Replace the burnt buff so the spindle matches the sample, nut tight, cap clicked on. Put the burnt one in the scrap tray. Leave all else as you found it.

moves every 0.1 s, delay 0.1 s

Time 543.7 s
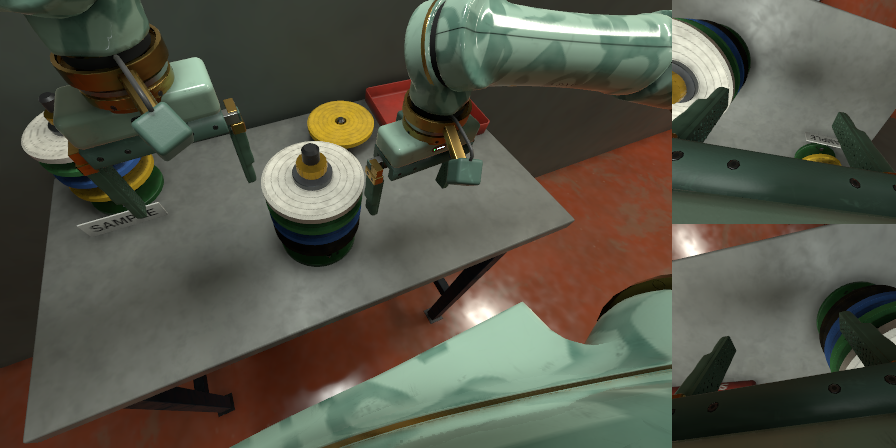C558 R529592320500600500409500458110e602545322 L464568304499600501409500459110e405506265 E476558

hold
R500496499e501492500 L500496499e502491498
R500489499e502477498 L500488499e507475493
R501481499e502467496 L501480499501500500500e510465490
R501478498e502466495 L501478498e509465490
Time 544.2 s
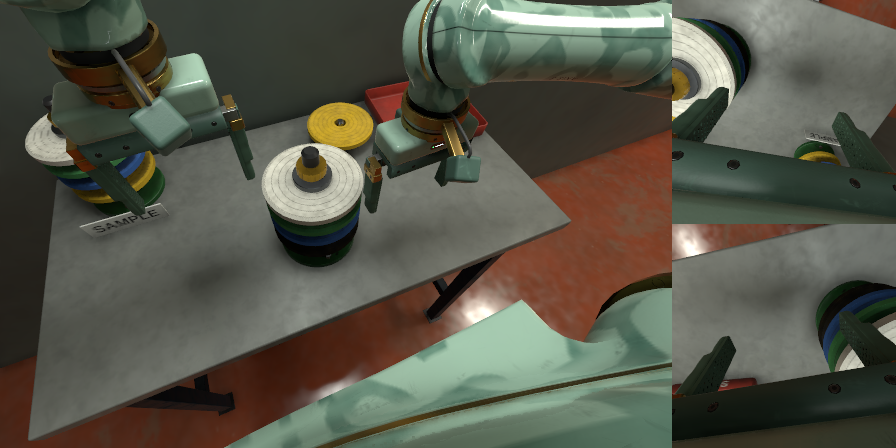C558 R529591321500600500409500458110e602543322 L464568305499600501409500459110e406504264 E476558

R500480500e501470496 L500481499e508471493
R499487501e500477497 L499488501e506480495
Re500488499 Le504491498
hold
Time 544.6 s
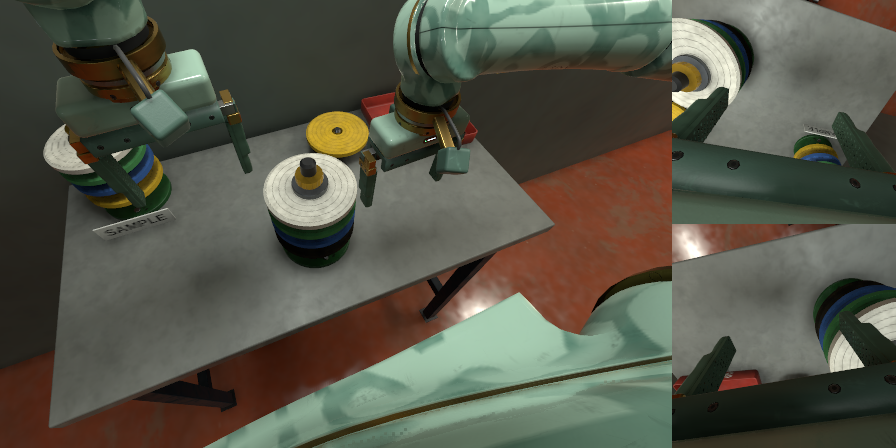C558 R527592324500600500409500458110e600538324 L462568308499600501409500459110e408499264 E476558

hold
L500498500500500500500
hold
B500499500
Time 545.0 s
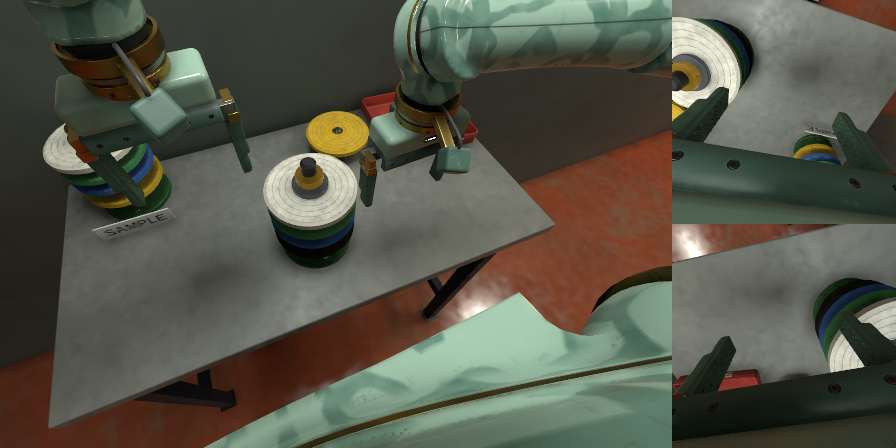C558 R527592324500600500409500458110e601537324 L462568308499600501409500459110e408498263 E476558

B498495502
B496489505
B493483508
B490476511
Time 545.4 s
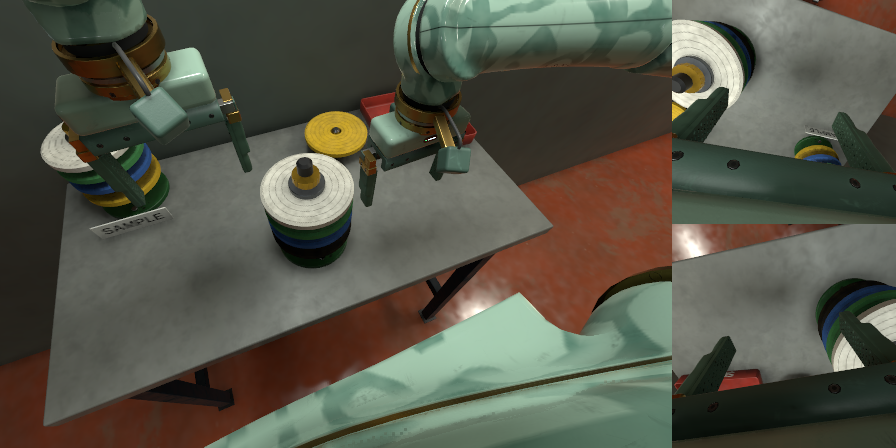C558 R528592324500600500409500458110e600537324 L462568308500600501409500459110e408498264 E476558

B489470514
B487465516
B485461518
B485459519
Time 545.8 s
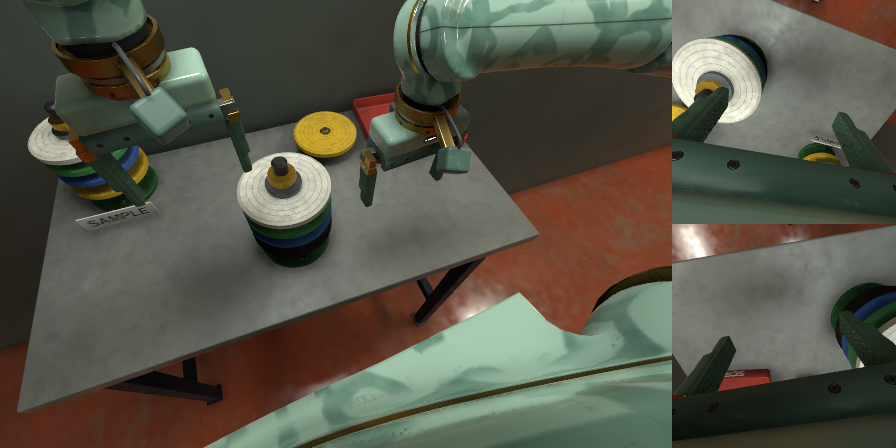C558 R527592324500600500409500458110e601537324 L462568308500600501409500459110e408498263 E476558

B484457520
L500500500 B483456520
B484456520
B485458519
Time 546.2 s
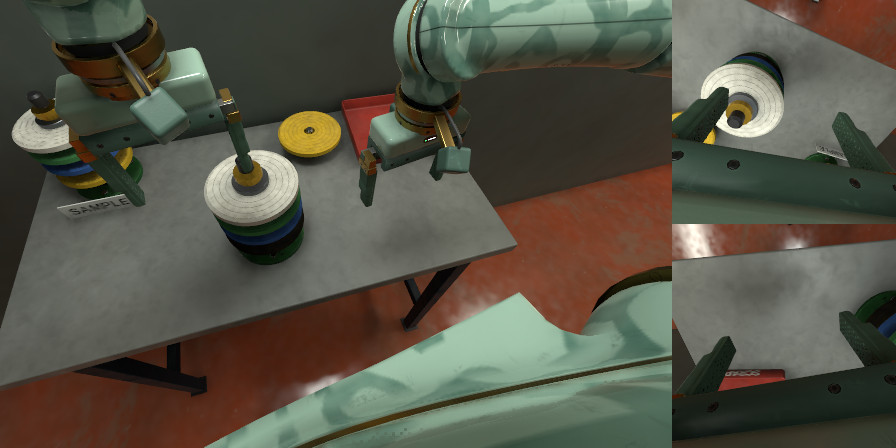C558 R527592324500600500409500458110e599537323 L462568308499600501409500459110e406498264 E476558

B486462517
B487466515
B489471513
B491476511
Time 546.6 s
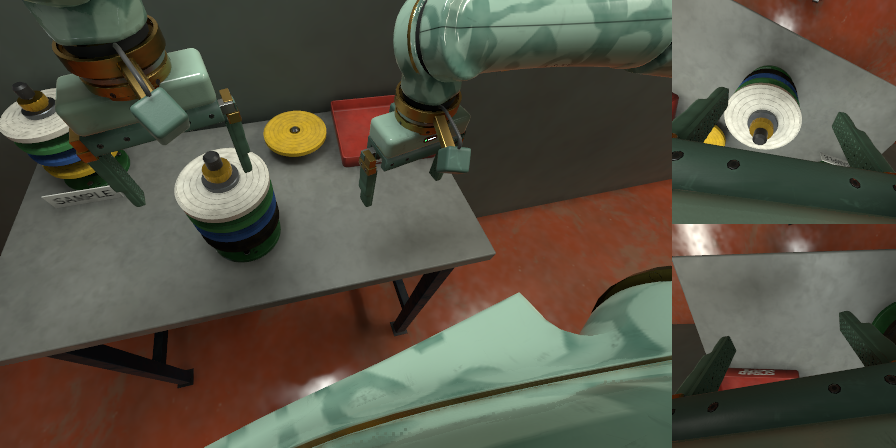C558 R527592324500600500409500458110e599537323 L462568308499600501409500459110e406498264 E476558

B493483508
B496490505
hold
hold
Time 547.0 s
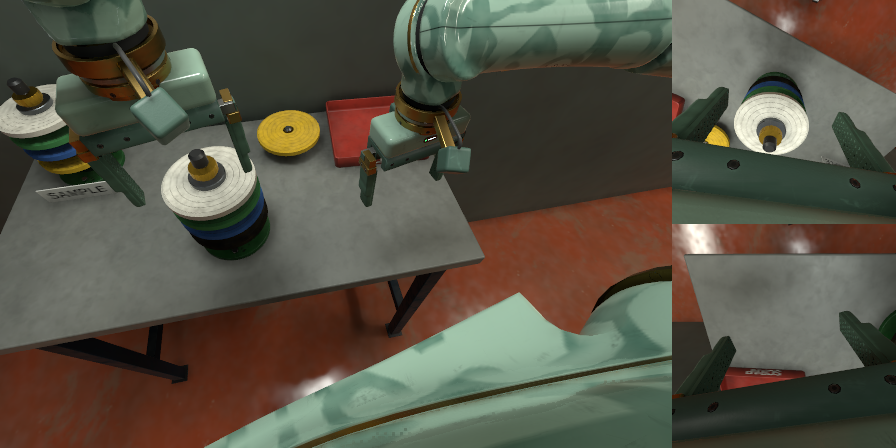C558 R527592324500600500409500458110e600537324 L462568308499600501409500459110e408498264 E476558

hold
hold
hold
E512489
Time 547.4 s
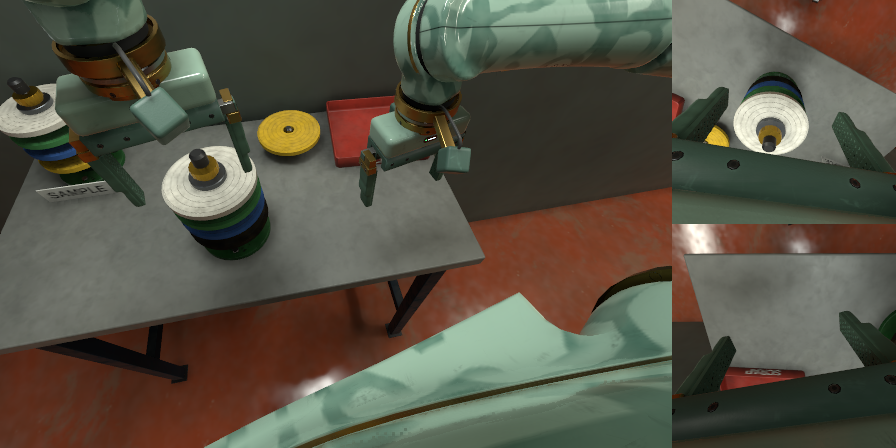C558 R527592324500600500409500458110e601537324 L462568308499600501409500459110e408498263 E476558

E536466
E562441
E574430
E563440
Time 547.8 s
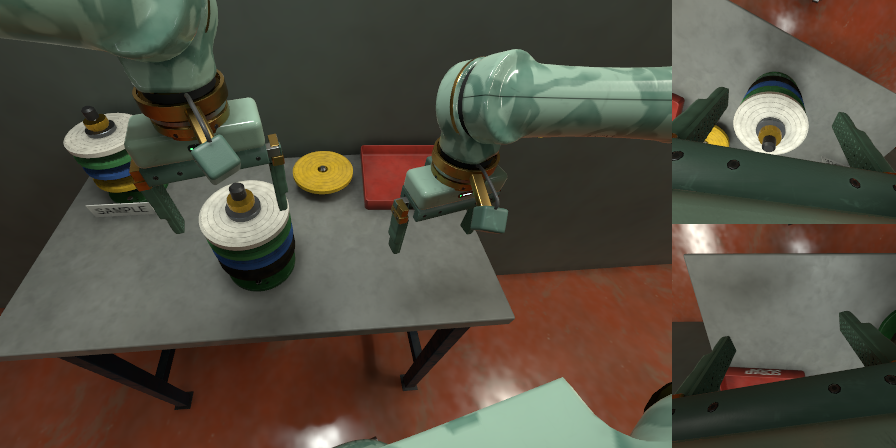C549 R542594317500600500403500474110e614539304 L475571312500600501403500475110e414501277 E485549

hold
hold
hold
hold
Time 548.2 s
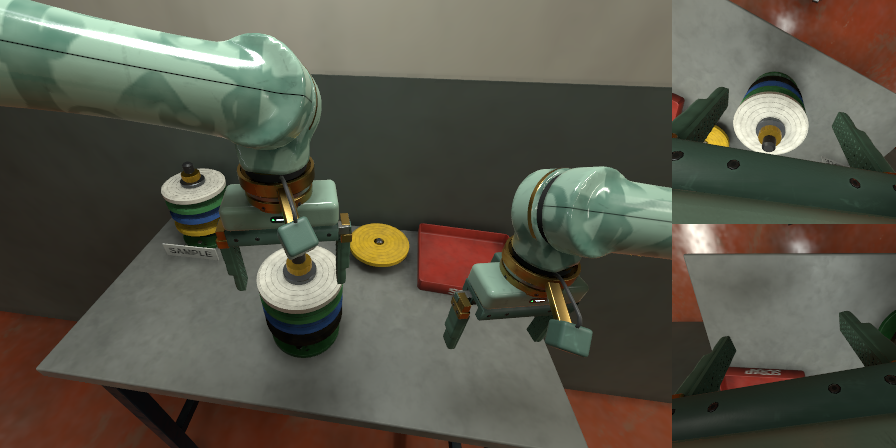C540 R556598307500600500400500491110e625542283 L489574314500600501400500492110e423504289 E495539

hold
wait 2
R501500517513494513460 L499501510500501500460
R499499535527485524460 L498503521500502500460
R487494541530472521460 L499505528499502501465
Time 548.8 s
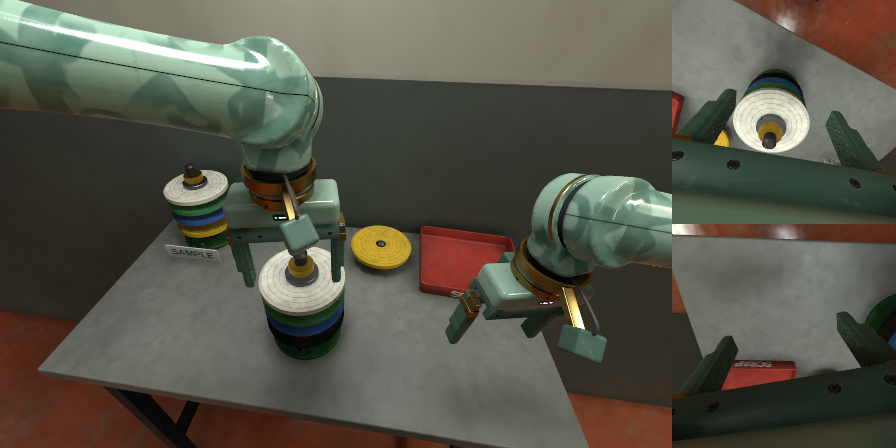C539 R556598312486598512402488484089e628544278 L489575317500600501400500493080e424505290 E495539

R468489540526461512486 L497506534500502501500
R456485533514455499500 L495508537500502500500
R456481522501455486500e457492560 L495508535500502499500
R471477508489467472500e441468567 L497507530501502499500
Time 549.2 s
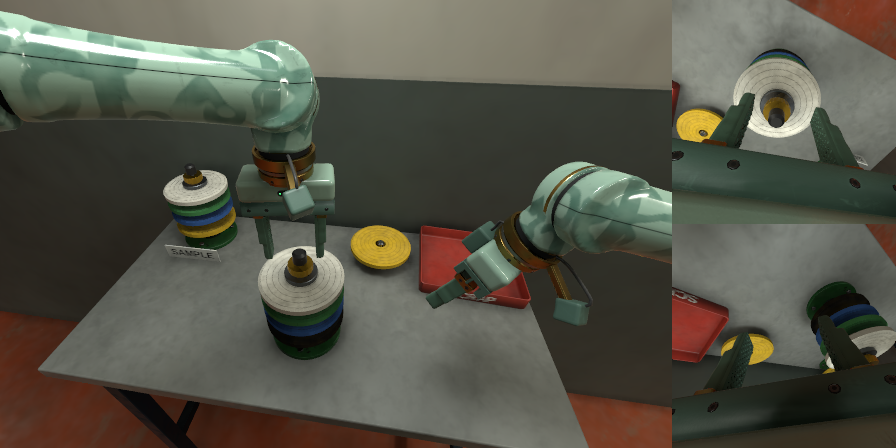C539 R542593327464591521430489429070e628550277 L488577332499600499400499496060e427511294 E495539

R489475498485482464500e435450556 L498505524501502499500
R498481496490492474500e456463531 L499503513
R501492498
hold
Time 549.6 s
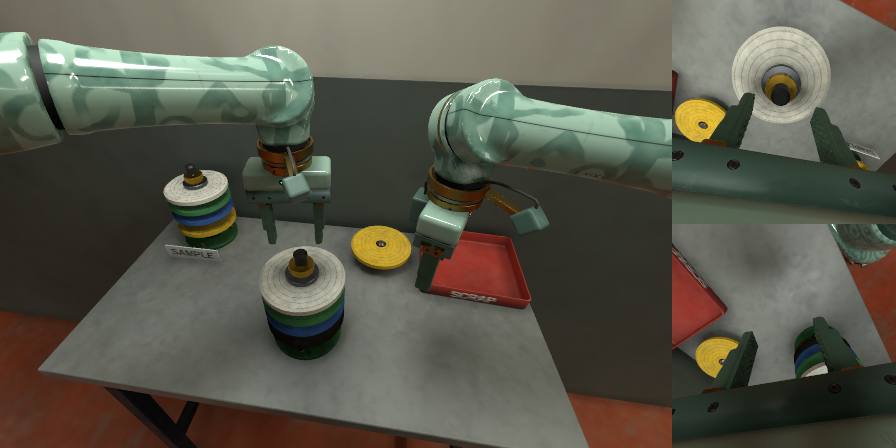C539 R537585327500600500449500414060e606535299 L487580340500600499400500499060e431517297 E495539

hold
hold
L499499500
hold
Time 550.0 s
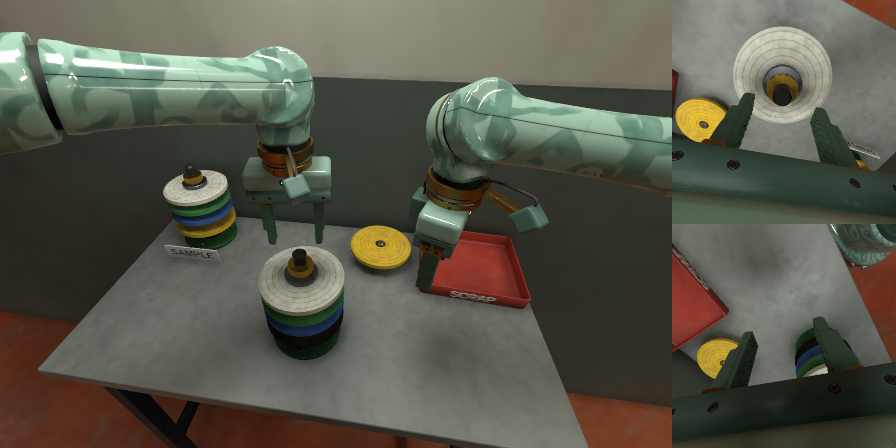C539 R537585327500600500449500414060e605535300 L487580340500600500400500498060e431517297 E495539

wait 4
R500499499 L500499499
hold
L500499499
hold
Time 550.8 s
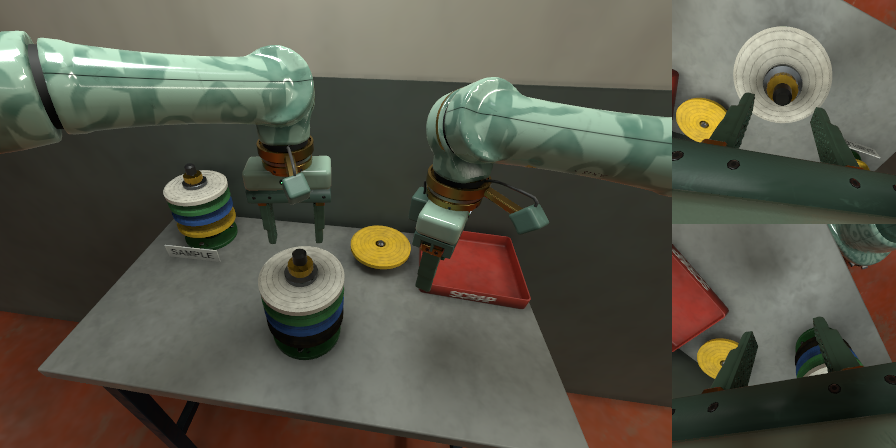C539 R537585327500600500449500414060e605534300 L487579340500600500400500498060e430517297 E495539

R500499499
hold
L500501500500500500490
L500505500
L501511501
L501515501
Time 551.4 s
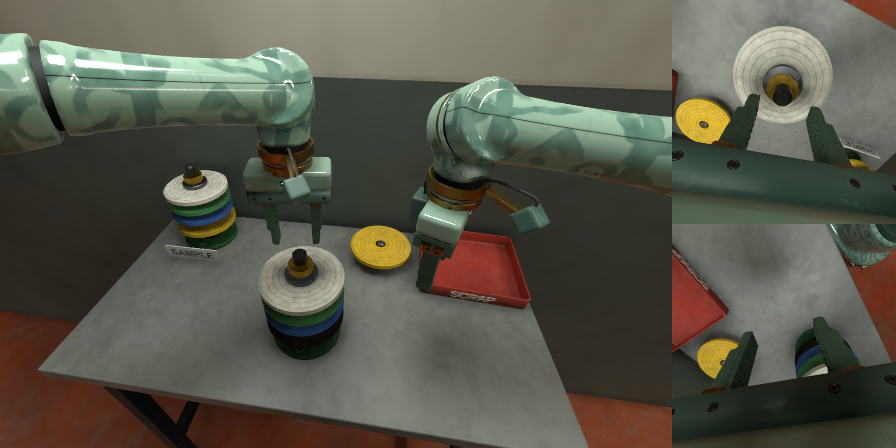C539 R537585327500600500448500414060e605534300 L487580340500600500400500498050e431517297 E495539

L501517500
L500517500
L500515499
L500512499
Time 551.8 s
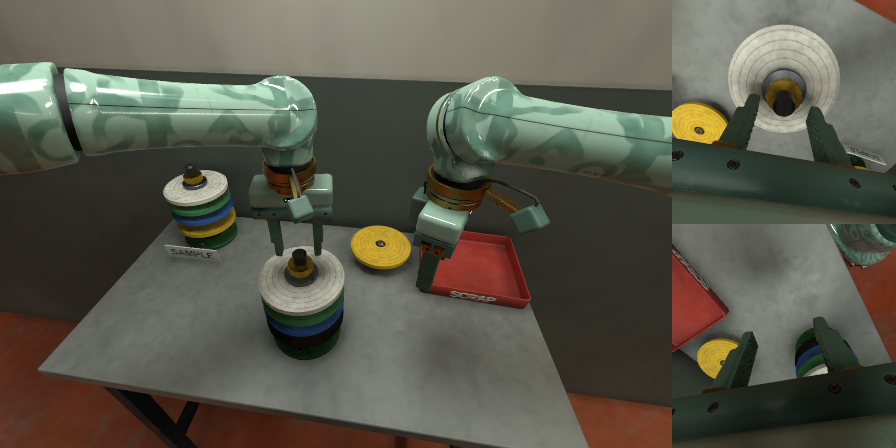C539 R537585327500600500448500414060e605534300 L488588341500600500400500498050e431521298 E495539

L500507499
L500503500
hold
L500500499
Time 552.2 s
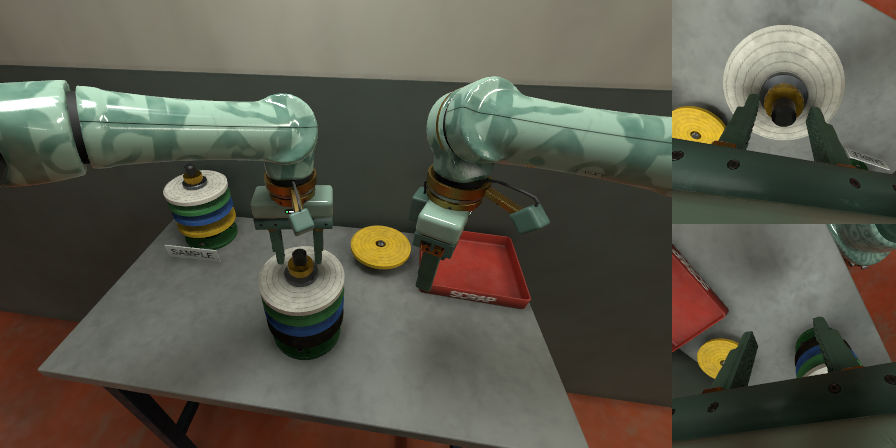C539 R537585327500600500448500414060e605534300 L488591341500600500400500498050e431523299 E495539

L500499499500500500460
L500499499500500500460
L500499500500500500464
hold
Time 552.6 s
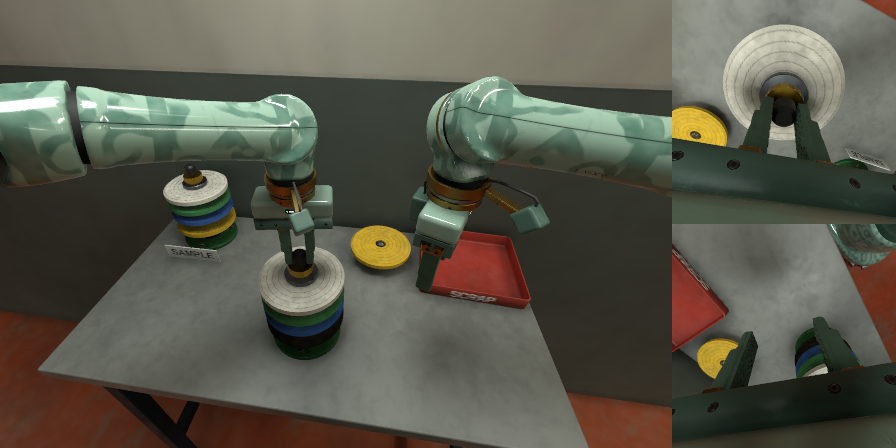C539 R537585327500600500449500414060e605534300 L488591341500600500400500498023e431523299 E495539

hold
L500495499
L500490499
L499483499
L497482499
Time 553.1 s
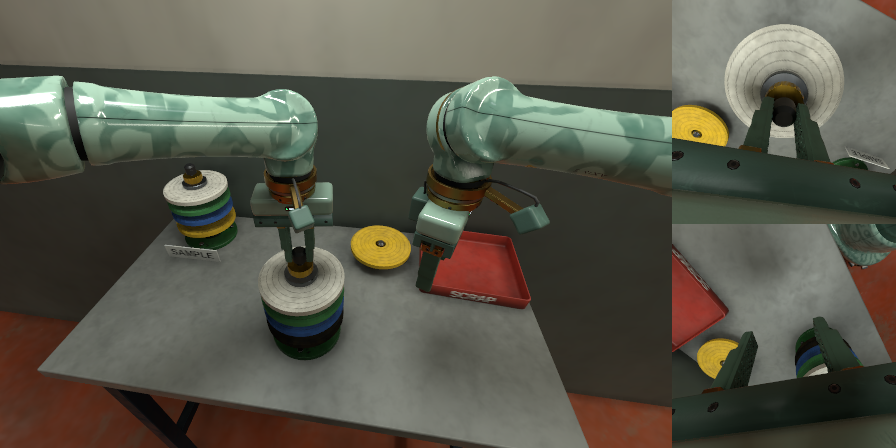C539 R537585327500600500449500414060e605534299 L488589341500600500400500498023e431522299 E495539

L490486496
L481492492
L468497486
L458502482500500501500
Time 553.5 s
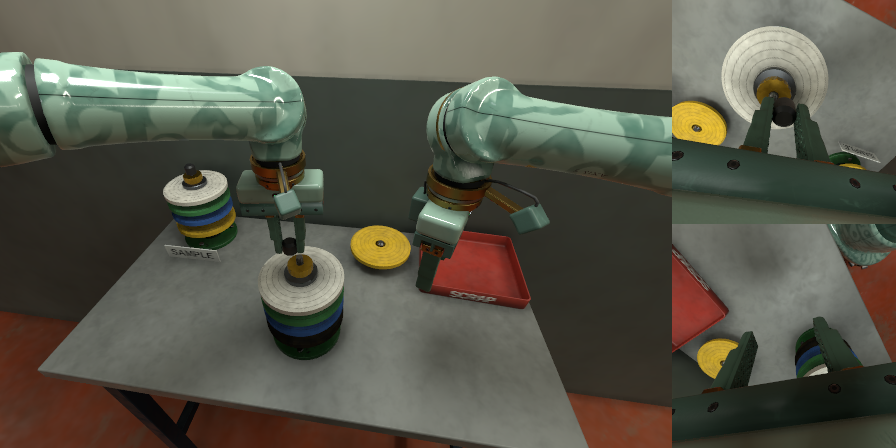C539 R537585327499600500449500414060e605534300 L483584339500600500400500498023e426519297 E495539

L454509481
L455516481
L461528483
R499500500 L468539487
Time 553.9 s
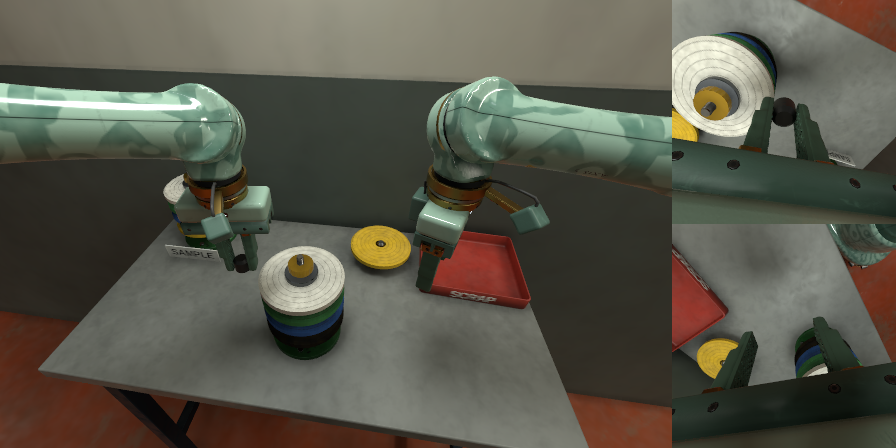C539 R537585327499600500449500414060e605534300 L465588331500600501400500498023e407519290 E495539

R493500502500499500500 L476546490
R485500504500498500500 L483549492
R473499507500496500500 L485550493
R461500511500494499500 L484550493
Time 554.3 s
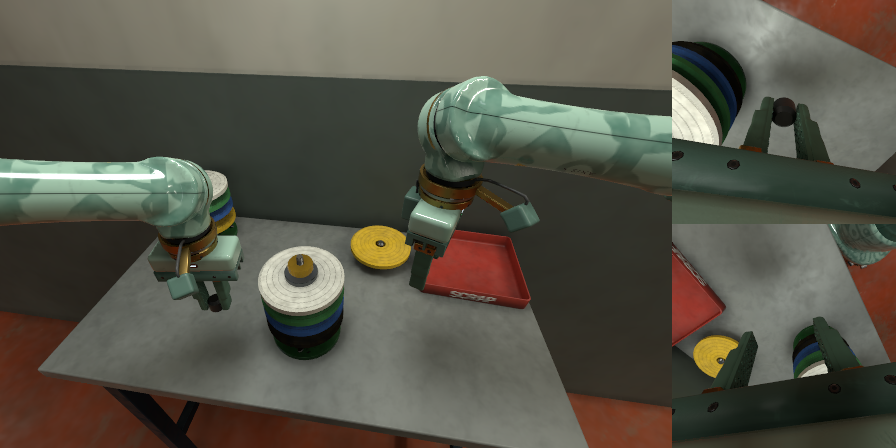C539 R534585328499600500450500414060e602534301 L454607327500600500400500498023e398531287 E495539

R452500513500493500500 L485548493
R448500514501493500500 L486545493
R448500514501493500500 L491535495
R448500514501492501500 L494525497
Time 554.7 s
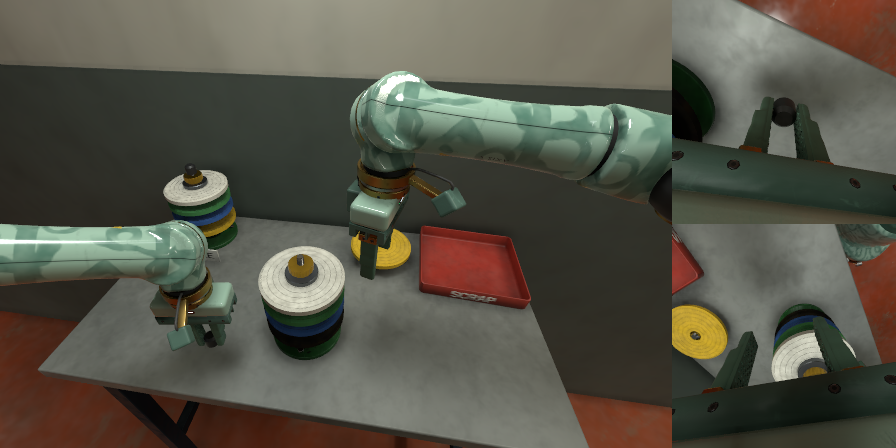C539 R514585333500600499458500409060e583534309 L447628324500600500400500498023e395543286 E495539

R451500514501493501500 L497519498
R456500512501494500500 L499516499
R468500508501495500500 L500513499
R481500505501497501500 L501510499500500500527e503503502
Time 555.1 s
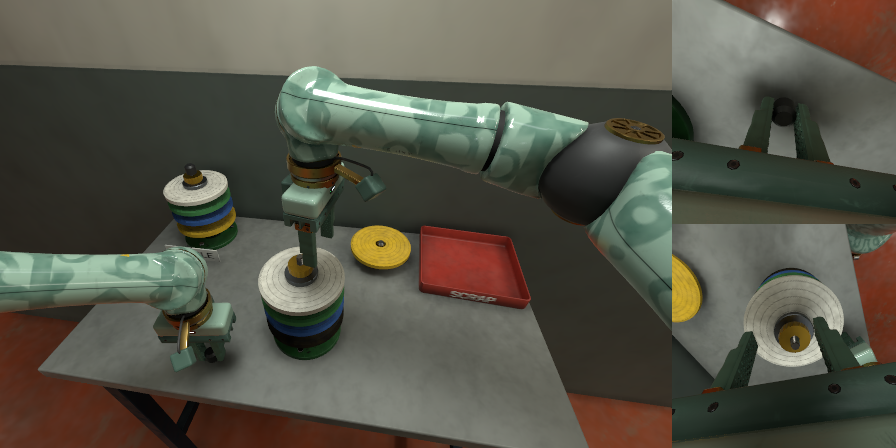C539 R493586339501600499468499405060e560535311 L445638324500600500400500498023e395549285 E495539

R492499503 L501505499
R498499501 L501501500
hold
hold
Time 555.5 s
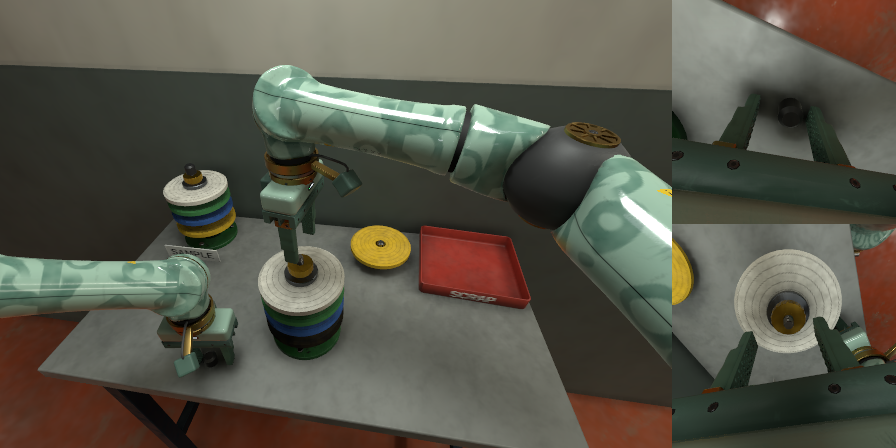C539 R488586341500600500471500404060e554536311 L446641323500600500400500498050e396550286 E495539

hold
R500503499 L500493500
R499508498 L500485500
R498514497500499500500 L500474500
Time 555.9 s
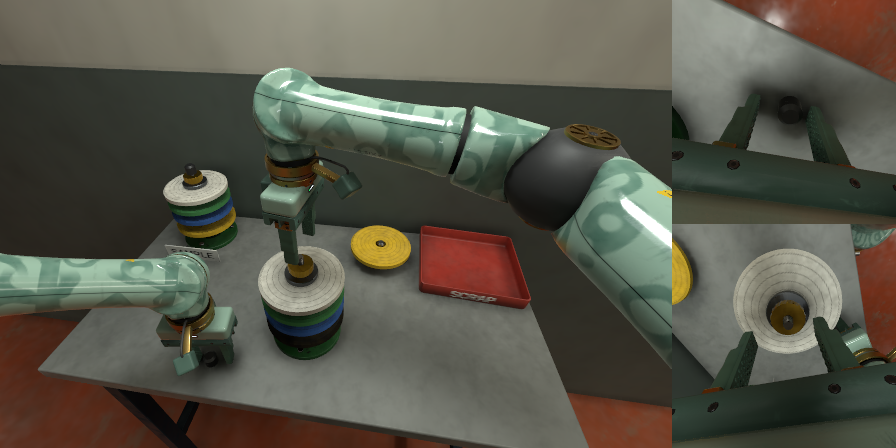C539 R488587340500600500470500404060e554536311 L446639323500600500400500498050e396550286 E495539

R498518497 L500467500
R499519497 L500472500
R500518498 L500481500
R500514499 L500491499
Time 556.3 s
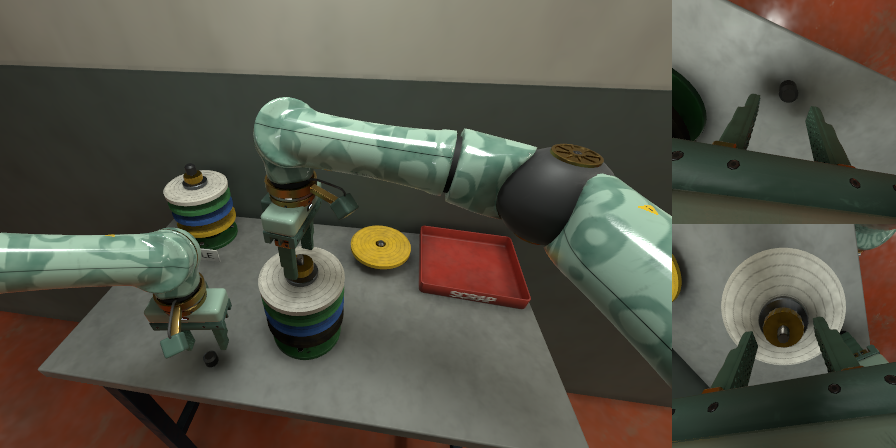C539 R487594339500600500471500404060e554541311 L446627324500600500400500498050e394543285 E495539

R500509500
R500505500
hold
hold
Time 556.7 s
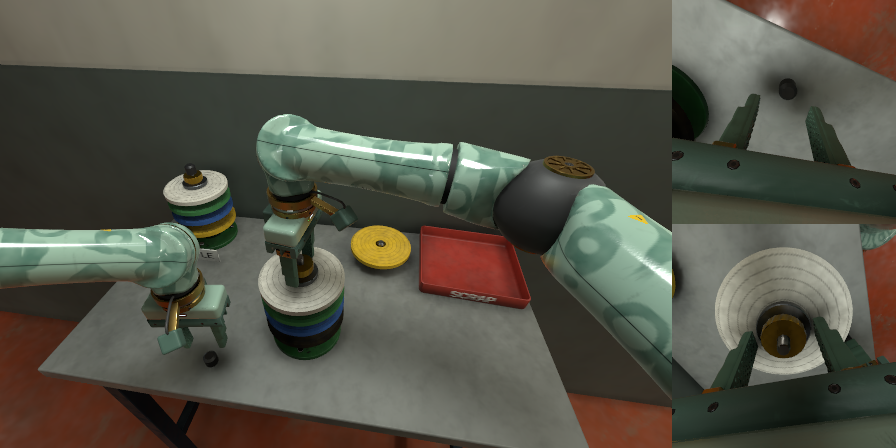C539 R487598340500600500471500404060e554544311 L446626323500600500400500498050e393541284 E495539

R501499499500500500460
R501499499500500500460
R500500500500500500460
R500500499500500500490
R500500499500496500490 L500499500
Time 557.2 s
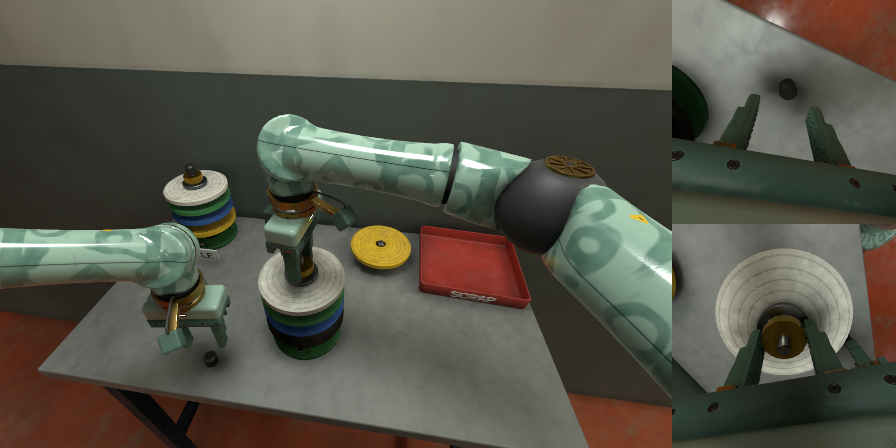C539 R487598340500600500471500404042e554544311 L445626323500600500400500498050e393541284 E495539

R500500499500477500490
R500500499500456500500
R500500499500446500500
R500500499500444500500
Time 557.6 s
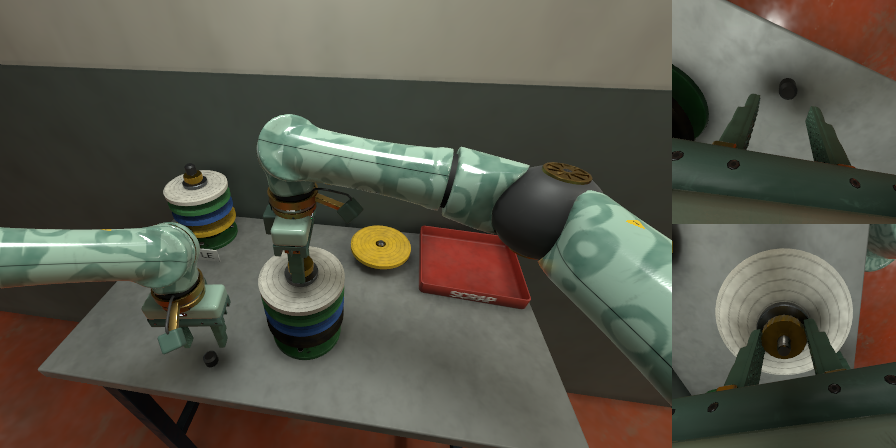C539 R487598340500600500504500400042e554546311 L446626324500600500400500498050e393541284 E495539

R500500499500445500500
R500500498500445500500e496517498
R500500498500445499500
R500500498499445499500
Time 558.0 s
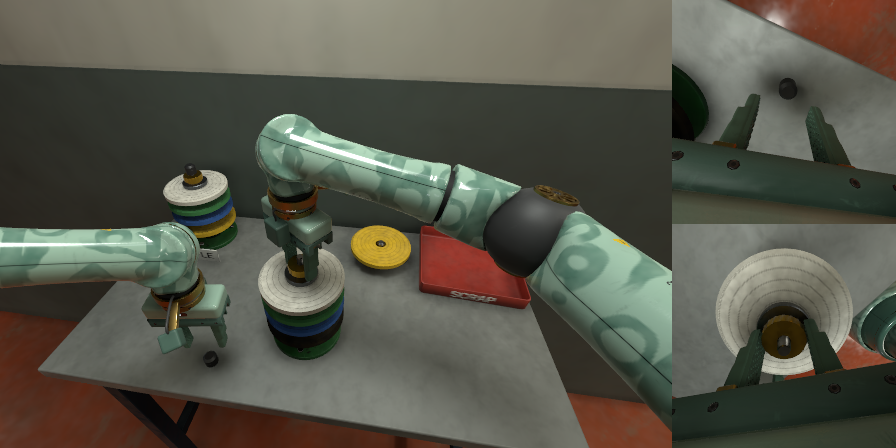C539 R487598340499600500577501437042e554552310 L446626324500600500400500498050e393541284 E495539

R500501498499445499500
R500501498499445499500
R500501498499445499500
R500501498499446499500
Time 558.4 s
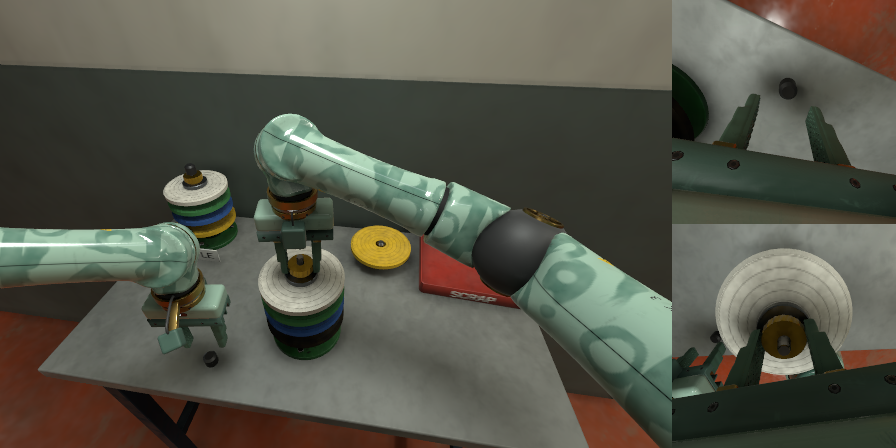C539 R487598340500600500599500515042e552558309 L445626324500600500400500498050e393541284 E495539

R500501498500445500500e493516495
R500501498500445500500e495512496
R500501498499445500500
R500501498499449500516
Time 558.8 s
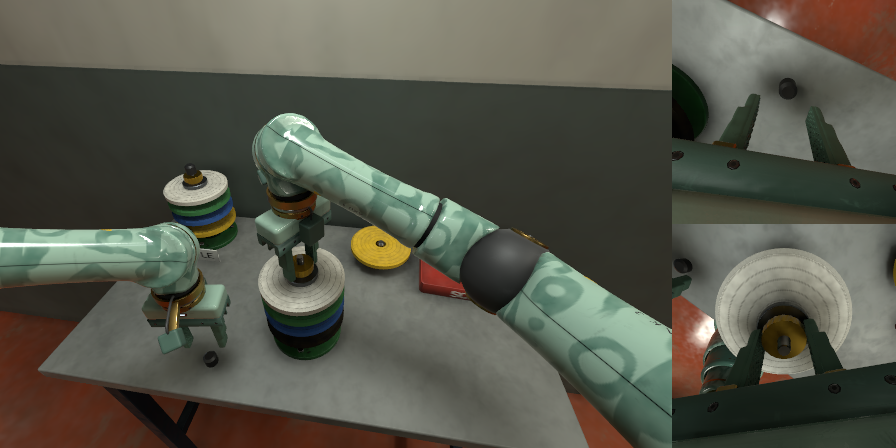C539 R487598340500600500556500583042e549563308 L446626324500600500400500498050e393541284 E495539

R500501498499468500500
hold
R501500499500499500500
hold
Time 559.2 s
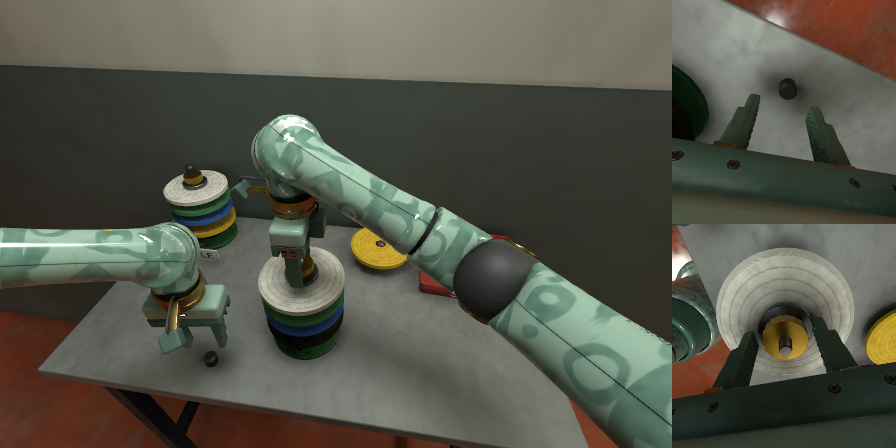C539 R487598340500600500510500600058e548565307 L446626324500600500400500498050e393541284 E495539

hold
hold
R499499495e504496502 L497496507504502498473
R497499490e505494503 L494493516509504497500
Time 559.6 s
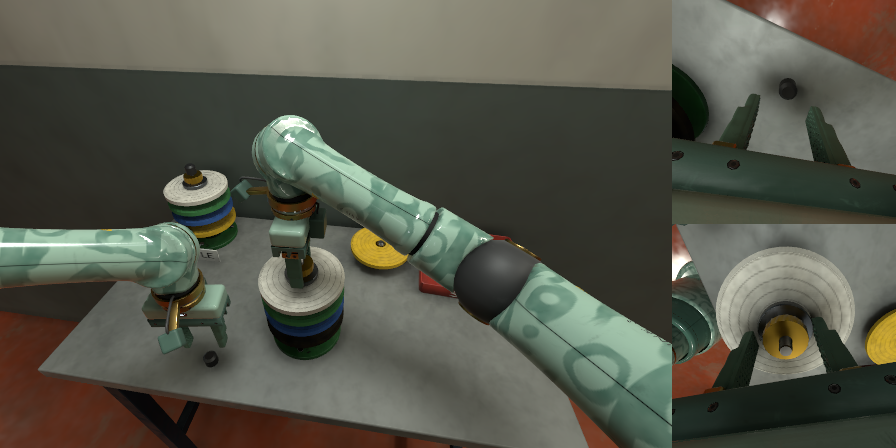C539 R487598339500600500510500599058e548565307 L445626324500600501400500499050e393541284 E495539

R490499492e496492502 L493492523512506496500
R482499494 L493492528515507496500
R481499489 L494492531517508496500
R484499482 L496491532519509496500
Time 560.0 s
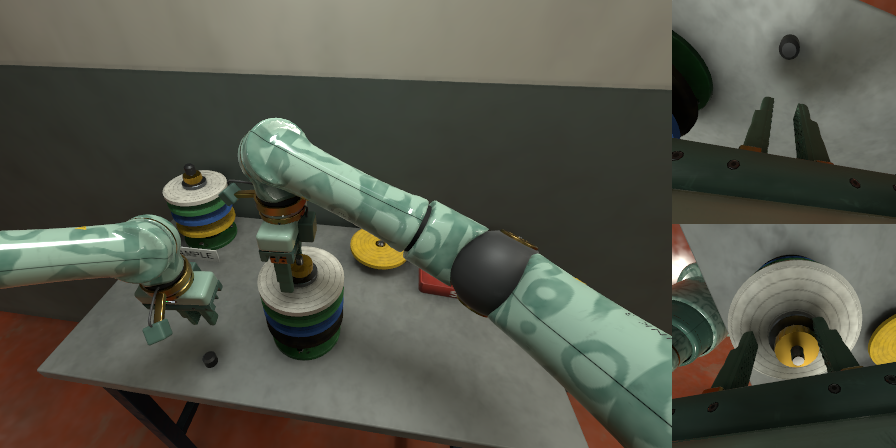C539 R482598337500600500510500599060e546563307 L442622335507598519401505509023e389543280 E495539

R491499475 L499489533520509496500
R500499474 L503488533521510496500
R509499481 L506489534522510496500
R516499488 L507489534522510496500
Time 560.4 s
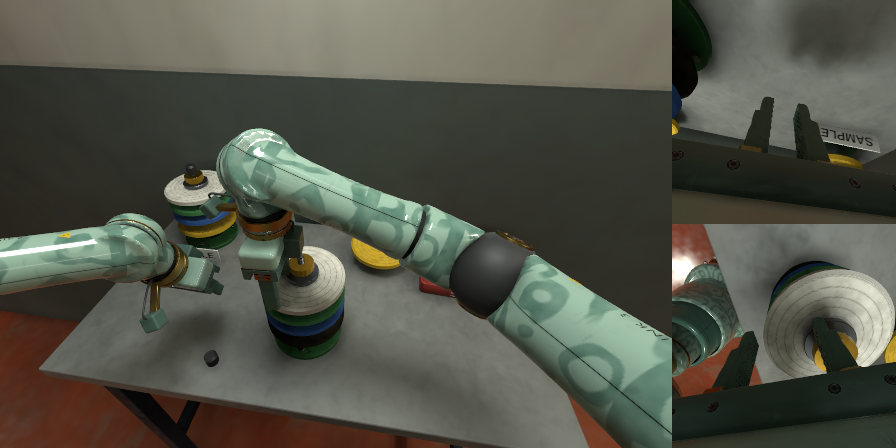C539 R479598328500600500509500600058e546563307 L443618350517588545403506525023e386547277 E495539

R521499493 L510488532523510496500e498513496
R524499498 L511488530524511496500e499514497
R523499504 L512488526523512497500
R520499509 L511488523523512498500
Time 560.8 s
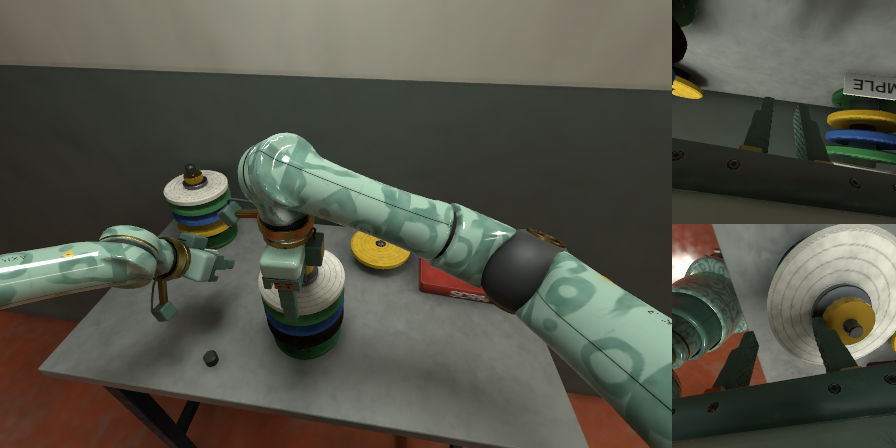C539 R488598325499600500509500600057e555563309 L446613364530567568409500541023e385552276 E495539

R515499516 L510488519524512498500
R509499523 L509489516524513499500
R499499524 L507489513523513501500
R490499521 L506489509523512502500
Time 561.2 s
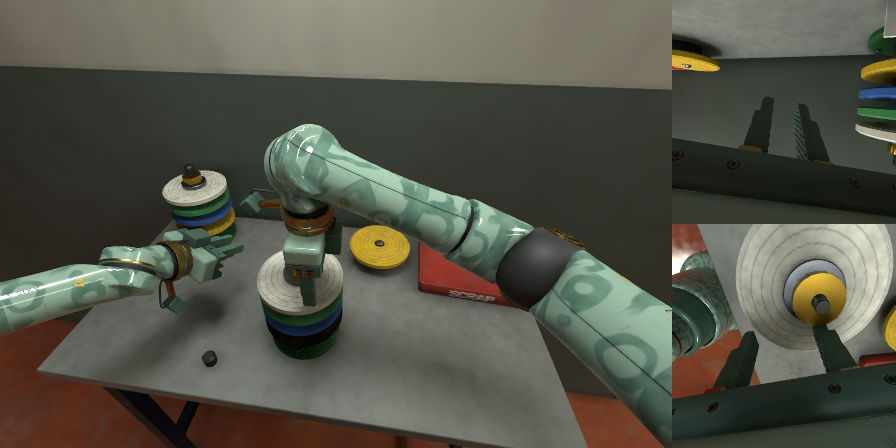C539 R493597330500600499510501599057e559563309 L450609371543544579417486554023e385562273 E495539

R482499512 L504489505523511502500
R478499505 L502490501523510503500
R476499500 L501490497524510504500
R477499497 L501490494524510505500
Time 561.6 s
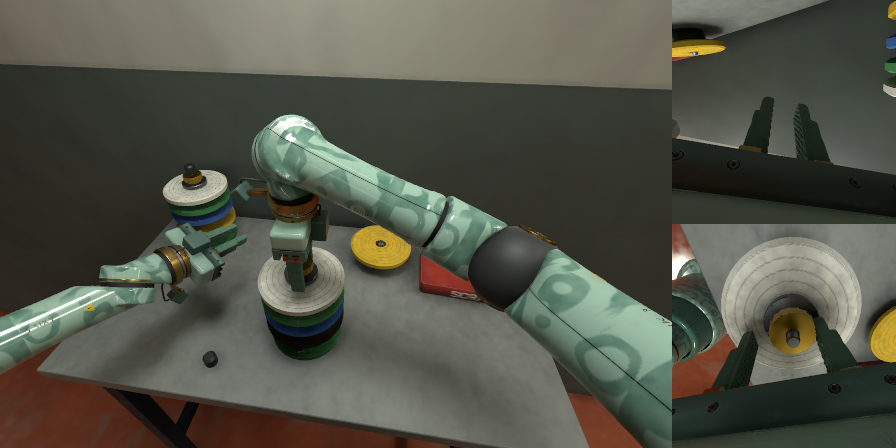C539 R487597337501600500511500599059e552562308 L453603374557517580429460559023e388576268 E495539

R479499489 L500491491524510505500
R483499481 L499493487524510506500
R490499474 L500494483524510507500
R500499473 L502495480524510508500
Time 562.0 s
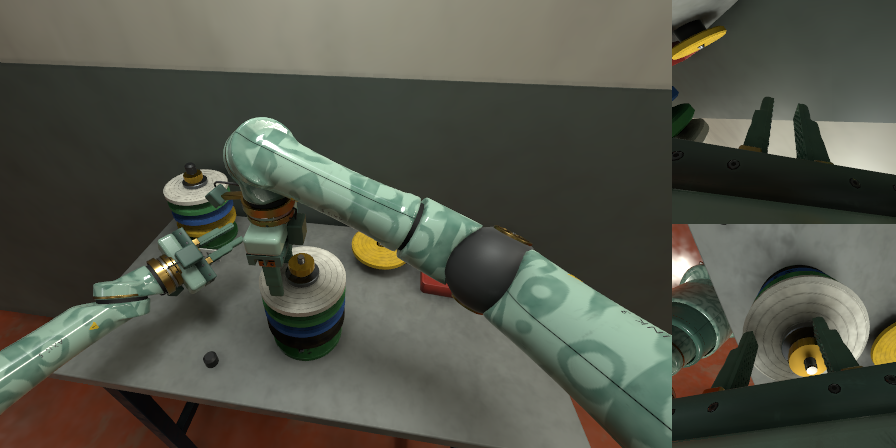C539 R479597333500600500509500600059e545561306 L453601370569496573443434550023e393588262 E495539

R509499481 L503500480522510509500
R515499487 L502504480521511509500
R521499493 L504507478519512509500
R524499498e521503502 L506510476518513509500
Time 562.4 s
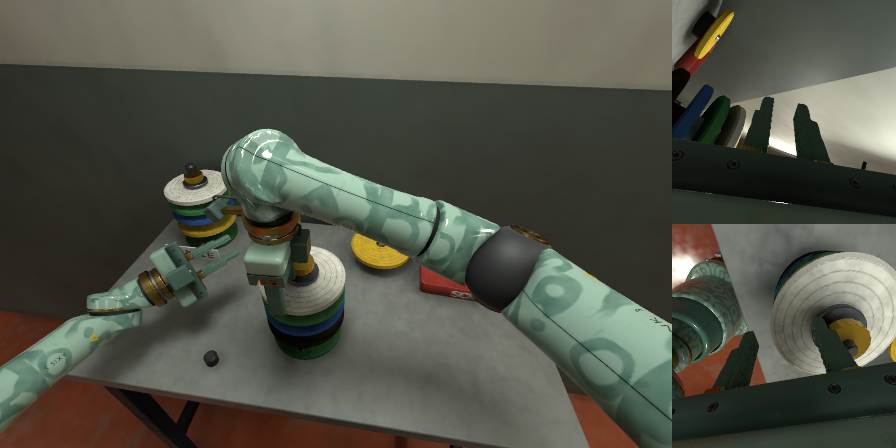C539 R483597325500600500509500600057e550562308 L453601361581484557461414532023e396592261 E495539

R523499504 L508513475516514510500
R520499509 L509515475514514510500
R515500516 L510517475513514509500
R508500522 L511518476512515509500
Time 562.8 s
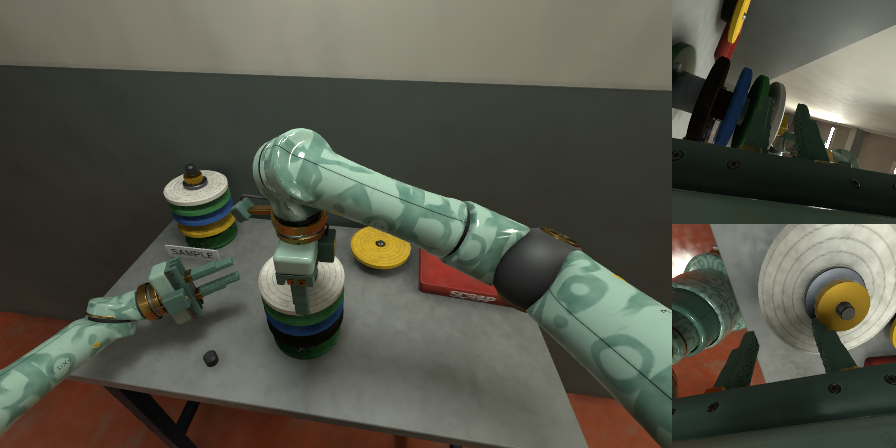C539 R491597326500600499509501600057e558563309 L455607352591485539477404518023e396592263 E495539

R499500524 L511517479510514510500
R491500521 L509516481509513509500
R482499513 L507514483507512508500
R479499505 L506511486505510507500
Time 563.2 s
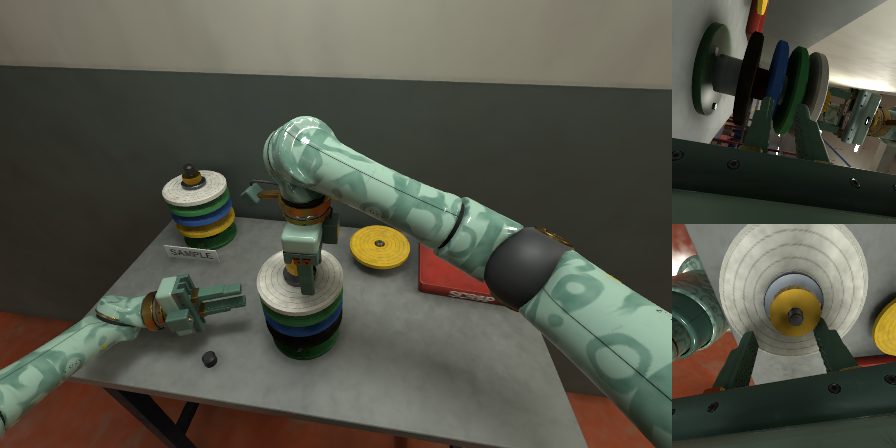C539 R492597335500600499511501599058e556563309 L459614342598494518493400505023e397591265 E495539

R485499500 L504506491503506504500
hold
hold
hold
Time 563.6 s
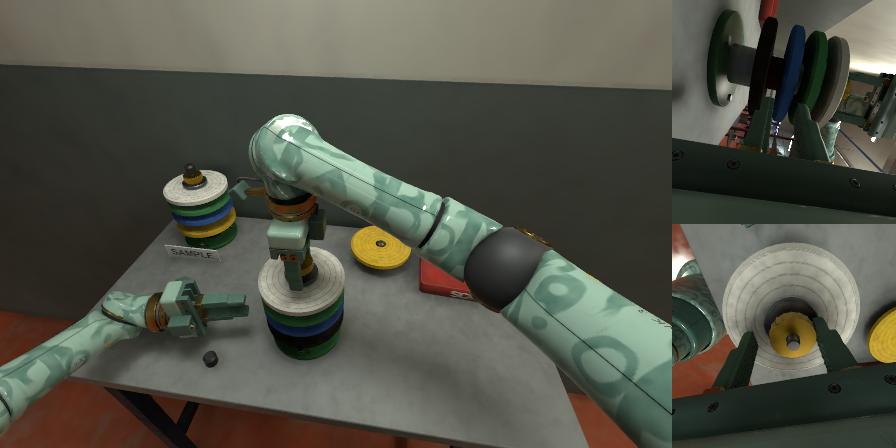C539 R487597337501600500510500599059e550562308 L461618338600500509500400501023e399590267 E495539

hold
hold
hold
L501499498
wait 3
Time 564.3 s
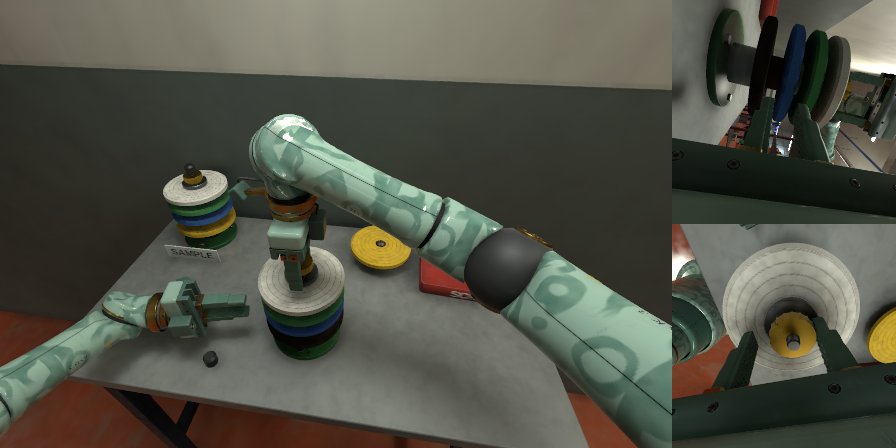C539 R487597337500600500510500599059e550562308 L462618338600500509500400501023e399590267 E495539

R489498496 L503498500501500500500
R480498495 L507497501
R478498488 L510497502
R483498480 L510498501
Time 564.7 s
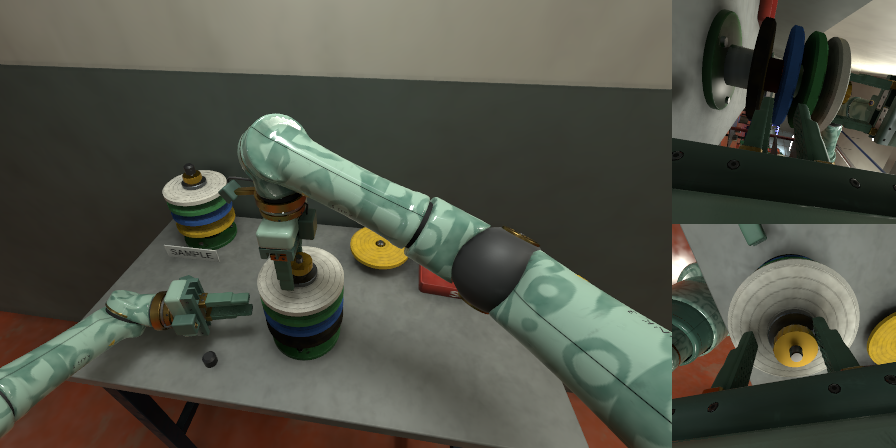C539 R482597337501600500510500599060e547562307 L464617339600500509500400500023e399590267 E495539

R491498475 L509498500501500501500
R501498475 L508497499
R509499481 L507499500
R515500487 L505500500
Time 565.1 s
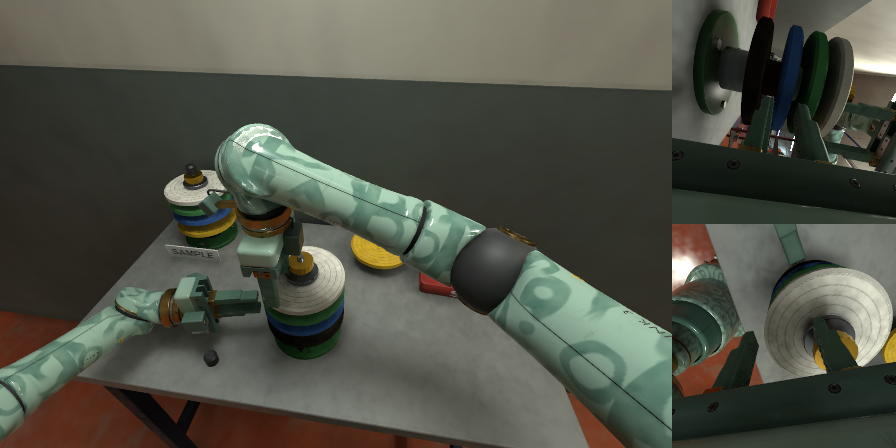C539 R479597328500600500509500600058e546562307 L467617340600500508500400499023e401590269 E495539

R520499493 L505500500
R523499498 L506499500
R523500503e519503502 L506499500
R521500509 L505500500
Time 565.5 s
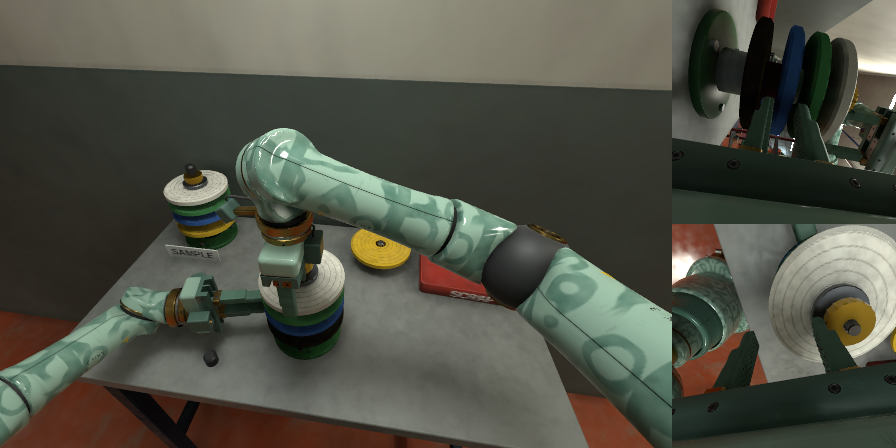C539 R487596325499600500509500600057e555562309 L470617340600500508500400499023e402591269 E495539

R515500516 L505500501
R509500522e503492502 L506500501
R500500524
R491500520
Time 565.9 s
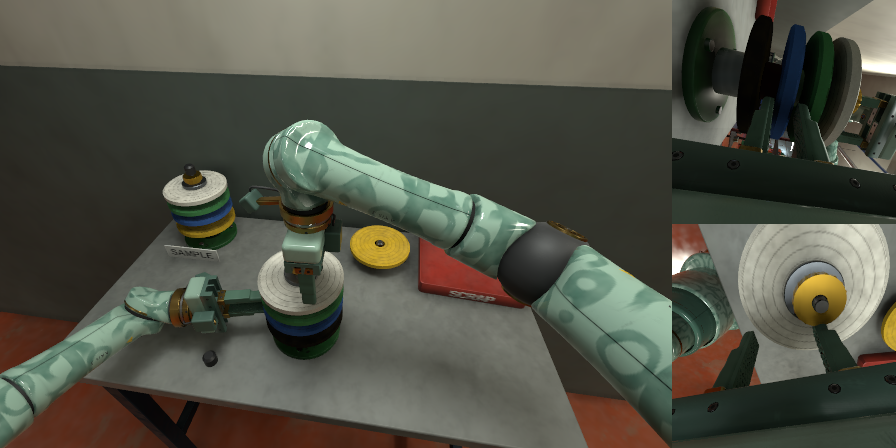C539 R493596332500600500510500599058e559562309 L471617340600500509500400499022e402591269 E495539

R482499512
R479499506500499500495
R485499505
R493499505500499501460
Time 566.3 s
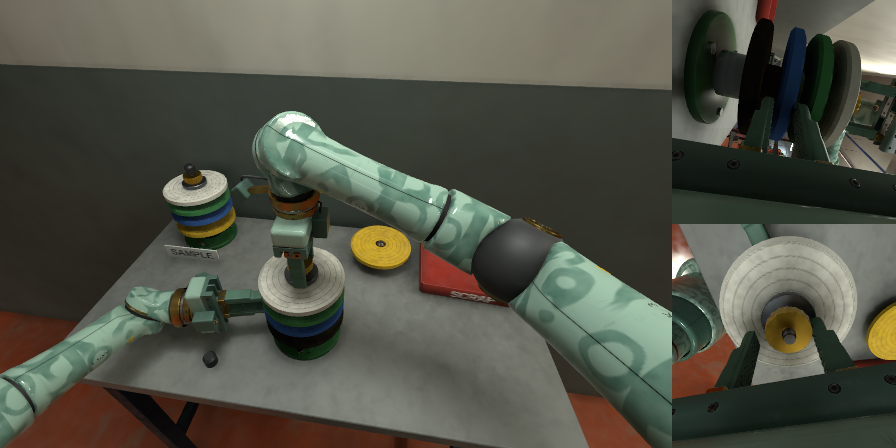C539 R487596338501600500511500599055e552560308 L471617340600500509500400499023e402591269 E495539

R500499505501499501460
R500499499500499501490
R500499499500500500490
R500499499500500500490
R500497499
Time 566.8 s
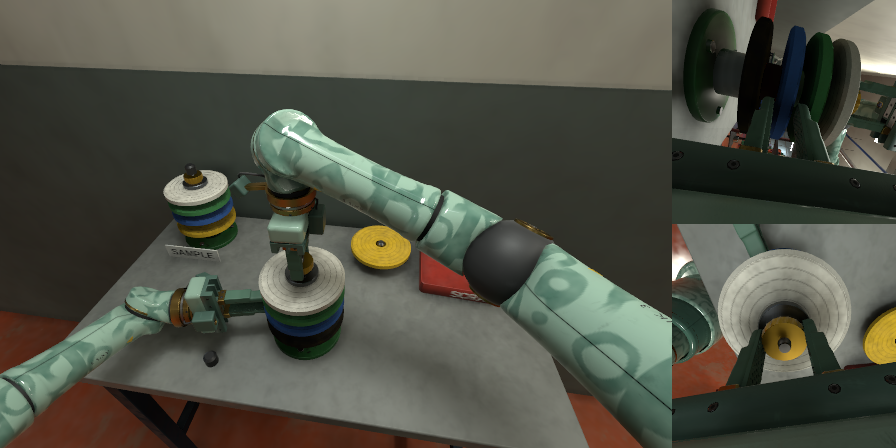C539 R487596340500600500510500599039e550560308 L471617340600500509500400499023e402591269 E495539

R500495499
hold
hold
hold
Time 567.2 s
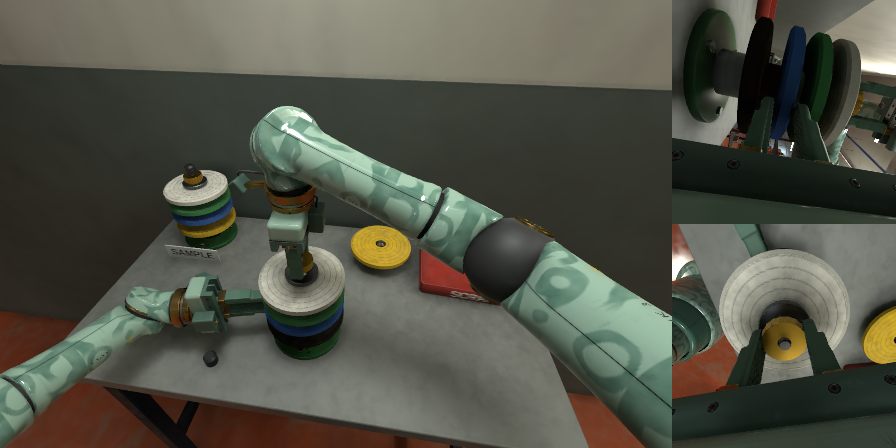C539 R487596340500600500510500600040e550559309 L471617340600500509500400499023e402591269 E495539

hold
hold
L500500500
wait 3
R501492499 L503499500
R501485499 L506499500
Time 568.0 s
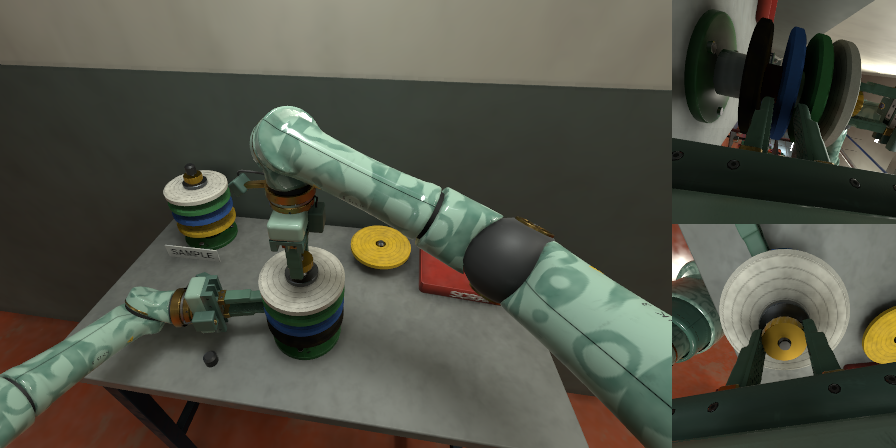C539 R487596340500600500510500600040e550559309 L471617340600500509500400499023e402591269 E495539

R502479498500501500500 L507498499
R504478498500503500500 L507499499
R512484495500509500500 L507499500
R521493493500515500500 L506499500
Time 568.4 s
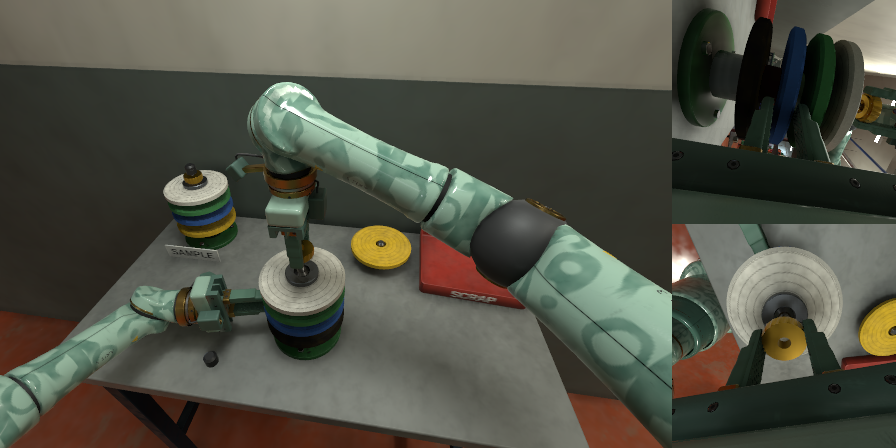C539 R488588339500600500512500599040e551553310 L474617340600500508500400499023e404592270 E495539

R530499492500520500500 L504499500
R535500490499524500500 L502499500500500500477
R537500488499526500500
R537501488499527500500
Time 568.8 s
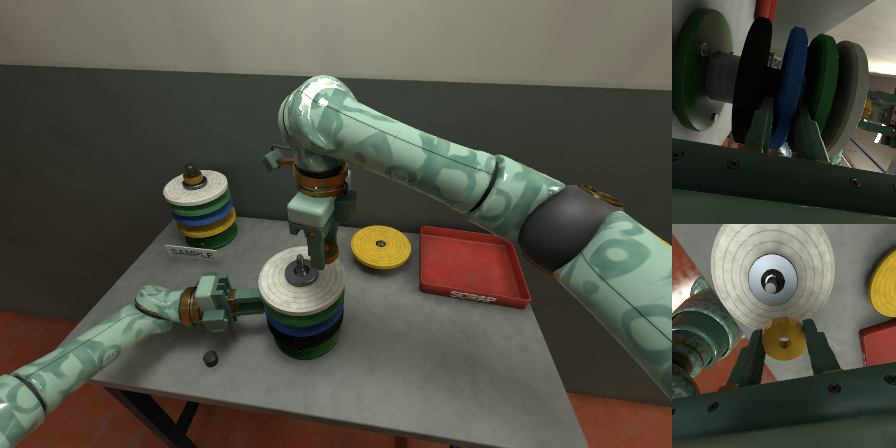C539 R499587336500600500540500592040e565551311 L476617341600500508500400499015e404592270 E495539

R538505488500527500500
R538509488500527500500
R538516489499526500500 L500498499500500499500
R537524489499526500500e536514486 L500497499500500497500
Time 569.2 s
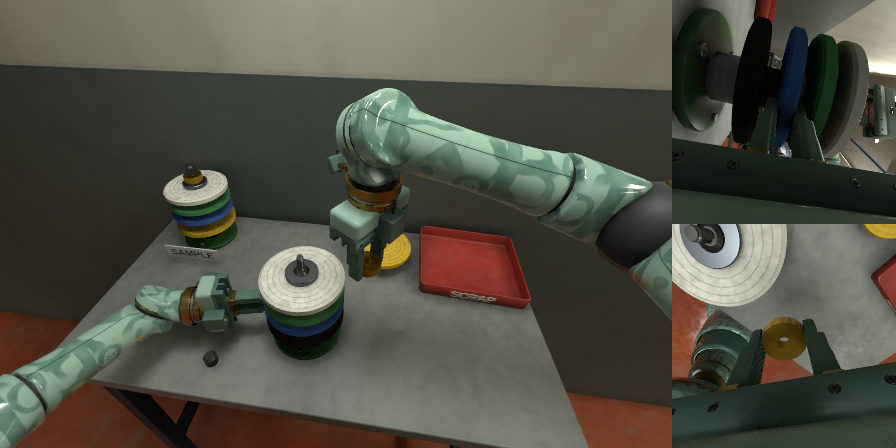C539 R516589331500600501573500569040e584549309 L476617341600500508500400499015e404592270 E495539

R535533489500525499500 L500494499
R532538490500524499500 L500489499500500497500
R531540490500523500500 L500481499
R530541490500522500500 L500474500
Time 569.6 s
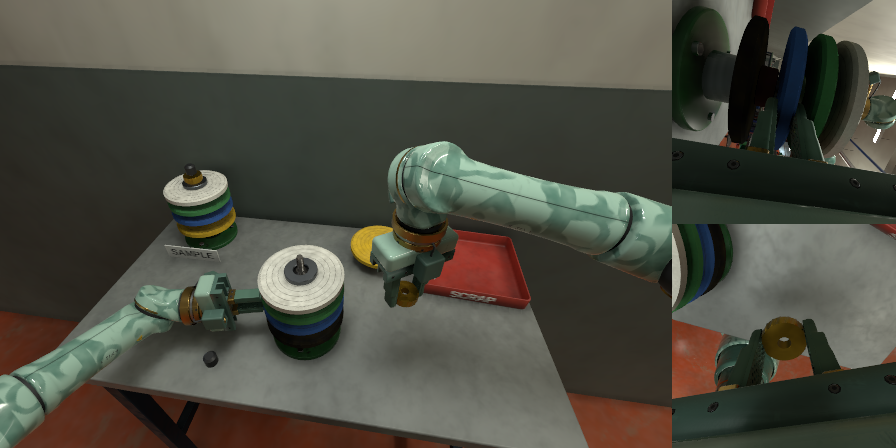C539 R531603327500600500593500537040e599557302 L476615341600499508499400500015e404592270 E495539

R530542490500521500500 L500469500
R529542491500521499500 L500468500
R528540491501520499500 L500468500501500499500
R526536491501518500500 L500468500
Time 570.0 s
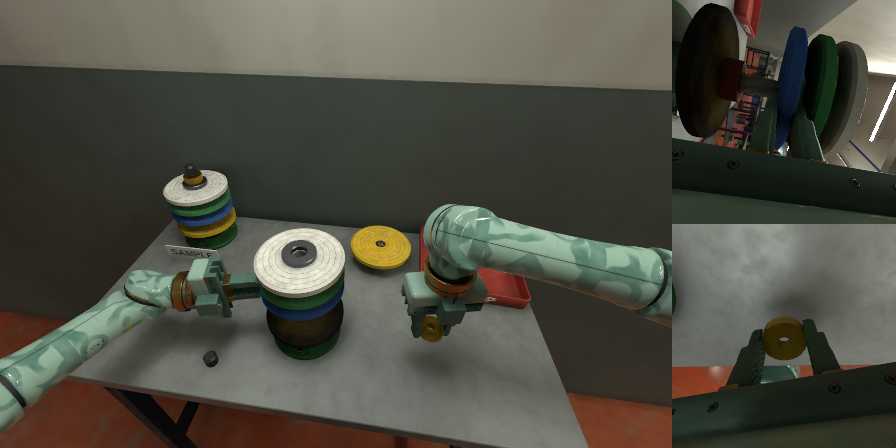C539 R544622324500600499600500504040e610566292 L476604341600499508499400500015e399588269 E495539

R520529493500513500500 L500468500
R512522496500508500500 L500469500500500498500
R506517498501505500500 L499471500
R503514499 L499473499
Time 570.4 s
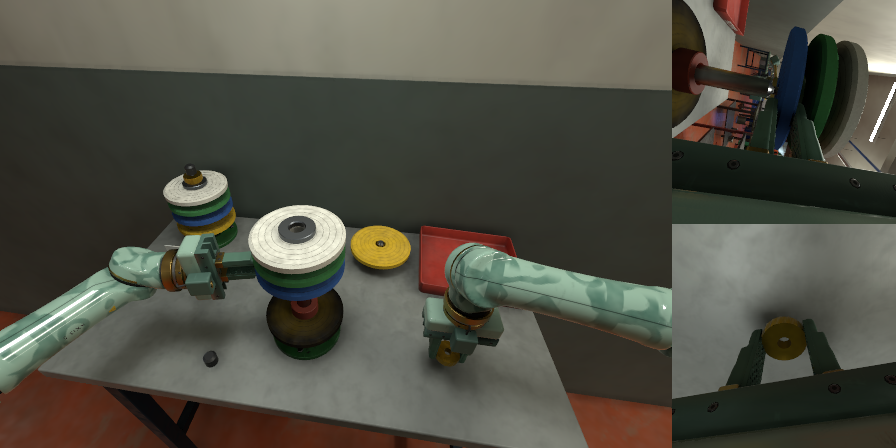C539 R552636321500600499599500483040e615571285 L476591341600500509500400499015e394584269 E495539

R501512499 L500479499
R500510499500500500524 L500486499
R500506499 L500493499
hold
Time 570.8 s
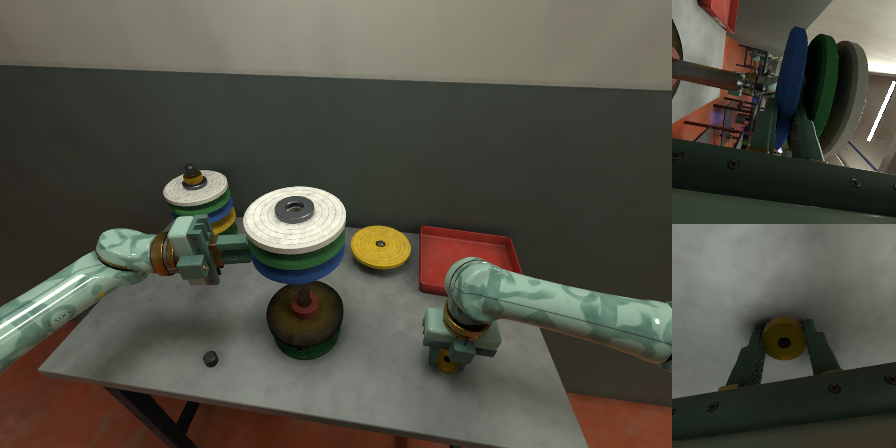C539 R553642321500600500598500481051e615574284 L476583341600499508499400499015e392581269 E495539

L501498499
R500500499
hold
hold
R500494499 L497498500500499497500
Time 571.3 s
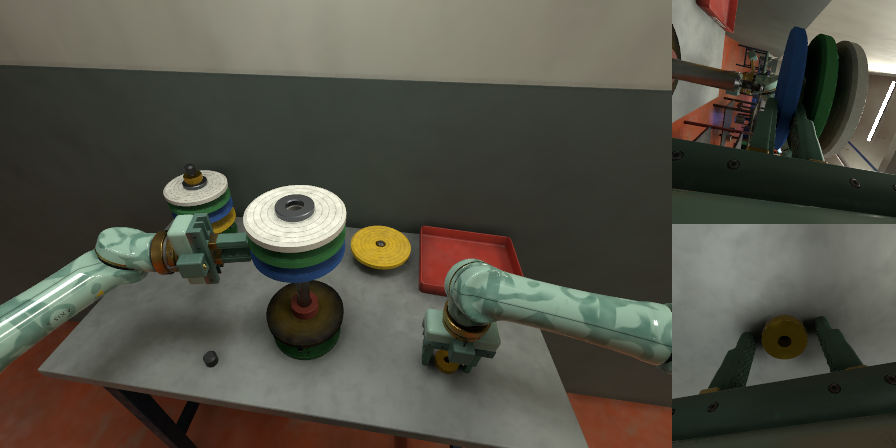C539 R553642321500600500598500481063e615574284 L476583341600499508499400499015e393581270 E495539

R499486499500499500509 L492498501500498497500
R496477500501499500500 L485498501500497498500
R491472501504498500500 L479497503501496499500
R480476503509495501500 L471497505501495499500
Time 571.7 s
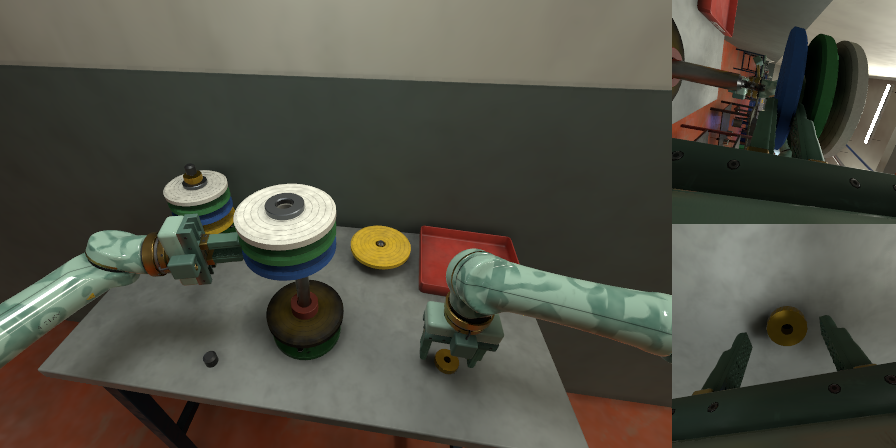C539 R552635321500600502598501482072e615572284 L471583342599498512498400500015e391581268 E495539

R469482505514491501500 L466498505500494498500
R460486507517489501500 L463498506500492498500
R456487507519488502500 L463498506500492499500
R454486507520488503500 L463498507500493499500
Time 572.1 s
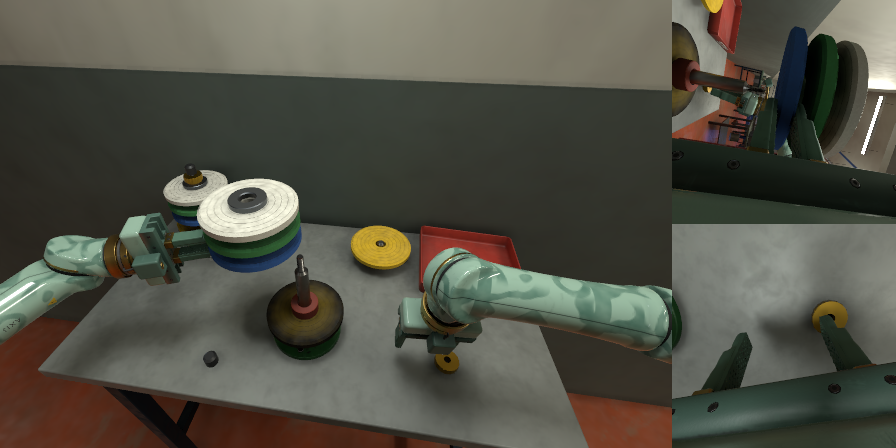C539 R540628323497598519600504494072e611572289 L458583344598498520498400499015e386579263 E495539

R454485506521487502500 L463498507500493499500
R454486506521487502500 L463498506501493499500
R453486506520488503500 L464498506501493498500
R453485506520488503500 L470498505500494498500
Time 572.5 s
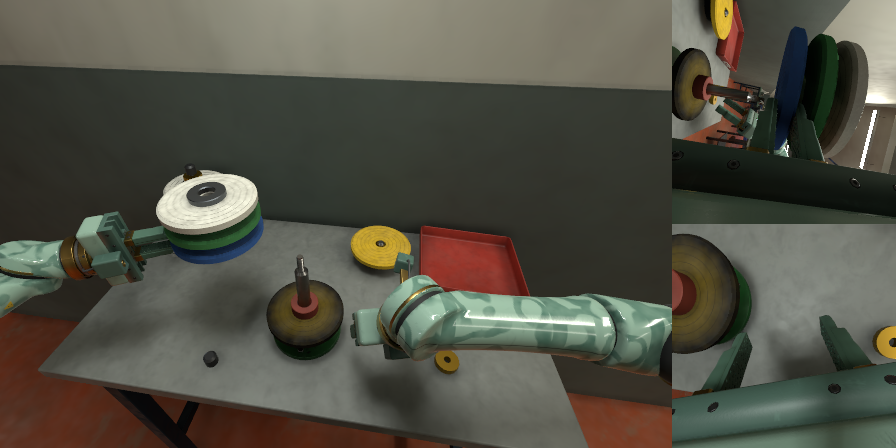C539 R517621327486586550598507517072e599577294 L439583347595498532499400499015e382577258 E495539

R454485505520487502500 L476498504500495499500
R458486504519488502500 L484498502501496499500
R463487504517490502500 L491497501
R473490502513492502500
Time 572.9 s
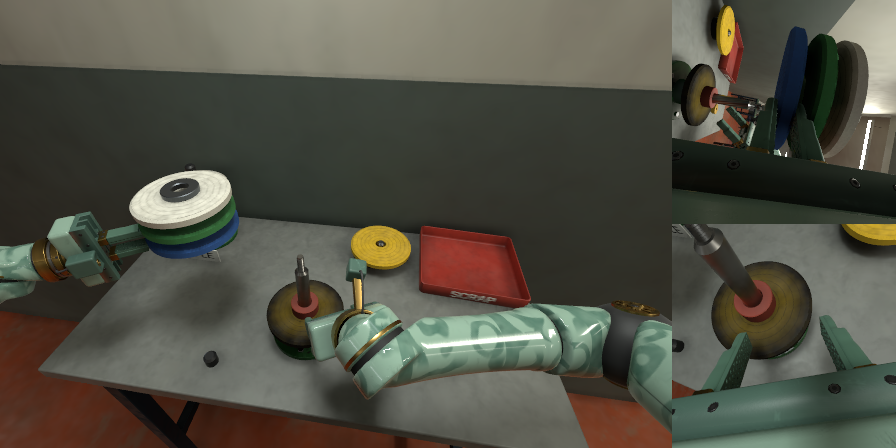C539 R498615329473568568594502535072e587581297 L430583349592498539498400499015e380575256 E495539

R484494501508495501500 L500497500
R493497500
hold
hold
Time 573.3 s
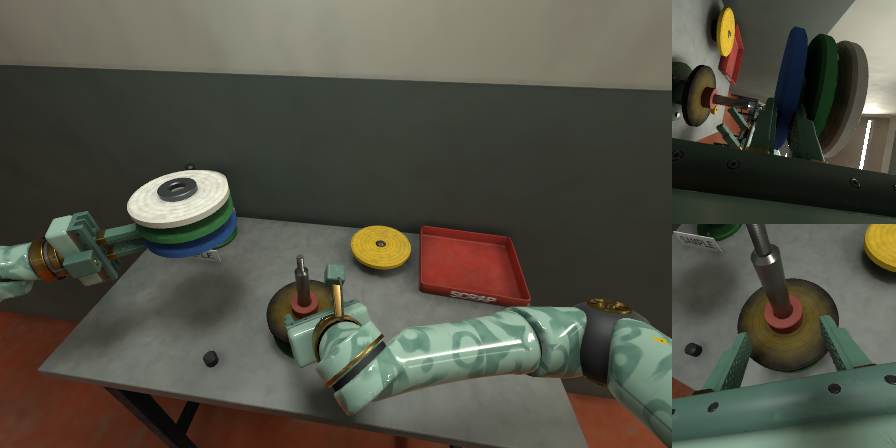C539 R491613329468561573591500541072e581582298 L429583350592498539499400499015e380575256 E495539

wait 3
R501500500 L501497498
hold
R501500499
hold
hold
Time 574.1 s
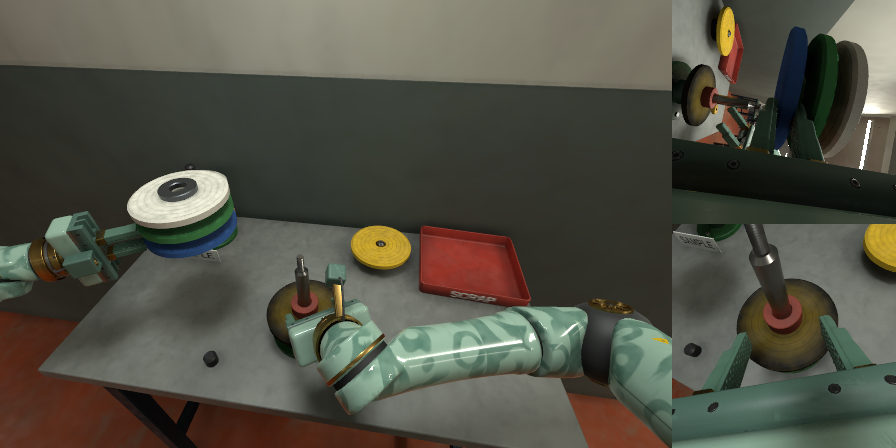C539 R492613329468561573591500541072e582582298 L429583349592498539499400499015e380575256 E495539

R498502503501500500500
R496506508
R493510513
R491513517
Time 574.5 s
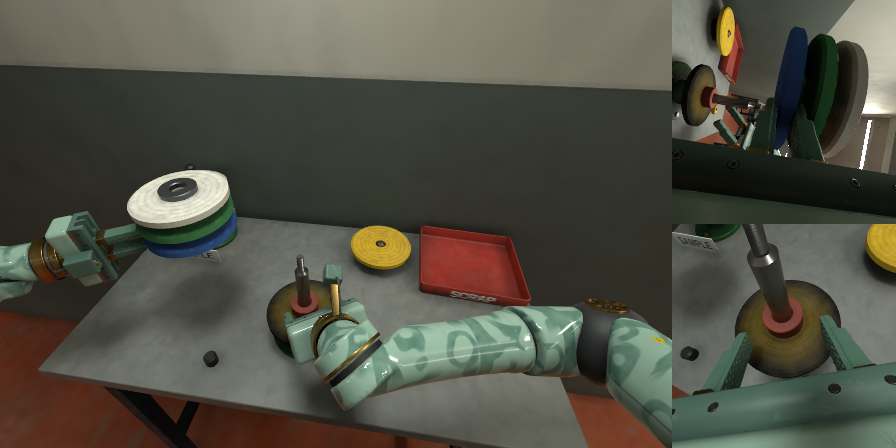C539 R490615332468560573591500541072e581582298 L429583349592498539499400499015e380575256 E495539

R491514517
R493512515
R495509512
R497507509
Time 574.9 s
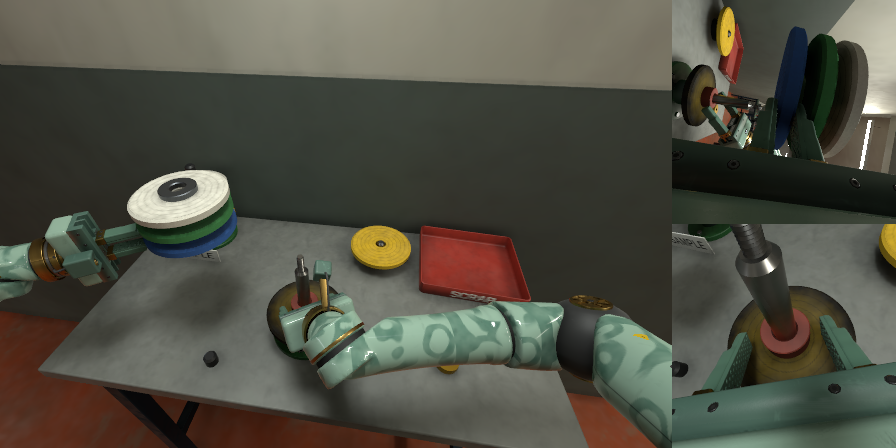C539 R486621339468560573591499541072e577582299 L429583349592498539499400499015e380575256 E495539

R498504504
hold
R500499499
R500499499500500501460
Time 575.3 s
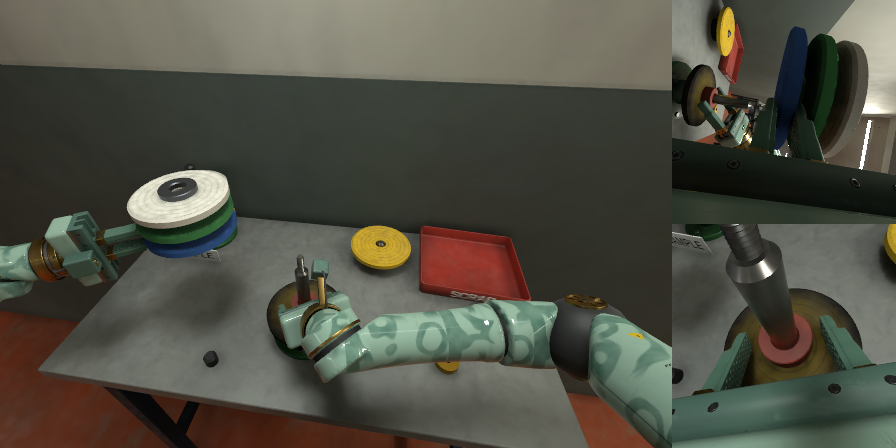C539 R485623341468560573591499541072e576582300 L429583349592498539499400499015e380575256 E495539

R500499500500500501460
R501499499501500500460
R500499498501500500490
R500499499500500500490
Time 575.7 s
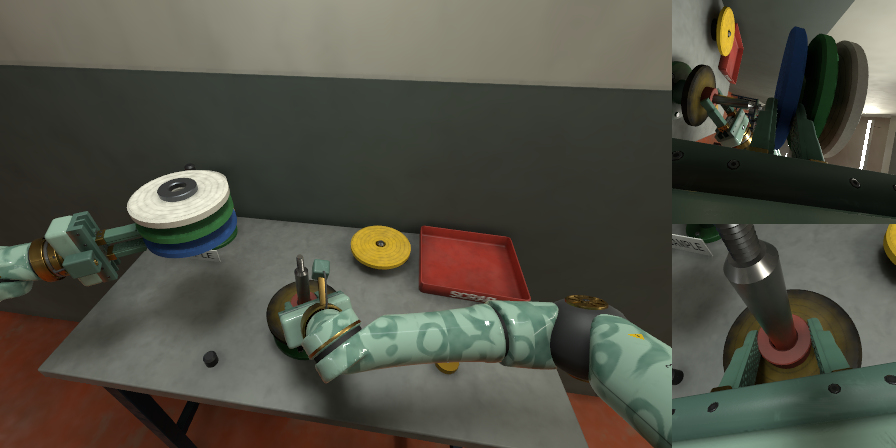C539 R485623341468560573591500540049e576582300 L429583349592498539499400499015e380575256 E495539

R500493499500499500490
R500485499
R500472498500500500500
R499461498
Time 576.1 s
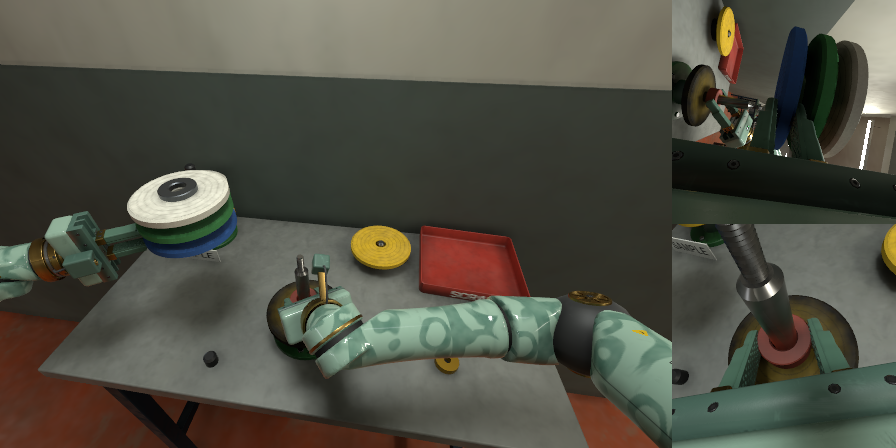C539 R486618341467560573591500541049e577581300 L429583349592498539499400499015e380575256 E495539

R499456499
R499454498 L500497499
R499453498
R499453499
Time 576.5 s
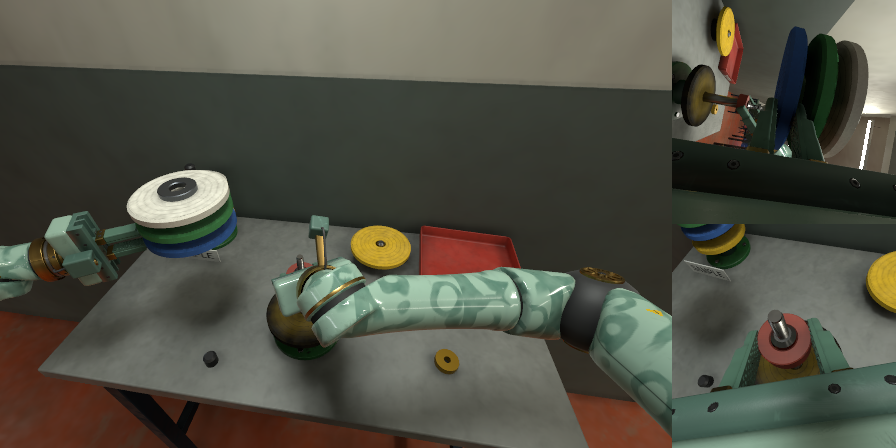C539 R486600341467560573591500541049e577574304 L429582349592498539499400499015e380575256 E495539

R500458500500501501500
R503466503
R511481511500504500500
R520494521500508500500
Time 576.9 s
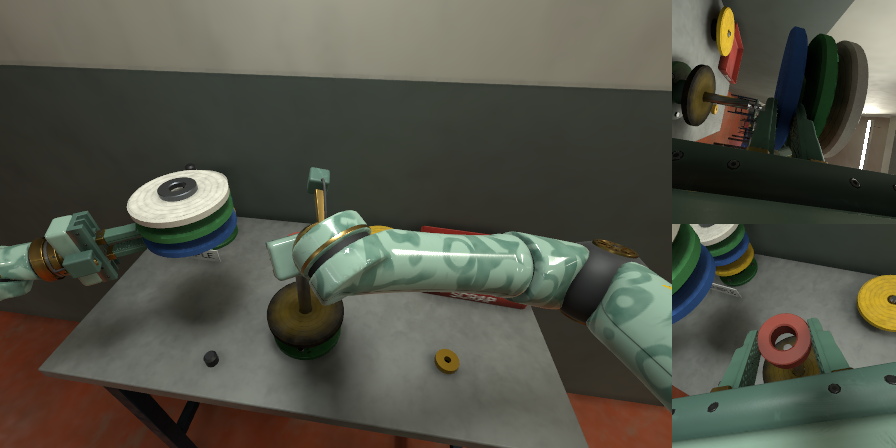C539 R487584343468560574592500540049e576566307 L429582349592498539499400499015e380575256 E495539

R529502531500511500500
R535506537501513500500
R536512538501513500500
R535517537500512500500
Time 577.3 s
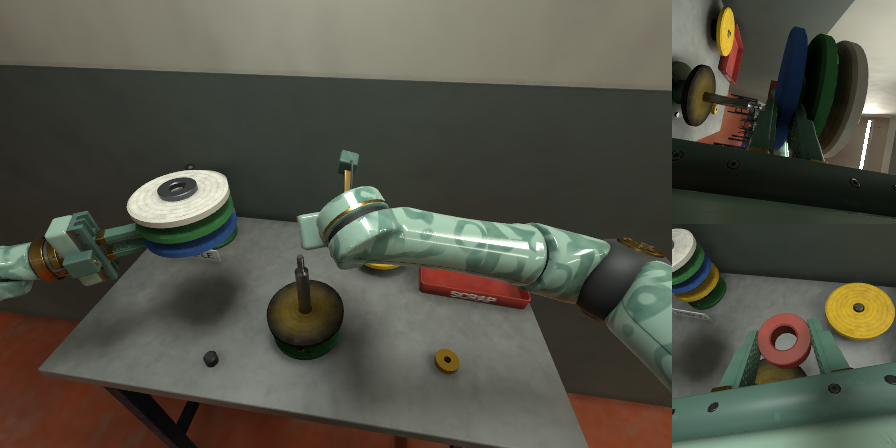C539 R499586357481560578597500524049e580565306 L429582349592498539499400499015e380575256 E495539

R534523535500511500500
R532529533501510500500
R530533531501509500500
R529534529501508500500
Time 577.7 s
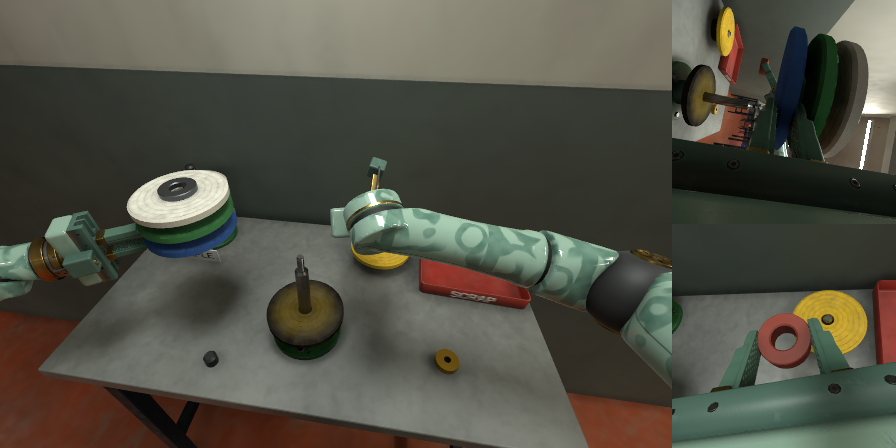C539 R513597373494560580600500507049e585568304 L429582349592498539499400499015e380575256 E495539

R528535528500507500500
R528535529500507500500
R526533527501507500500
R523529523501506500500
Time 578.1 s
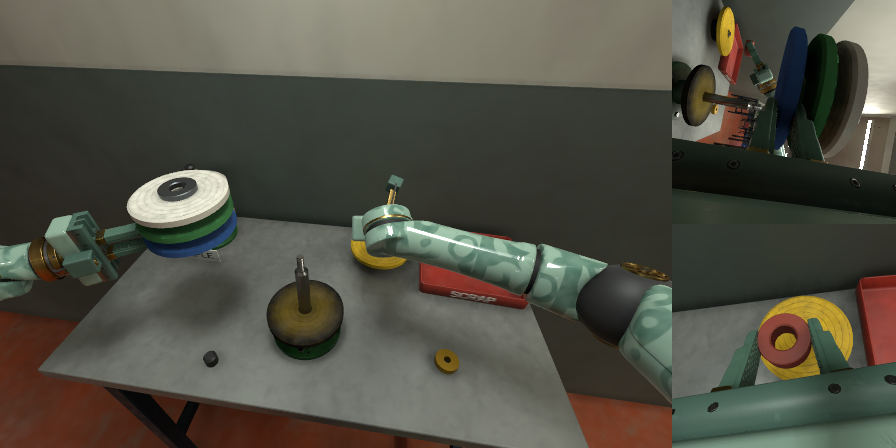C539 R524611385502560580600500497049e585572303 L429582349592498539499400499015e380575256 E495539

R517521516500504500500
R510513509500503500500
R504505504
hold
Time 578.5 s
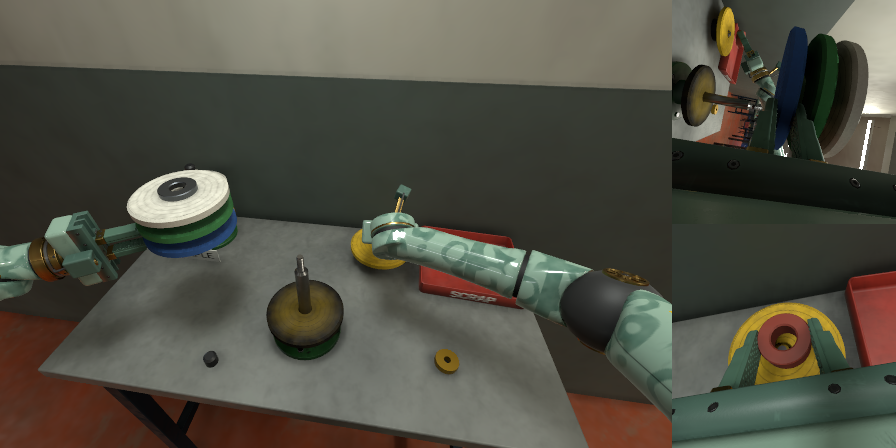C539 R531621394509560579599500489049e581574303 L429582349592498539499400499015e380575256 E495539

R500499499
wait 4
R499498499
hold
hold
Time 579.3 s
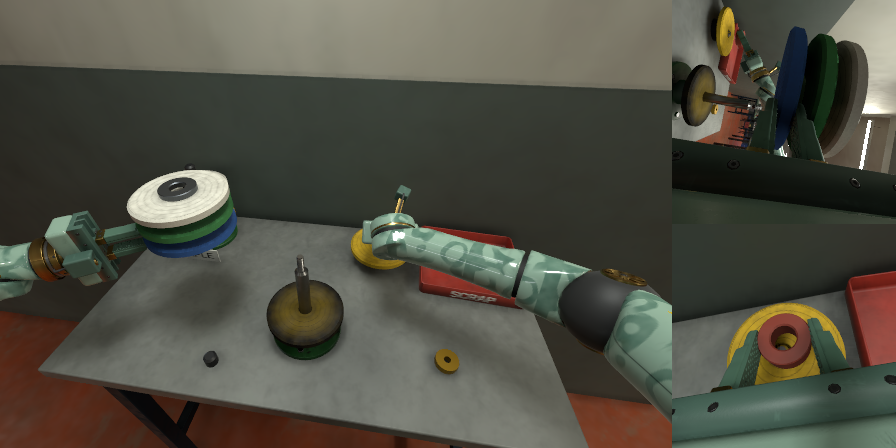C539 R531621394509560580599500489049e581574303 L429582349592498539499400499015e380575256 E495539

hold
R499503499
R497507499
R495510499
R495511499
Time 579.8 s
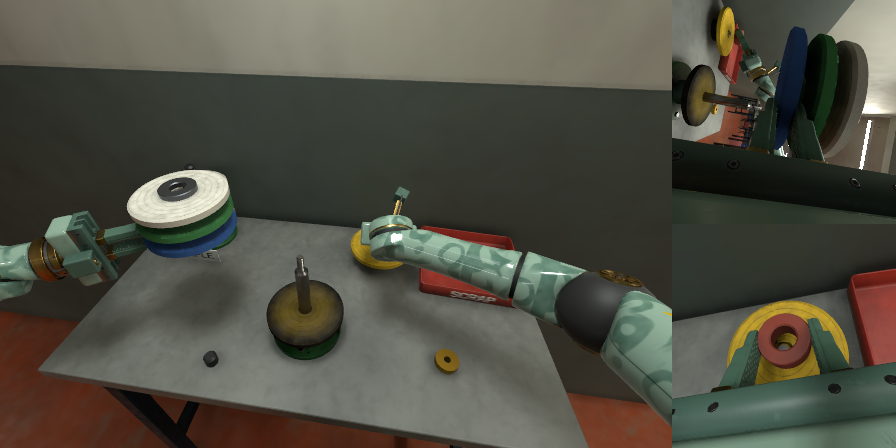C539 R531623394508560580599500490049e580575303 L429582349592498539499400499015e380575256 E495539

R497509499
R499507499500500500523
R500504499
hold
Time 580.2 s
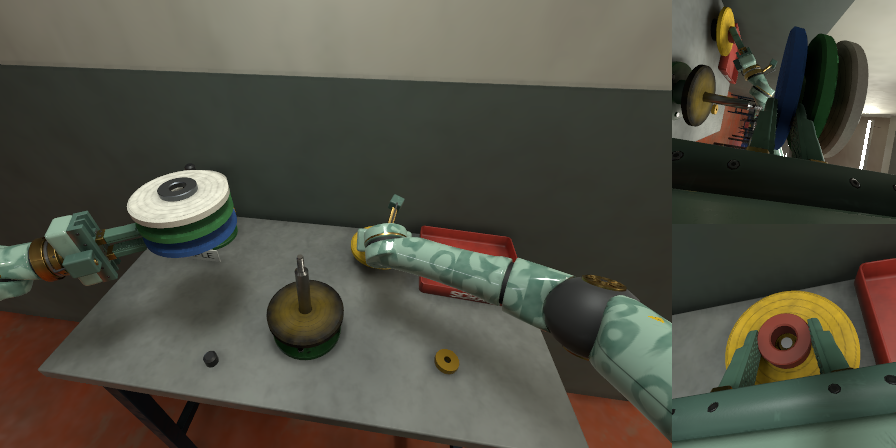C539 R529627394509560579599500489057e577577302 L429582349592498539499400499015e380575256 E495539

hold
hold
hold
R500494495
R499488489
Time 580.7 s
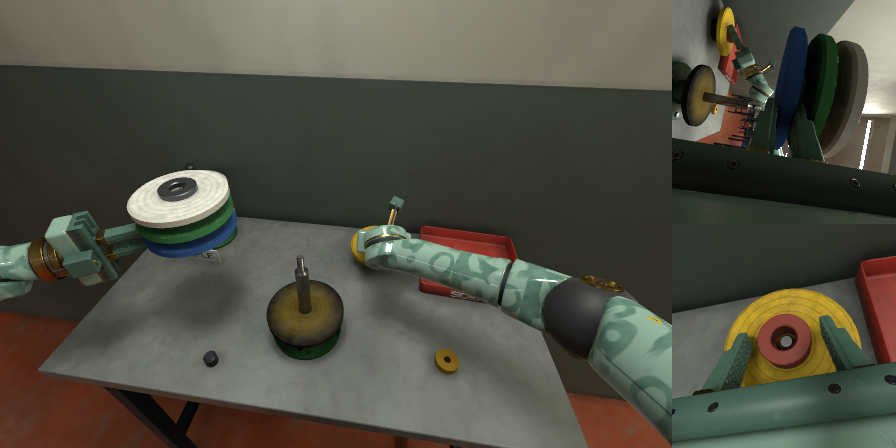C539 R529628394509560579599500489072e577577302 L429582349592498539499400499015e380575256 E495539

R498481479501500502500
R496478470501500505464
R496483462501500513500
R495492458502501522500
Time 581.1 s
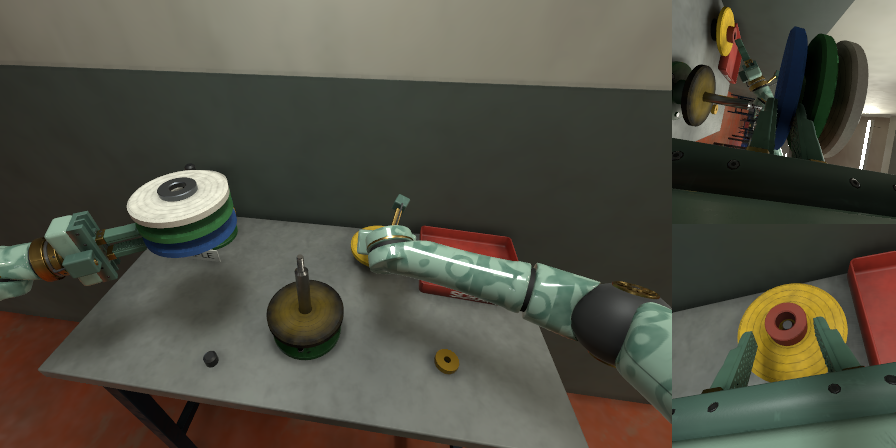C539 R528620383505559580599506490045e584577300 L429582349592498539498400499015e380575256 E495539

R495498457503501527500e537513476
R495500456504501530500 Le498497500
R495501455504501531500
R494501454503501531500
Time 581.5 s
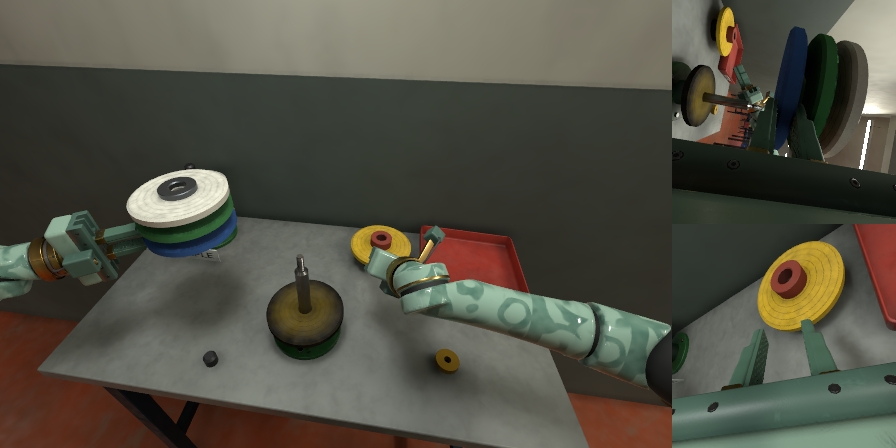C539 R526618364482553583588546489036e600582290 L429582349592498539498400499015e380574256 E495539

R493501454503501531500
R490501453504501531500
R483502451504500531500
R475504450504500531500
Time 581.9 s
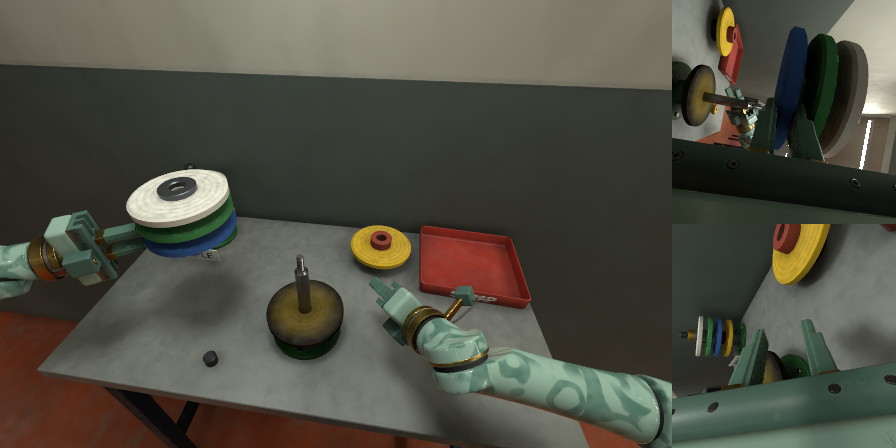C539 R522618344463537585558581490036e610591273 L429582349592498539499400499015e379574256 E495539

R467506450504501529500
R462508452504501527500e475536459
R462507458503500523500
R467506464502500519500
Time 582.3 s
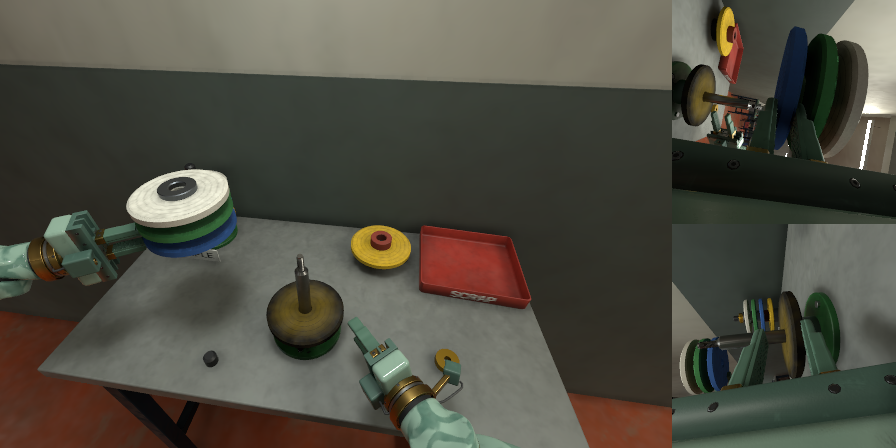C539 R509621324453515587520598494036e605605255 L429582349592498539499400499015e379574256 E495539

R477504475502500513500
R486503485501500508500
R494501493
R498500497
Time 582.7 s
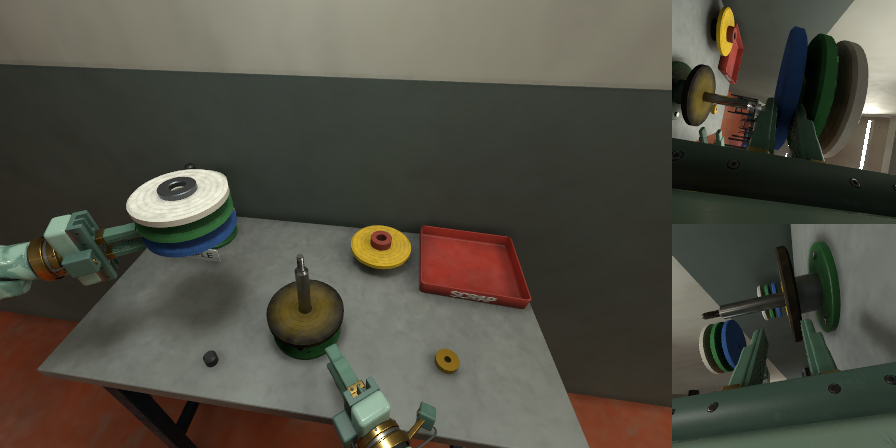C539 R500622315452505588502600495036e596613245 L429582349592498539499400499015e379574256 E495539

hold
hold
R499502504
R498505510
R495508517
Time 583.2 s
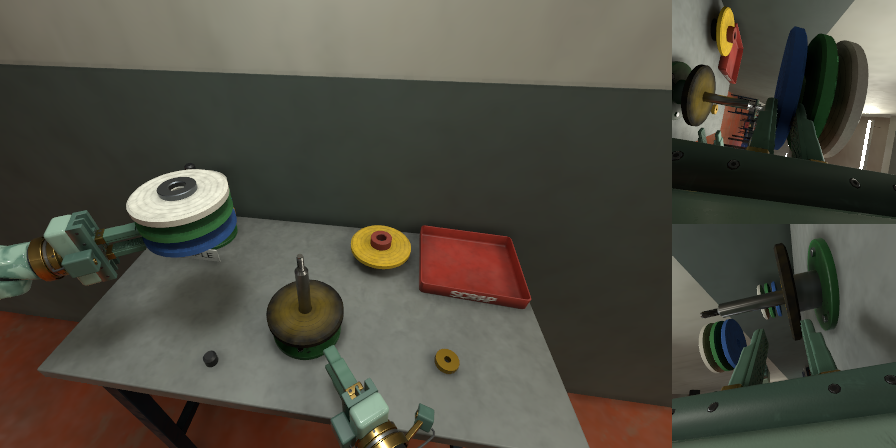C539 R500623316452505588503600495036e595613245 L429582349592498539499400499015e379574256 E495539

R493508522500499500500
R492505522
R491501520
R492500516
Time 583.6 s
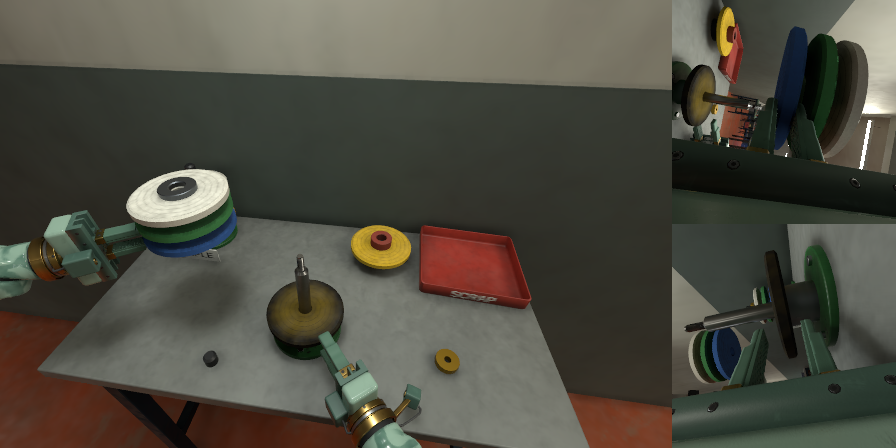C539 R497626323451505587503600496036e591614251 L429582349592498539499400499015e379574256 E495539

R494499511500500500500
R497499505
R499499501
hold
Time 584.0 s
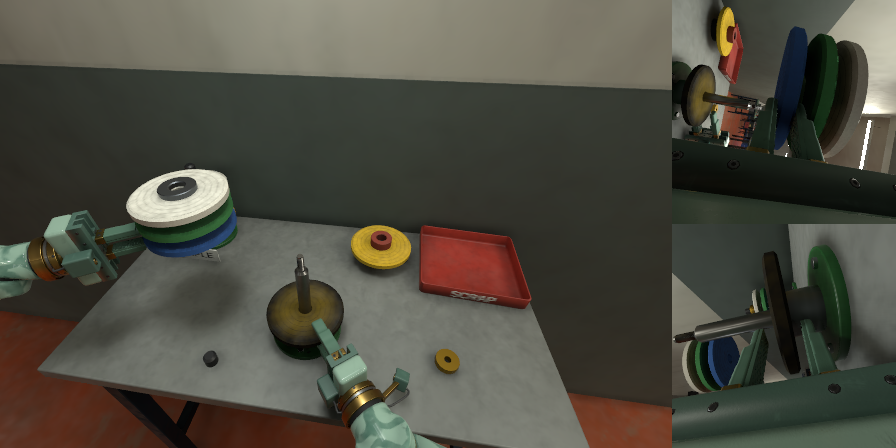C539 R494626330451505587502600496036e587614254 L429582349592498539499400499015e379574256 E495539

hold
R500500499500500500464
hold
hold
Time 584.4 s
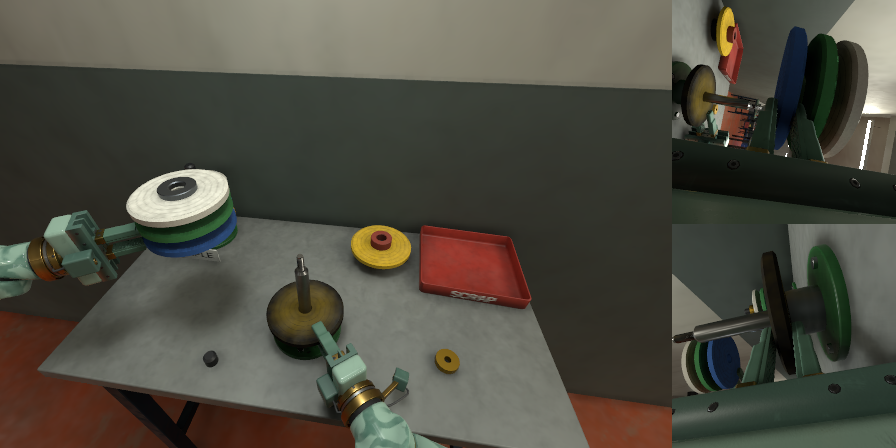C539 R493626330451505587502600496016e587614254 L429582349592498539499400499015e379574256 E495539

hold
R501500499
R501496499501500501500e501498503
R500490499503500502500
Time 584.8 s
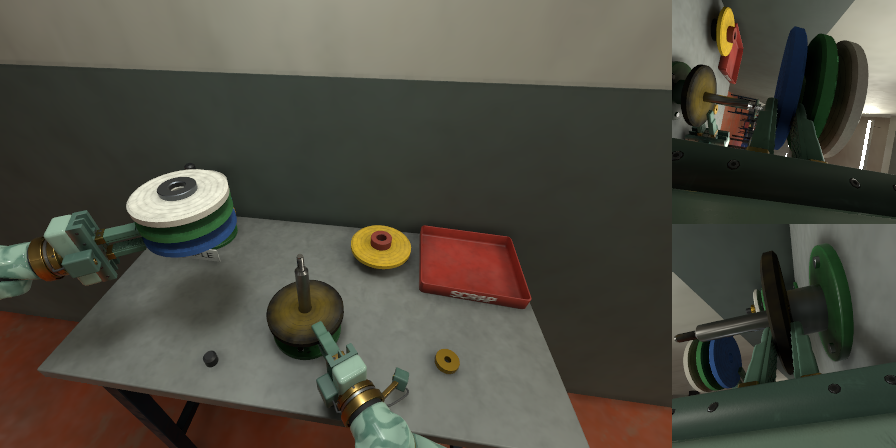C539 R493626330451504587502600496016e587614254 L429582349592498539499400499015e379574256 E495539

R500480499505500502500
R500471500505500502500
R500463500
R500458499
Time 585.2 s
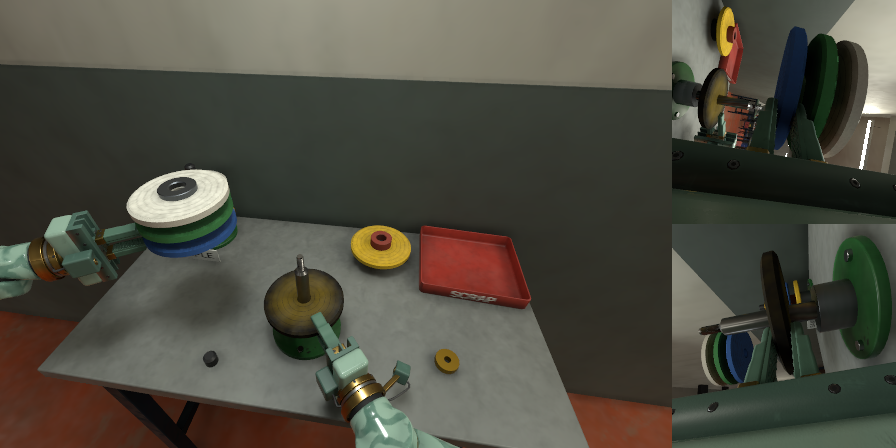C539 R493617330451498587499600501016e588613255 L429582349592498539499400499015e379574256 E495539

R500457500e502495512
R499457500e500495514
R499456499e498495514
R500456500e496495515
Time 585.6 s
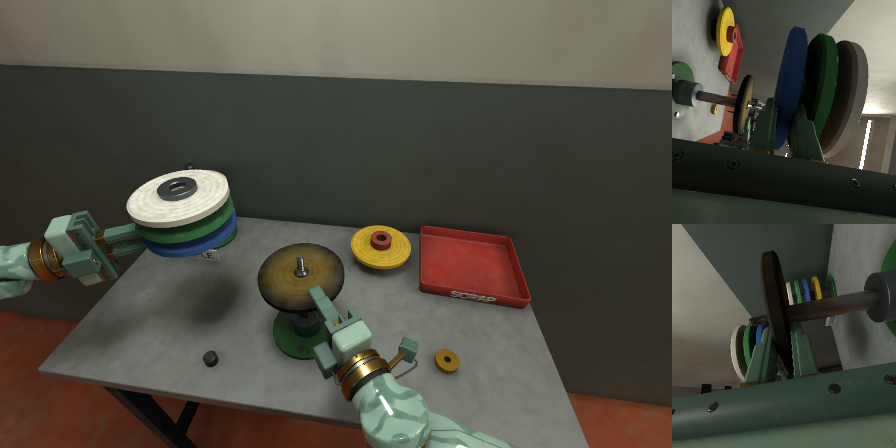C539 R493598330451498587500600502016e589611260 L429582349592498539499400499015e379574256 E495539

R502463502e497495514
R507471504499501500500e501494513
R518484509497501499500
R530494516496500498500
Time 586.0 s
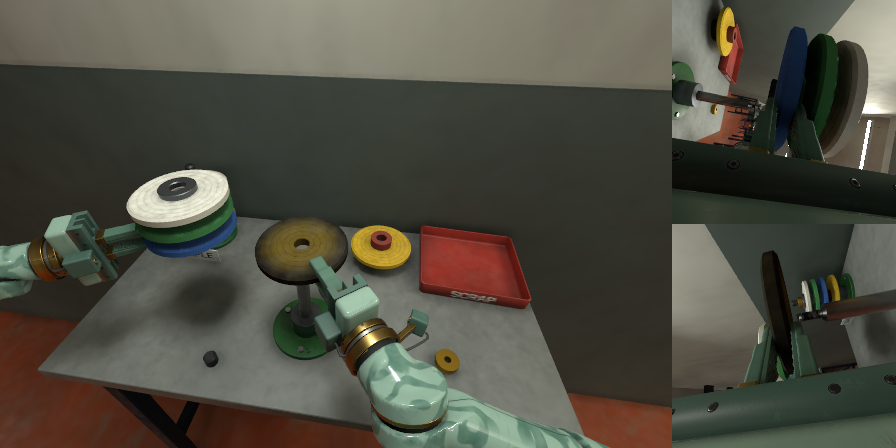C539 R496584331451500587500600500016e588609266 L429582349592498539498400499015e379574256 E495539

R540499522494500497500
R545501526492501496500
R547502527492502496500
R548503526492501496500
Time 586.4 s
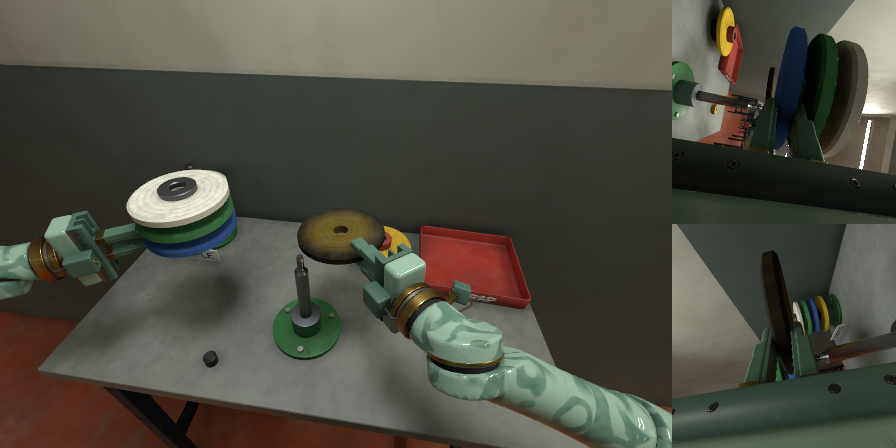C539 R513585342452512587505599490016e603599269 L429582349592498539499400499015e379574256 E495539

R548506525491501495500
R548508525491501495500
R547509525491501495500
R547510525490501495500
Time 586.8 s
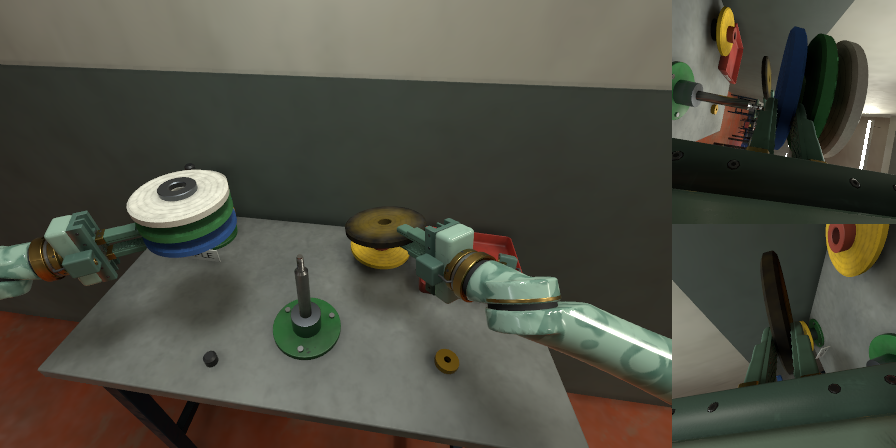C539 R533588353454527584513596476016e619584270 L429582349592498539499400499015e379574256 E495539

R547512525490501494500
R547512524490501494500
R548512524490502495500
R548512524490502495500
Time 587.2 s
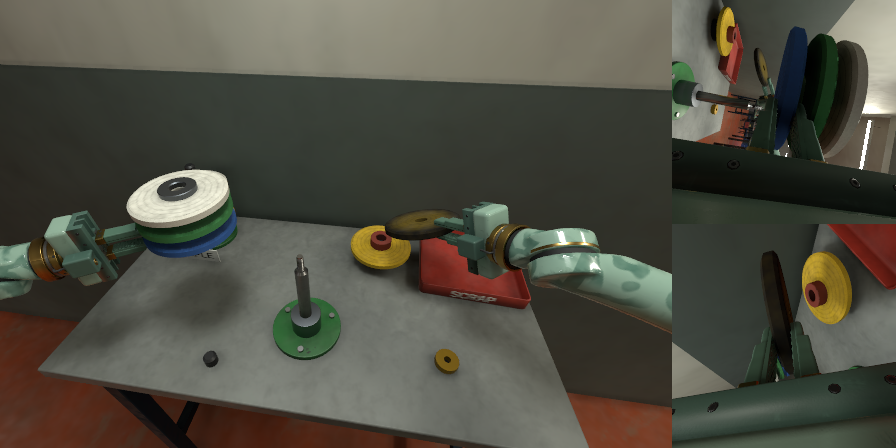C539 R553594365458544579521590461016e628569270 L429582349592498539499400499015e379574256 E495539

R547512523490501495500
R546512523490501495500
R543511521490501495500
R538510518491500496500
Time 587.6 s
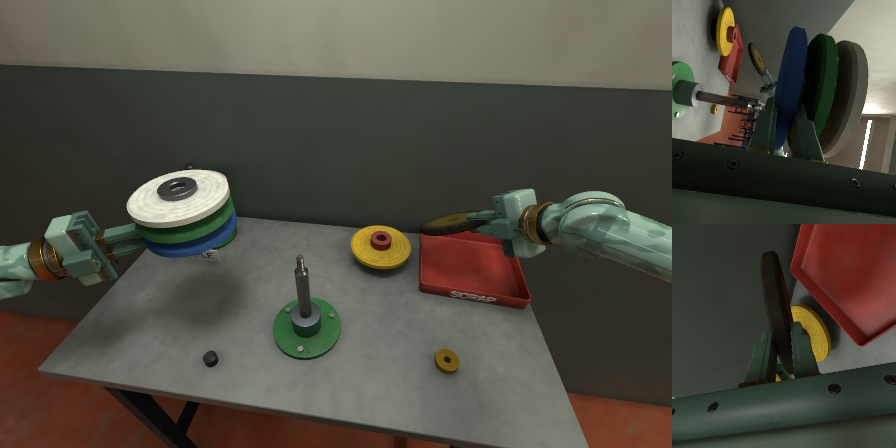C539 R573600376463559572527581447016e629560272 L429582349592498539499400499015e379574256 E495539

R528507513494500497500
R517503508497501498500
R508500503
R502499500
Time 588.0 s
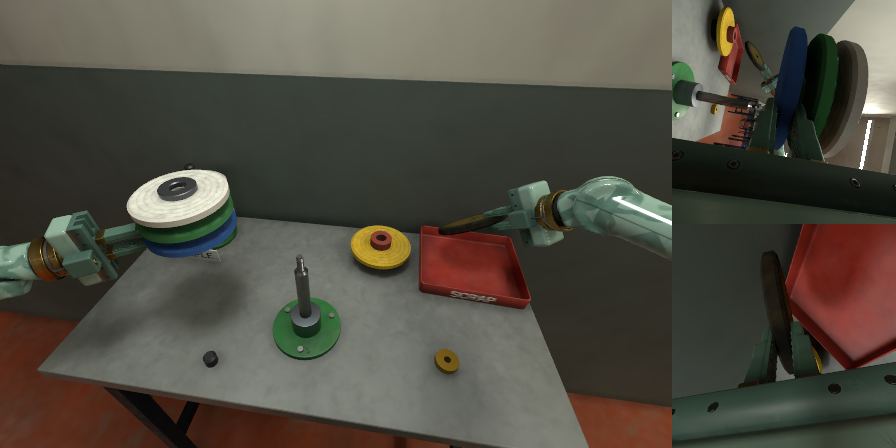C539 R584604381466566566530575441016e627559276 L429582349592498539499400499015e379574256 E495539

hold
hold
R496502499500501500500
R493505500500502499500
R491512501500502499500
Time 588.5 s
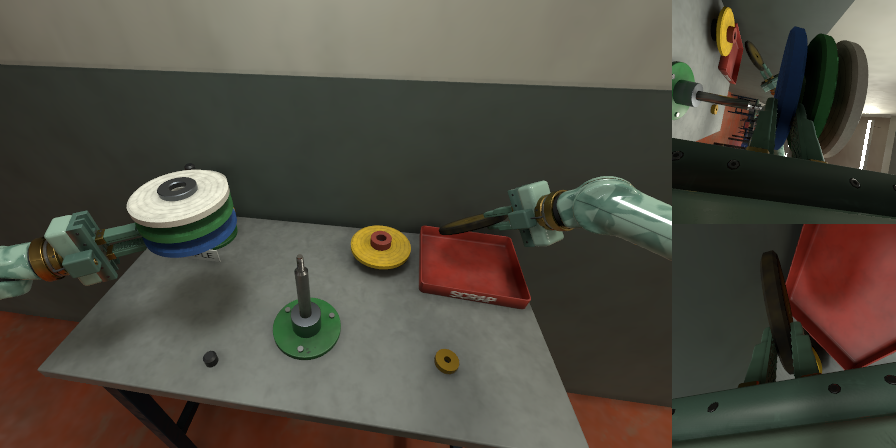C539 R583604381466566567529575440016e627559276 L429582349592498539499400499015e379574256 E495539

R491518501500503500500
R495522500
R498521499
R501517498
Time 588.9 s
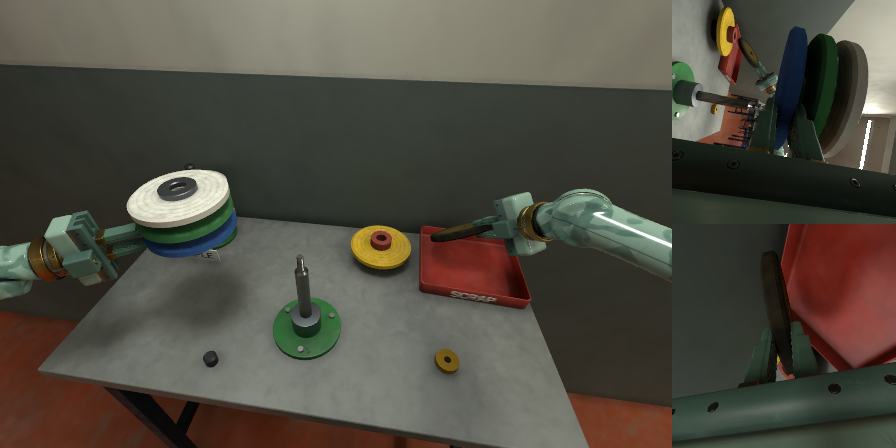C539 R580612382469567568528574439016e625563278 L429582349592498539499400499015e379574256 E495539

R500511499499500499524
R499503501498500499500
R499498503497500499540
R500500501495500497540
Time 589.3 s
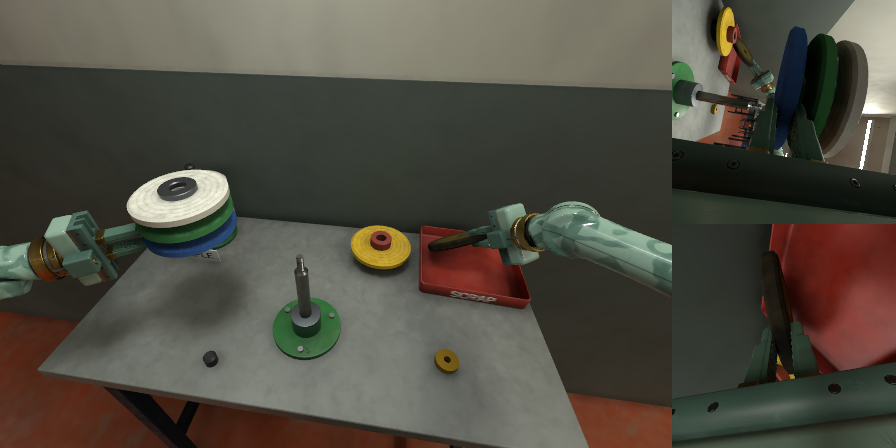C539 R580617382470568566528573438016e623565279 L429582349592498539499400499015e379574256 E495539

R500504499493500496540
R500511498491500497540
R501515498492500497534
R502519496493500496500e493499508
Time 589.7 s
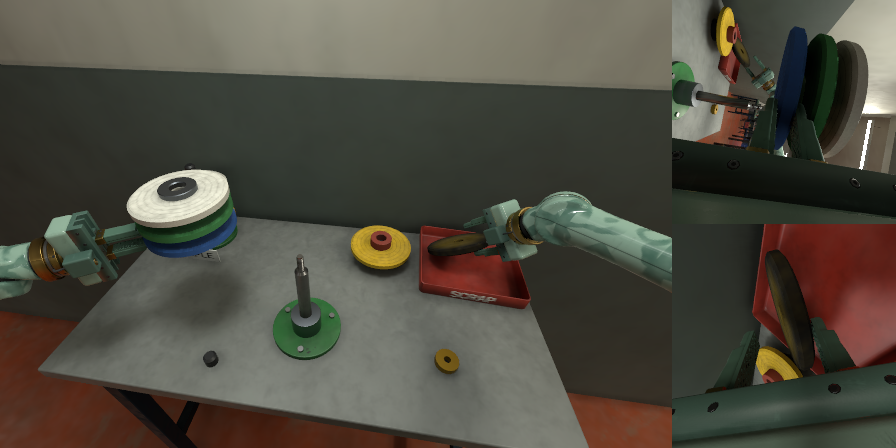C539 R580619383473576559532565431064e620564283 L429582349592498539499400499015e379574256 E495539

R503521494493500497500e494501506
R502518494494501498500
R502515495496501498500
R502508494497500498500
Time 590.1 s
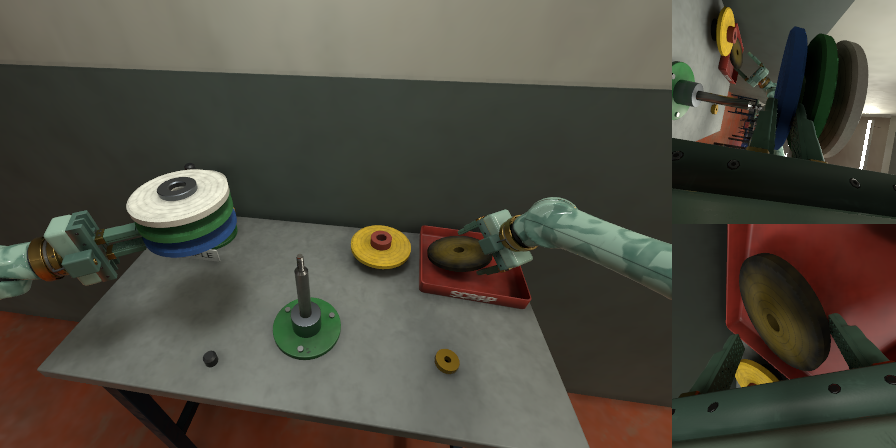C539 R580627381476582551534557425090e617565286 L429582349592498539499400499015e379574256 E495539

R503503493
R504500493499500499500
R503499493
R502495494
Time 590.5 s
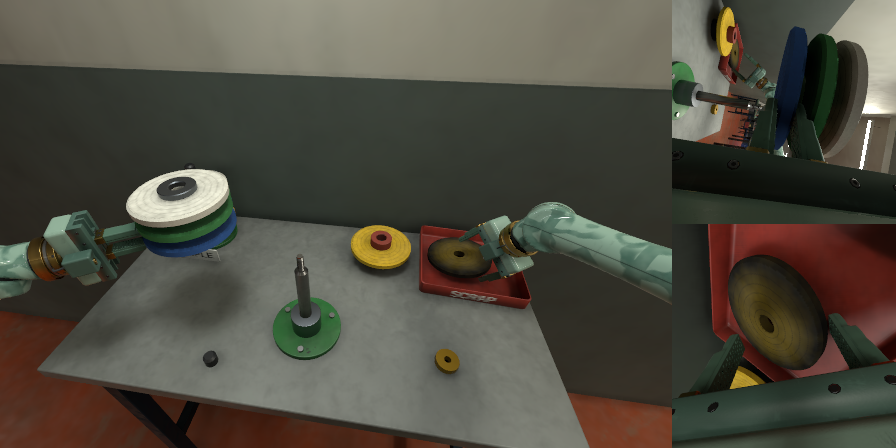C539 R582631379478585548535553423090e617566285 L429582349592498539499400499015e379574256 E495539

R502493494
hold
R501498498
hold
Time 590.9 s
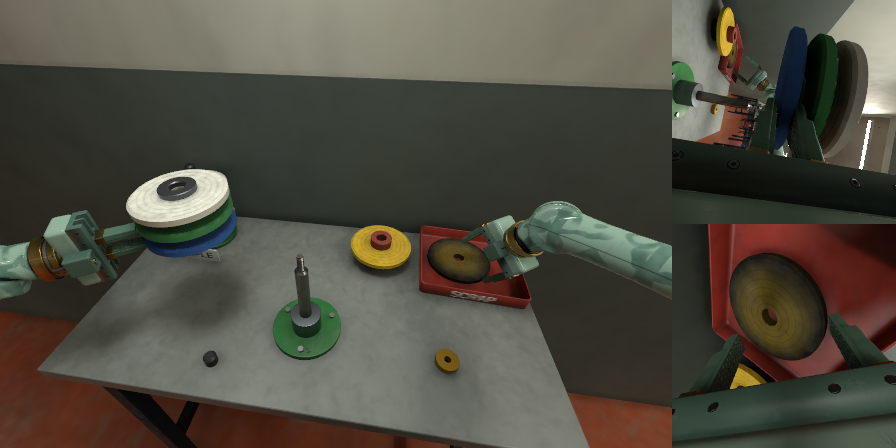C539 R582629377479585548535553423090e619564284 L429582349592498539499400499015e379574256 E495539

hold
R501494496
R503487493
R505477487501500501500
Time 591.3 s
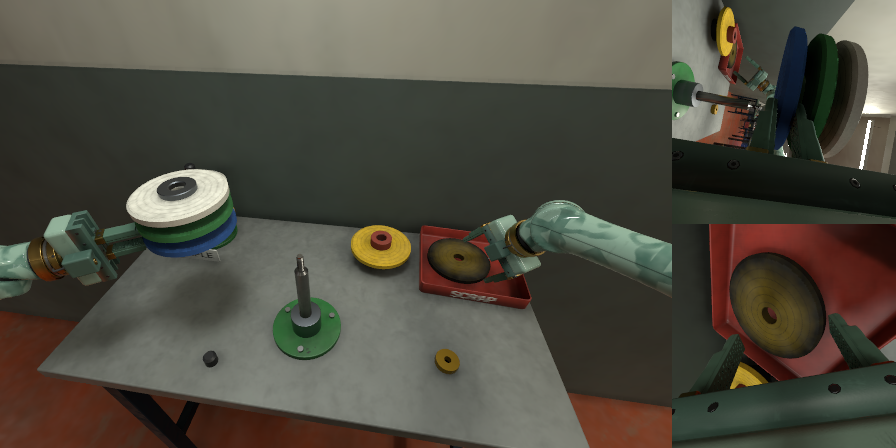C539 R583627376479585548536552423090e620564283 L429582349592498539499400499015e379574256 E495539

R502472483502501501472
R492475484506502502500
R478484489511503503500
R464493493517505504500
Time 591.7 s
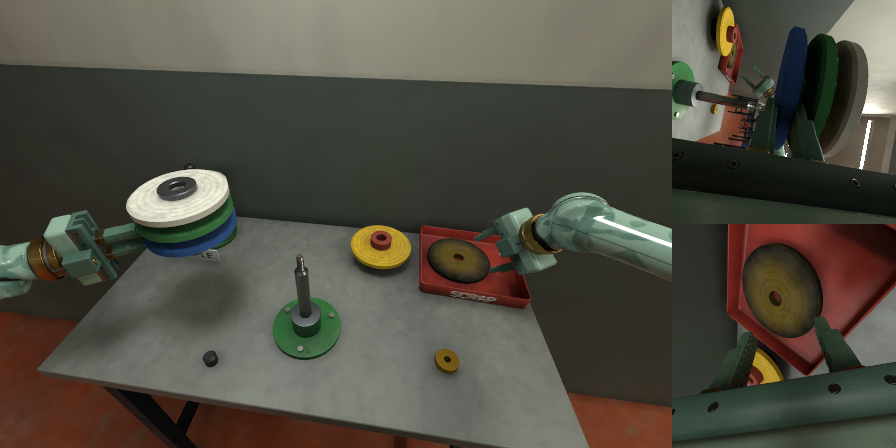C539 R581617370478581554532559426062e626560277 L429582349592498539499400499015e379574256 E495539

R453499495521506505500
R448500495523506506500
R446499495523507507500
R446499495524507507500
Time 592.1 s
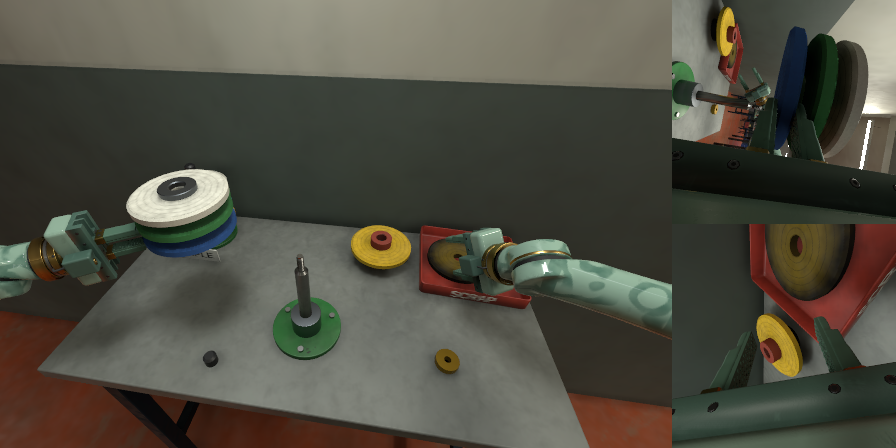C539 R561616367479559578521581445062e625568274 L429582349592498539499400499015e379574256 E495539

R448499494524507507500
R452499493523507507500
R457499493520506505500
R469499495515504503500
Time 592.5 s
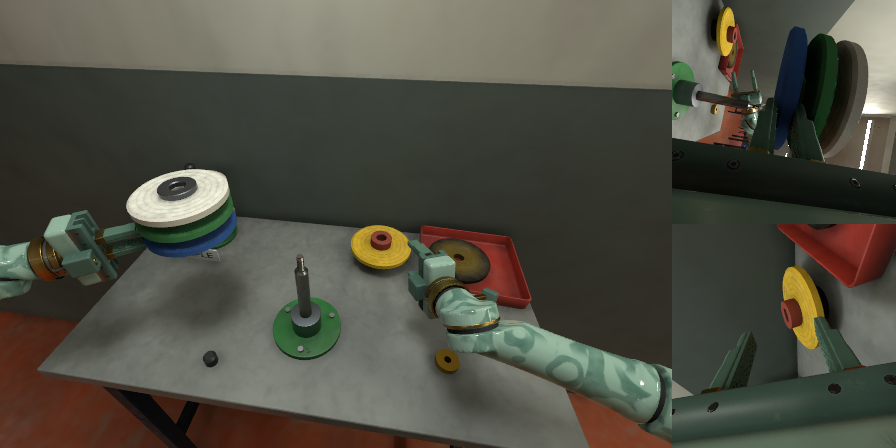C539 R539616365483528594506596473062e612590273 L429582349592498539499400499015e379574256 E495539

R480499497510503502500
R491500498
hold
hold
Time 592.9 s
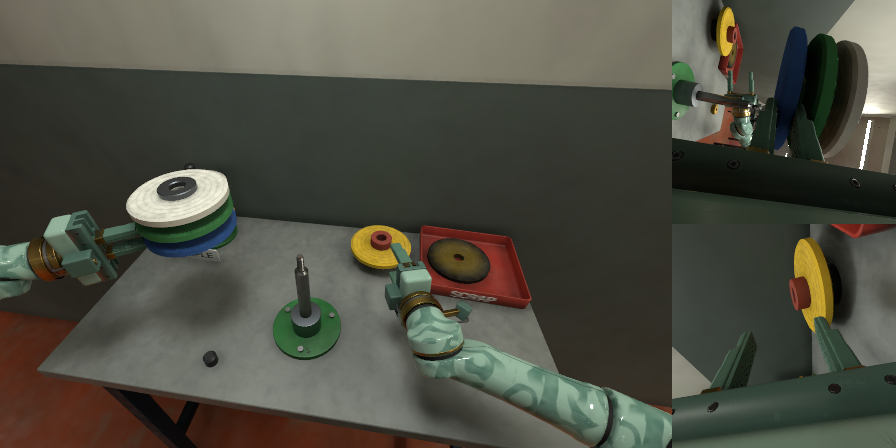C539 R532616364486516598503599484062e601600271 L429582349592498539499400499015e379574256 E495539

R500504502500500501500
R500511505
R501519509
R501524512501500500500
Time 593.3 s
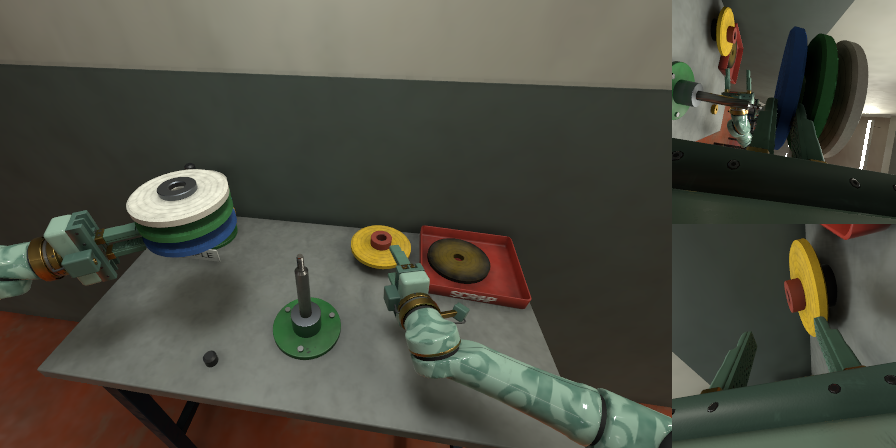C539 R532618365486516598502599484062e600600271 L429582349592498539499400499015e379574256 E495539

R500522516501500501500
R499517518e487499510
R499509520
R498502521
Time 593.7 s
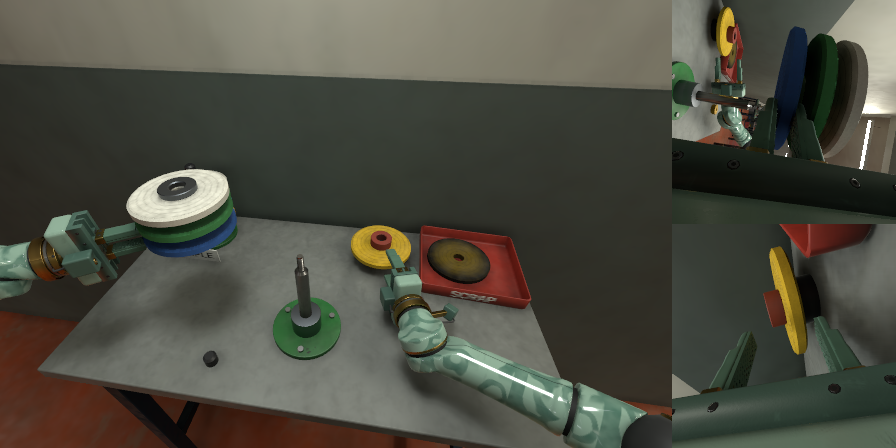C539 R532628373486515598502599485062e595602274 L429582349592498539499400499015e379574256 E495539

R498500517
R499499512
R500499506
R500499502
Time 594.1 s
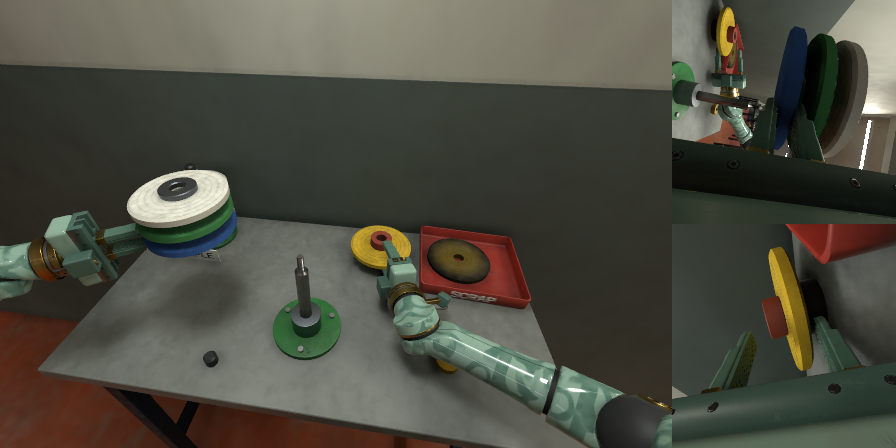C539 R531629381486515598502599485062e590600279 L429582349592498539499400499015e379574256 E495539

hold
hold
R500499499500500500460
R500499499500500500460
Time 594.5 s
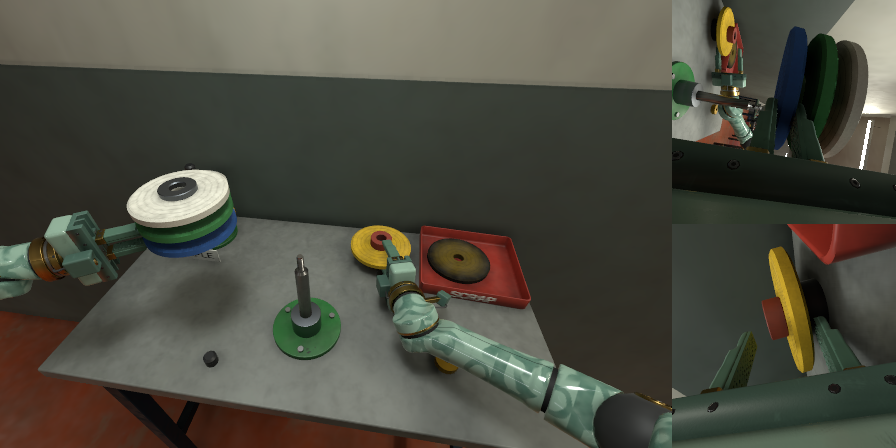C539 R531629381486515598502599485061e590600279 L429582349592498539499400499015e379574256 E495539

R500499499500500500460
R500499499500500500479
hold
hold
R501498499501500500500
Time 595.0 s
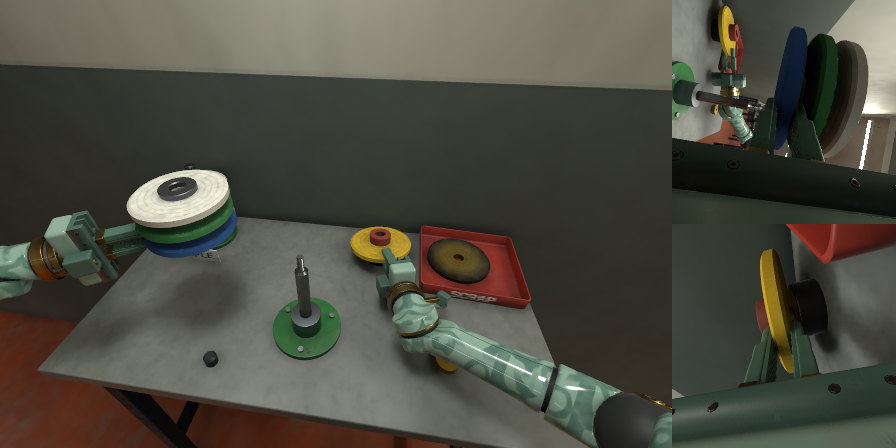C539 R531629381486516598502599484016e590600279 L429582349592498539499400499015e379574256 E495539

R501494499503500501500
R500490498505500501500
R499485496507500501500
R498479494509499501500
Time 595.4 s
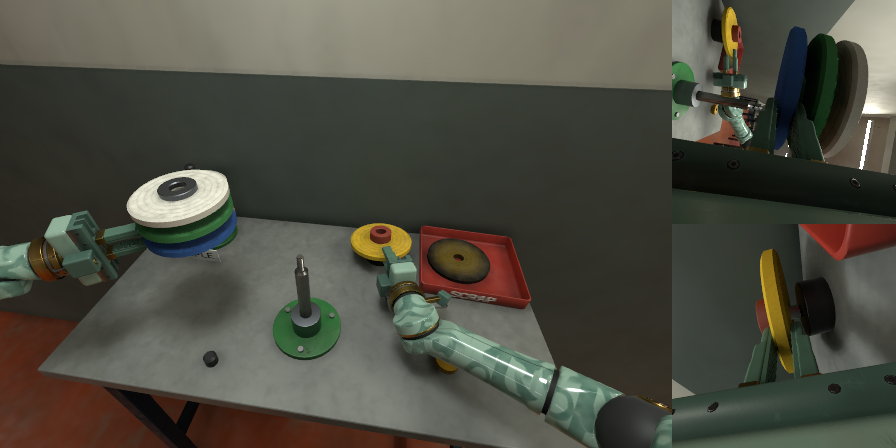C539 R531627381486513598501599488016e590600278 L429582349592498539499400499015e379574256 E495539

R494472489507498501500
R490468484504496501500e514495498
R485462479502494500500e517492500
R482458476502493500500e516491500
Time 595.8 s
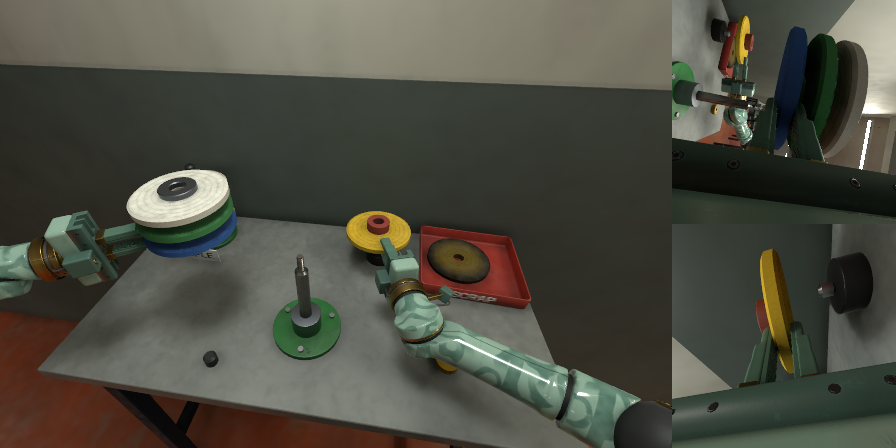C539 R528614375482504598500600496016e594600277 L429582349592498539498400499015e379574256 E495539

R482455475502493500500e514490502
R481455475501493501500
R480457474501493501500
R478459471502492500500
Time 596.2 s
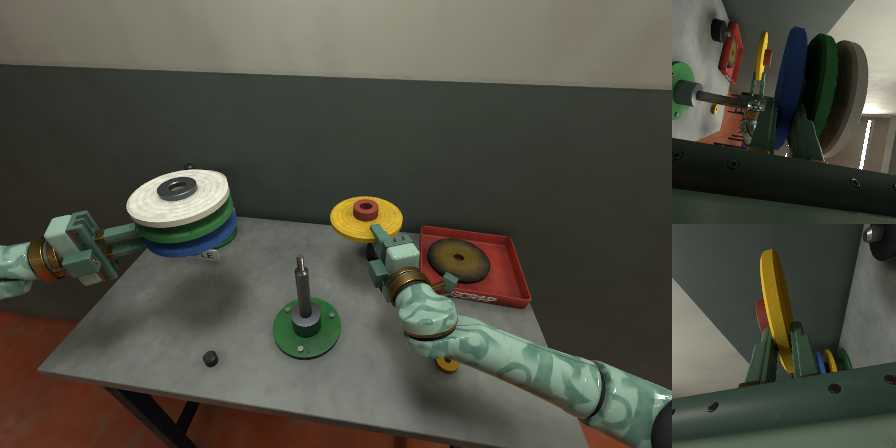C539 R520595364471503596500600497016e600596277 L429582349592498539499400499015e379574256 E495539

R474469466502492500500
R470480461501492501500e493503501
R467490458501493501500e488509498
R466497458501493500500e484513495
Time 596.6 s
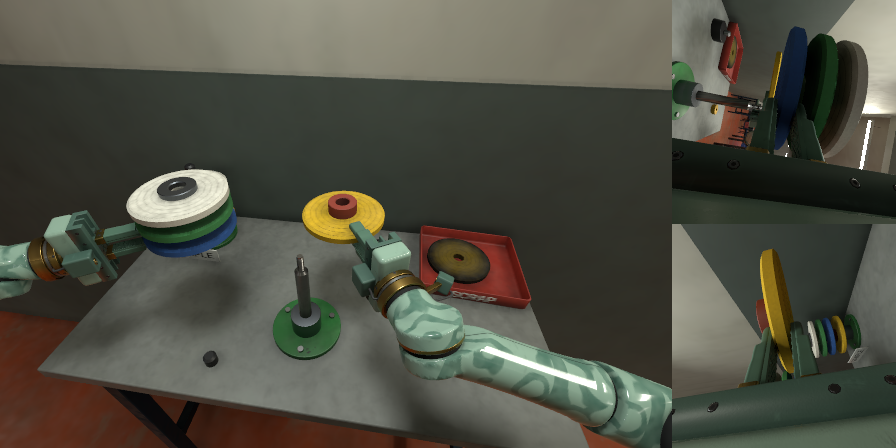C539 R508584349461501592500600499016e600595278 L429582349592498539499400499015e379574256 E495539

R468501460501493500500e483515494
R472501464501494501500e484513494
R480500474501496501500
R488500484501497500500
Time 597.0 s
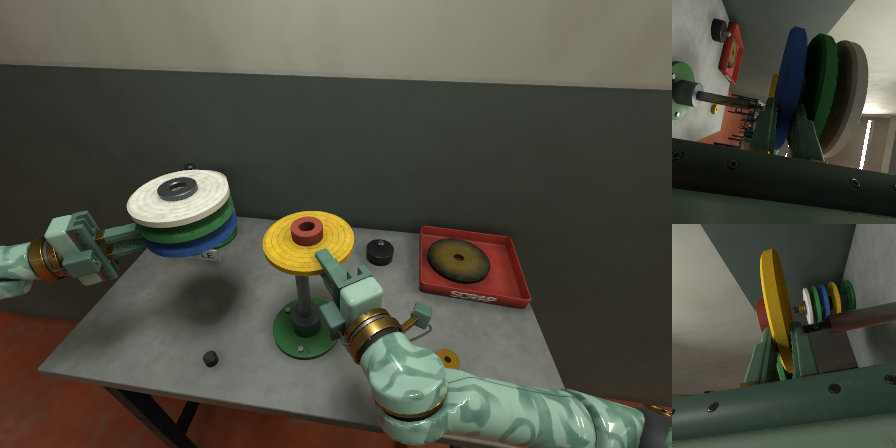C539 R495584333453500588499600499016e593601276 L429582349592498539499400499015e379574256 E495539

R495499492
R499499497
hold
hold
R499504500
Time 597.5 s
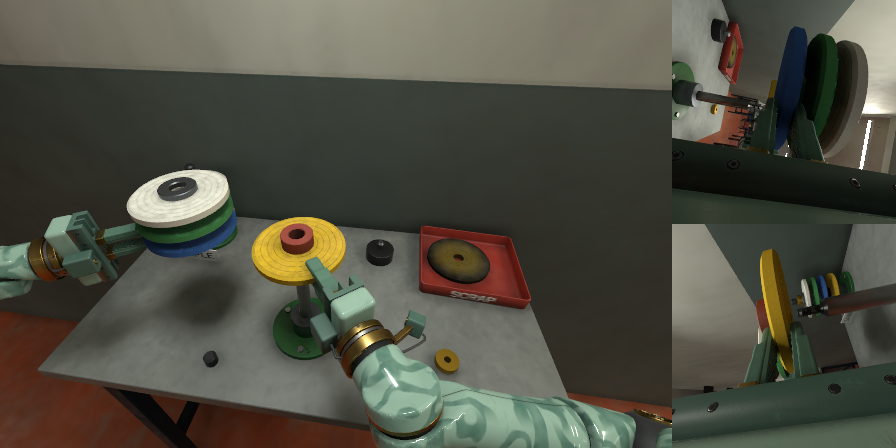C539 R493584330451500587500600500016e591603275 L429582349592498539499400499015e379574256 E495539

R498508500
R498511500
R499513499
R500515499
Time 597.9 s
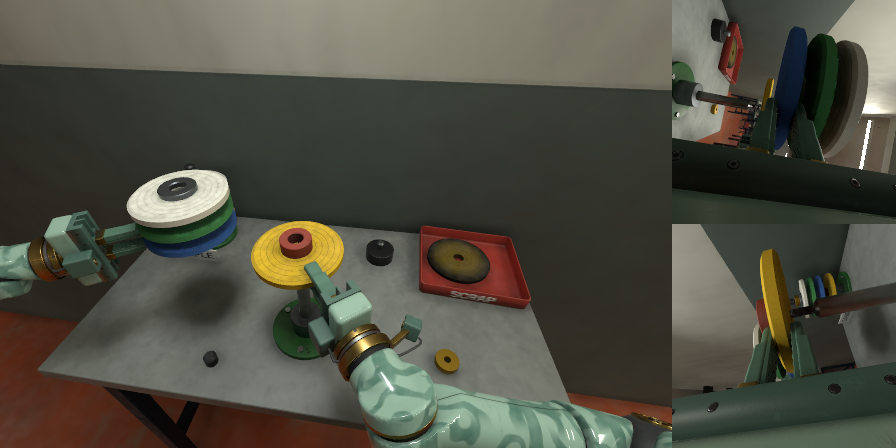C539 R493587330451500587500600500016e590604274 L429582349592498539499400499015e379574256 E495539

R501515499
R501515499
R501515499
R501516499e502501497
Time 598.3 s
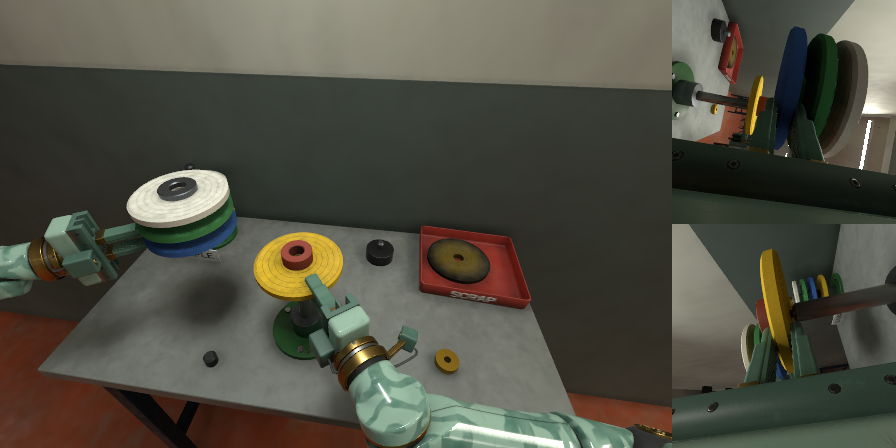C539 R492595330451500587499600500016e591605272 L429582349592498539499400499015e379574256 E495539

R500522500e501501498
R500531502496500498500
R499530503
R500530503499500499500
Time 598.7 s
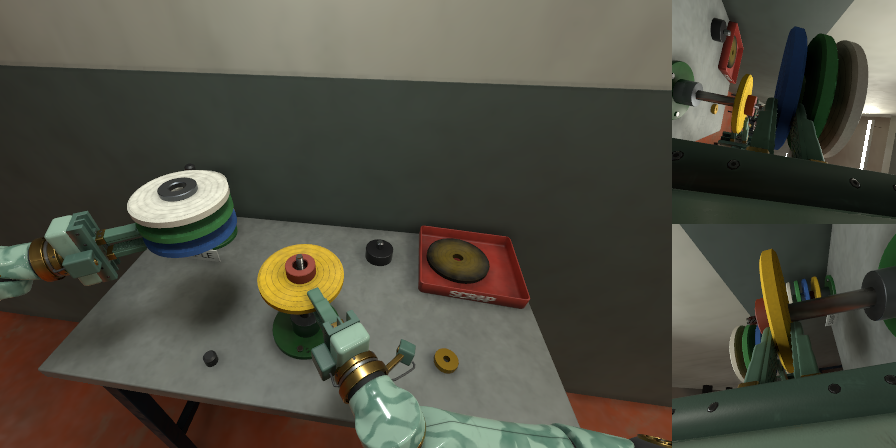C539 R493603330452499587499600500016e591606269 L429582349592498539499400499015e379574256 E495539

R500530503499500499500
R500529503499500499500
R500527503498500499500e496502499
R500522503e496502500
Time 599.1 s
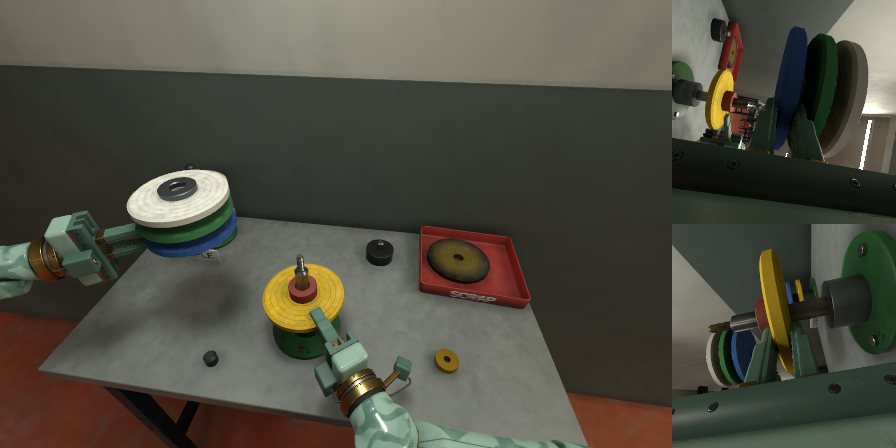C539 R493615330451500587500600500016e591608266 L429582349592498539499400499015e379574256 E495539

R500517503e496502499
R500514503499501499500e496502499
R500511503e496502500
R500506503
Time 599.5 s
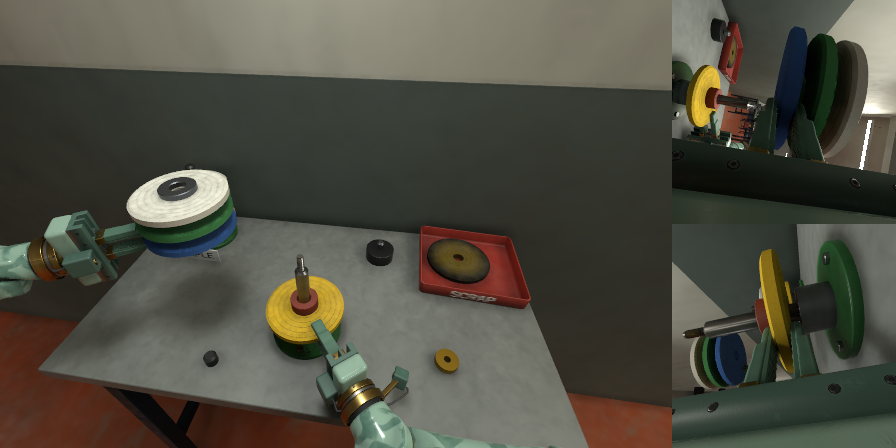C539 R493624330451502587501600498016e590609266 L429582349592498539499400499015e379574256 E495539

R500501503499501500500
hold
hold
R500500500500500500500
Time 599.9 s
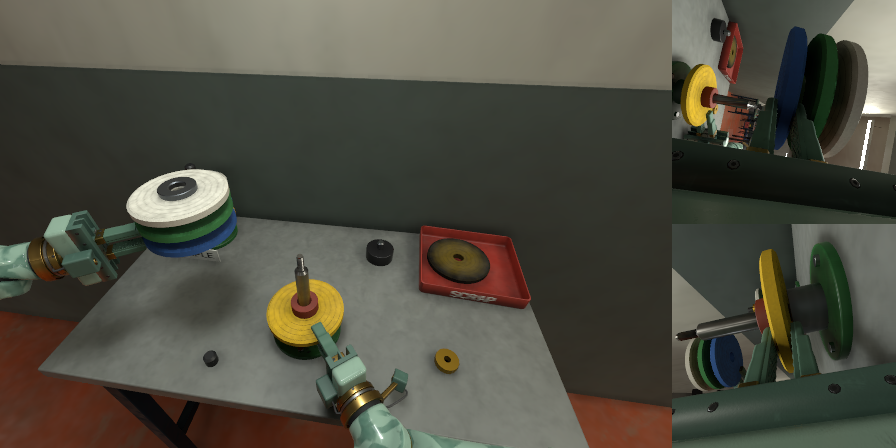C539 R493626330451503587501600497016e589609265 L429582349592498539499400499015e379574256 E495539

hold
R500499500
hold
R500499499500500500500
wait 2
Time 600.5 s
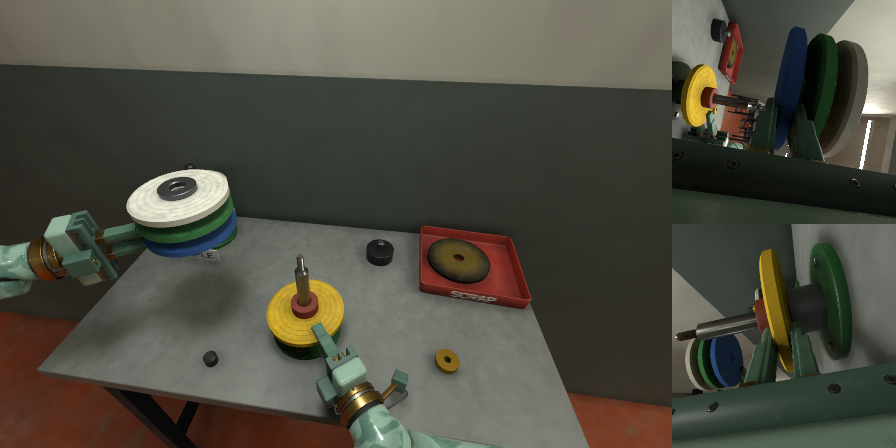C539 R493626329451503587501600497016e590609265 L429582349592498539499400499015e379574256 E495539

hold
R500499499500500500518
hold
hold
hold
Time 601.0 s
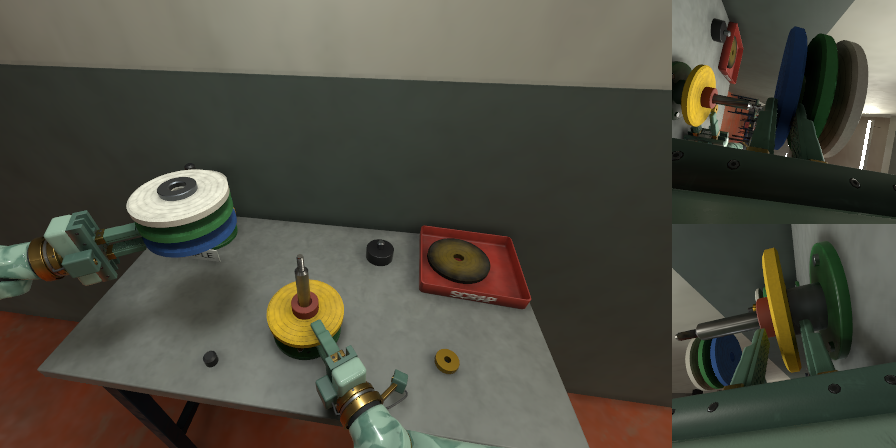C539 R493626329451503587501600497034e589609265 L429582349592498539499400499015e379574256 E495539

hold
R503499498
R505498494
R509497486 L503497499
R513495478500501500500 L506497498
R513488476500500499500 L512498496501502499500
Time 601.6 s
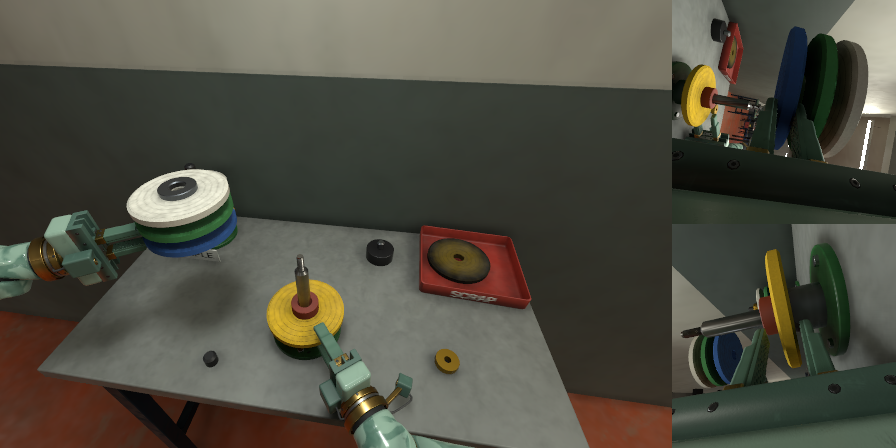C539 R495625327451503587501600497034e592609263 L430582349592498539499400499015e379574256 E495539

R511479481499499499530 L519498495501504499500
R512481489497498496500 L527497495501505498500
R514490495495496492500 L533497494501506498500
R518499499491494487500e527476515 L537497492501507498500
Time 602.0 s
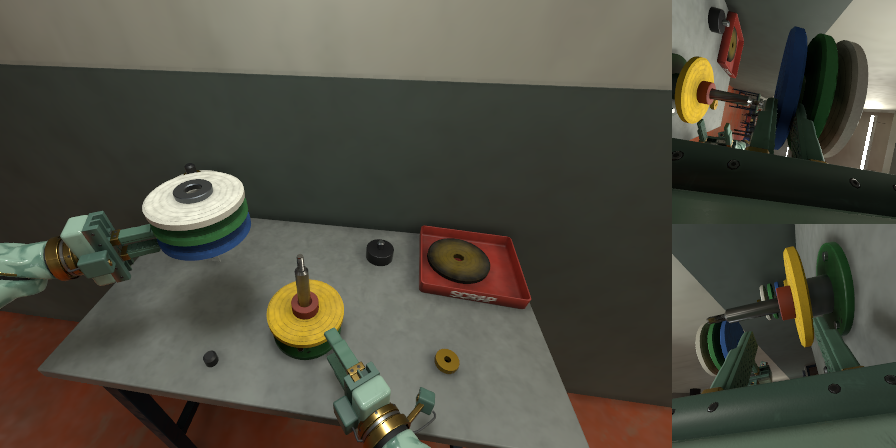C539 R501619319450507586504600494064e600607259 L438582348594498534499400499015e381575257 E495539

R524505501487491483500e532466522 L538497492501508498500
R528507503485489480500 L538498492501508498500
R529509503484489478500 L538498492500507499500
R530509502483489478500 L538497492500507499500
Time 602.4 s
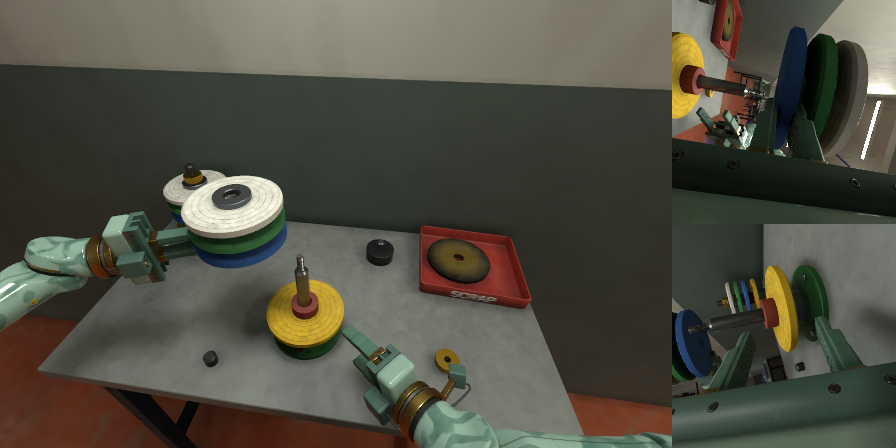C539 R510620319444534576530593480064e613593267 L454582345597498523498400499015e384577262 E495539

R531508502483488478500 L537497492501507498500
R533508502483488478500 L533498492501507498500
R533507502483489478500 L527497493500506498500
R533506501483489478500 L519497495500504498500
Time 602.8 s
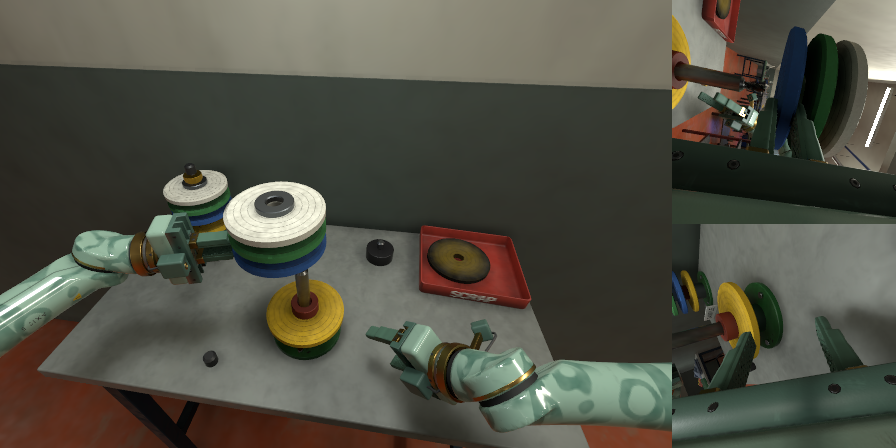C539 R523625320450568554562572469064e621573276 L470582342599499513499400499015e389579267 E495539

R533506501483488478500 L512498497
R534506501482488477500 L506498498500501498500
R534505501482488477500e490475520
R532504500484489479500e488479519
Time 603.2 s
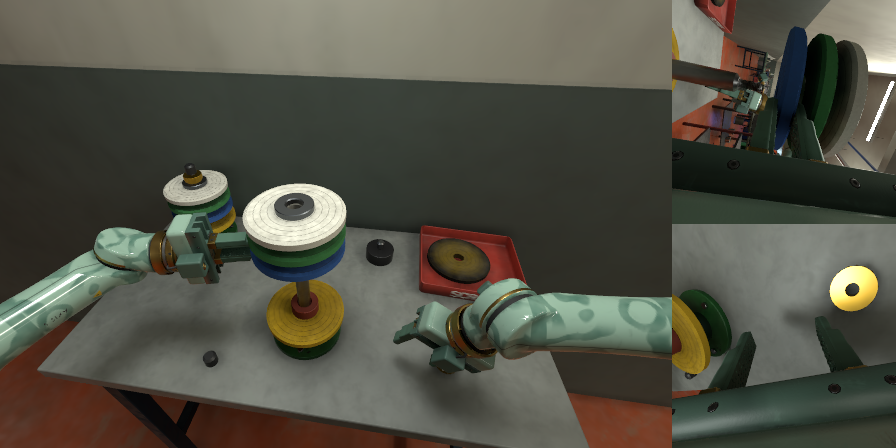C539 R538628320470591527587538469064e622560283 L476582340600499509499400499015e392580269 E495539

R530503501485490481500
R524502501488492484500
R516500501492495489500
R508500500496497494500
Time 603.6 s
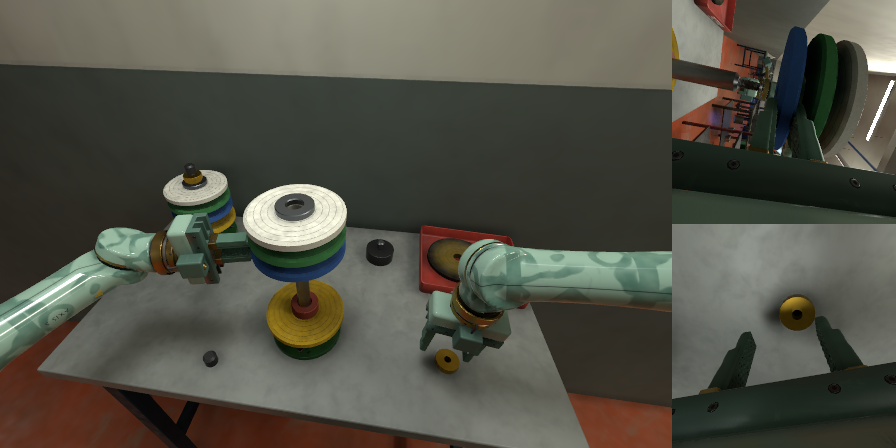C539 R550630320494600504597507479064e617553289 L476582340600498508499400499015e392580269 E495539

R503499500
hold
hold
hold
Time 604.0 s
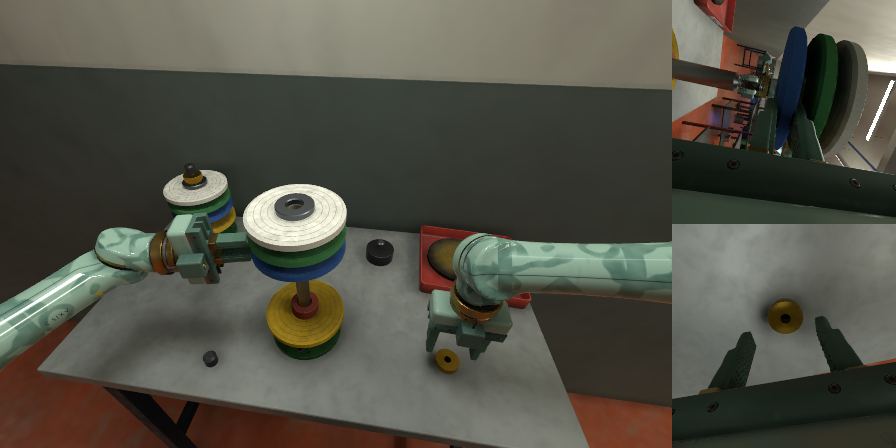C539 R553630321499600500598501481064e616552291 L476582340600498508499400499015e392580269 E495539

hold
R500500500
R500501500
L499498500
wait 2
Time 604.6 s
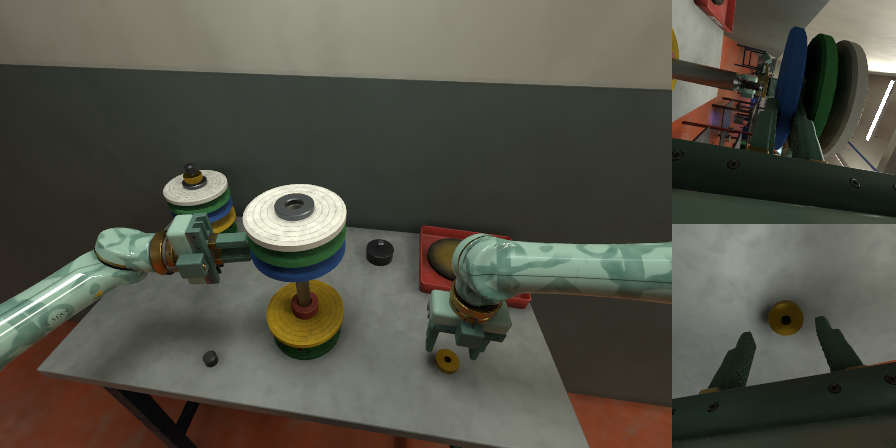C539 R553630321499600500598501481064e616552291 L476582340600498508499400499015e392580269 E495539

R500500499
R501506499500500499500 L501500498
R501513498 L501505498
R501518498 L500511499
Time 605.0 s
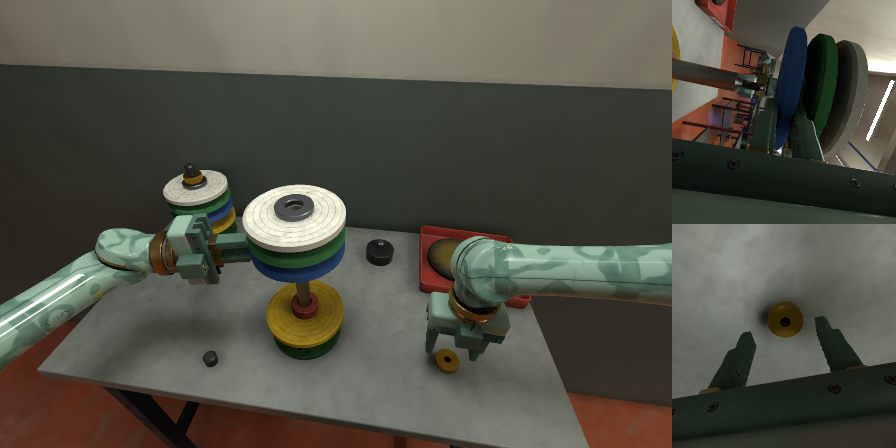C539 R553632321500600500598500481064e616553291 L476583340600498508498400499015e392580269 E495539

R501521499 L500514499
R500519499 L500516499
R500514499 L500517499
R500507499 L500518499
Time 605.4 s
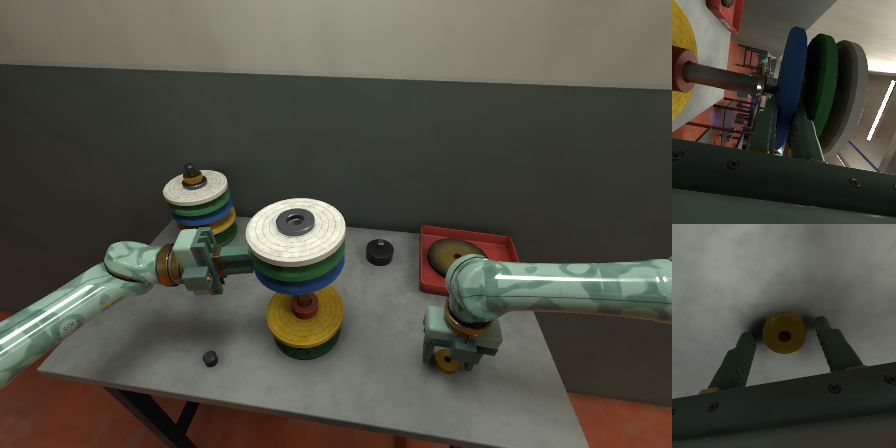C539 R553641321500600500598500481064e614558291 L476590341600498508498400499015e394583269 E495539

R500502499501500500460 L501518499
R501500500501500500460 L501517498
R501500499500500500460 L501518498
R500500499500500499490 L500518500
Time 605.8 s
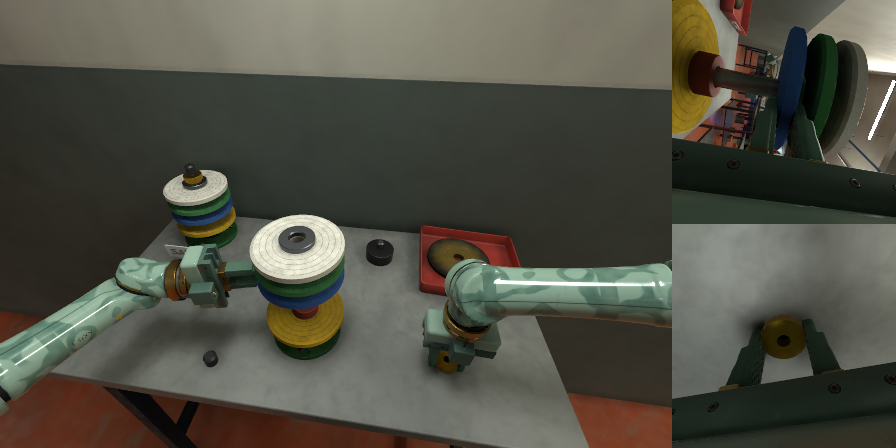C539 R553642321500600501598500481039e614559291 L476599340600498508498400499015e397586269 E495539

R500500499500500500490 L500517499
R500500499500500500490 L500517499
L500517499
L501515499
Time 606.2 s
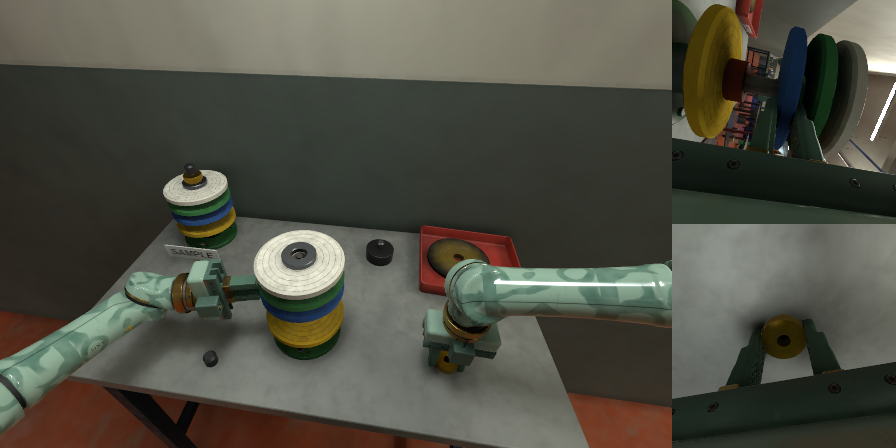C539 R553642321500600501598500481040e614559291 L476608340600498508498400499015e400589269 E495539

L501513499
L500511499
L500508499
L501506499
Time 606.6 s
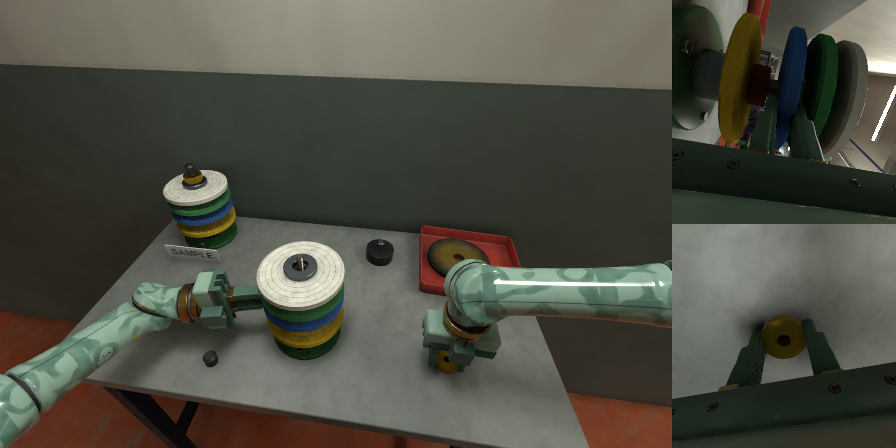C539 R553642320500600501598500481040e614559291 L476614340600498508498400499015e403591270 E495539

L500505499500500500510
L500502499500500500505
hold
hold
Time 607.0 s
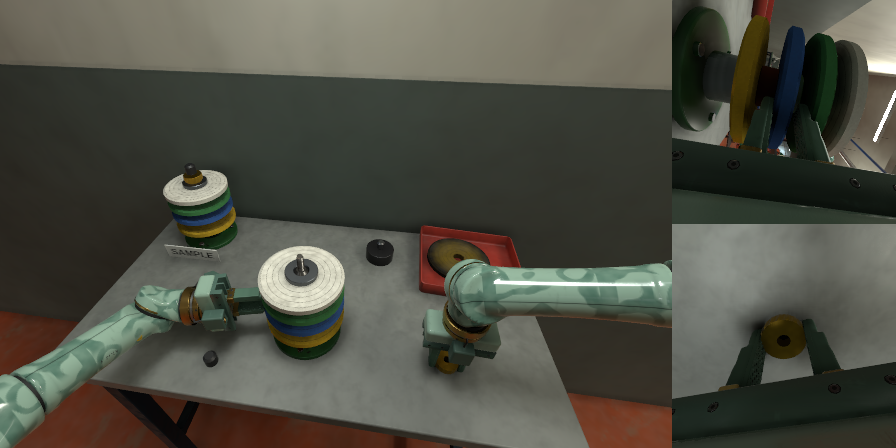C539 R553642321500600501598500481040e614559291 L476616341600499508499400499023e404592270 E495539

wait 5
L500500499
hold
L500500500
hold
hold
R500493500 L494500499
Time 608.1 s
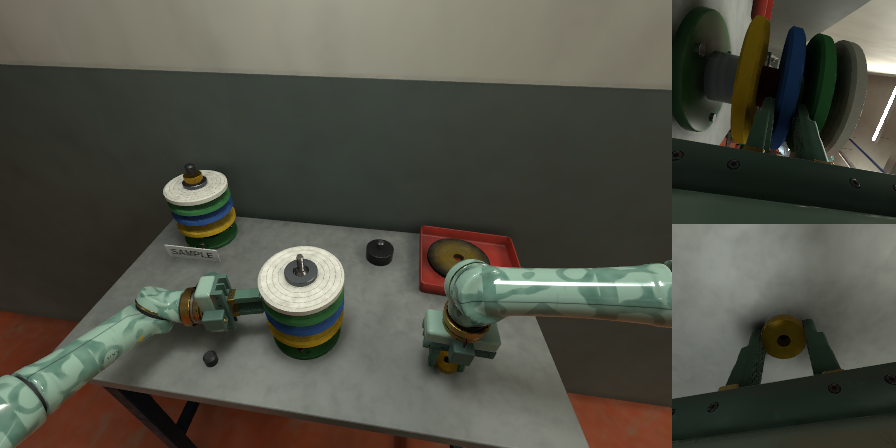C539 R553642321500600501598500481040e614559291 L476616341600498508498400499020e404592270 E495539

R499485500 L488500498
R493472502500494500500 L482499498
R485462504500487500500 L478499497
R476456506499480500500 L476499498
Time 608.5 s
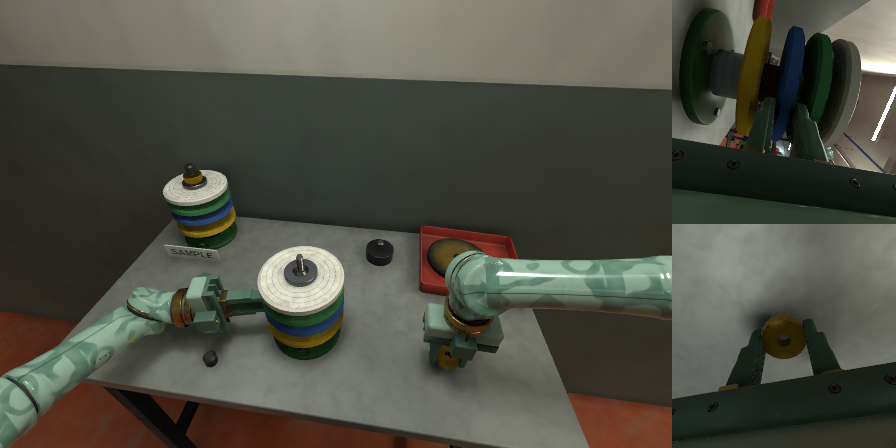C539 R552636321500600501599500485040e614556292 L471616340600498509499400499020e402591269 E495539

R471455508499474500500 L476499498500500500534
R468455509500471500500 L482498497500501502500
R468455510500471500500 L488499496501502506500
R469455509500472500500 L494502494503504511500
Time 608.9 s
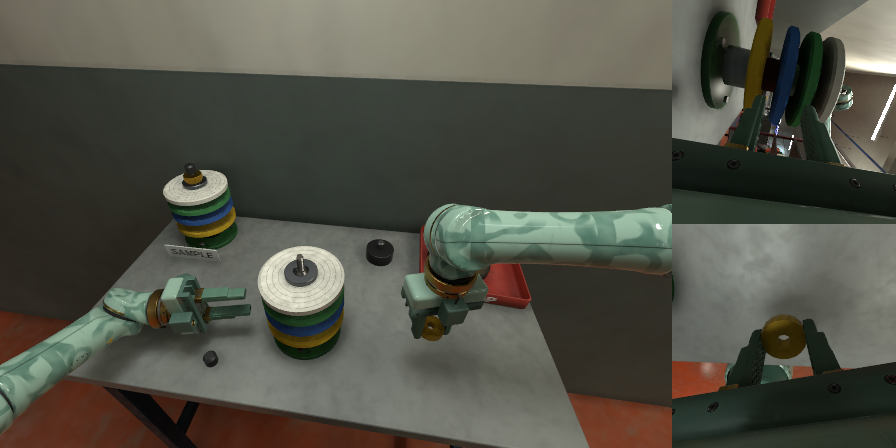C539 R540617324500600500598499521040e607547298 L461616339600500508500400499053e399589268 E495539

R468456509500472501500 L496505493504505516500
R467458509500471501500 L496506492504506520500
R465461510500471500500 L495507491505507522500
R460468511500471500500 L494508491505507523500
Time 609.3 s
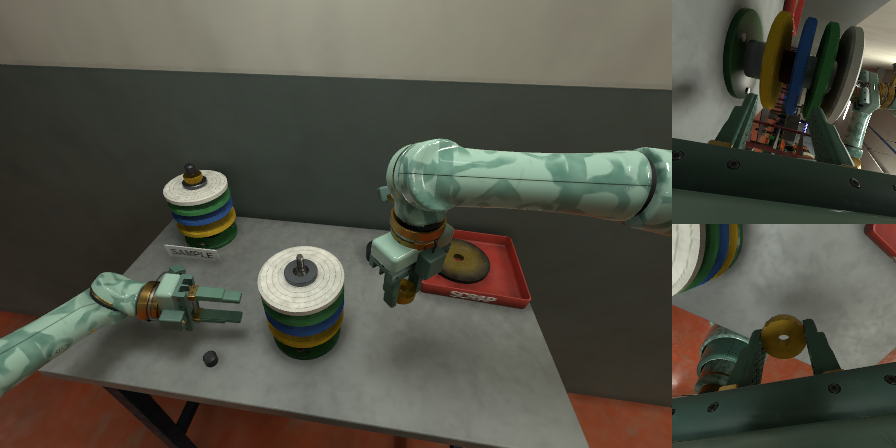C539 R526598328500600500580500561040e596539305 L459618336598522502522403494054e393583268 E495539

R456477512500471500500 L493507491505507523500
R452487514500472500500e452499511 L493506491505507522500
R450495515501473500500e449503508 L493506491505507522500
R452499514501475501500 L492507492504507523500
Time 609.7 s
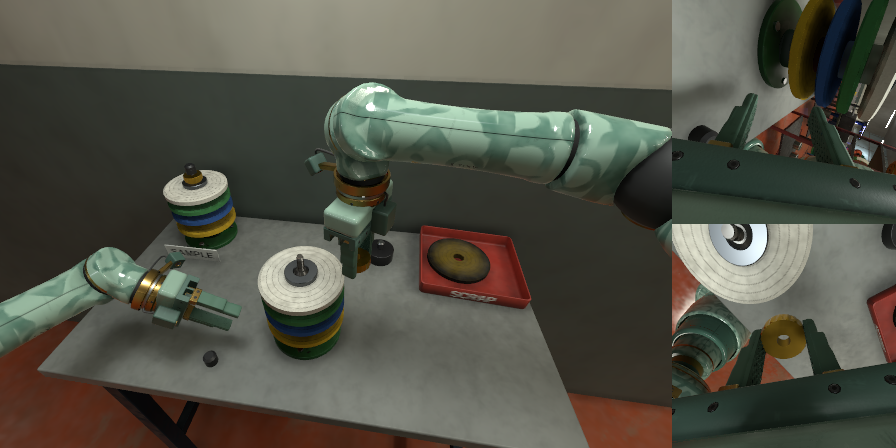C539 R507587334500600499546500589040e576535310 L456622333584553496552416483054e388574269 E495539

R456500512501478501500 L492506492504507523500
R469501509501484501500 L492505492505507522500
R481501505501490500500 L492505492505507523500
R492500503 L492504492505507523500
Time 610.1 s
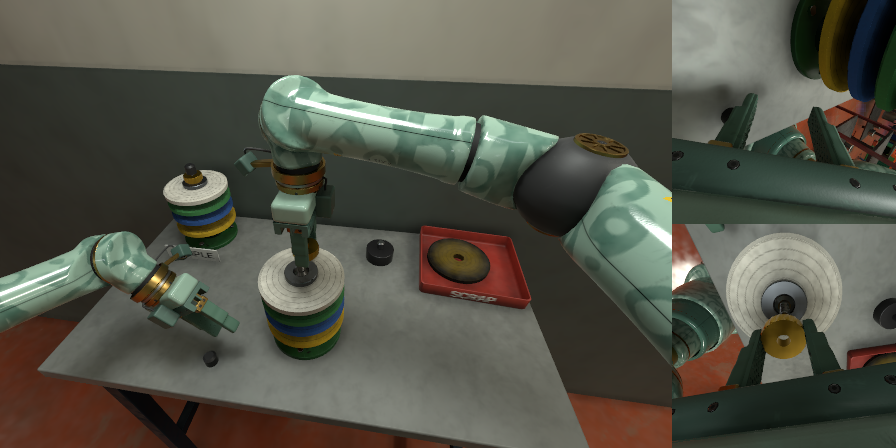C539 R489588339500600499514501599040e557539311 L453625329561579493574440471054e386566271 E495539

R499500501501499501500 L492504492505507523500
L492504492504507523500
L492503493504507522500
L491502494504506521500
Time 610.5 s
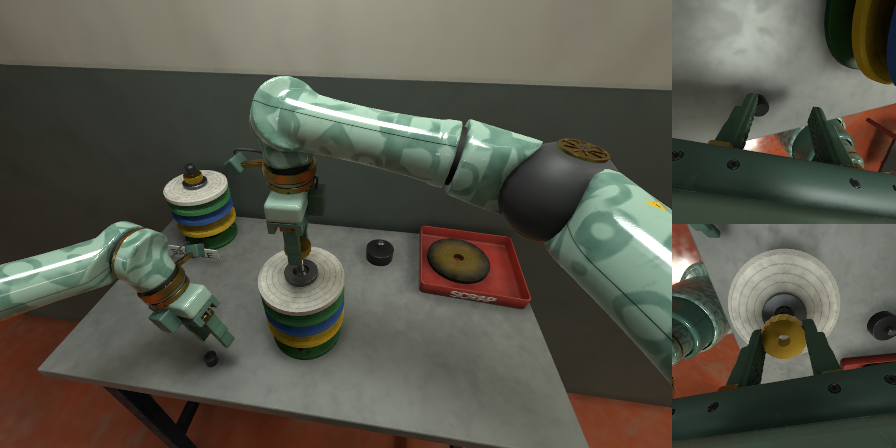C539 R487588339499600500510500599040e554539311 L449627326530595495587471460054e387560275 E495539

L492502494504506519500
R500499499 L495501495503505514500
L497500497501503508500
L499500498500501504500
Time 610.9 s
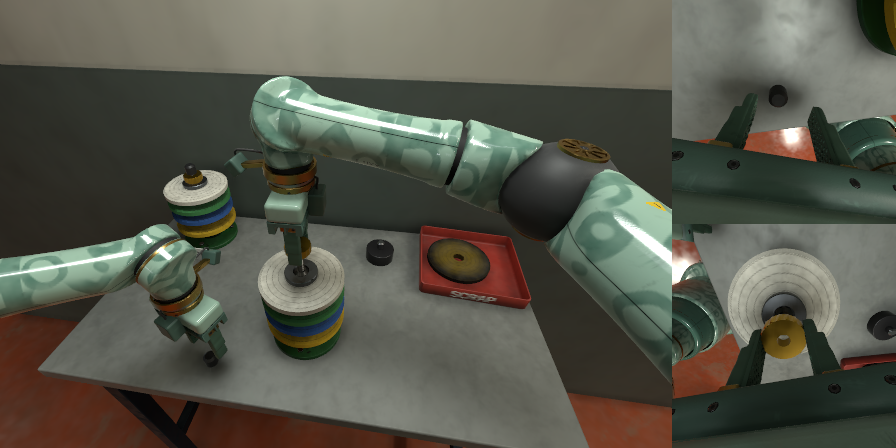C539 R487588339499600500511500599040e554539311 L446628324503600500587497452054e390555280 E495539

hold
hold
hold
R501500500
R501502501
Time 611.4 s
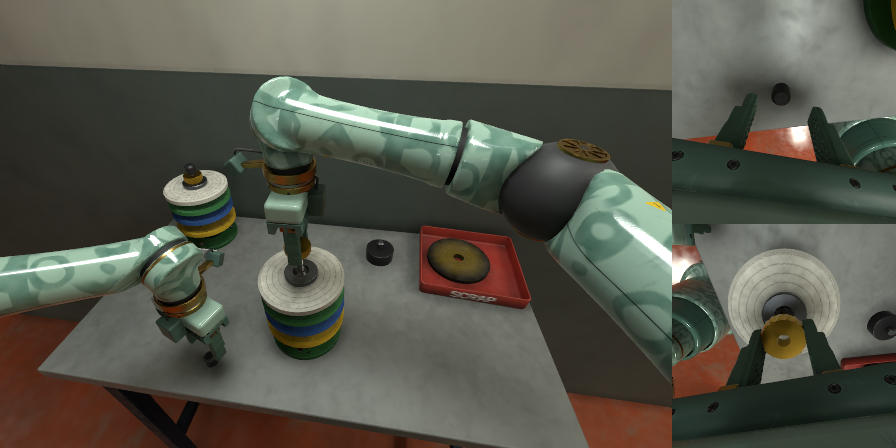C539 R487588339499600500511500599040e554539311 L445628323500600500587500451054e391554281 E495539

R501504501
R500504500
R500504499
R500504499
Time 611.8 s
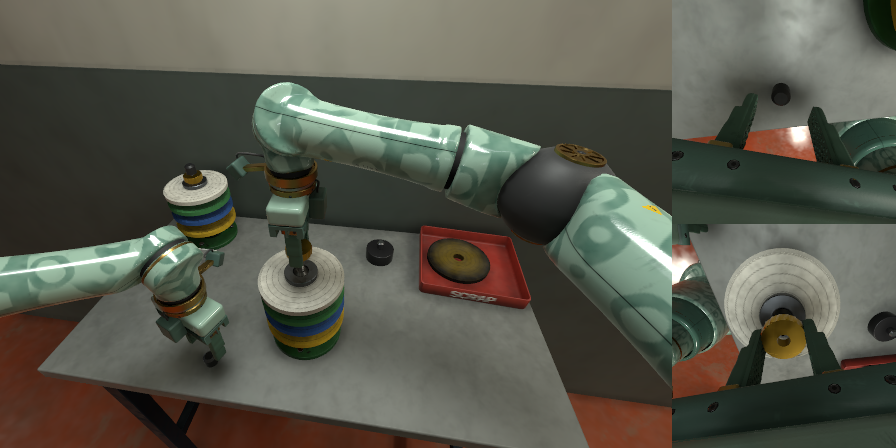C539 R487590340499600500511500599040e554541311 L446628323500600500587500451054e391554281 E495539

R501504499
R501504499
R500504499
R500505500
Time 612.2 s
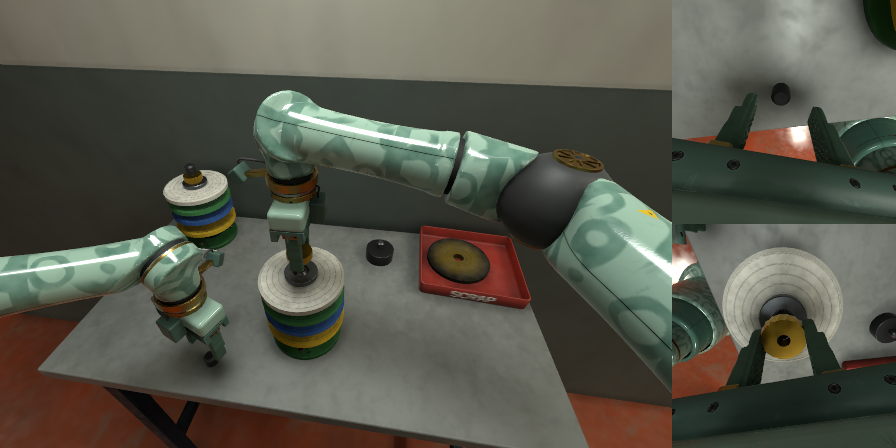C539 R487592340499600500511500599040e555542311 L445628324500600500587500451054e391554281 E495539

R500504500
R500504500
R500504500
R500505500
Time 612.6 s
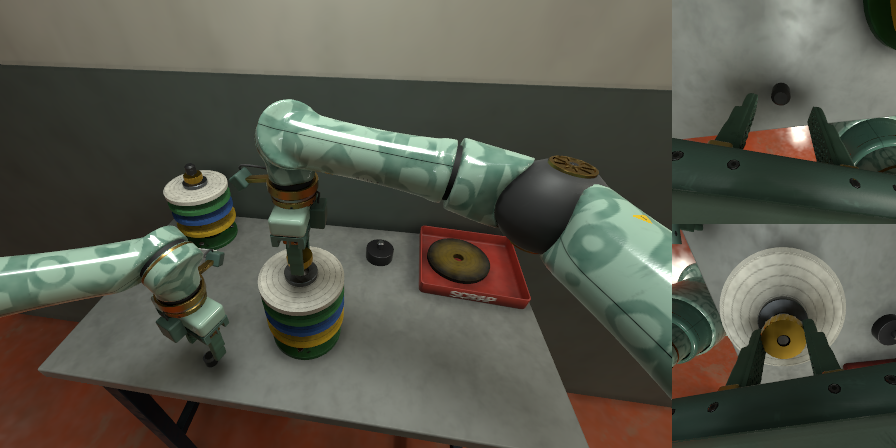C539 R487594340499600500511500599040e555544311 L445628324500600500587500451054e391554281 E495539

R500505500
R500504500
R500503500
hold
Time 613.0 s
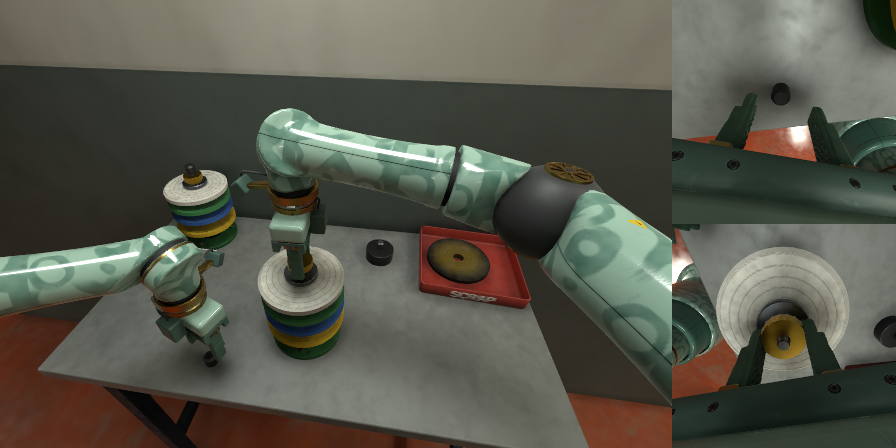C539 R487597340499600500511500599040e555545311 L445628324500600500587500451054e391554281 E495539

hold
R500501501500523500500
R500501501500546500500
R500500501500555500500
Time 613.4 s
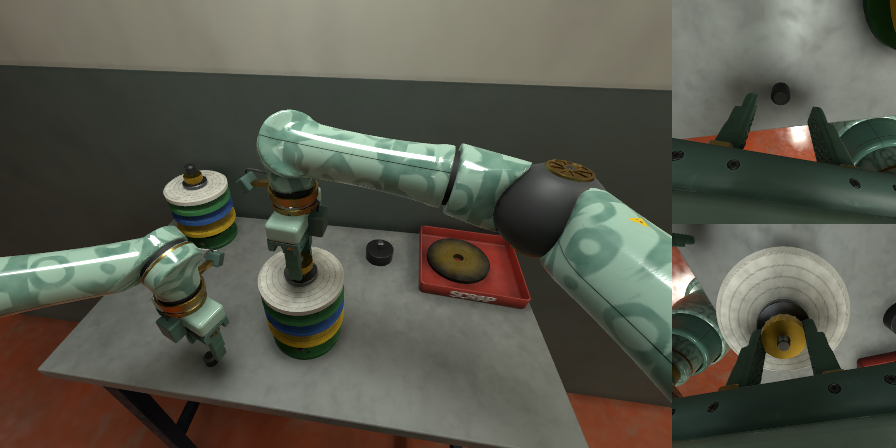C539 R487597340499600500533500594040e555545312 L445628324500600500587500451054e391554281 E495539

R500500501500556500500e499483500
R500500501501555500500 Le500497501
R500500501501555500500
R500500502500556500500
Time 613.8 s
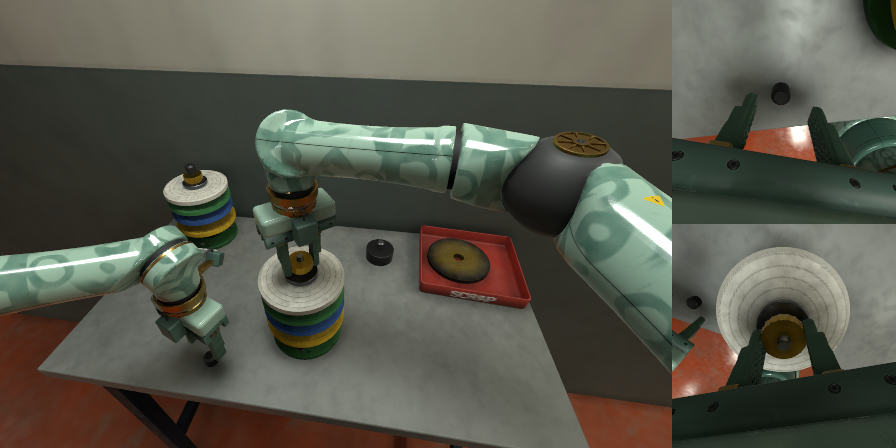C539 R487597339500600500592500539040e554538311 L445628324500600500587500451054e391554281 E495539

R500500502500556500500
R500500502501556500500e496482497
R500500502501556500500
R500500502501556500500
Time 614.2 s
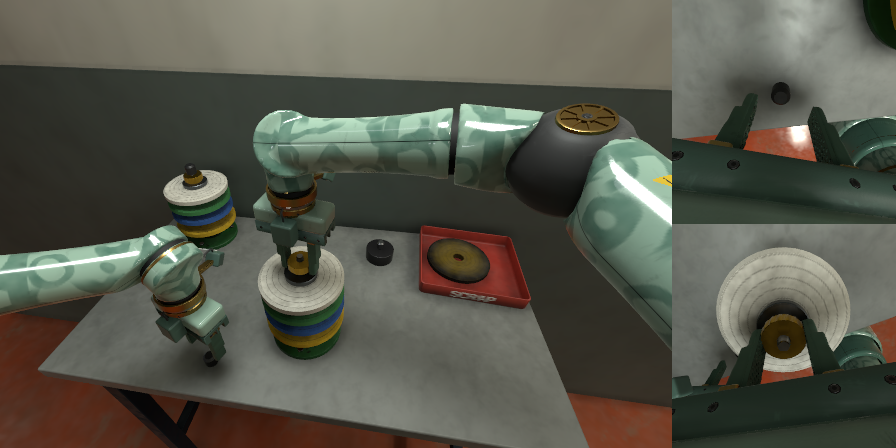C539 R487597339500600500591500458040e553531311 L445628324500600500587500451054e391554282 E495539

R501500502501556500500e494483496
R501499502501555500500
R501499501501555500500
R501499501501556500500
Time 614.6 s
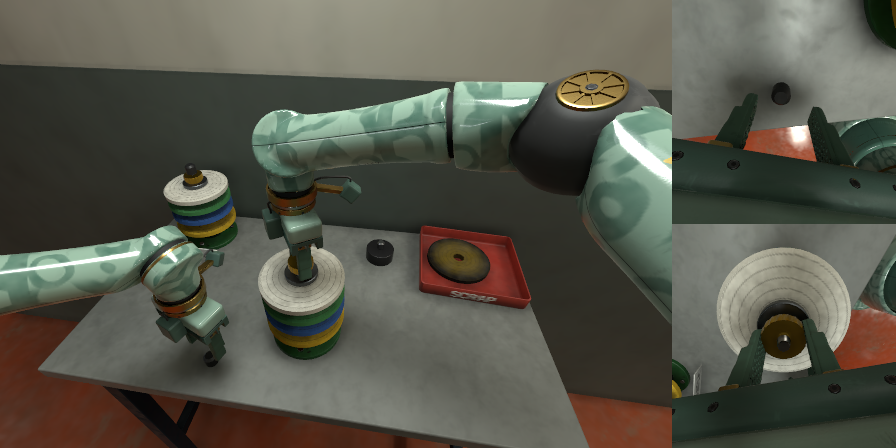C539 R487597339500600499530499405040e551525309 L446628323500600500587500451054e391554281 E495539

R501500501501552500518e499495498
R501500501501533500500
hold
hold
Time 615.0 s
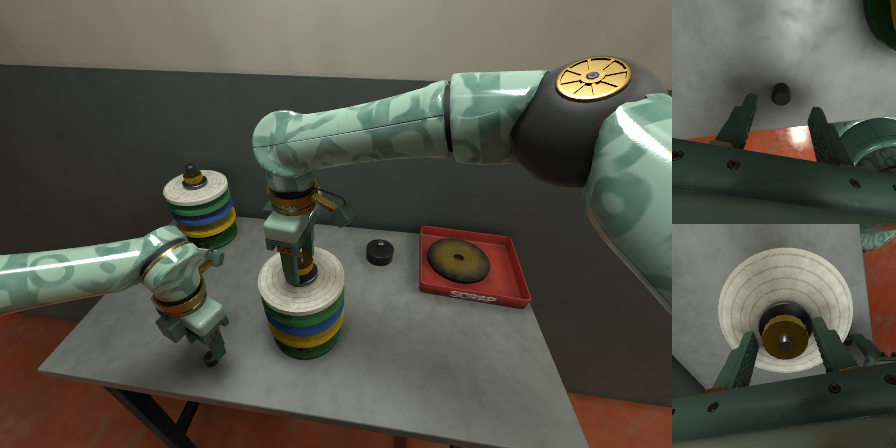C539 R487598340500600499472500404058e550522308 L446628323500600500587500451054e391554281 E495539

R499499499500500500500
hold
hold
hold
R499500493 L499506500
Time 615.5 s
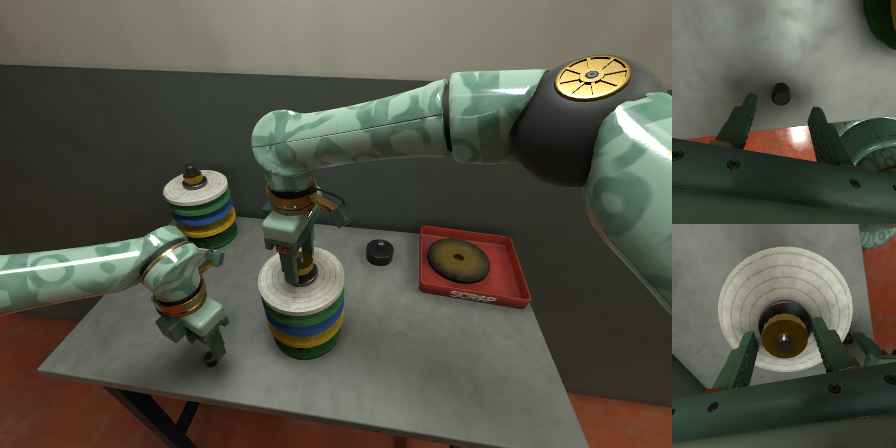C539 R487597340500600500470500404058e549522308 L446628323500600500587500451054e391554281 E495539

R499500488 L497512500
R507499488 L497518499500499500500
R514499488 L499521499
R512499483 L500518498
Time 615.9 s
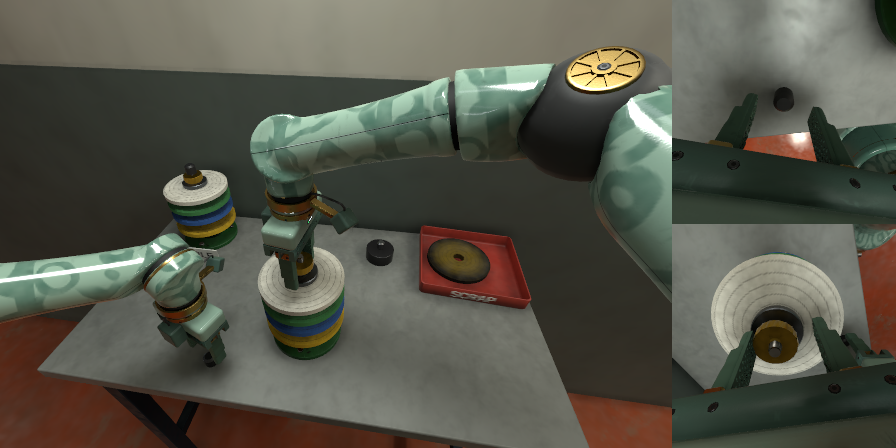C539 R488598337501600500470500405059e552520307 L445633323500600500587500451054e392556281 E495539

R506499478 L500513498501500500500
R497499475 L500507499
R489499477 L499502499500500499460
R483500485 L499500499500500499460
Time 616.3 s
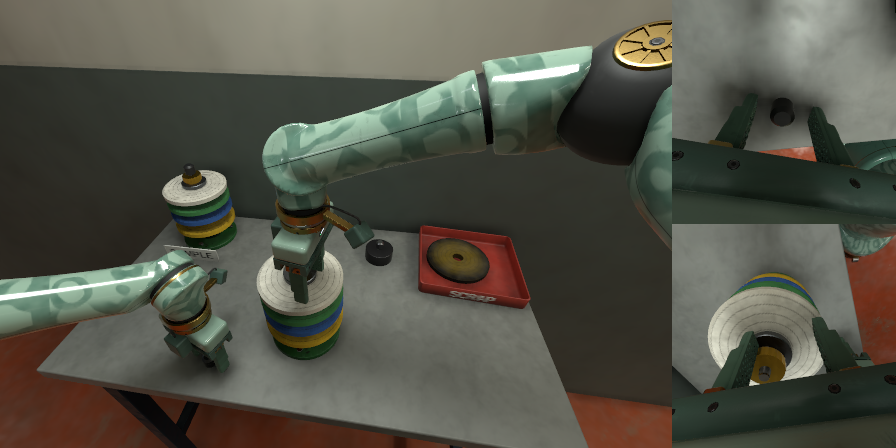C539 R491598329501600500470500405058e556517307 L444640324500600500587500452054e392560281 E495539

R478500493 L499500500500500500460
R475500502 L499500501500500500477
R476500509
R482500513
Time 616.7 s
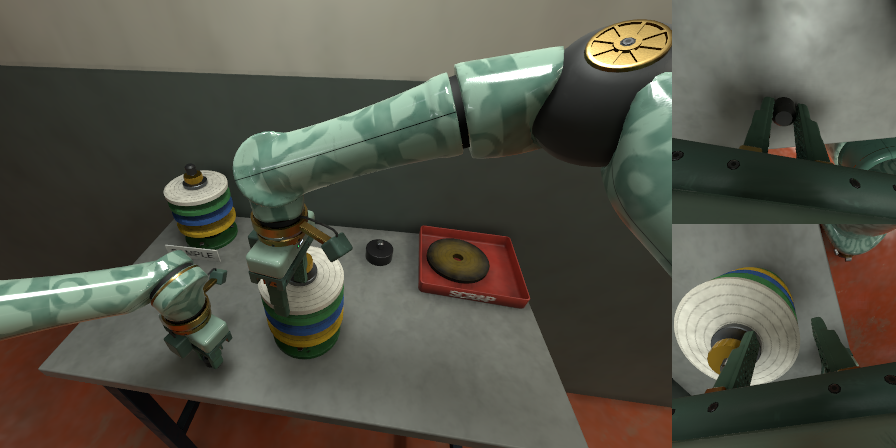C539 R484598325501600499470499405057e549517307 L444640324500600500587500452022e392560281 E495539

R487500516
R495500522
R503500524
R512500521 L501494500
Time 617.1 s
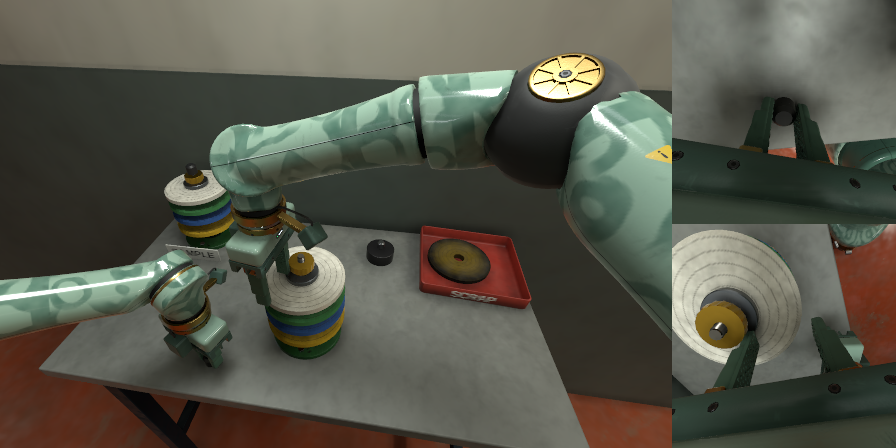C539 R478598331500600499470499404057e543522307 L445640324500600500587500452022e393560281 E495539

R518500515 L501486500
R523500507 L500476499
R526500497e519490502 L500468500
R524500490 L497466500
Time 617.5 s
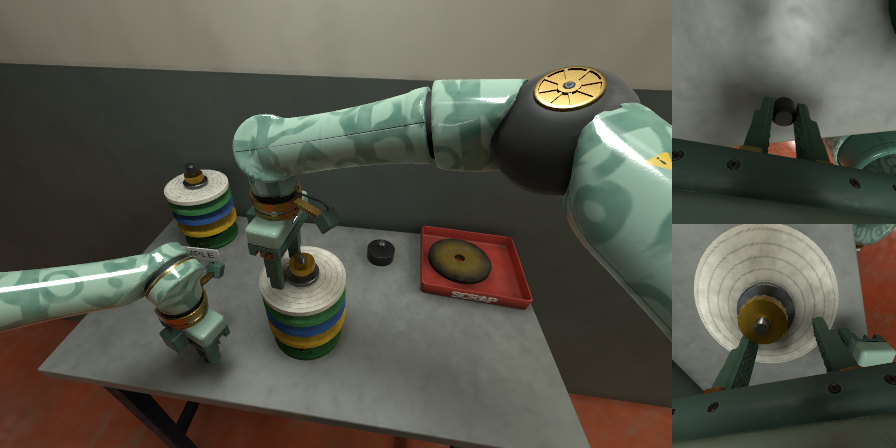C539 R483598337500600500471500404059e548523307 L445634323501600500587499452022e392557280 E495539

R519499487 L492467500
R512500483 L489468501
R505499478 L489468503
R497499475 L489468503
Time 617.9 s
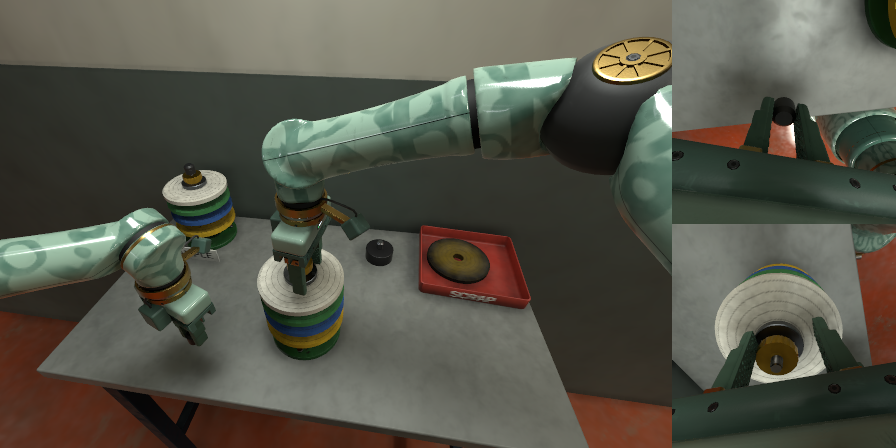C539 R491598334500600501470501405059e555519308 L441620324500600500587500452022e388549278 E495539

R489499477 L488468502
R483500485 L488469502
R477500492 L489470503
R475500502 L490477504
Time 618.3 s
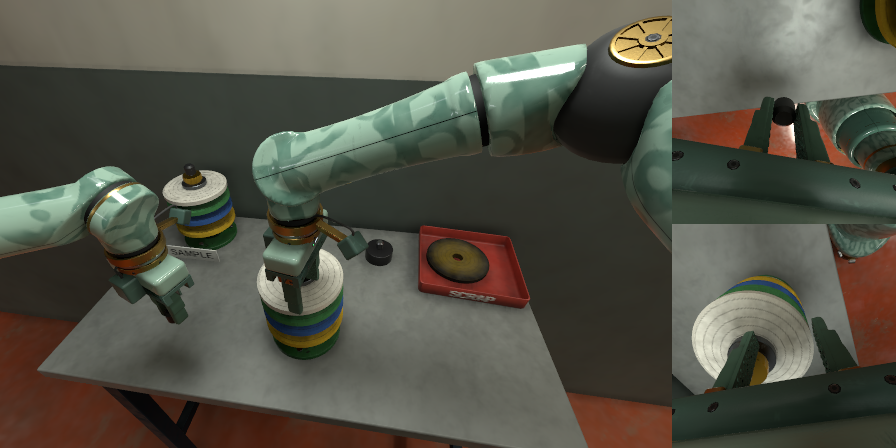C539 R489598326501600500469500405057e553517307 L436606326500600500587500451022e384542277 E495539

R477500509 L492485503
R482500513 L497492502
R487500516
R495500521
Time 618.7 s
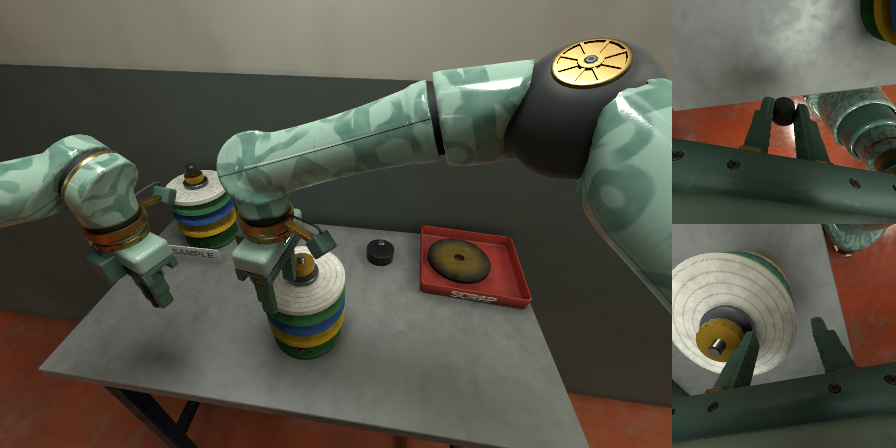C539 R480598327501600499470499405056e545520307 L434598327500600500587500451022e384538275 E495539

R503500523
R512500521
R517500515 L501499499
R523500508e516494502
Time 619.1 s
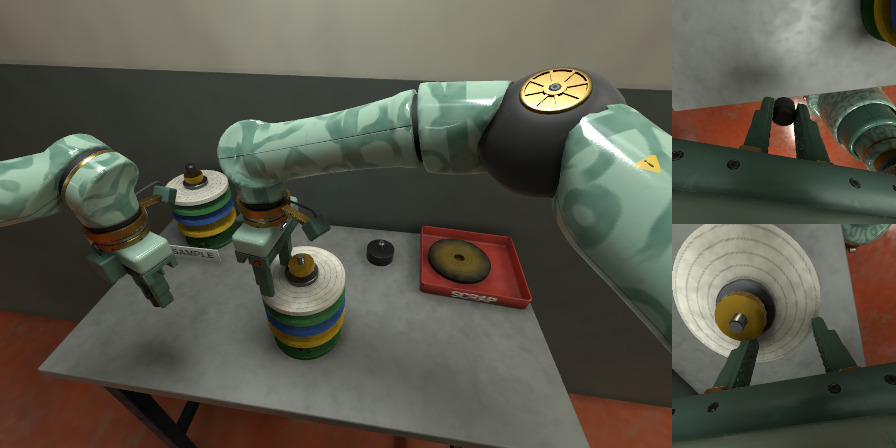C539 R478598334500600499471499404057e544524307 L434599327500600500587500451022e384538275 E495539

R526500497
R524500490
R520499487
R512499482
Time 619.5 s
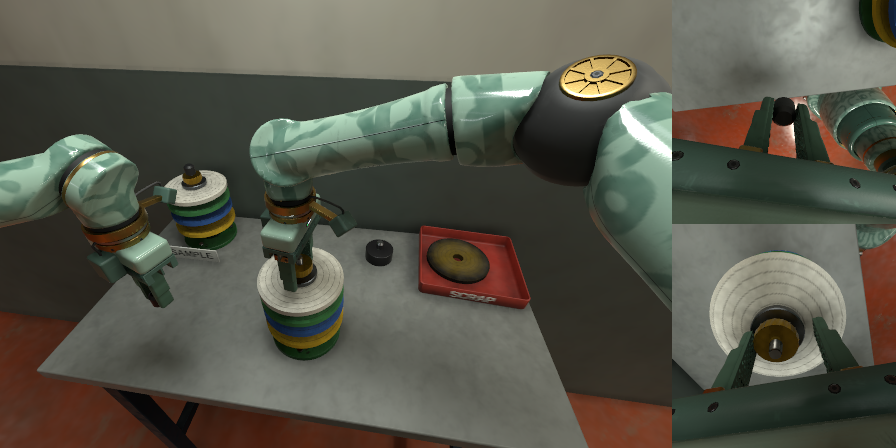C539 R488599337500600500471500404058e551522308 L433599327500600500587500451022e384538275 E495539

R506499478
R497499476
R489499477
R483500484
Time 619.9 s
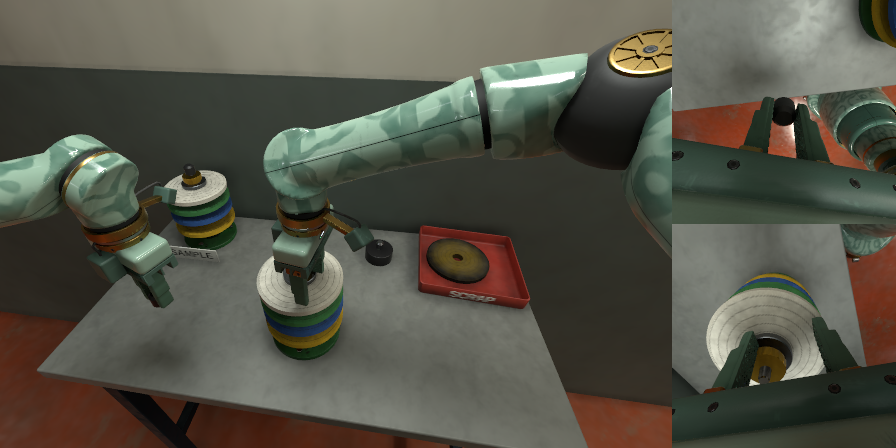C539 R491599330501600500470500405058e556518308 L433599327500600500587500451022e383538275 E495539

R478500492
R475500501
R477500509
R482500513
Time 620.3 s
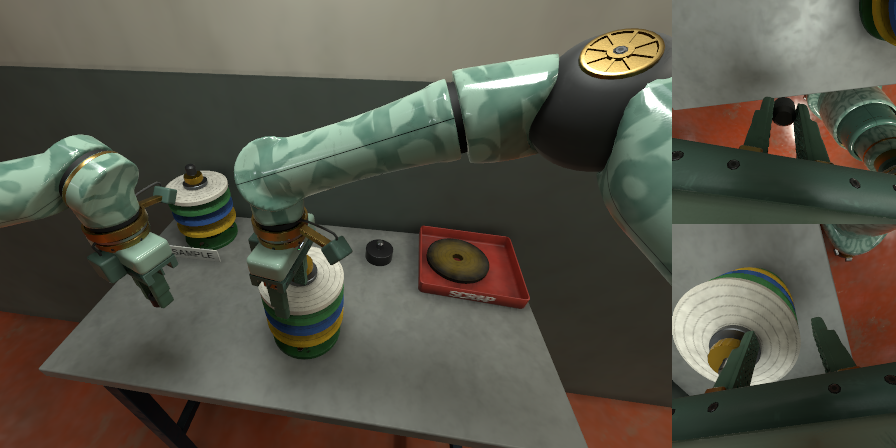C539 R484599325501600499470500405057e549519307 L434599327500600500587500452022e384538275 E495539

R487500516
R495500521
R503500524
R512500521e505504502
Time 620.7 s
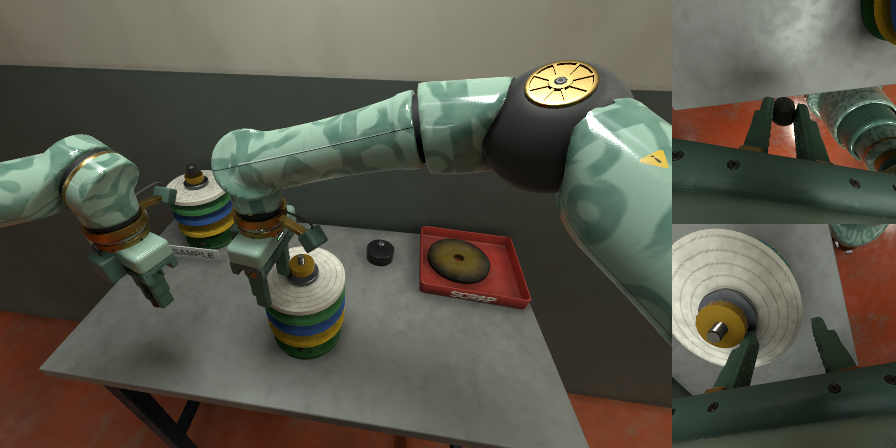C539 R478599331500600499471499404057e543523307 L434599327500600500587500451022e384538275 E495539

R517500515e509499502
R523500507
R524500499500501499496
R517500499
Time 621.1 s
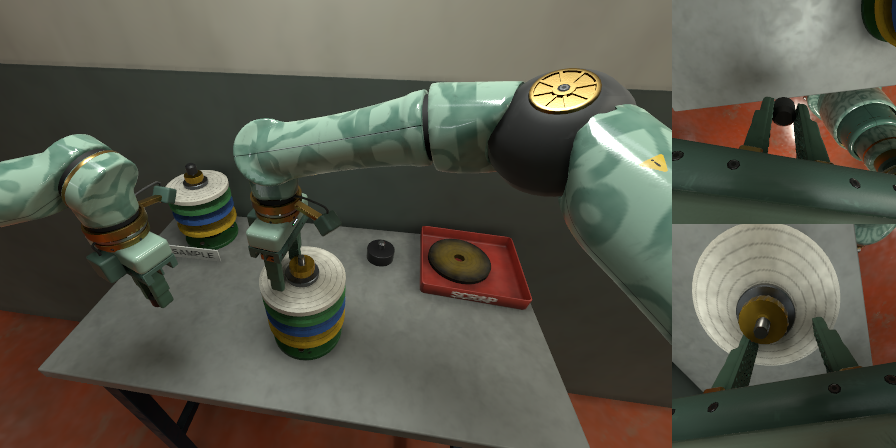C539 R483599338500600500471500404058e547524307 L434599327500600500587500452022e384538275 E495539

R508500503
R503499505
hold
hold
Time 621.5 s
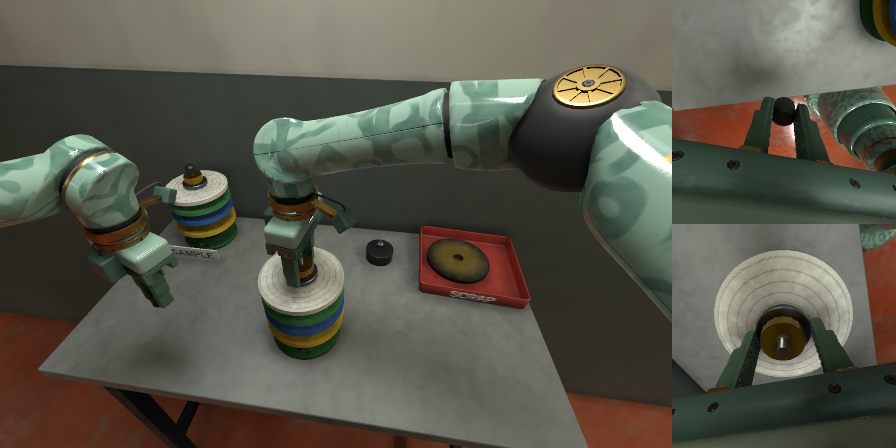C539 R487599339500600500471500404054e550524309 L434599327500600500587500452022e384538275 E495539

hold
R500499499500523500460
R500500500500546501460e499496499
R500499500500554501460e500498500
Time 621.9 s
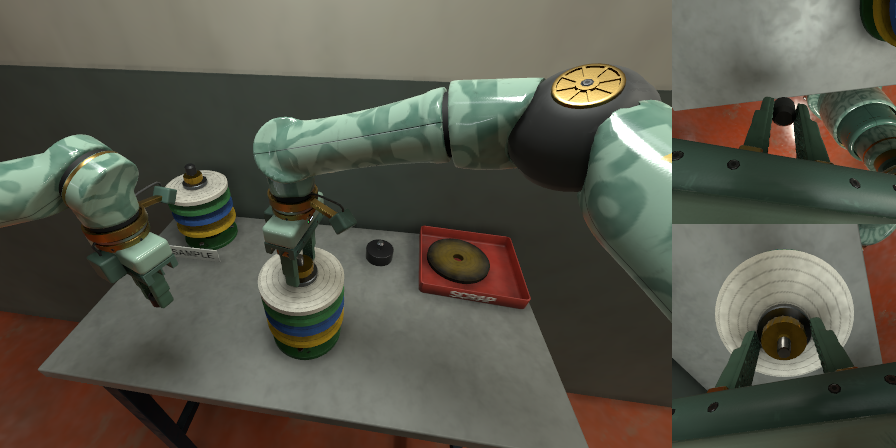C539 R487599339501600499458499409054e549523308 L434599327500600500587500452022e384538275 E495539

R500500500500554500490e500503501
R500500500500555500490e501503501
R500500500500555501490e501499500
R500500500500555501500e501499500
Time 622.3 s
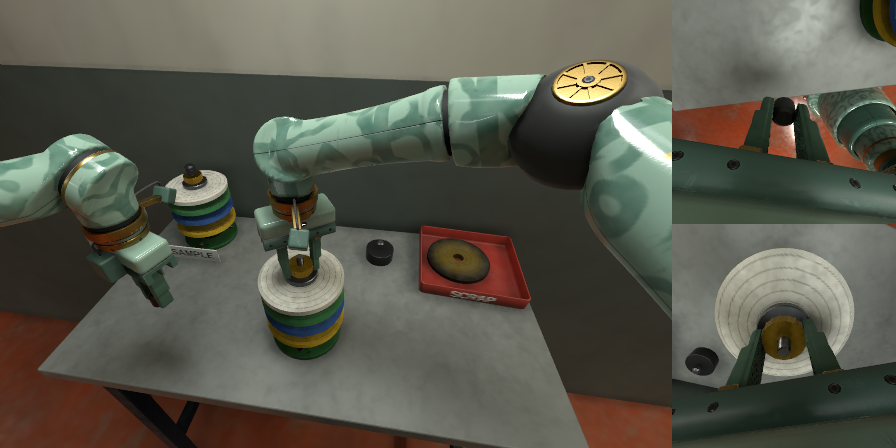C539 R487599339500600499405500469040e549523308 L434598327500600500587500452022e384538275 E495539

R500500500500553501500e503502501
R500500500500541501500
R500499500500481500500e500498499
R501499500500467500490
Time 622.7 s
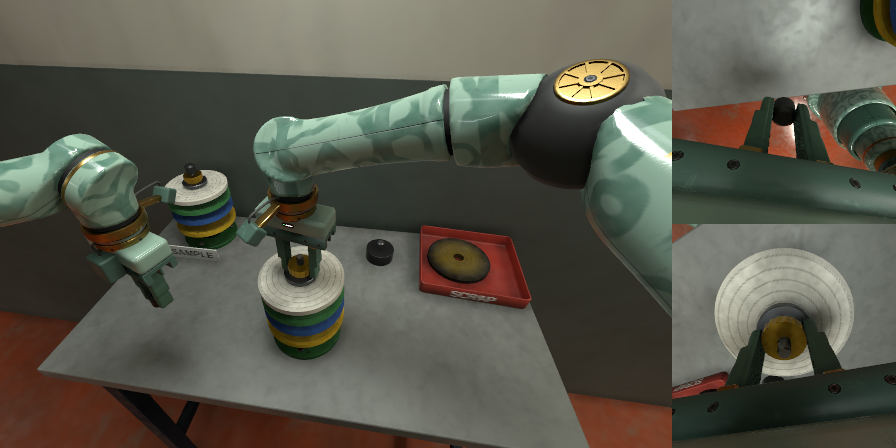C539 R487599339500600499408500539042e550522308 L434598326500600500587500452022e384538275 E495539

R500499499500489500490
R500499499500500500490
R500499499500500500490
R500499499500504500500
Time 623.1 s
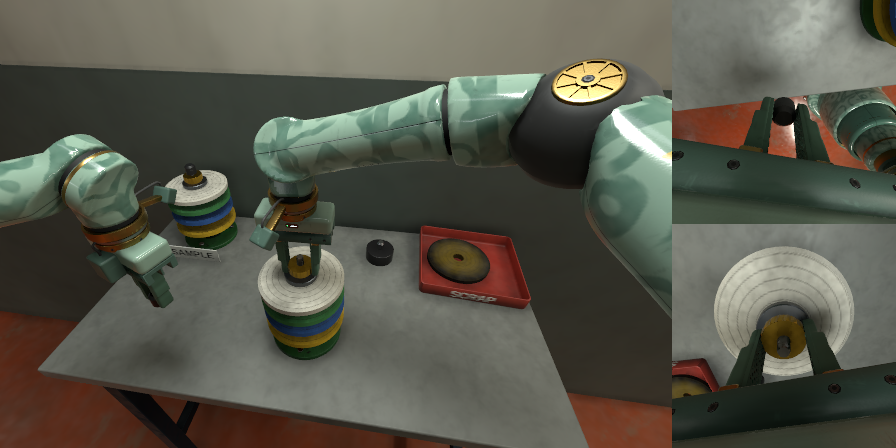C539 R487599340500600499401500511040e549523308 L434599327500600500587500451022e384538275 E495539

R500499499500512500500e501503501
R500499499500519500500
R500499499500520500500
R500499499500518500500
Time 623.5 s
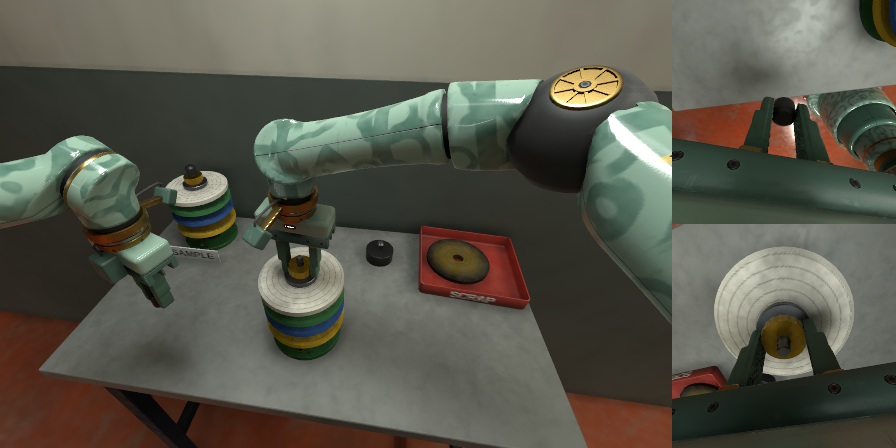C539 R487600340500600499404500527040e549524308 L434599327500600500587500451022e384538275 E495539

R500499500500497500500
hold
hold
R500500499500501500490
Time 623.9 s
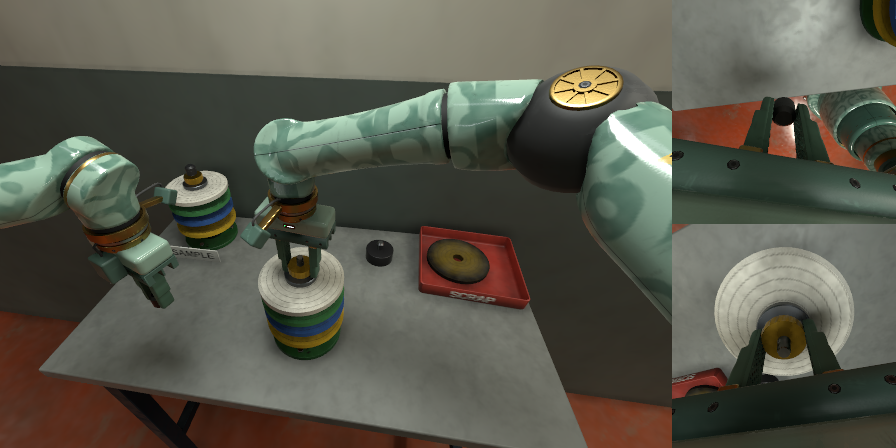C539 R487600340500600499404500527040e550524308 L434599327500600500587500451022e384538275 E495539

R500500499500501500490
R500500499500501500530
hold
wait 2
R500498500
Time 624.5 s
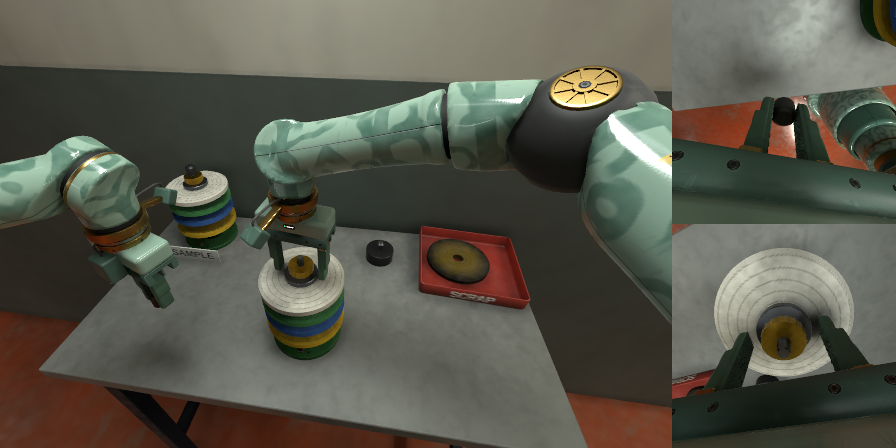C539 R487600340500600499404500528070e550524308 L434599327500600500587500451022e384538275 E495539

R500493500
R500487499
R501478499
R503472499 L501499500
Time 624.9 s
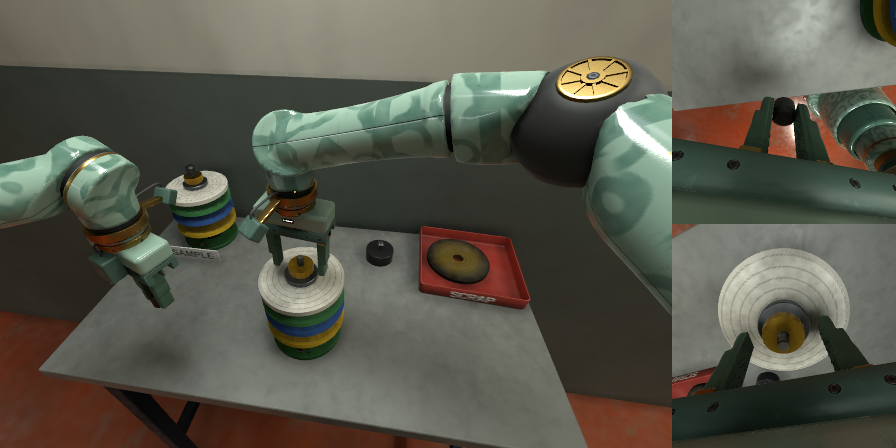C539 R487596340500600499404500528070e550522308 L434599327500600500587500451022e384538275 E495539

R511477496 L505496501
R522486493 L512493502
R535492491 L523487505
R544494488 L532481508
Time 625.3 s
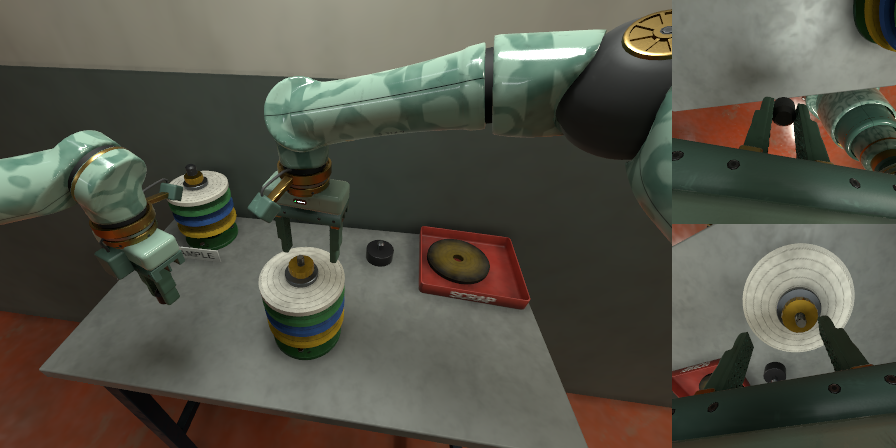C539 R494588338500600500404500528070e556516307 L437597328500600500588500452022e386538277 E495539

R549494486e548485492 L539477510
R549494486e547487489 L543477511
R549494486e547491487 L546481511500498500500
R550495486e546494485 L548487512500497500500
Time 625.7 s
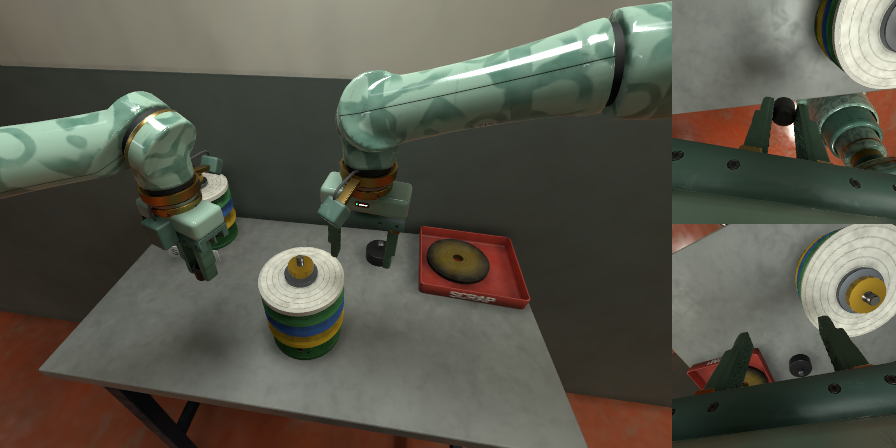C539 R515585333500600500404500528070e576510304 L454588332500600500588500452022e396533286 E495539

R550495486 L549493512501497500500
R549495486 L549498512501496499500
R545495486 L545501512501495499500
R540495488 L540501511501496500500
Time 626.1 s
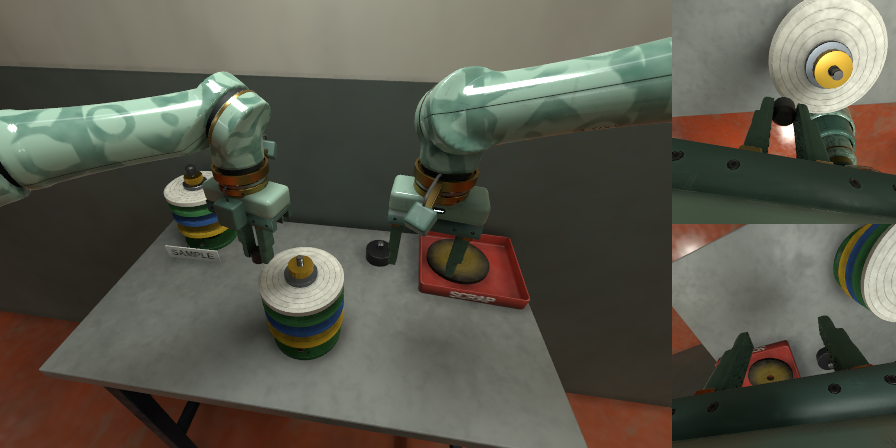C539 R536583327500600500404500528070e596508296 L475585338500600499590500457022e414531296 E495539

R529497492 L529501507501497500500
R518498495 L517501504
R508499497 L506500502
hold
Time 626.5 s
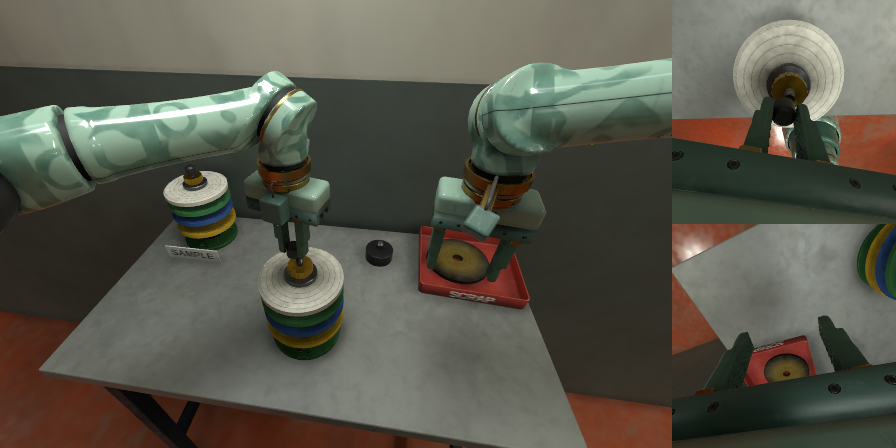C539 R547582324500600500404500528070e608509289 L486586341500600500592500461022e427532300 E495539

L500500500
hold
hold
L502499500
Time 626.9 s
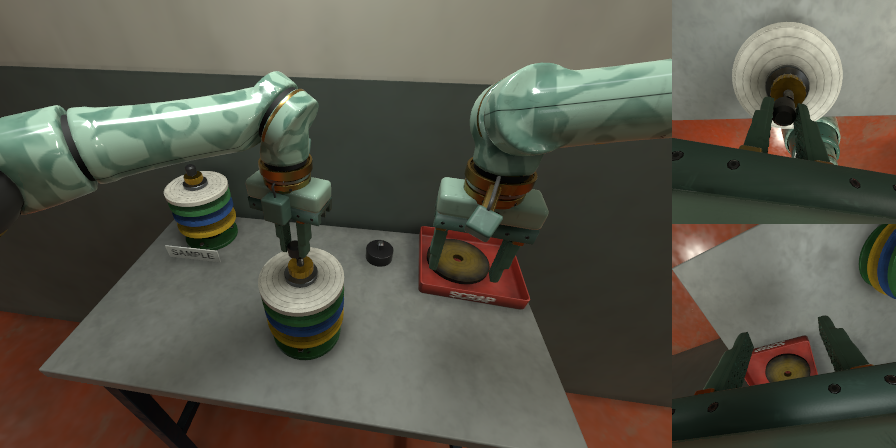C539 R547582324500600500404501528070e608509289 L486586341500600500592500461022e427532300 E495539

L504499500
L504500500
L502503500
L500505500
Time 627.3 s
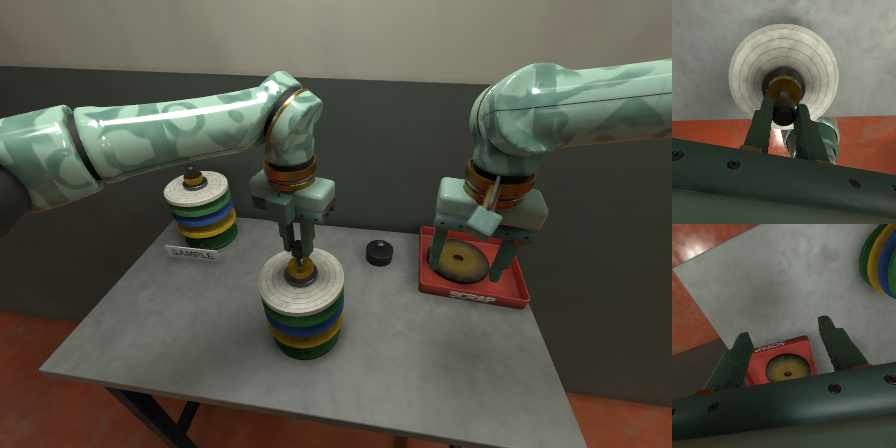C539 R547582324500600500404501528070e608509289 L488586341500600500592500461022e429532300 E495539

L500505499
L500505499
L500505499
L500504500
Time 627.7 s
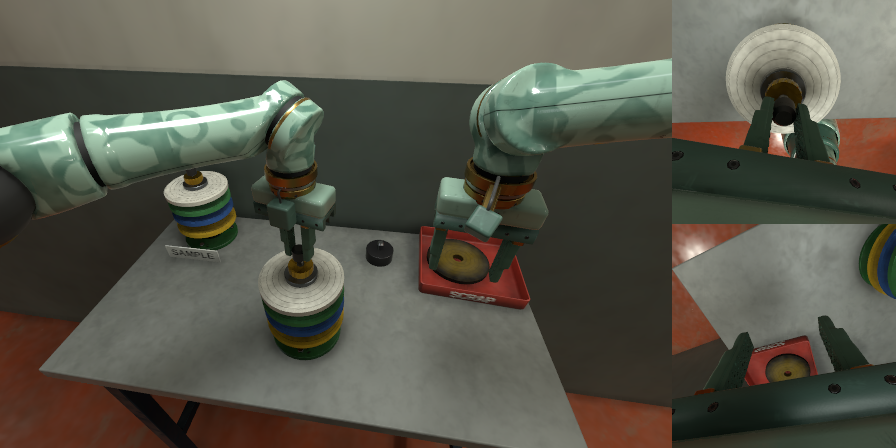C539 R547582324500600500404501528070e608509289 L488589341500600500592500461022e429533301 E495539

L500504499
L500505499
L500505499
L500505499
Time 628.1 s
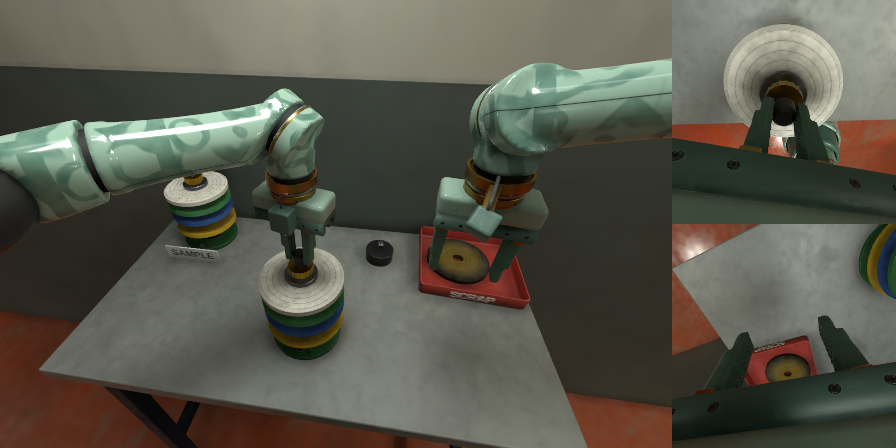C539 R547582324500600500404501528070e608509289 L488591341500600500592500461022e429535301 E495539

L500505499
L500507499
L500509499
L500510499
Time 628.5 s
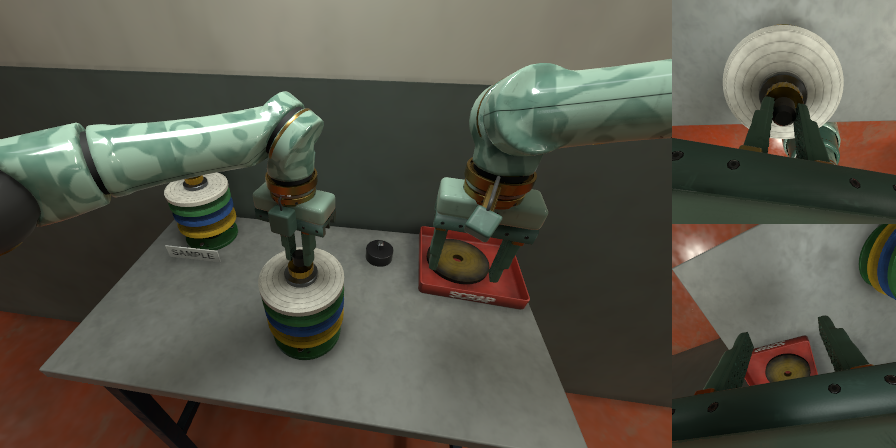C539 R547582324500600500404501528070e608509289 L488591342500600501592500461022e429535301 E495539

L500500500
L500500499
hold
hold
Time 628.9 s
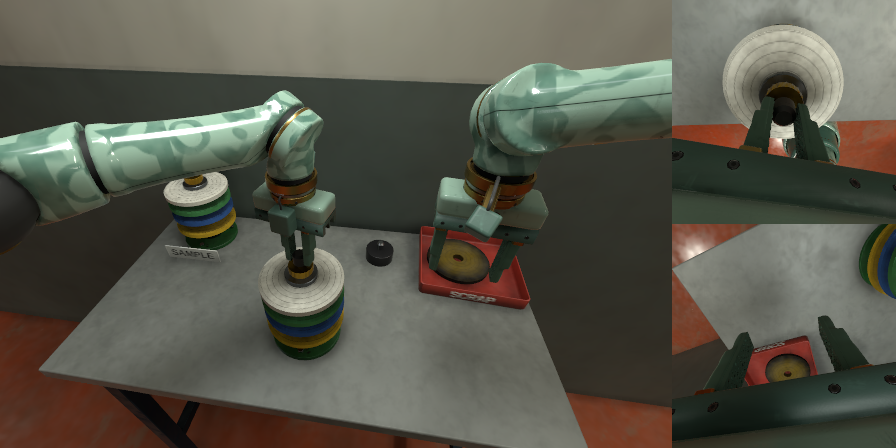C539 R547582324500600499404501528070e608509289 L488591342501600500592500461022e429535300 E495539

hold
hold
L500500499500500500540
L500500499500500500540
L500500499500500500540
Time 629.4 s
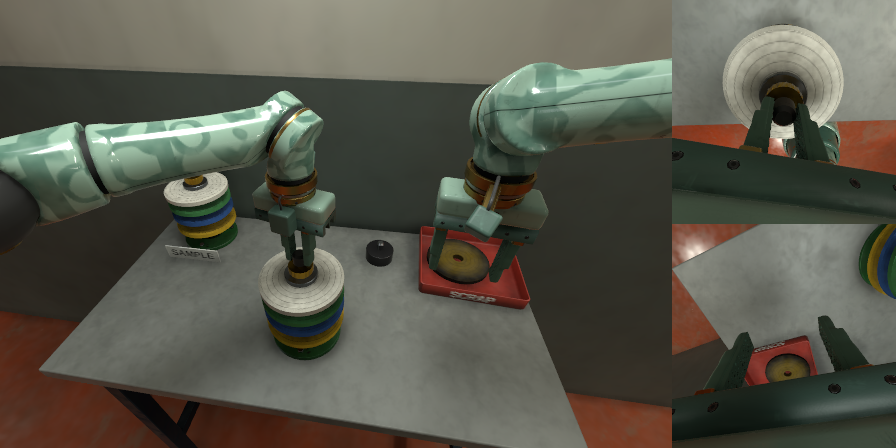C539 R547582324500600500404501528070e608509289 L488591342500600500592500461022e429535301 E495539

L500499499500500500512
L500498499
L500493500
L499486500
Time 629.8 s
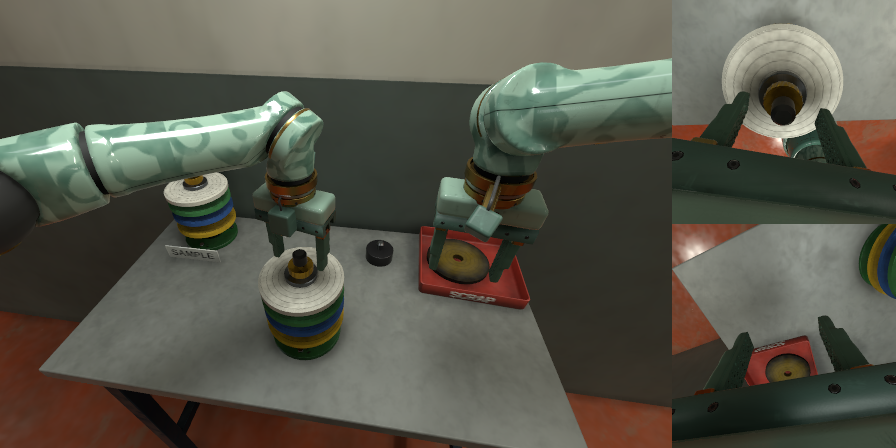C539 R547582324500600500404501528070e608509289 L488591341501600500592499461070e428535301 E495539

L499478499
L495474497
L486479494
L476485489
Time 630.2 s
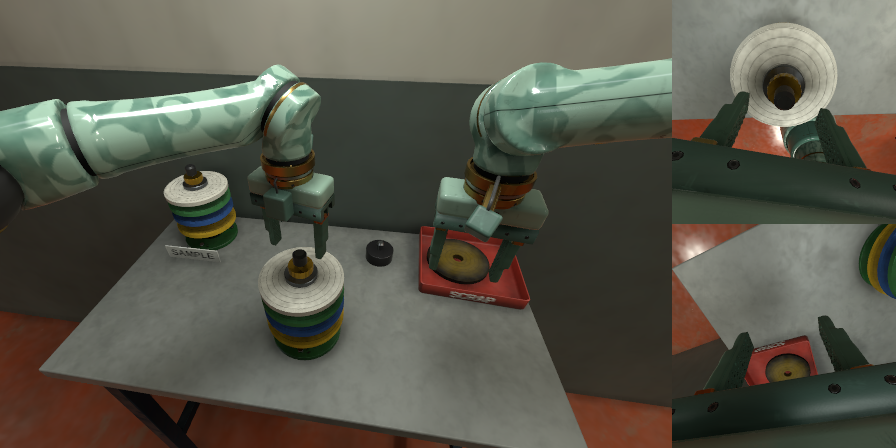C539 R547582324500600500404501528070e608509289 L487583341501600500592500461070e428530300 E495539

L466488485
L461490483
L462490483
L468492485
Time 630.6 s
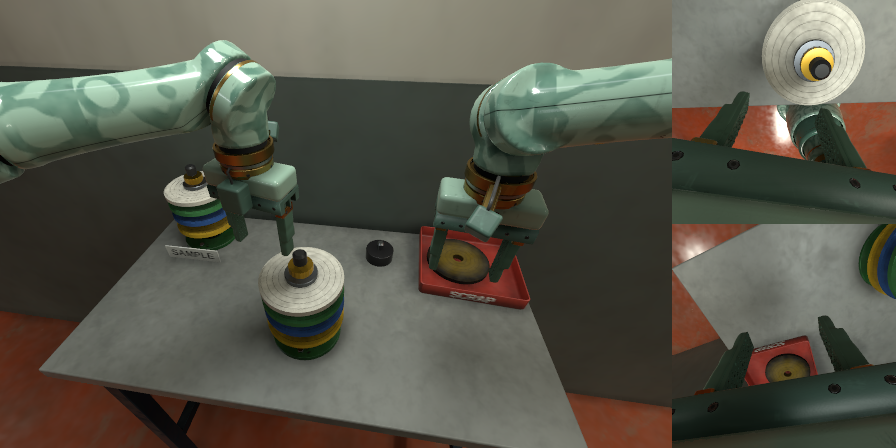C539 R547582324500600500404500528070e608509289 L474577335501600501592499461070e414527295 E495539

L479495490
L488497494
hold
L498499499
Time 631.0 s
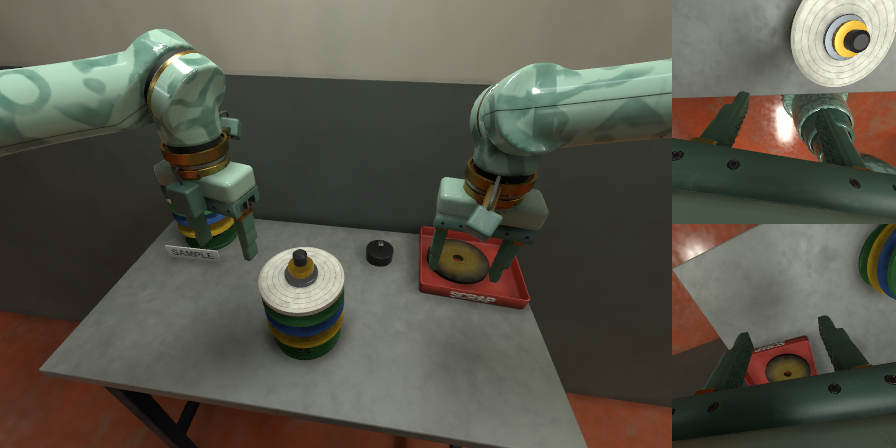C539 R547582324500600500404501528070e609509289 L464575331501600501592499460070e404525290 E495539

hold
hold
hold
hold
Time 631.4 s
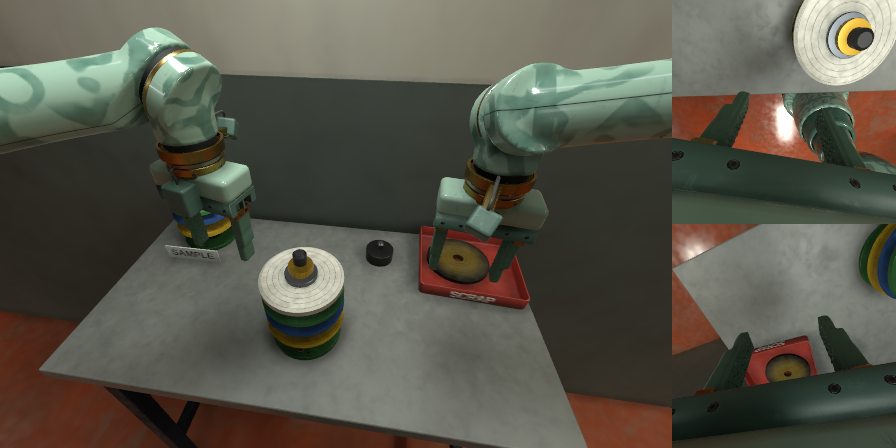C539 R547582324500600500404501528070e608509289 L463575330501600500592500461070e404525290 E495539

hold
hold
hold
hold
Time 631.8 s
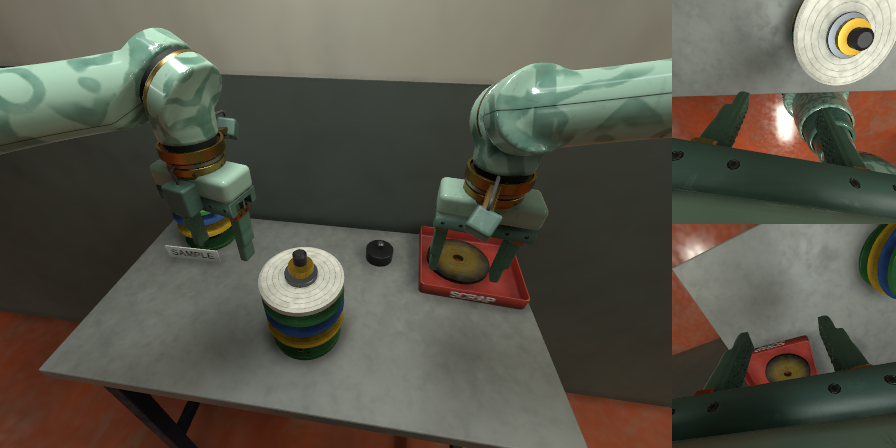C539 R547582324500600500404501528070e608509289 L463575330501600500592500461070e404525290 E495539

hold
hold
hold
hold
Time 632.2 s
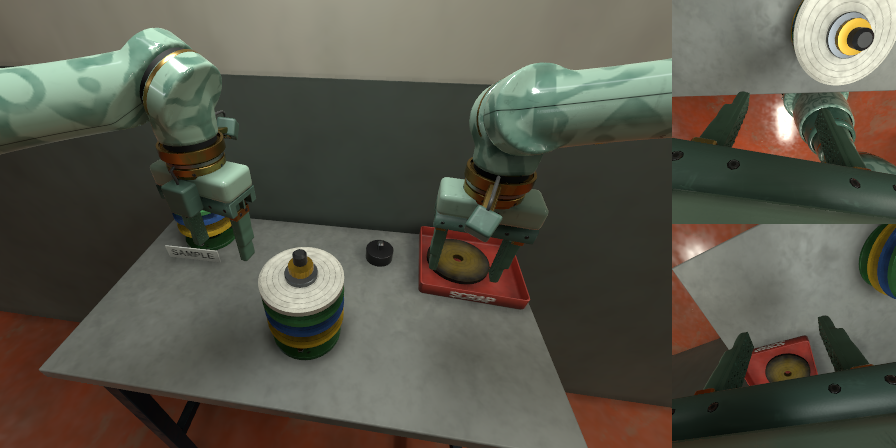C539 R547582324500600500404501528070e608509289 L463575330501600500592500461070e404525290 E495539

done
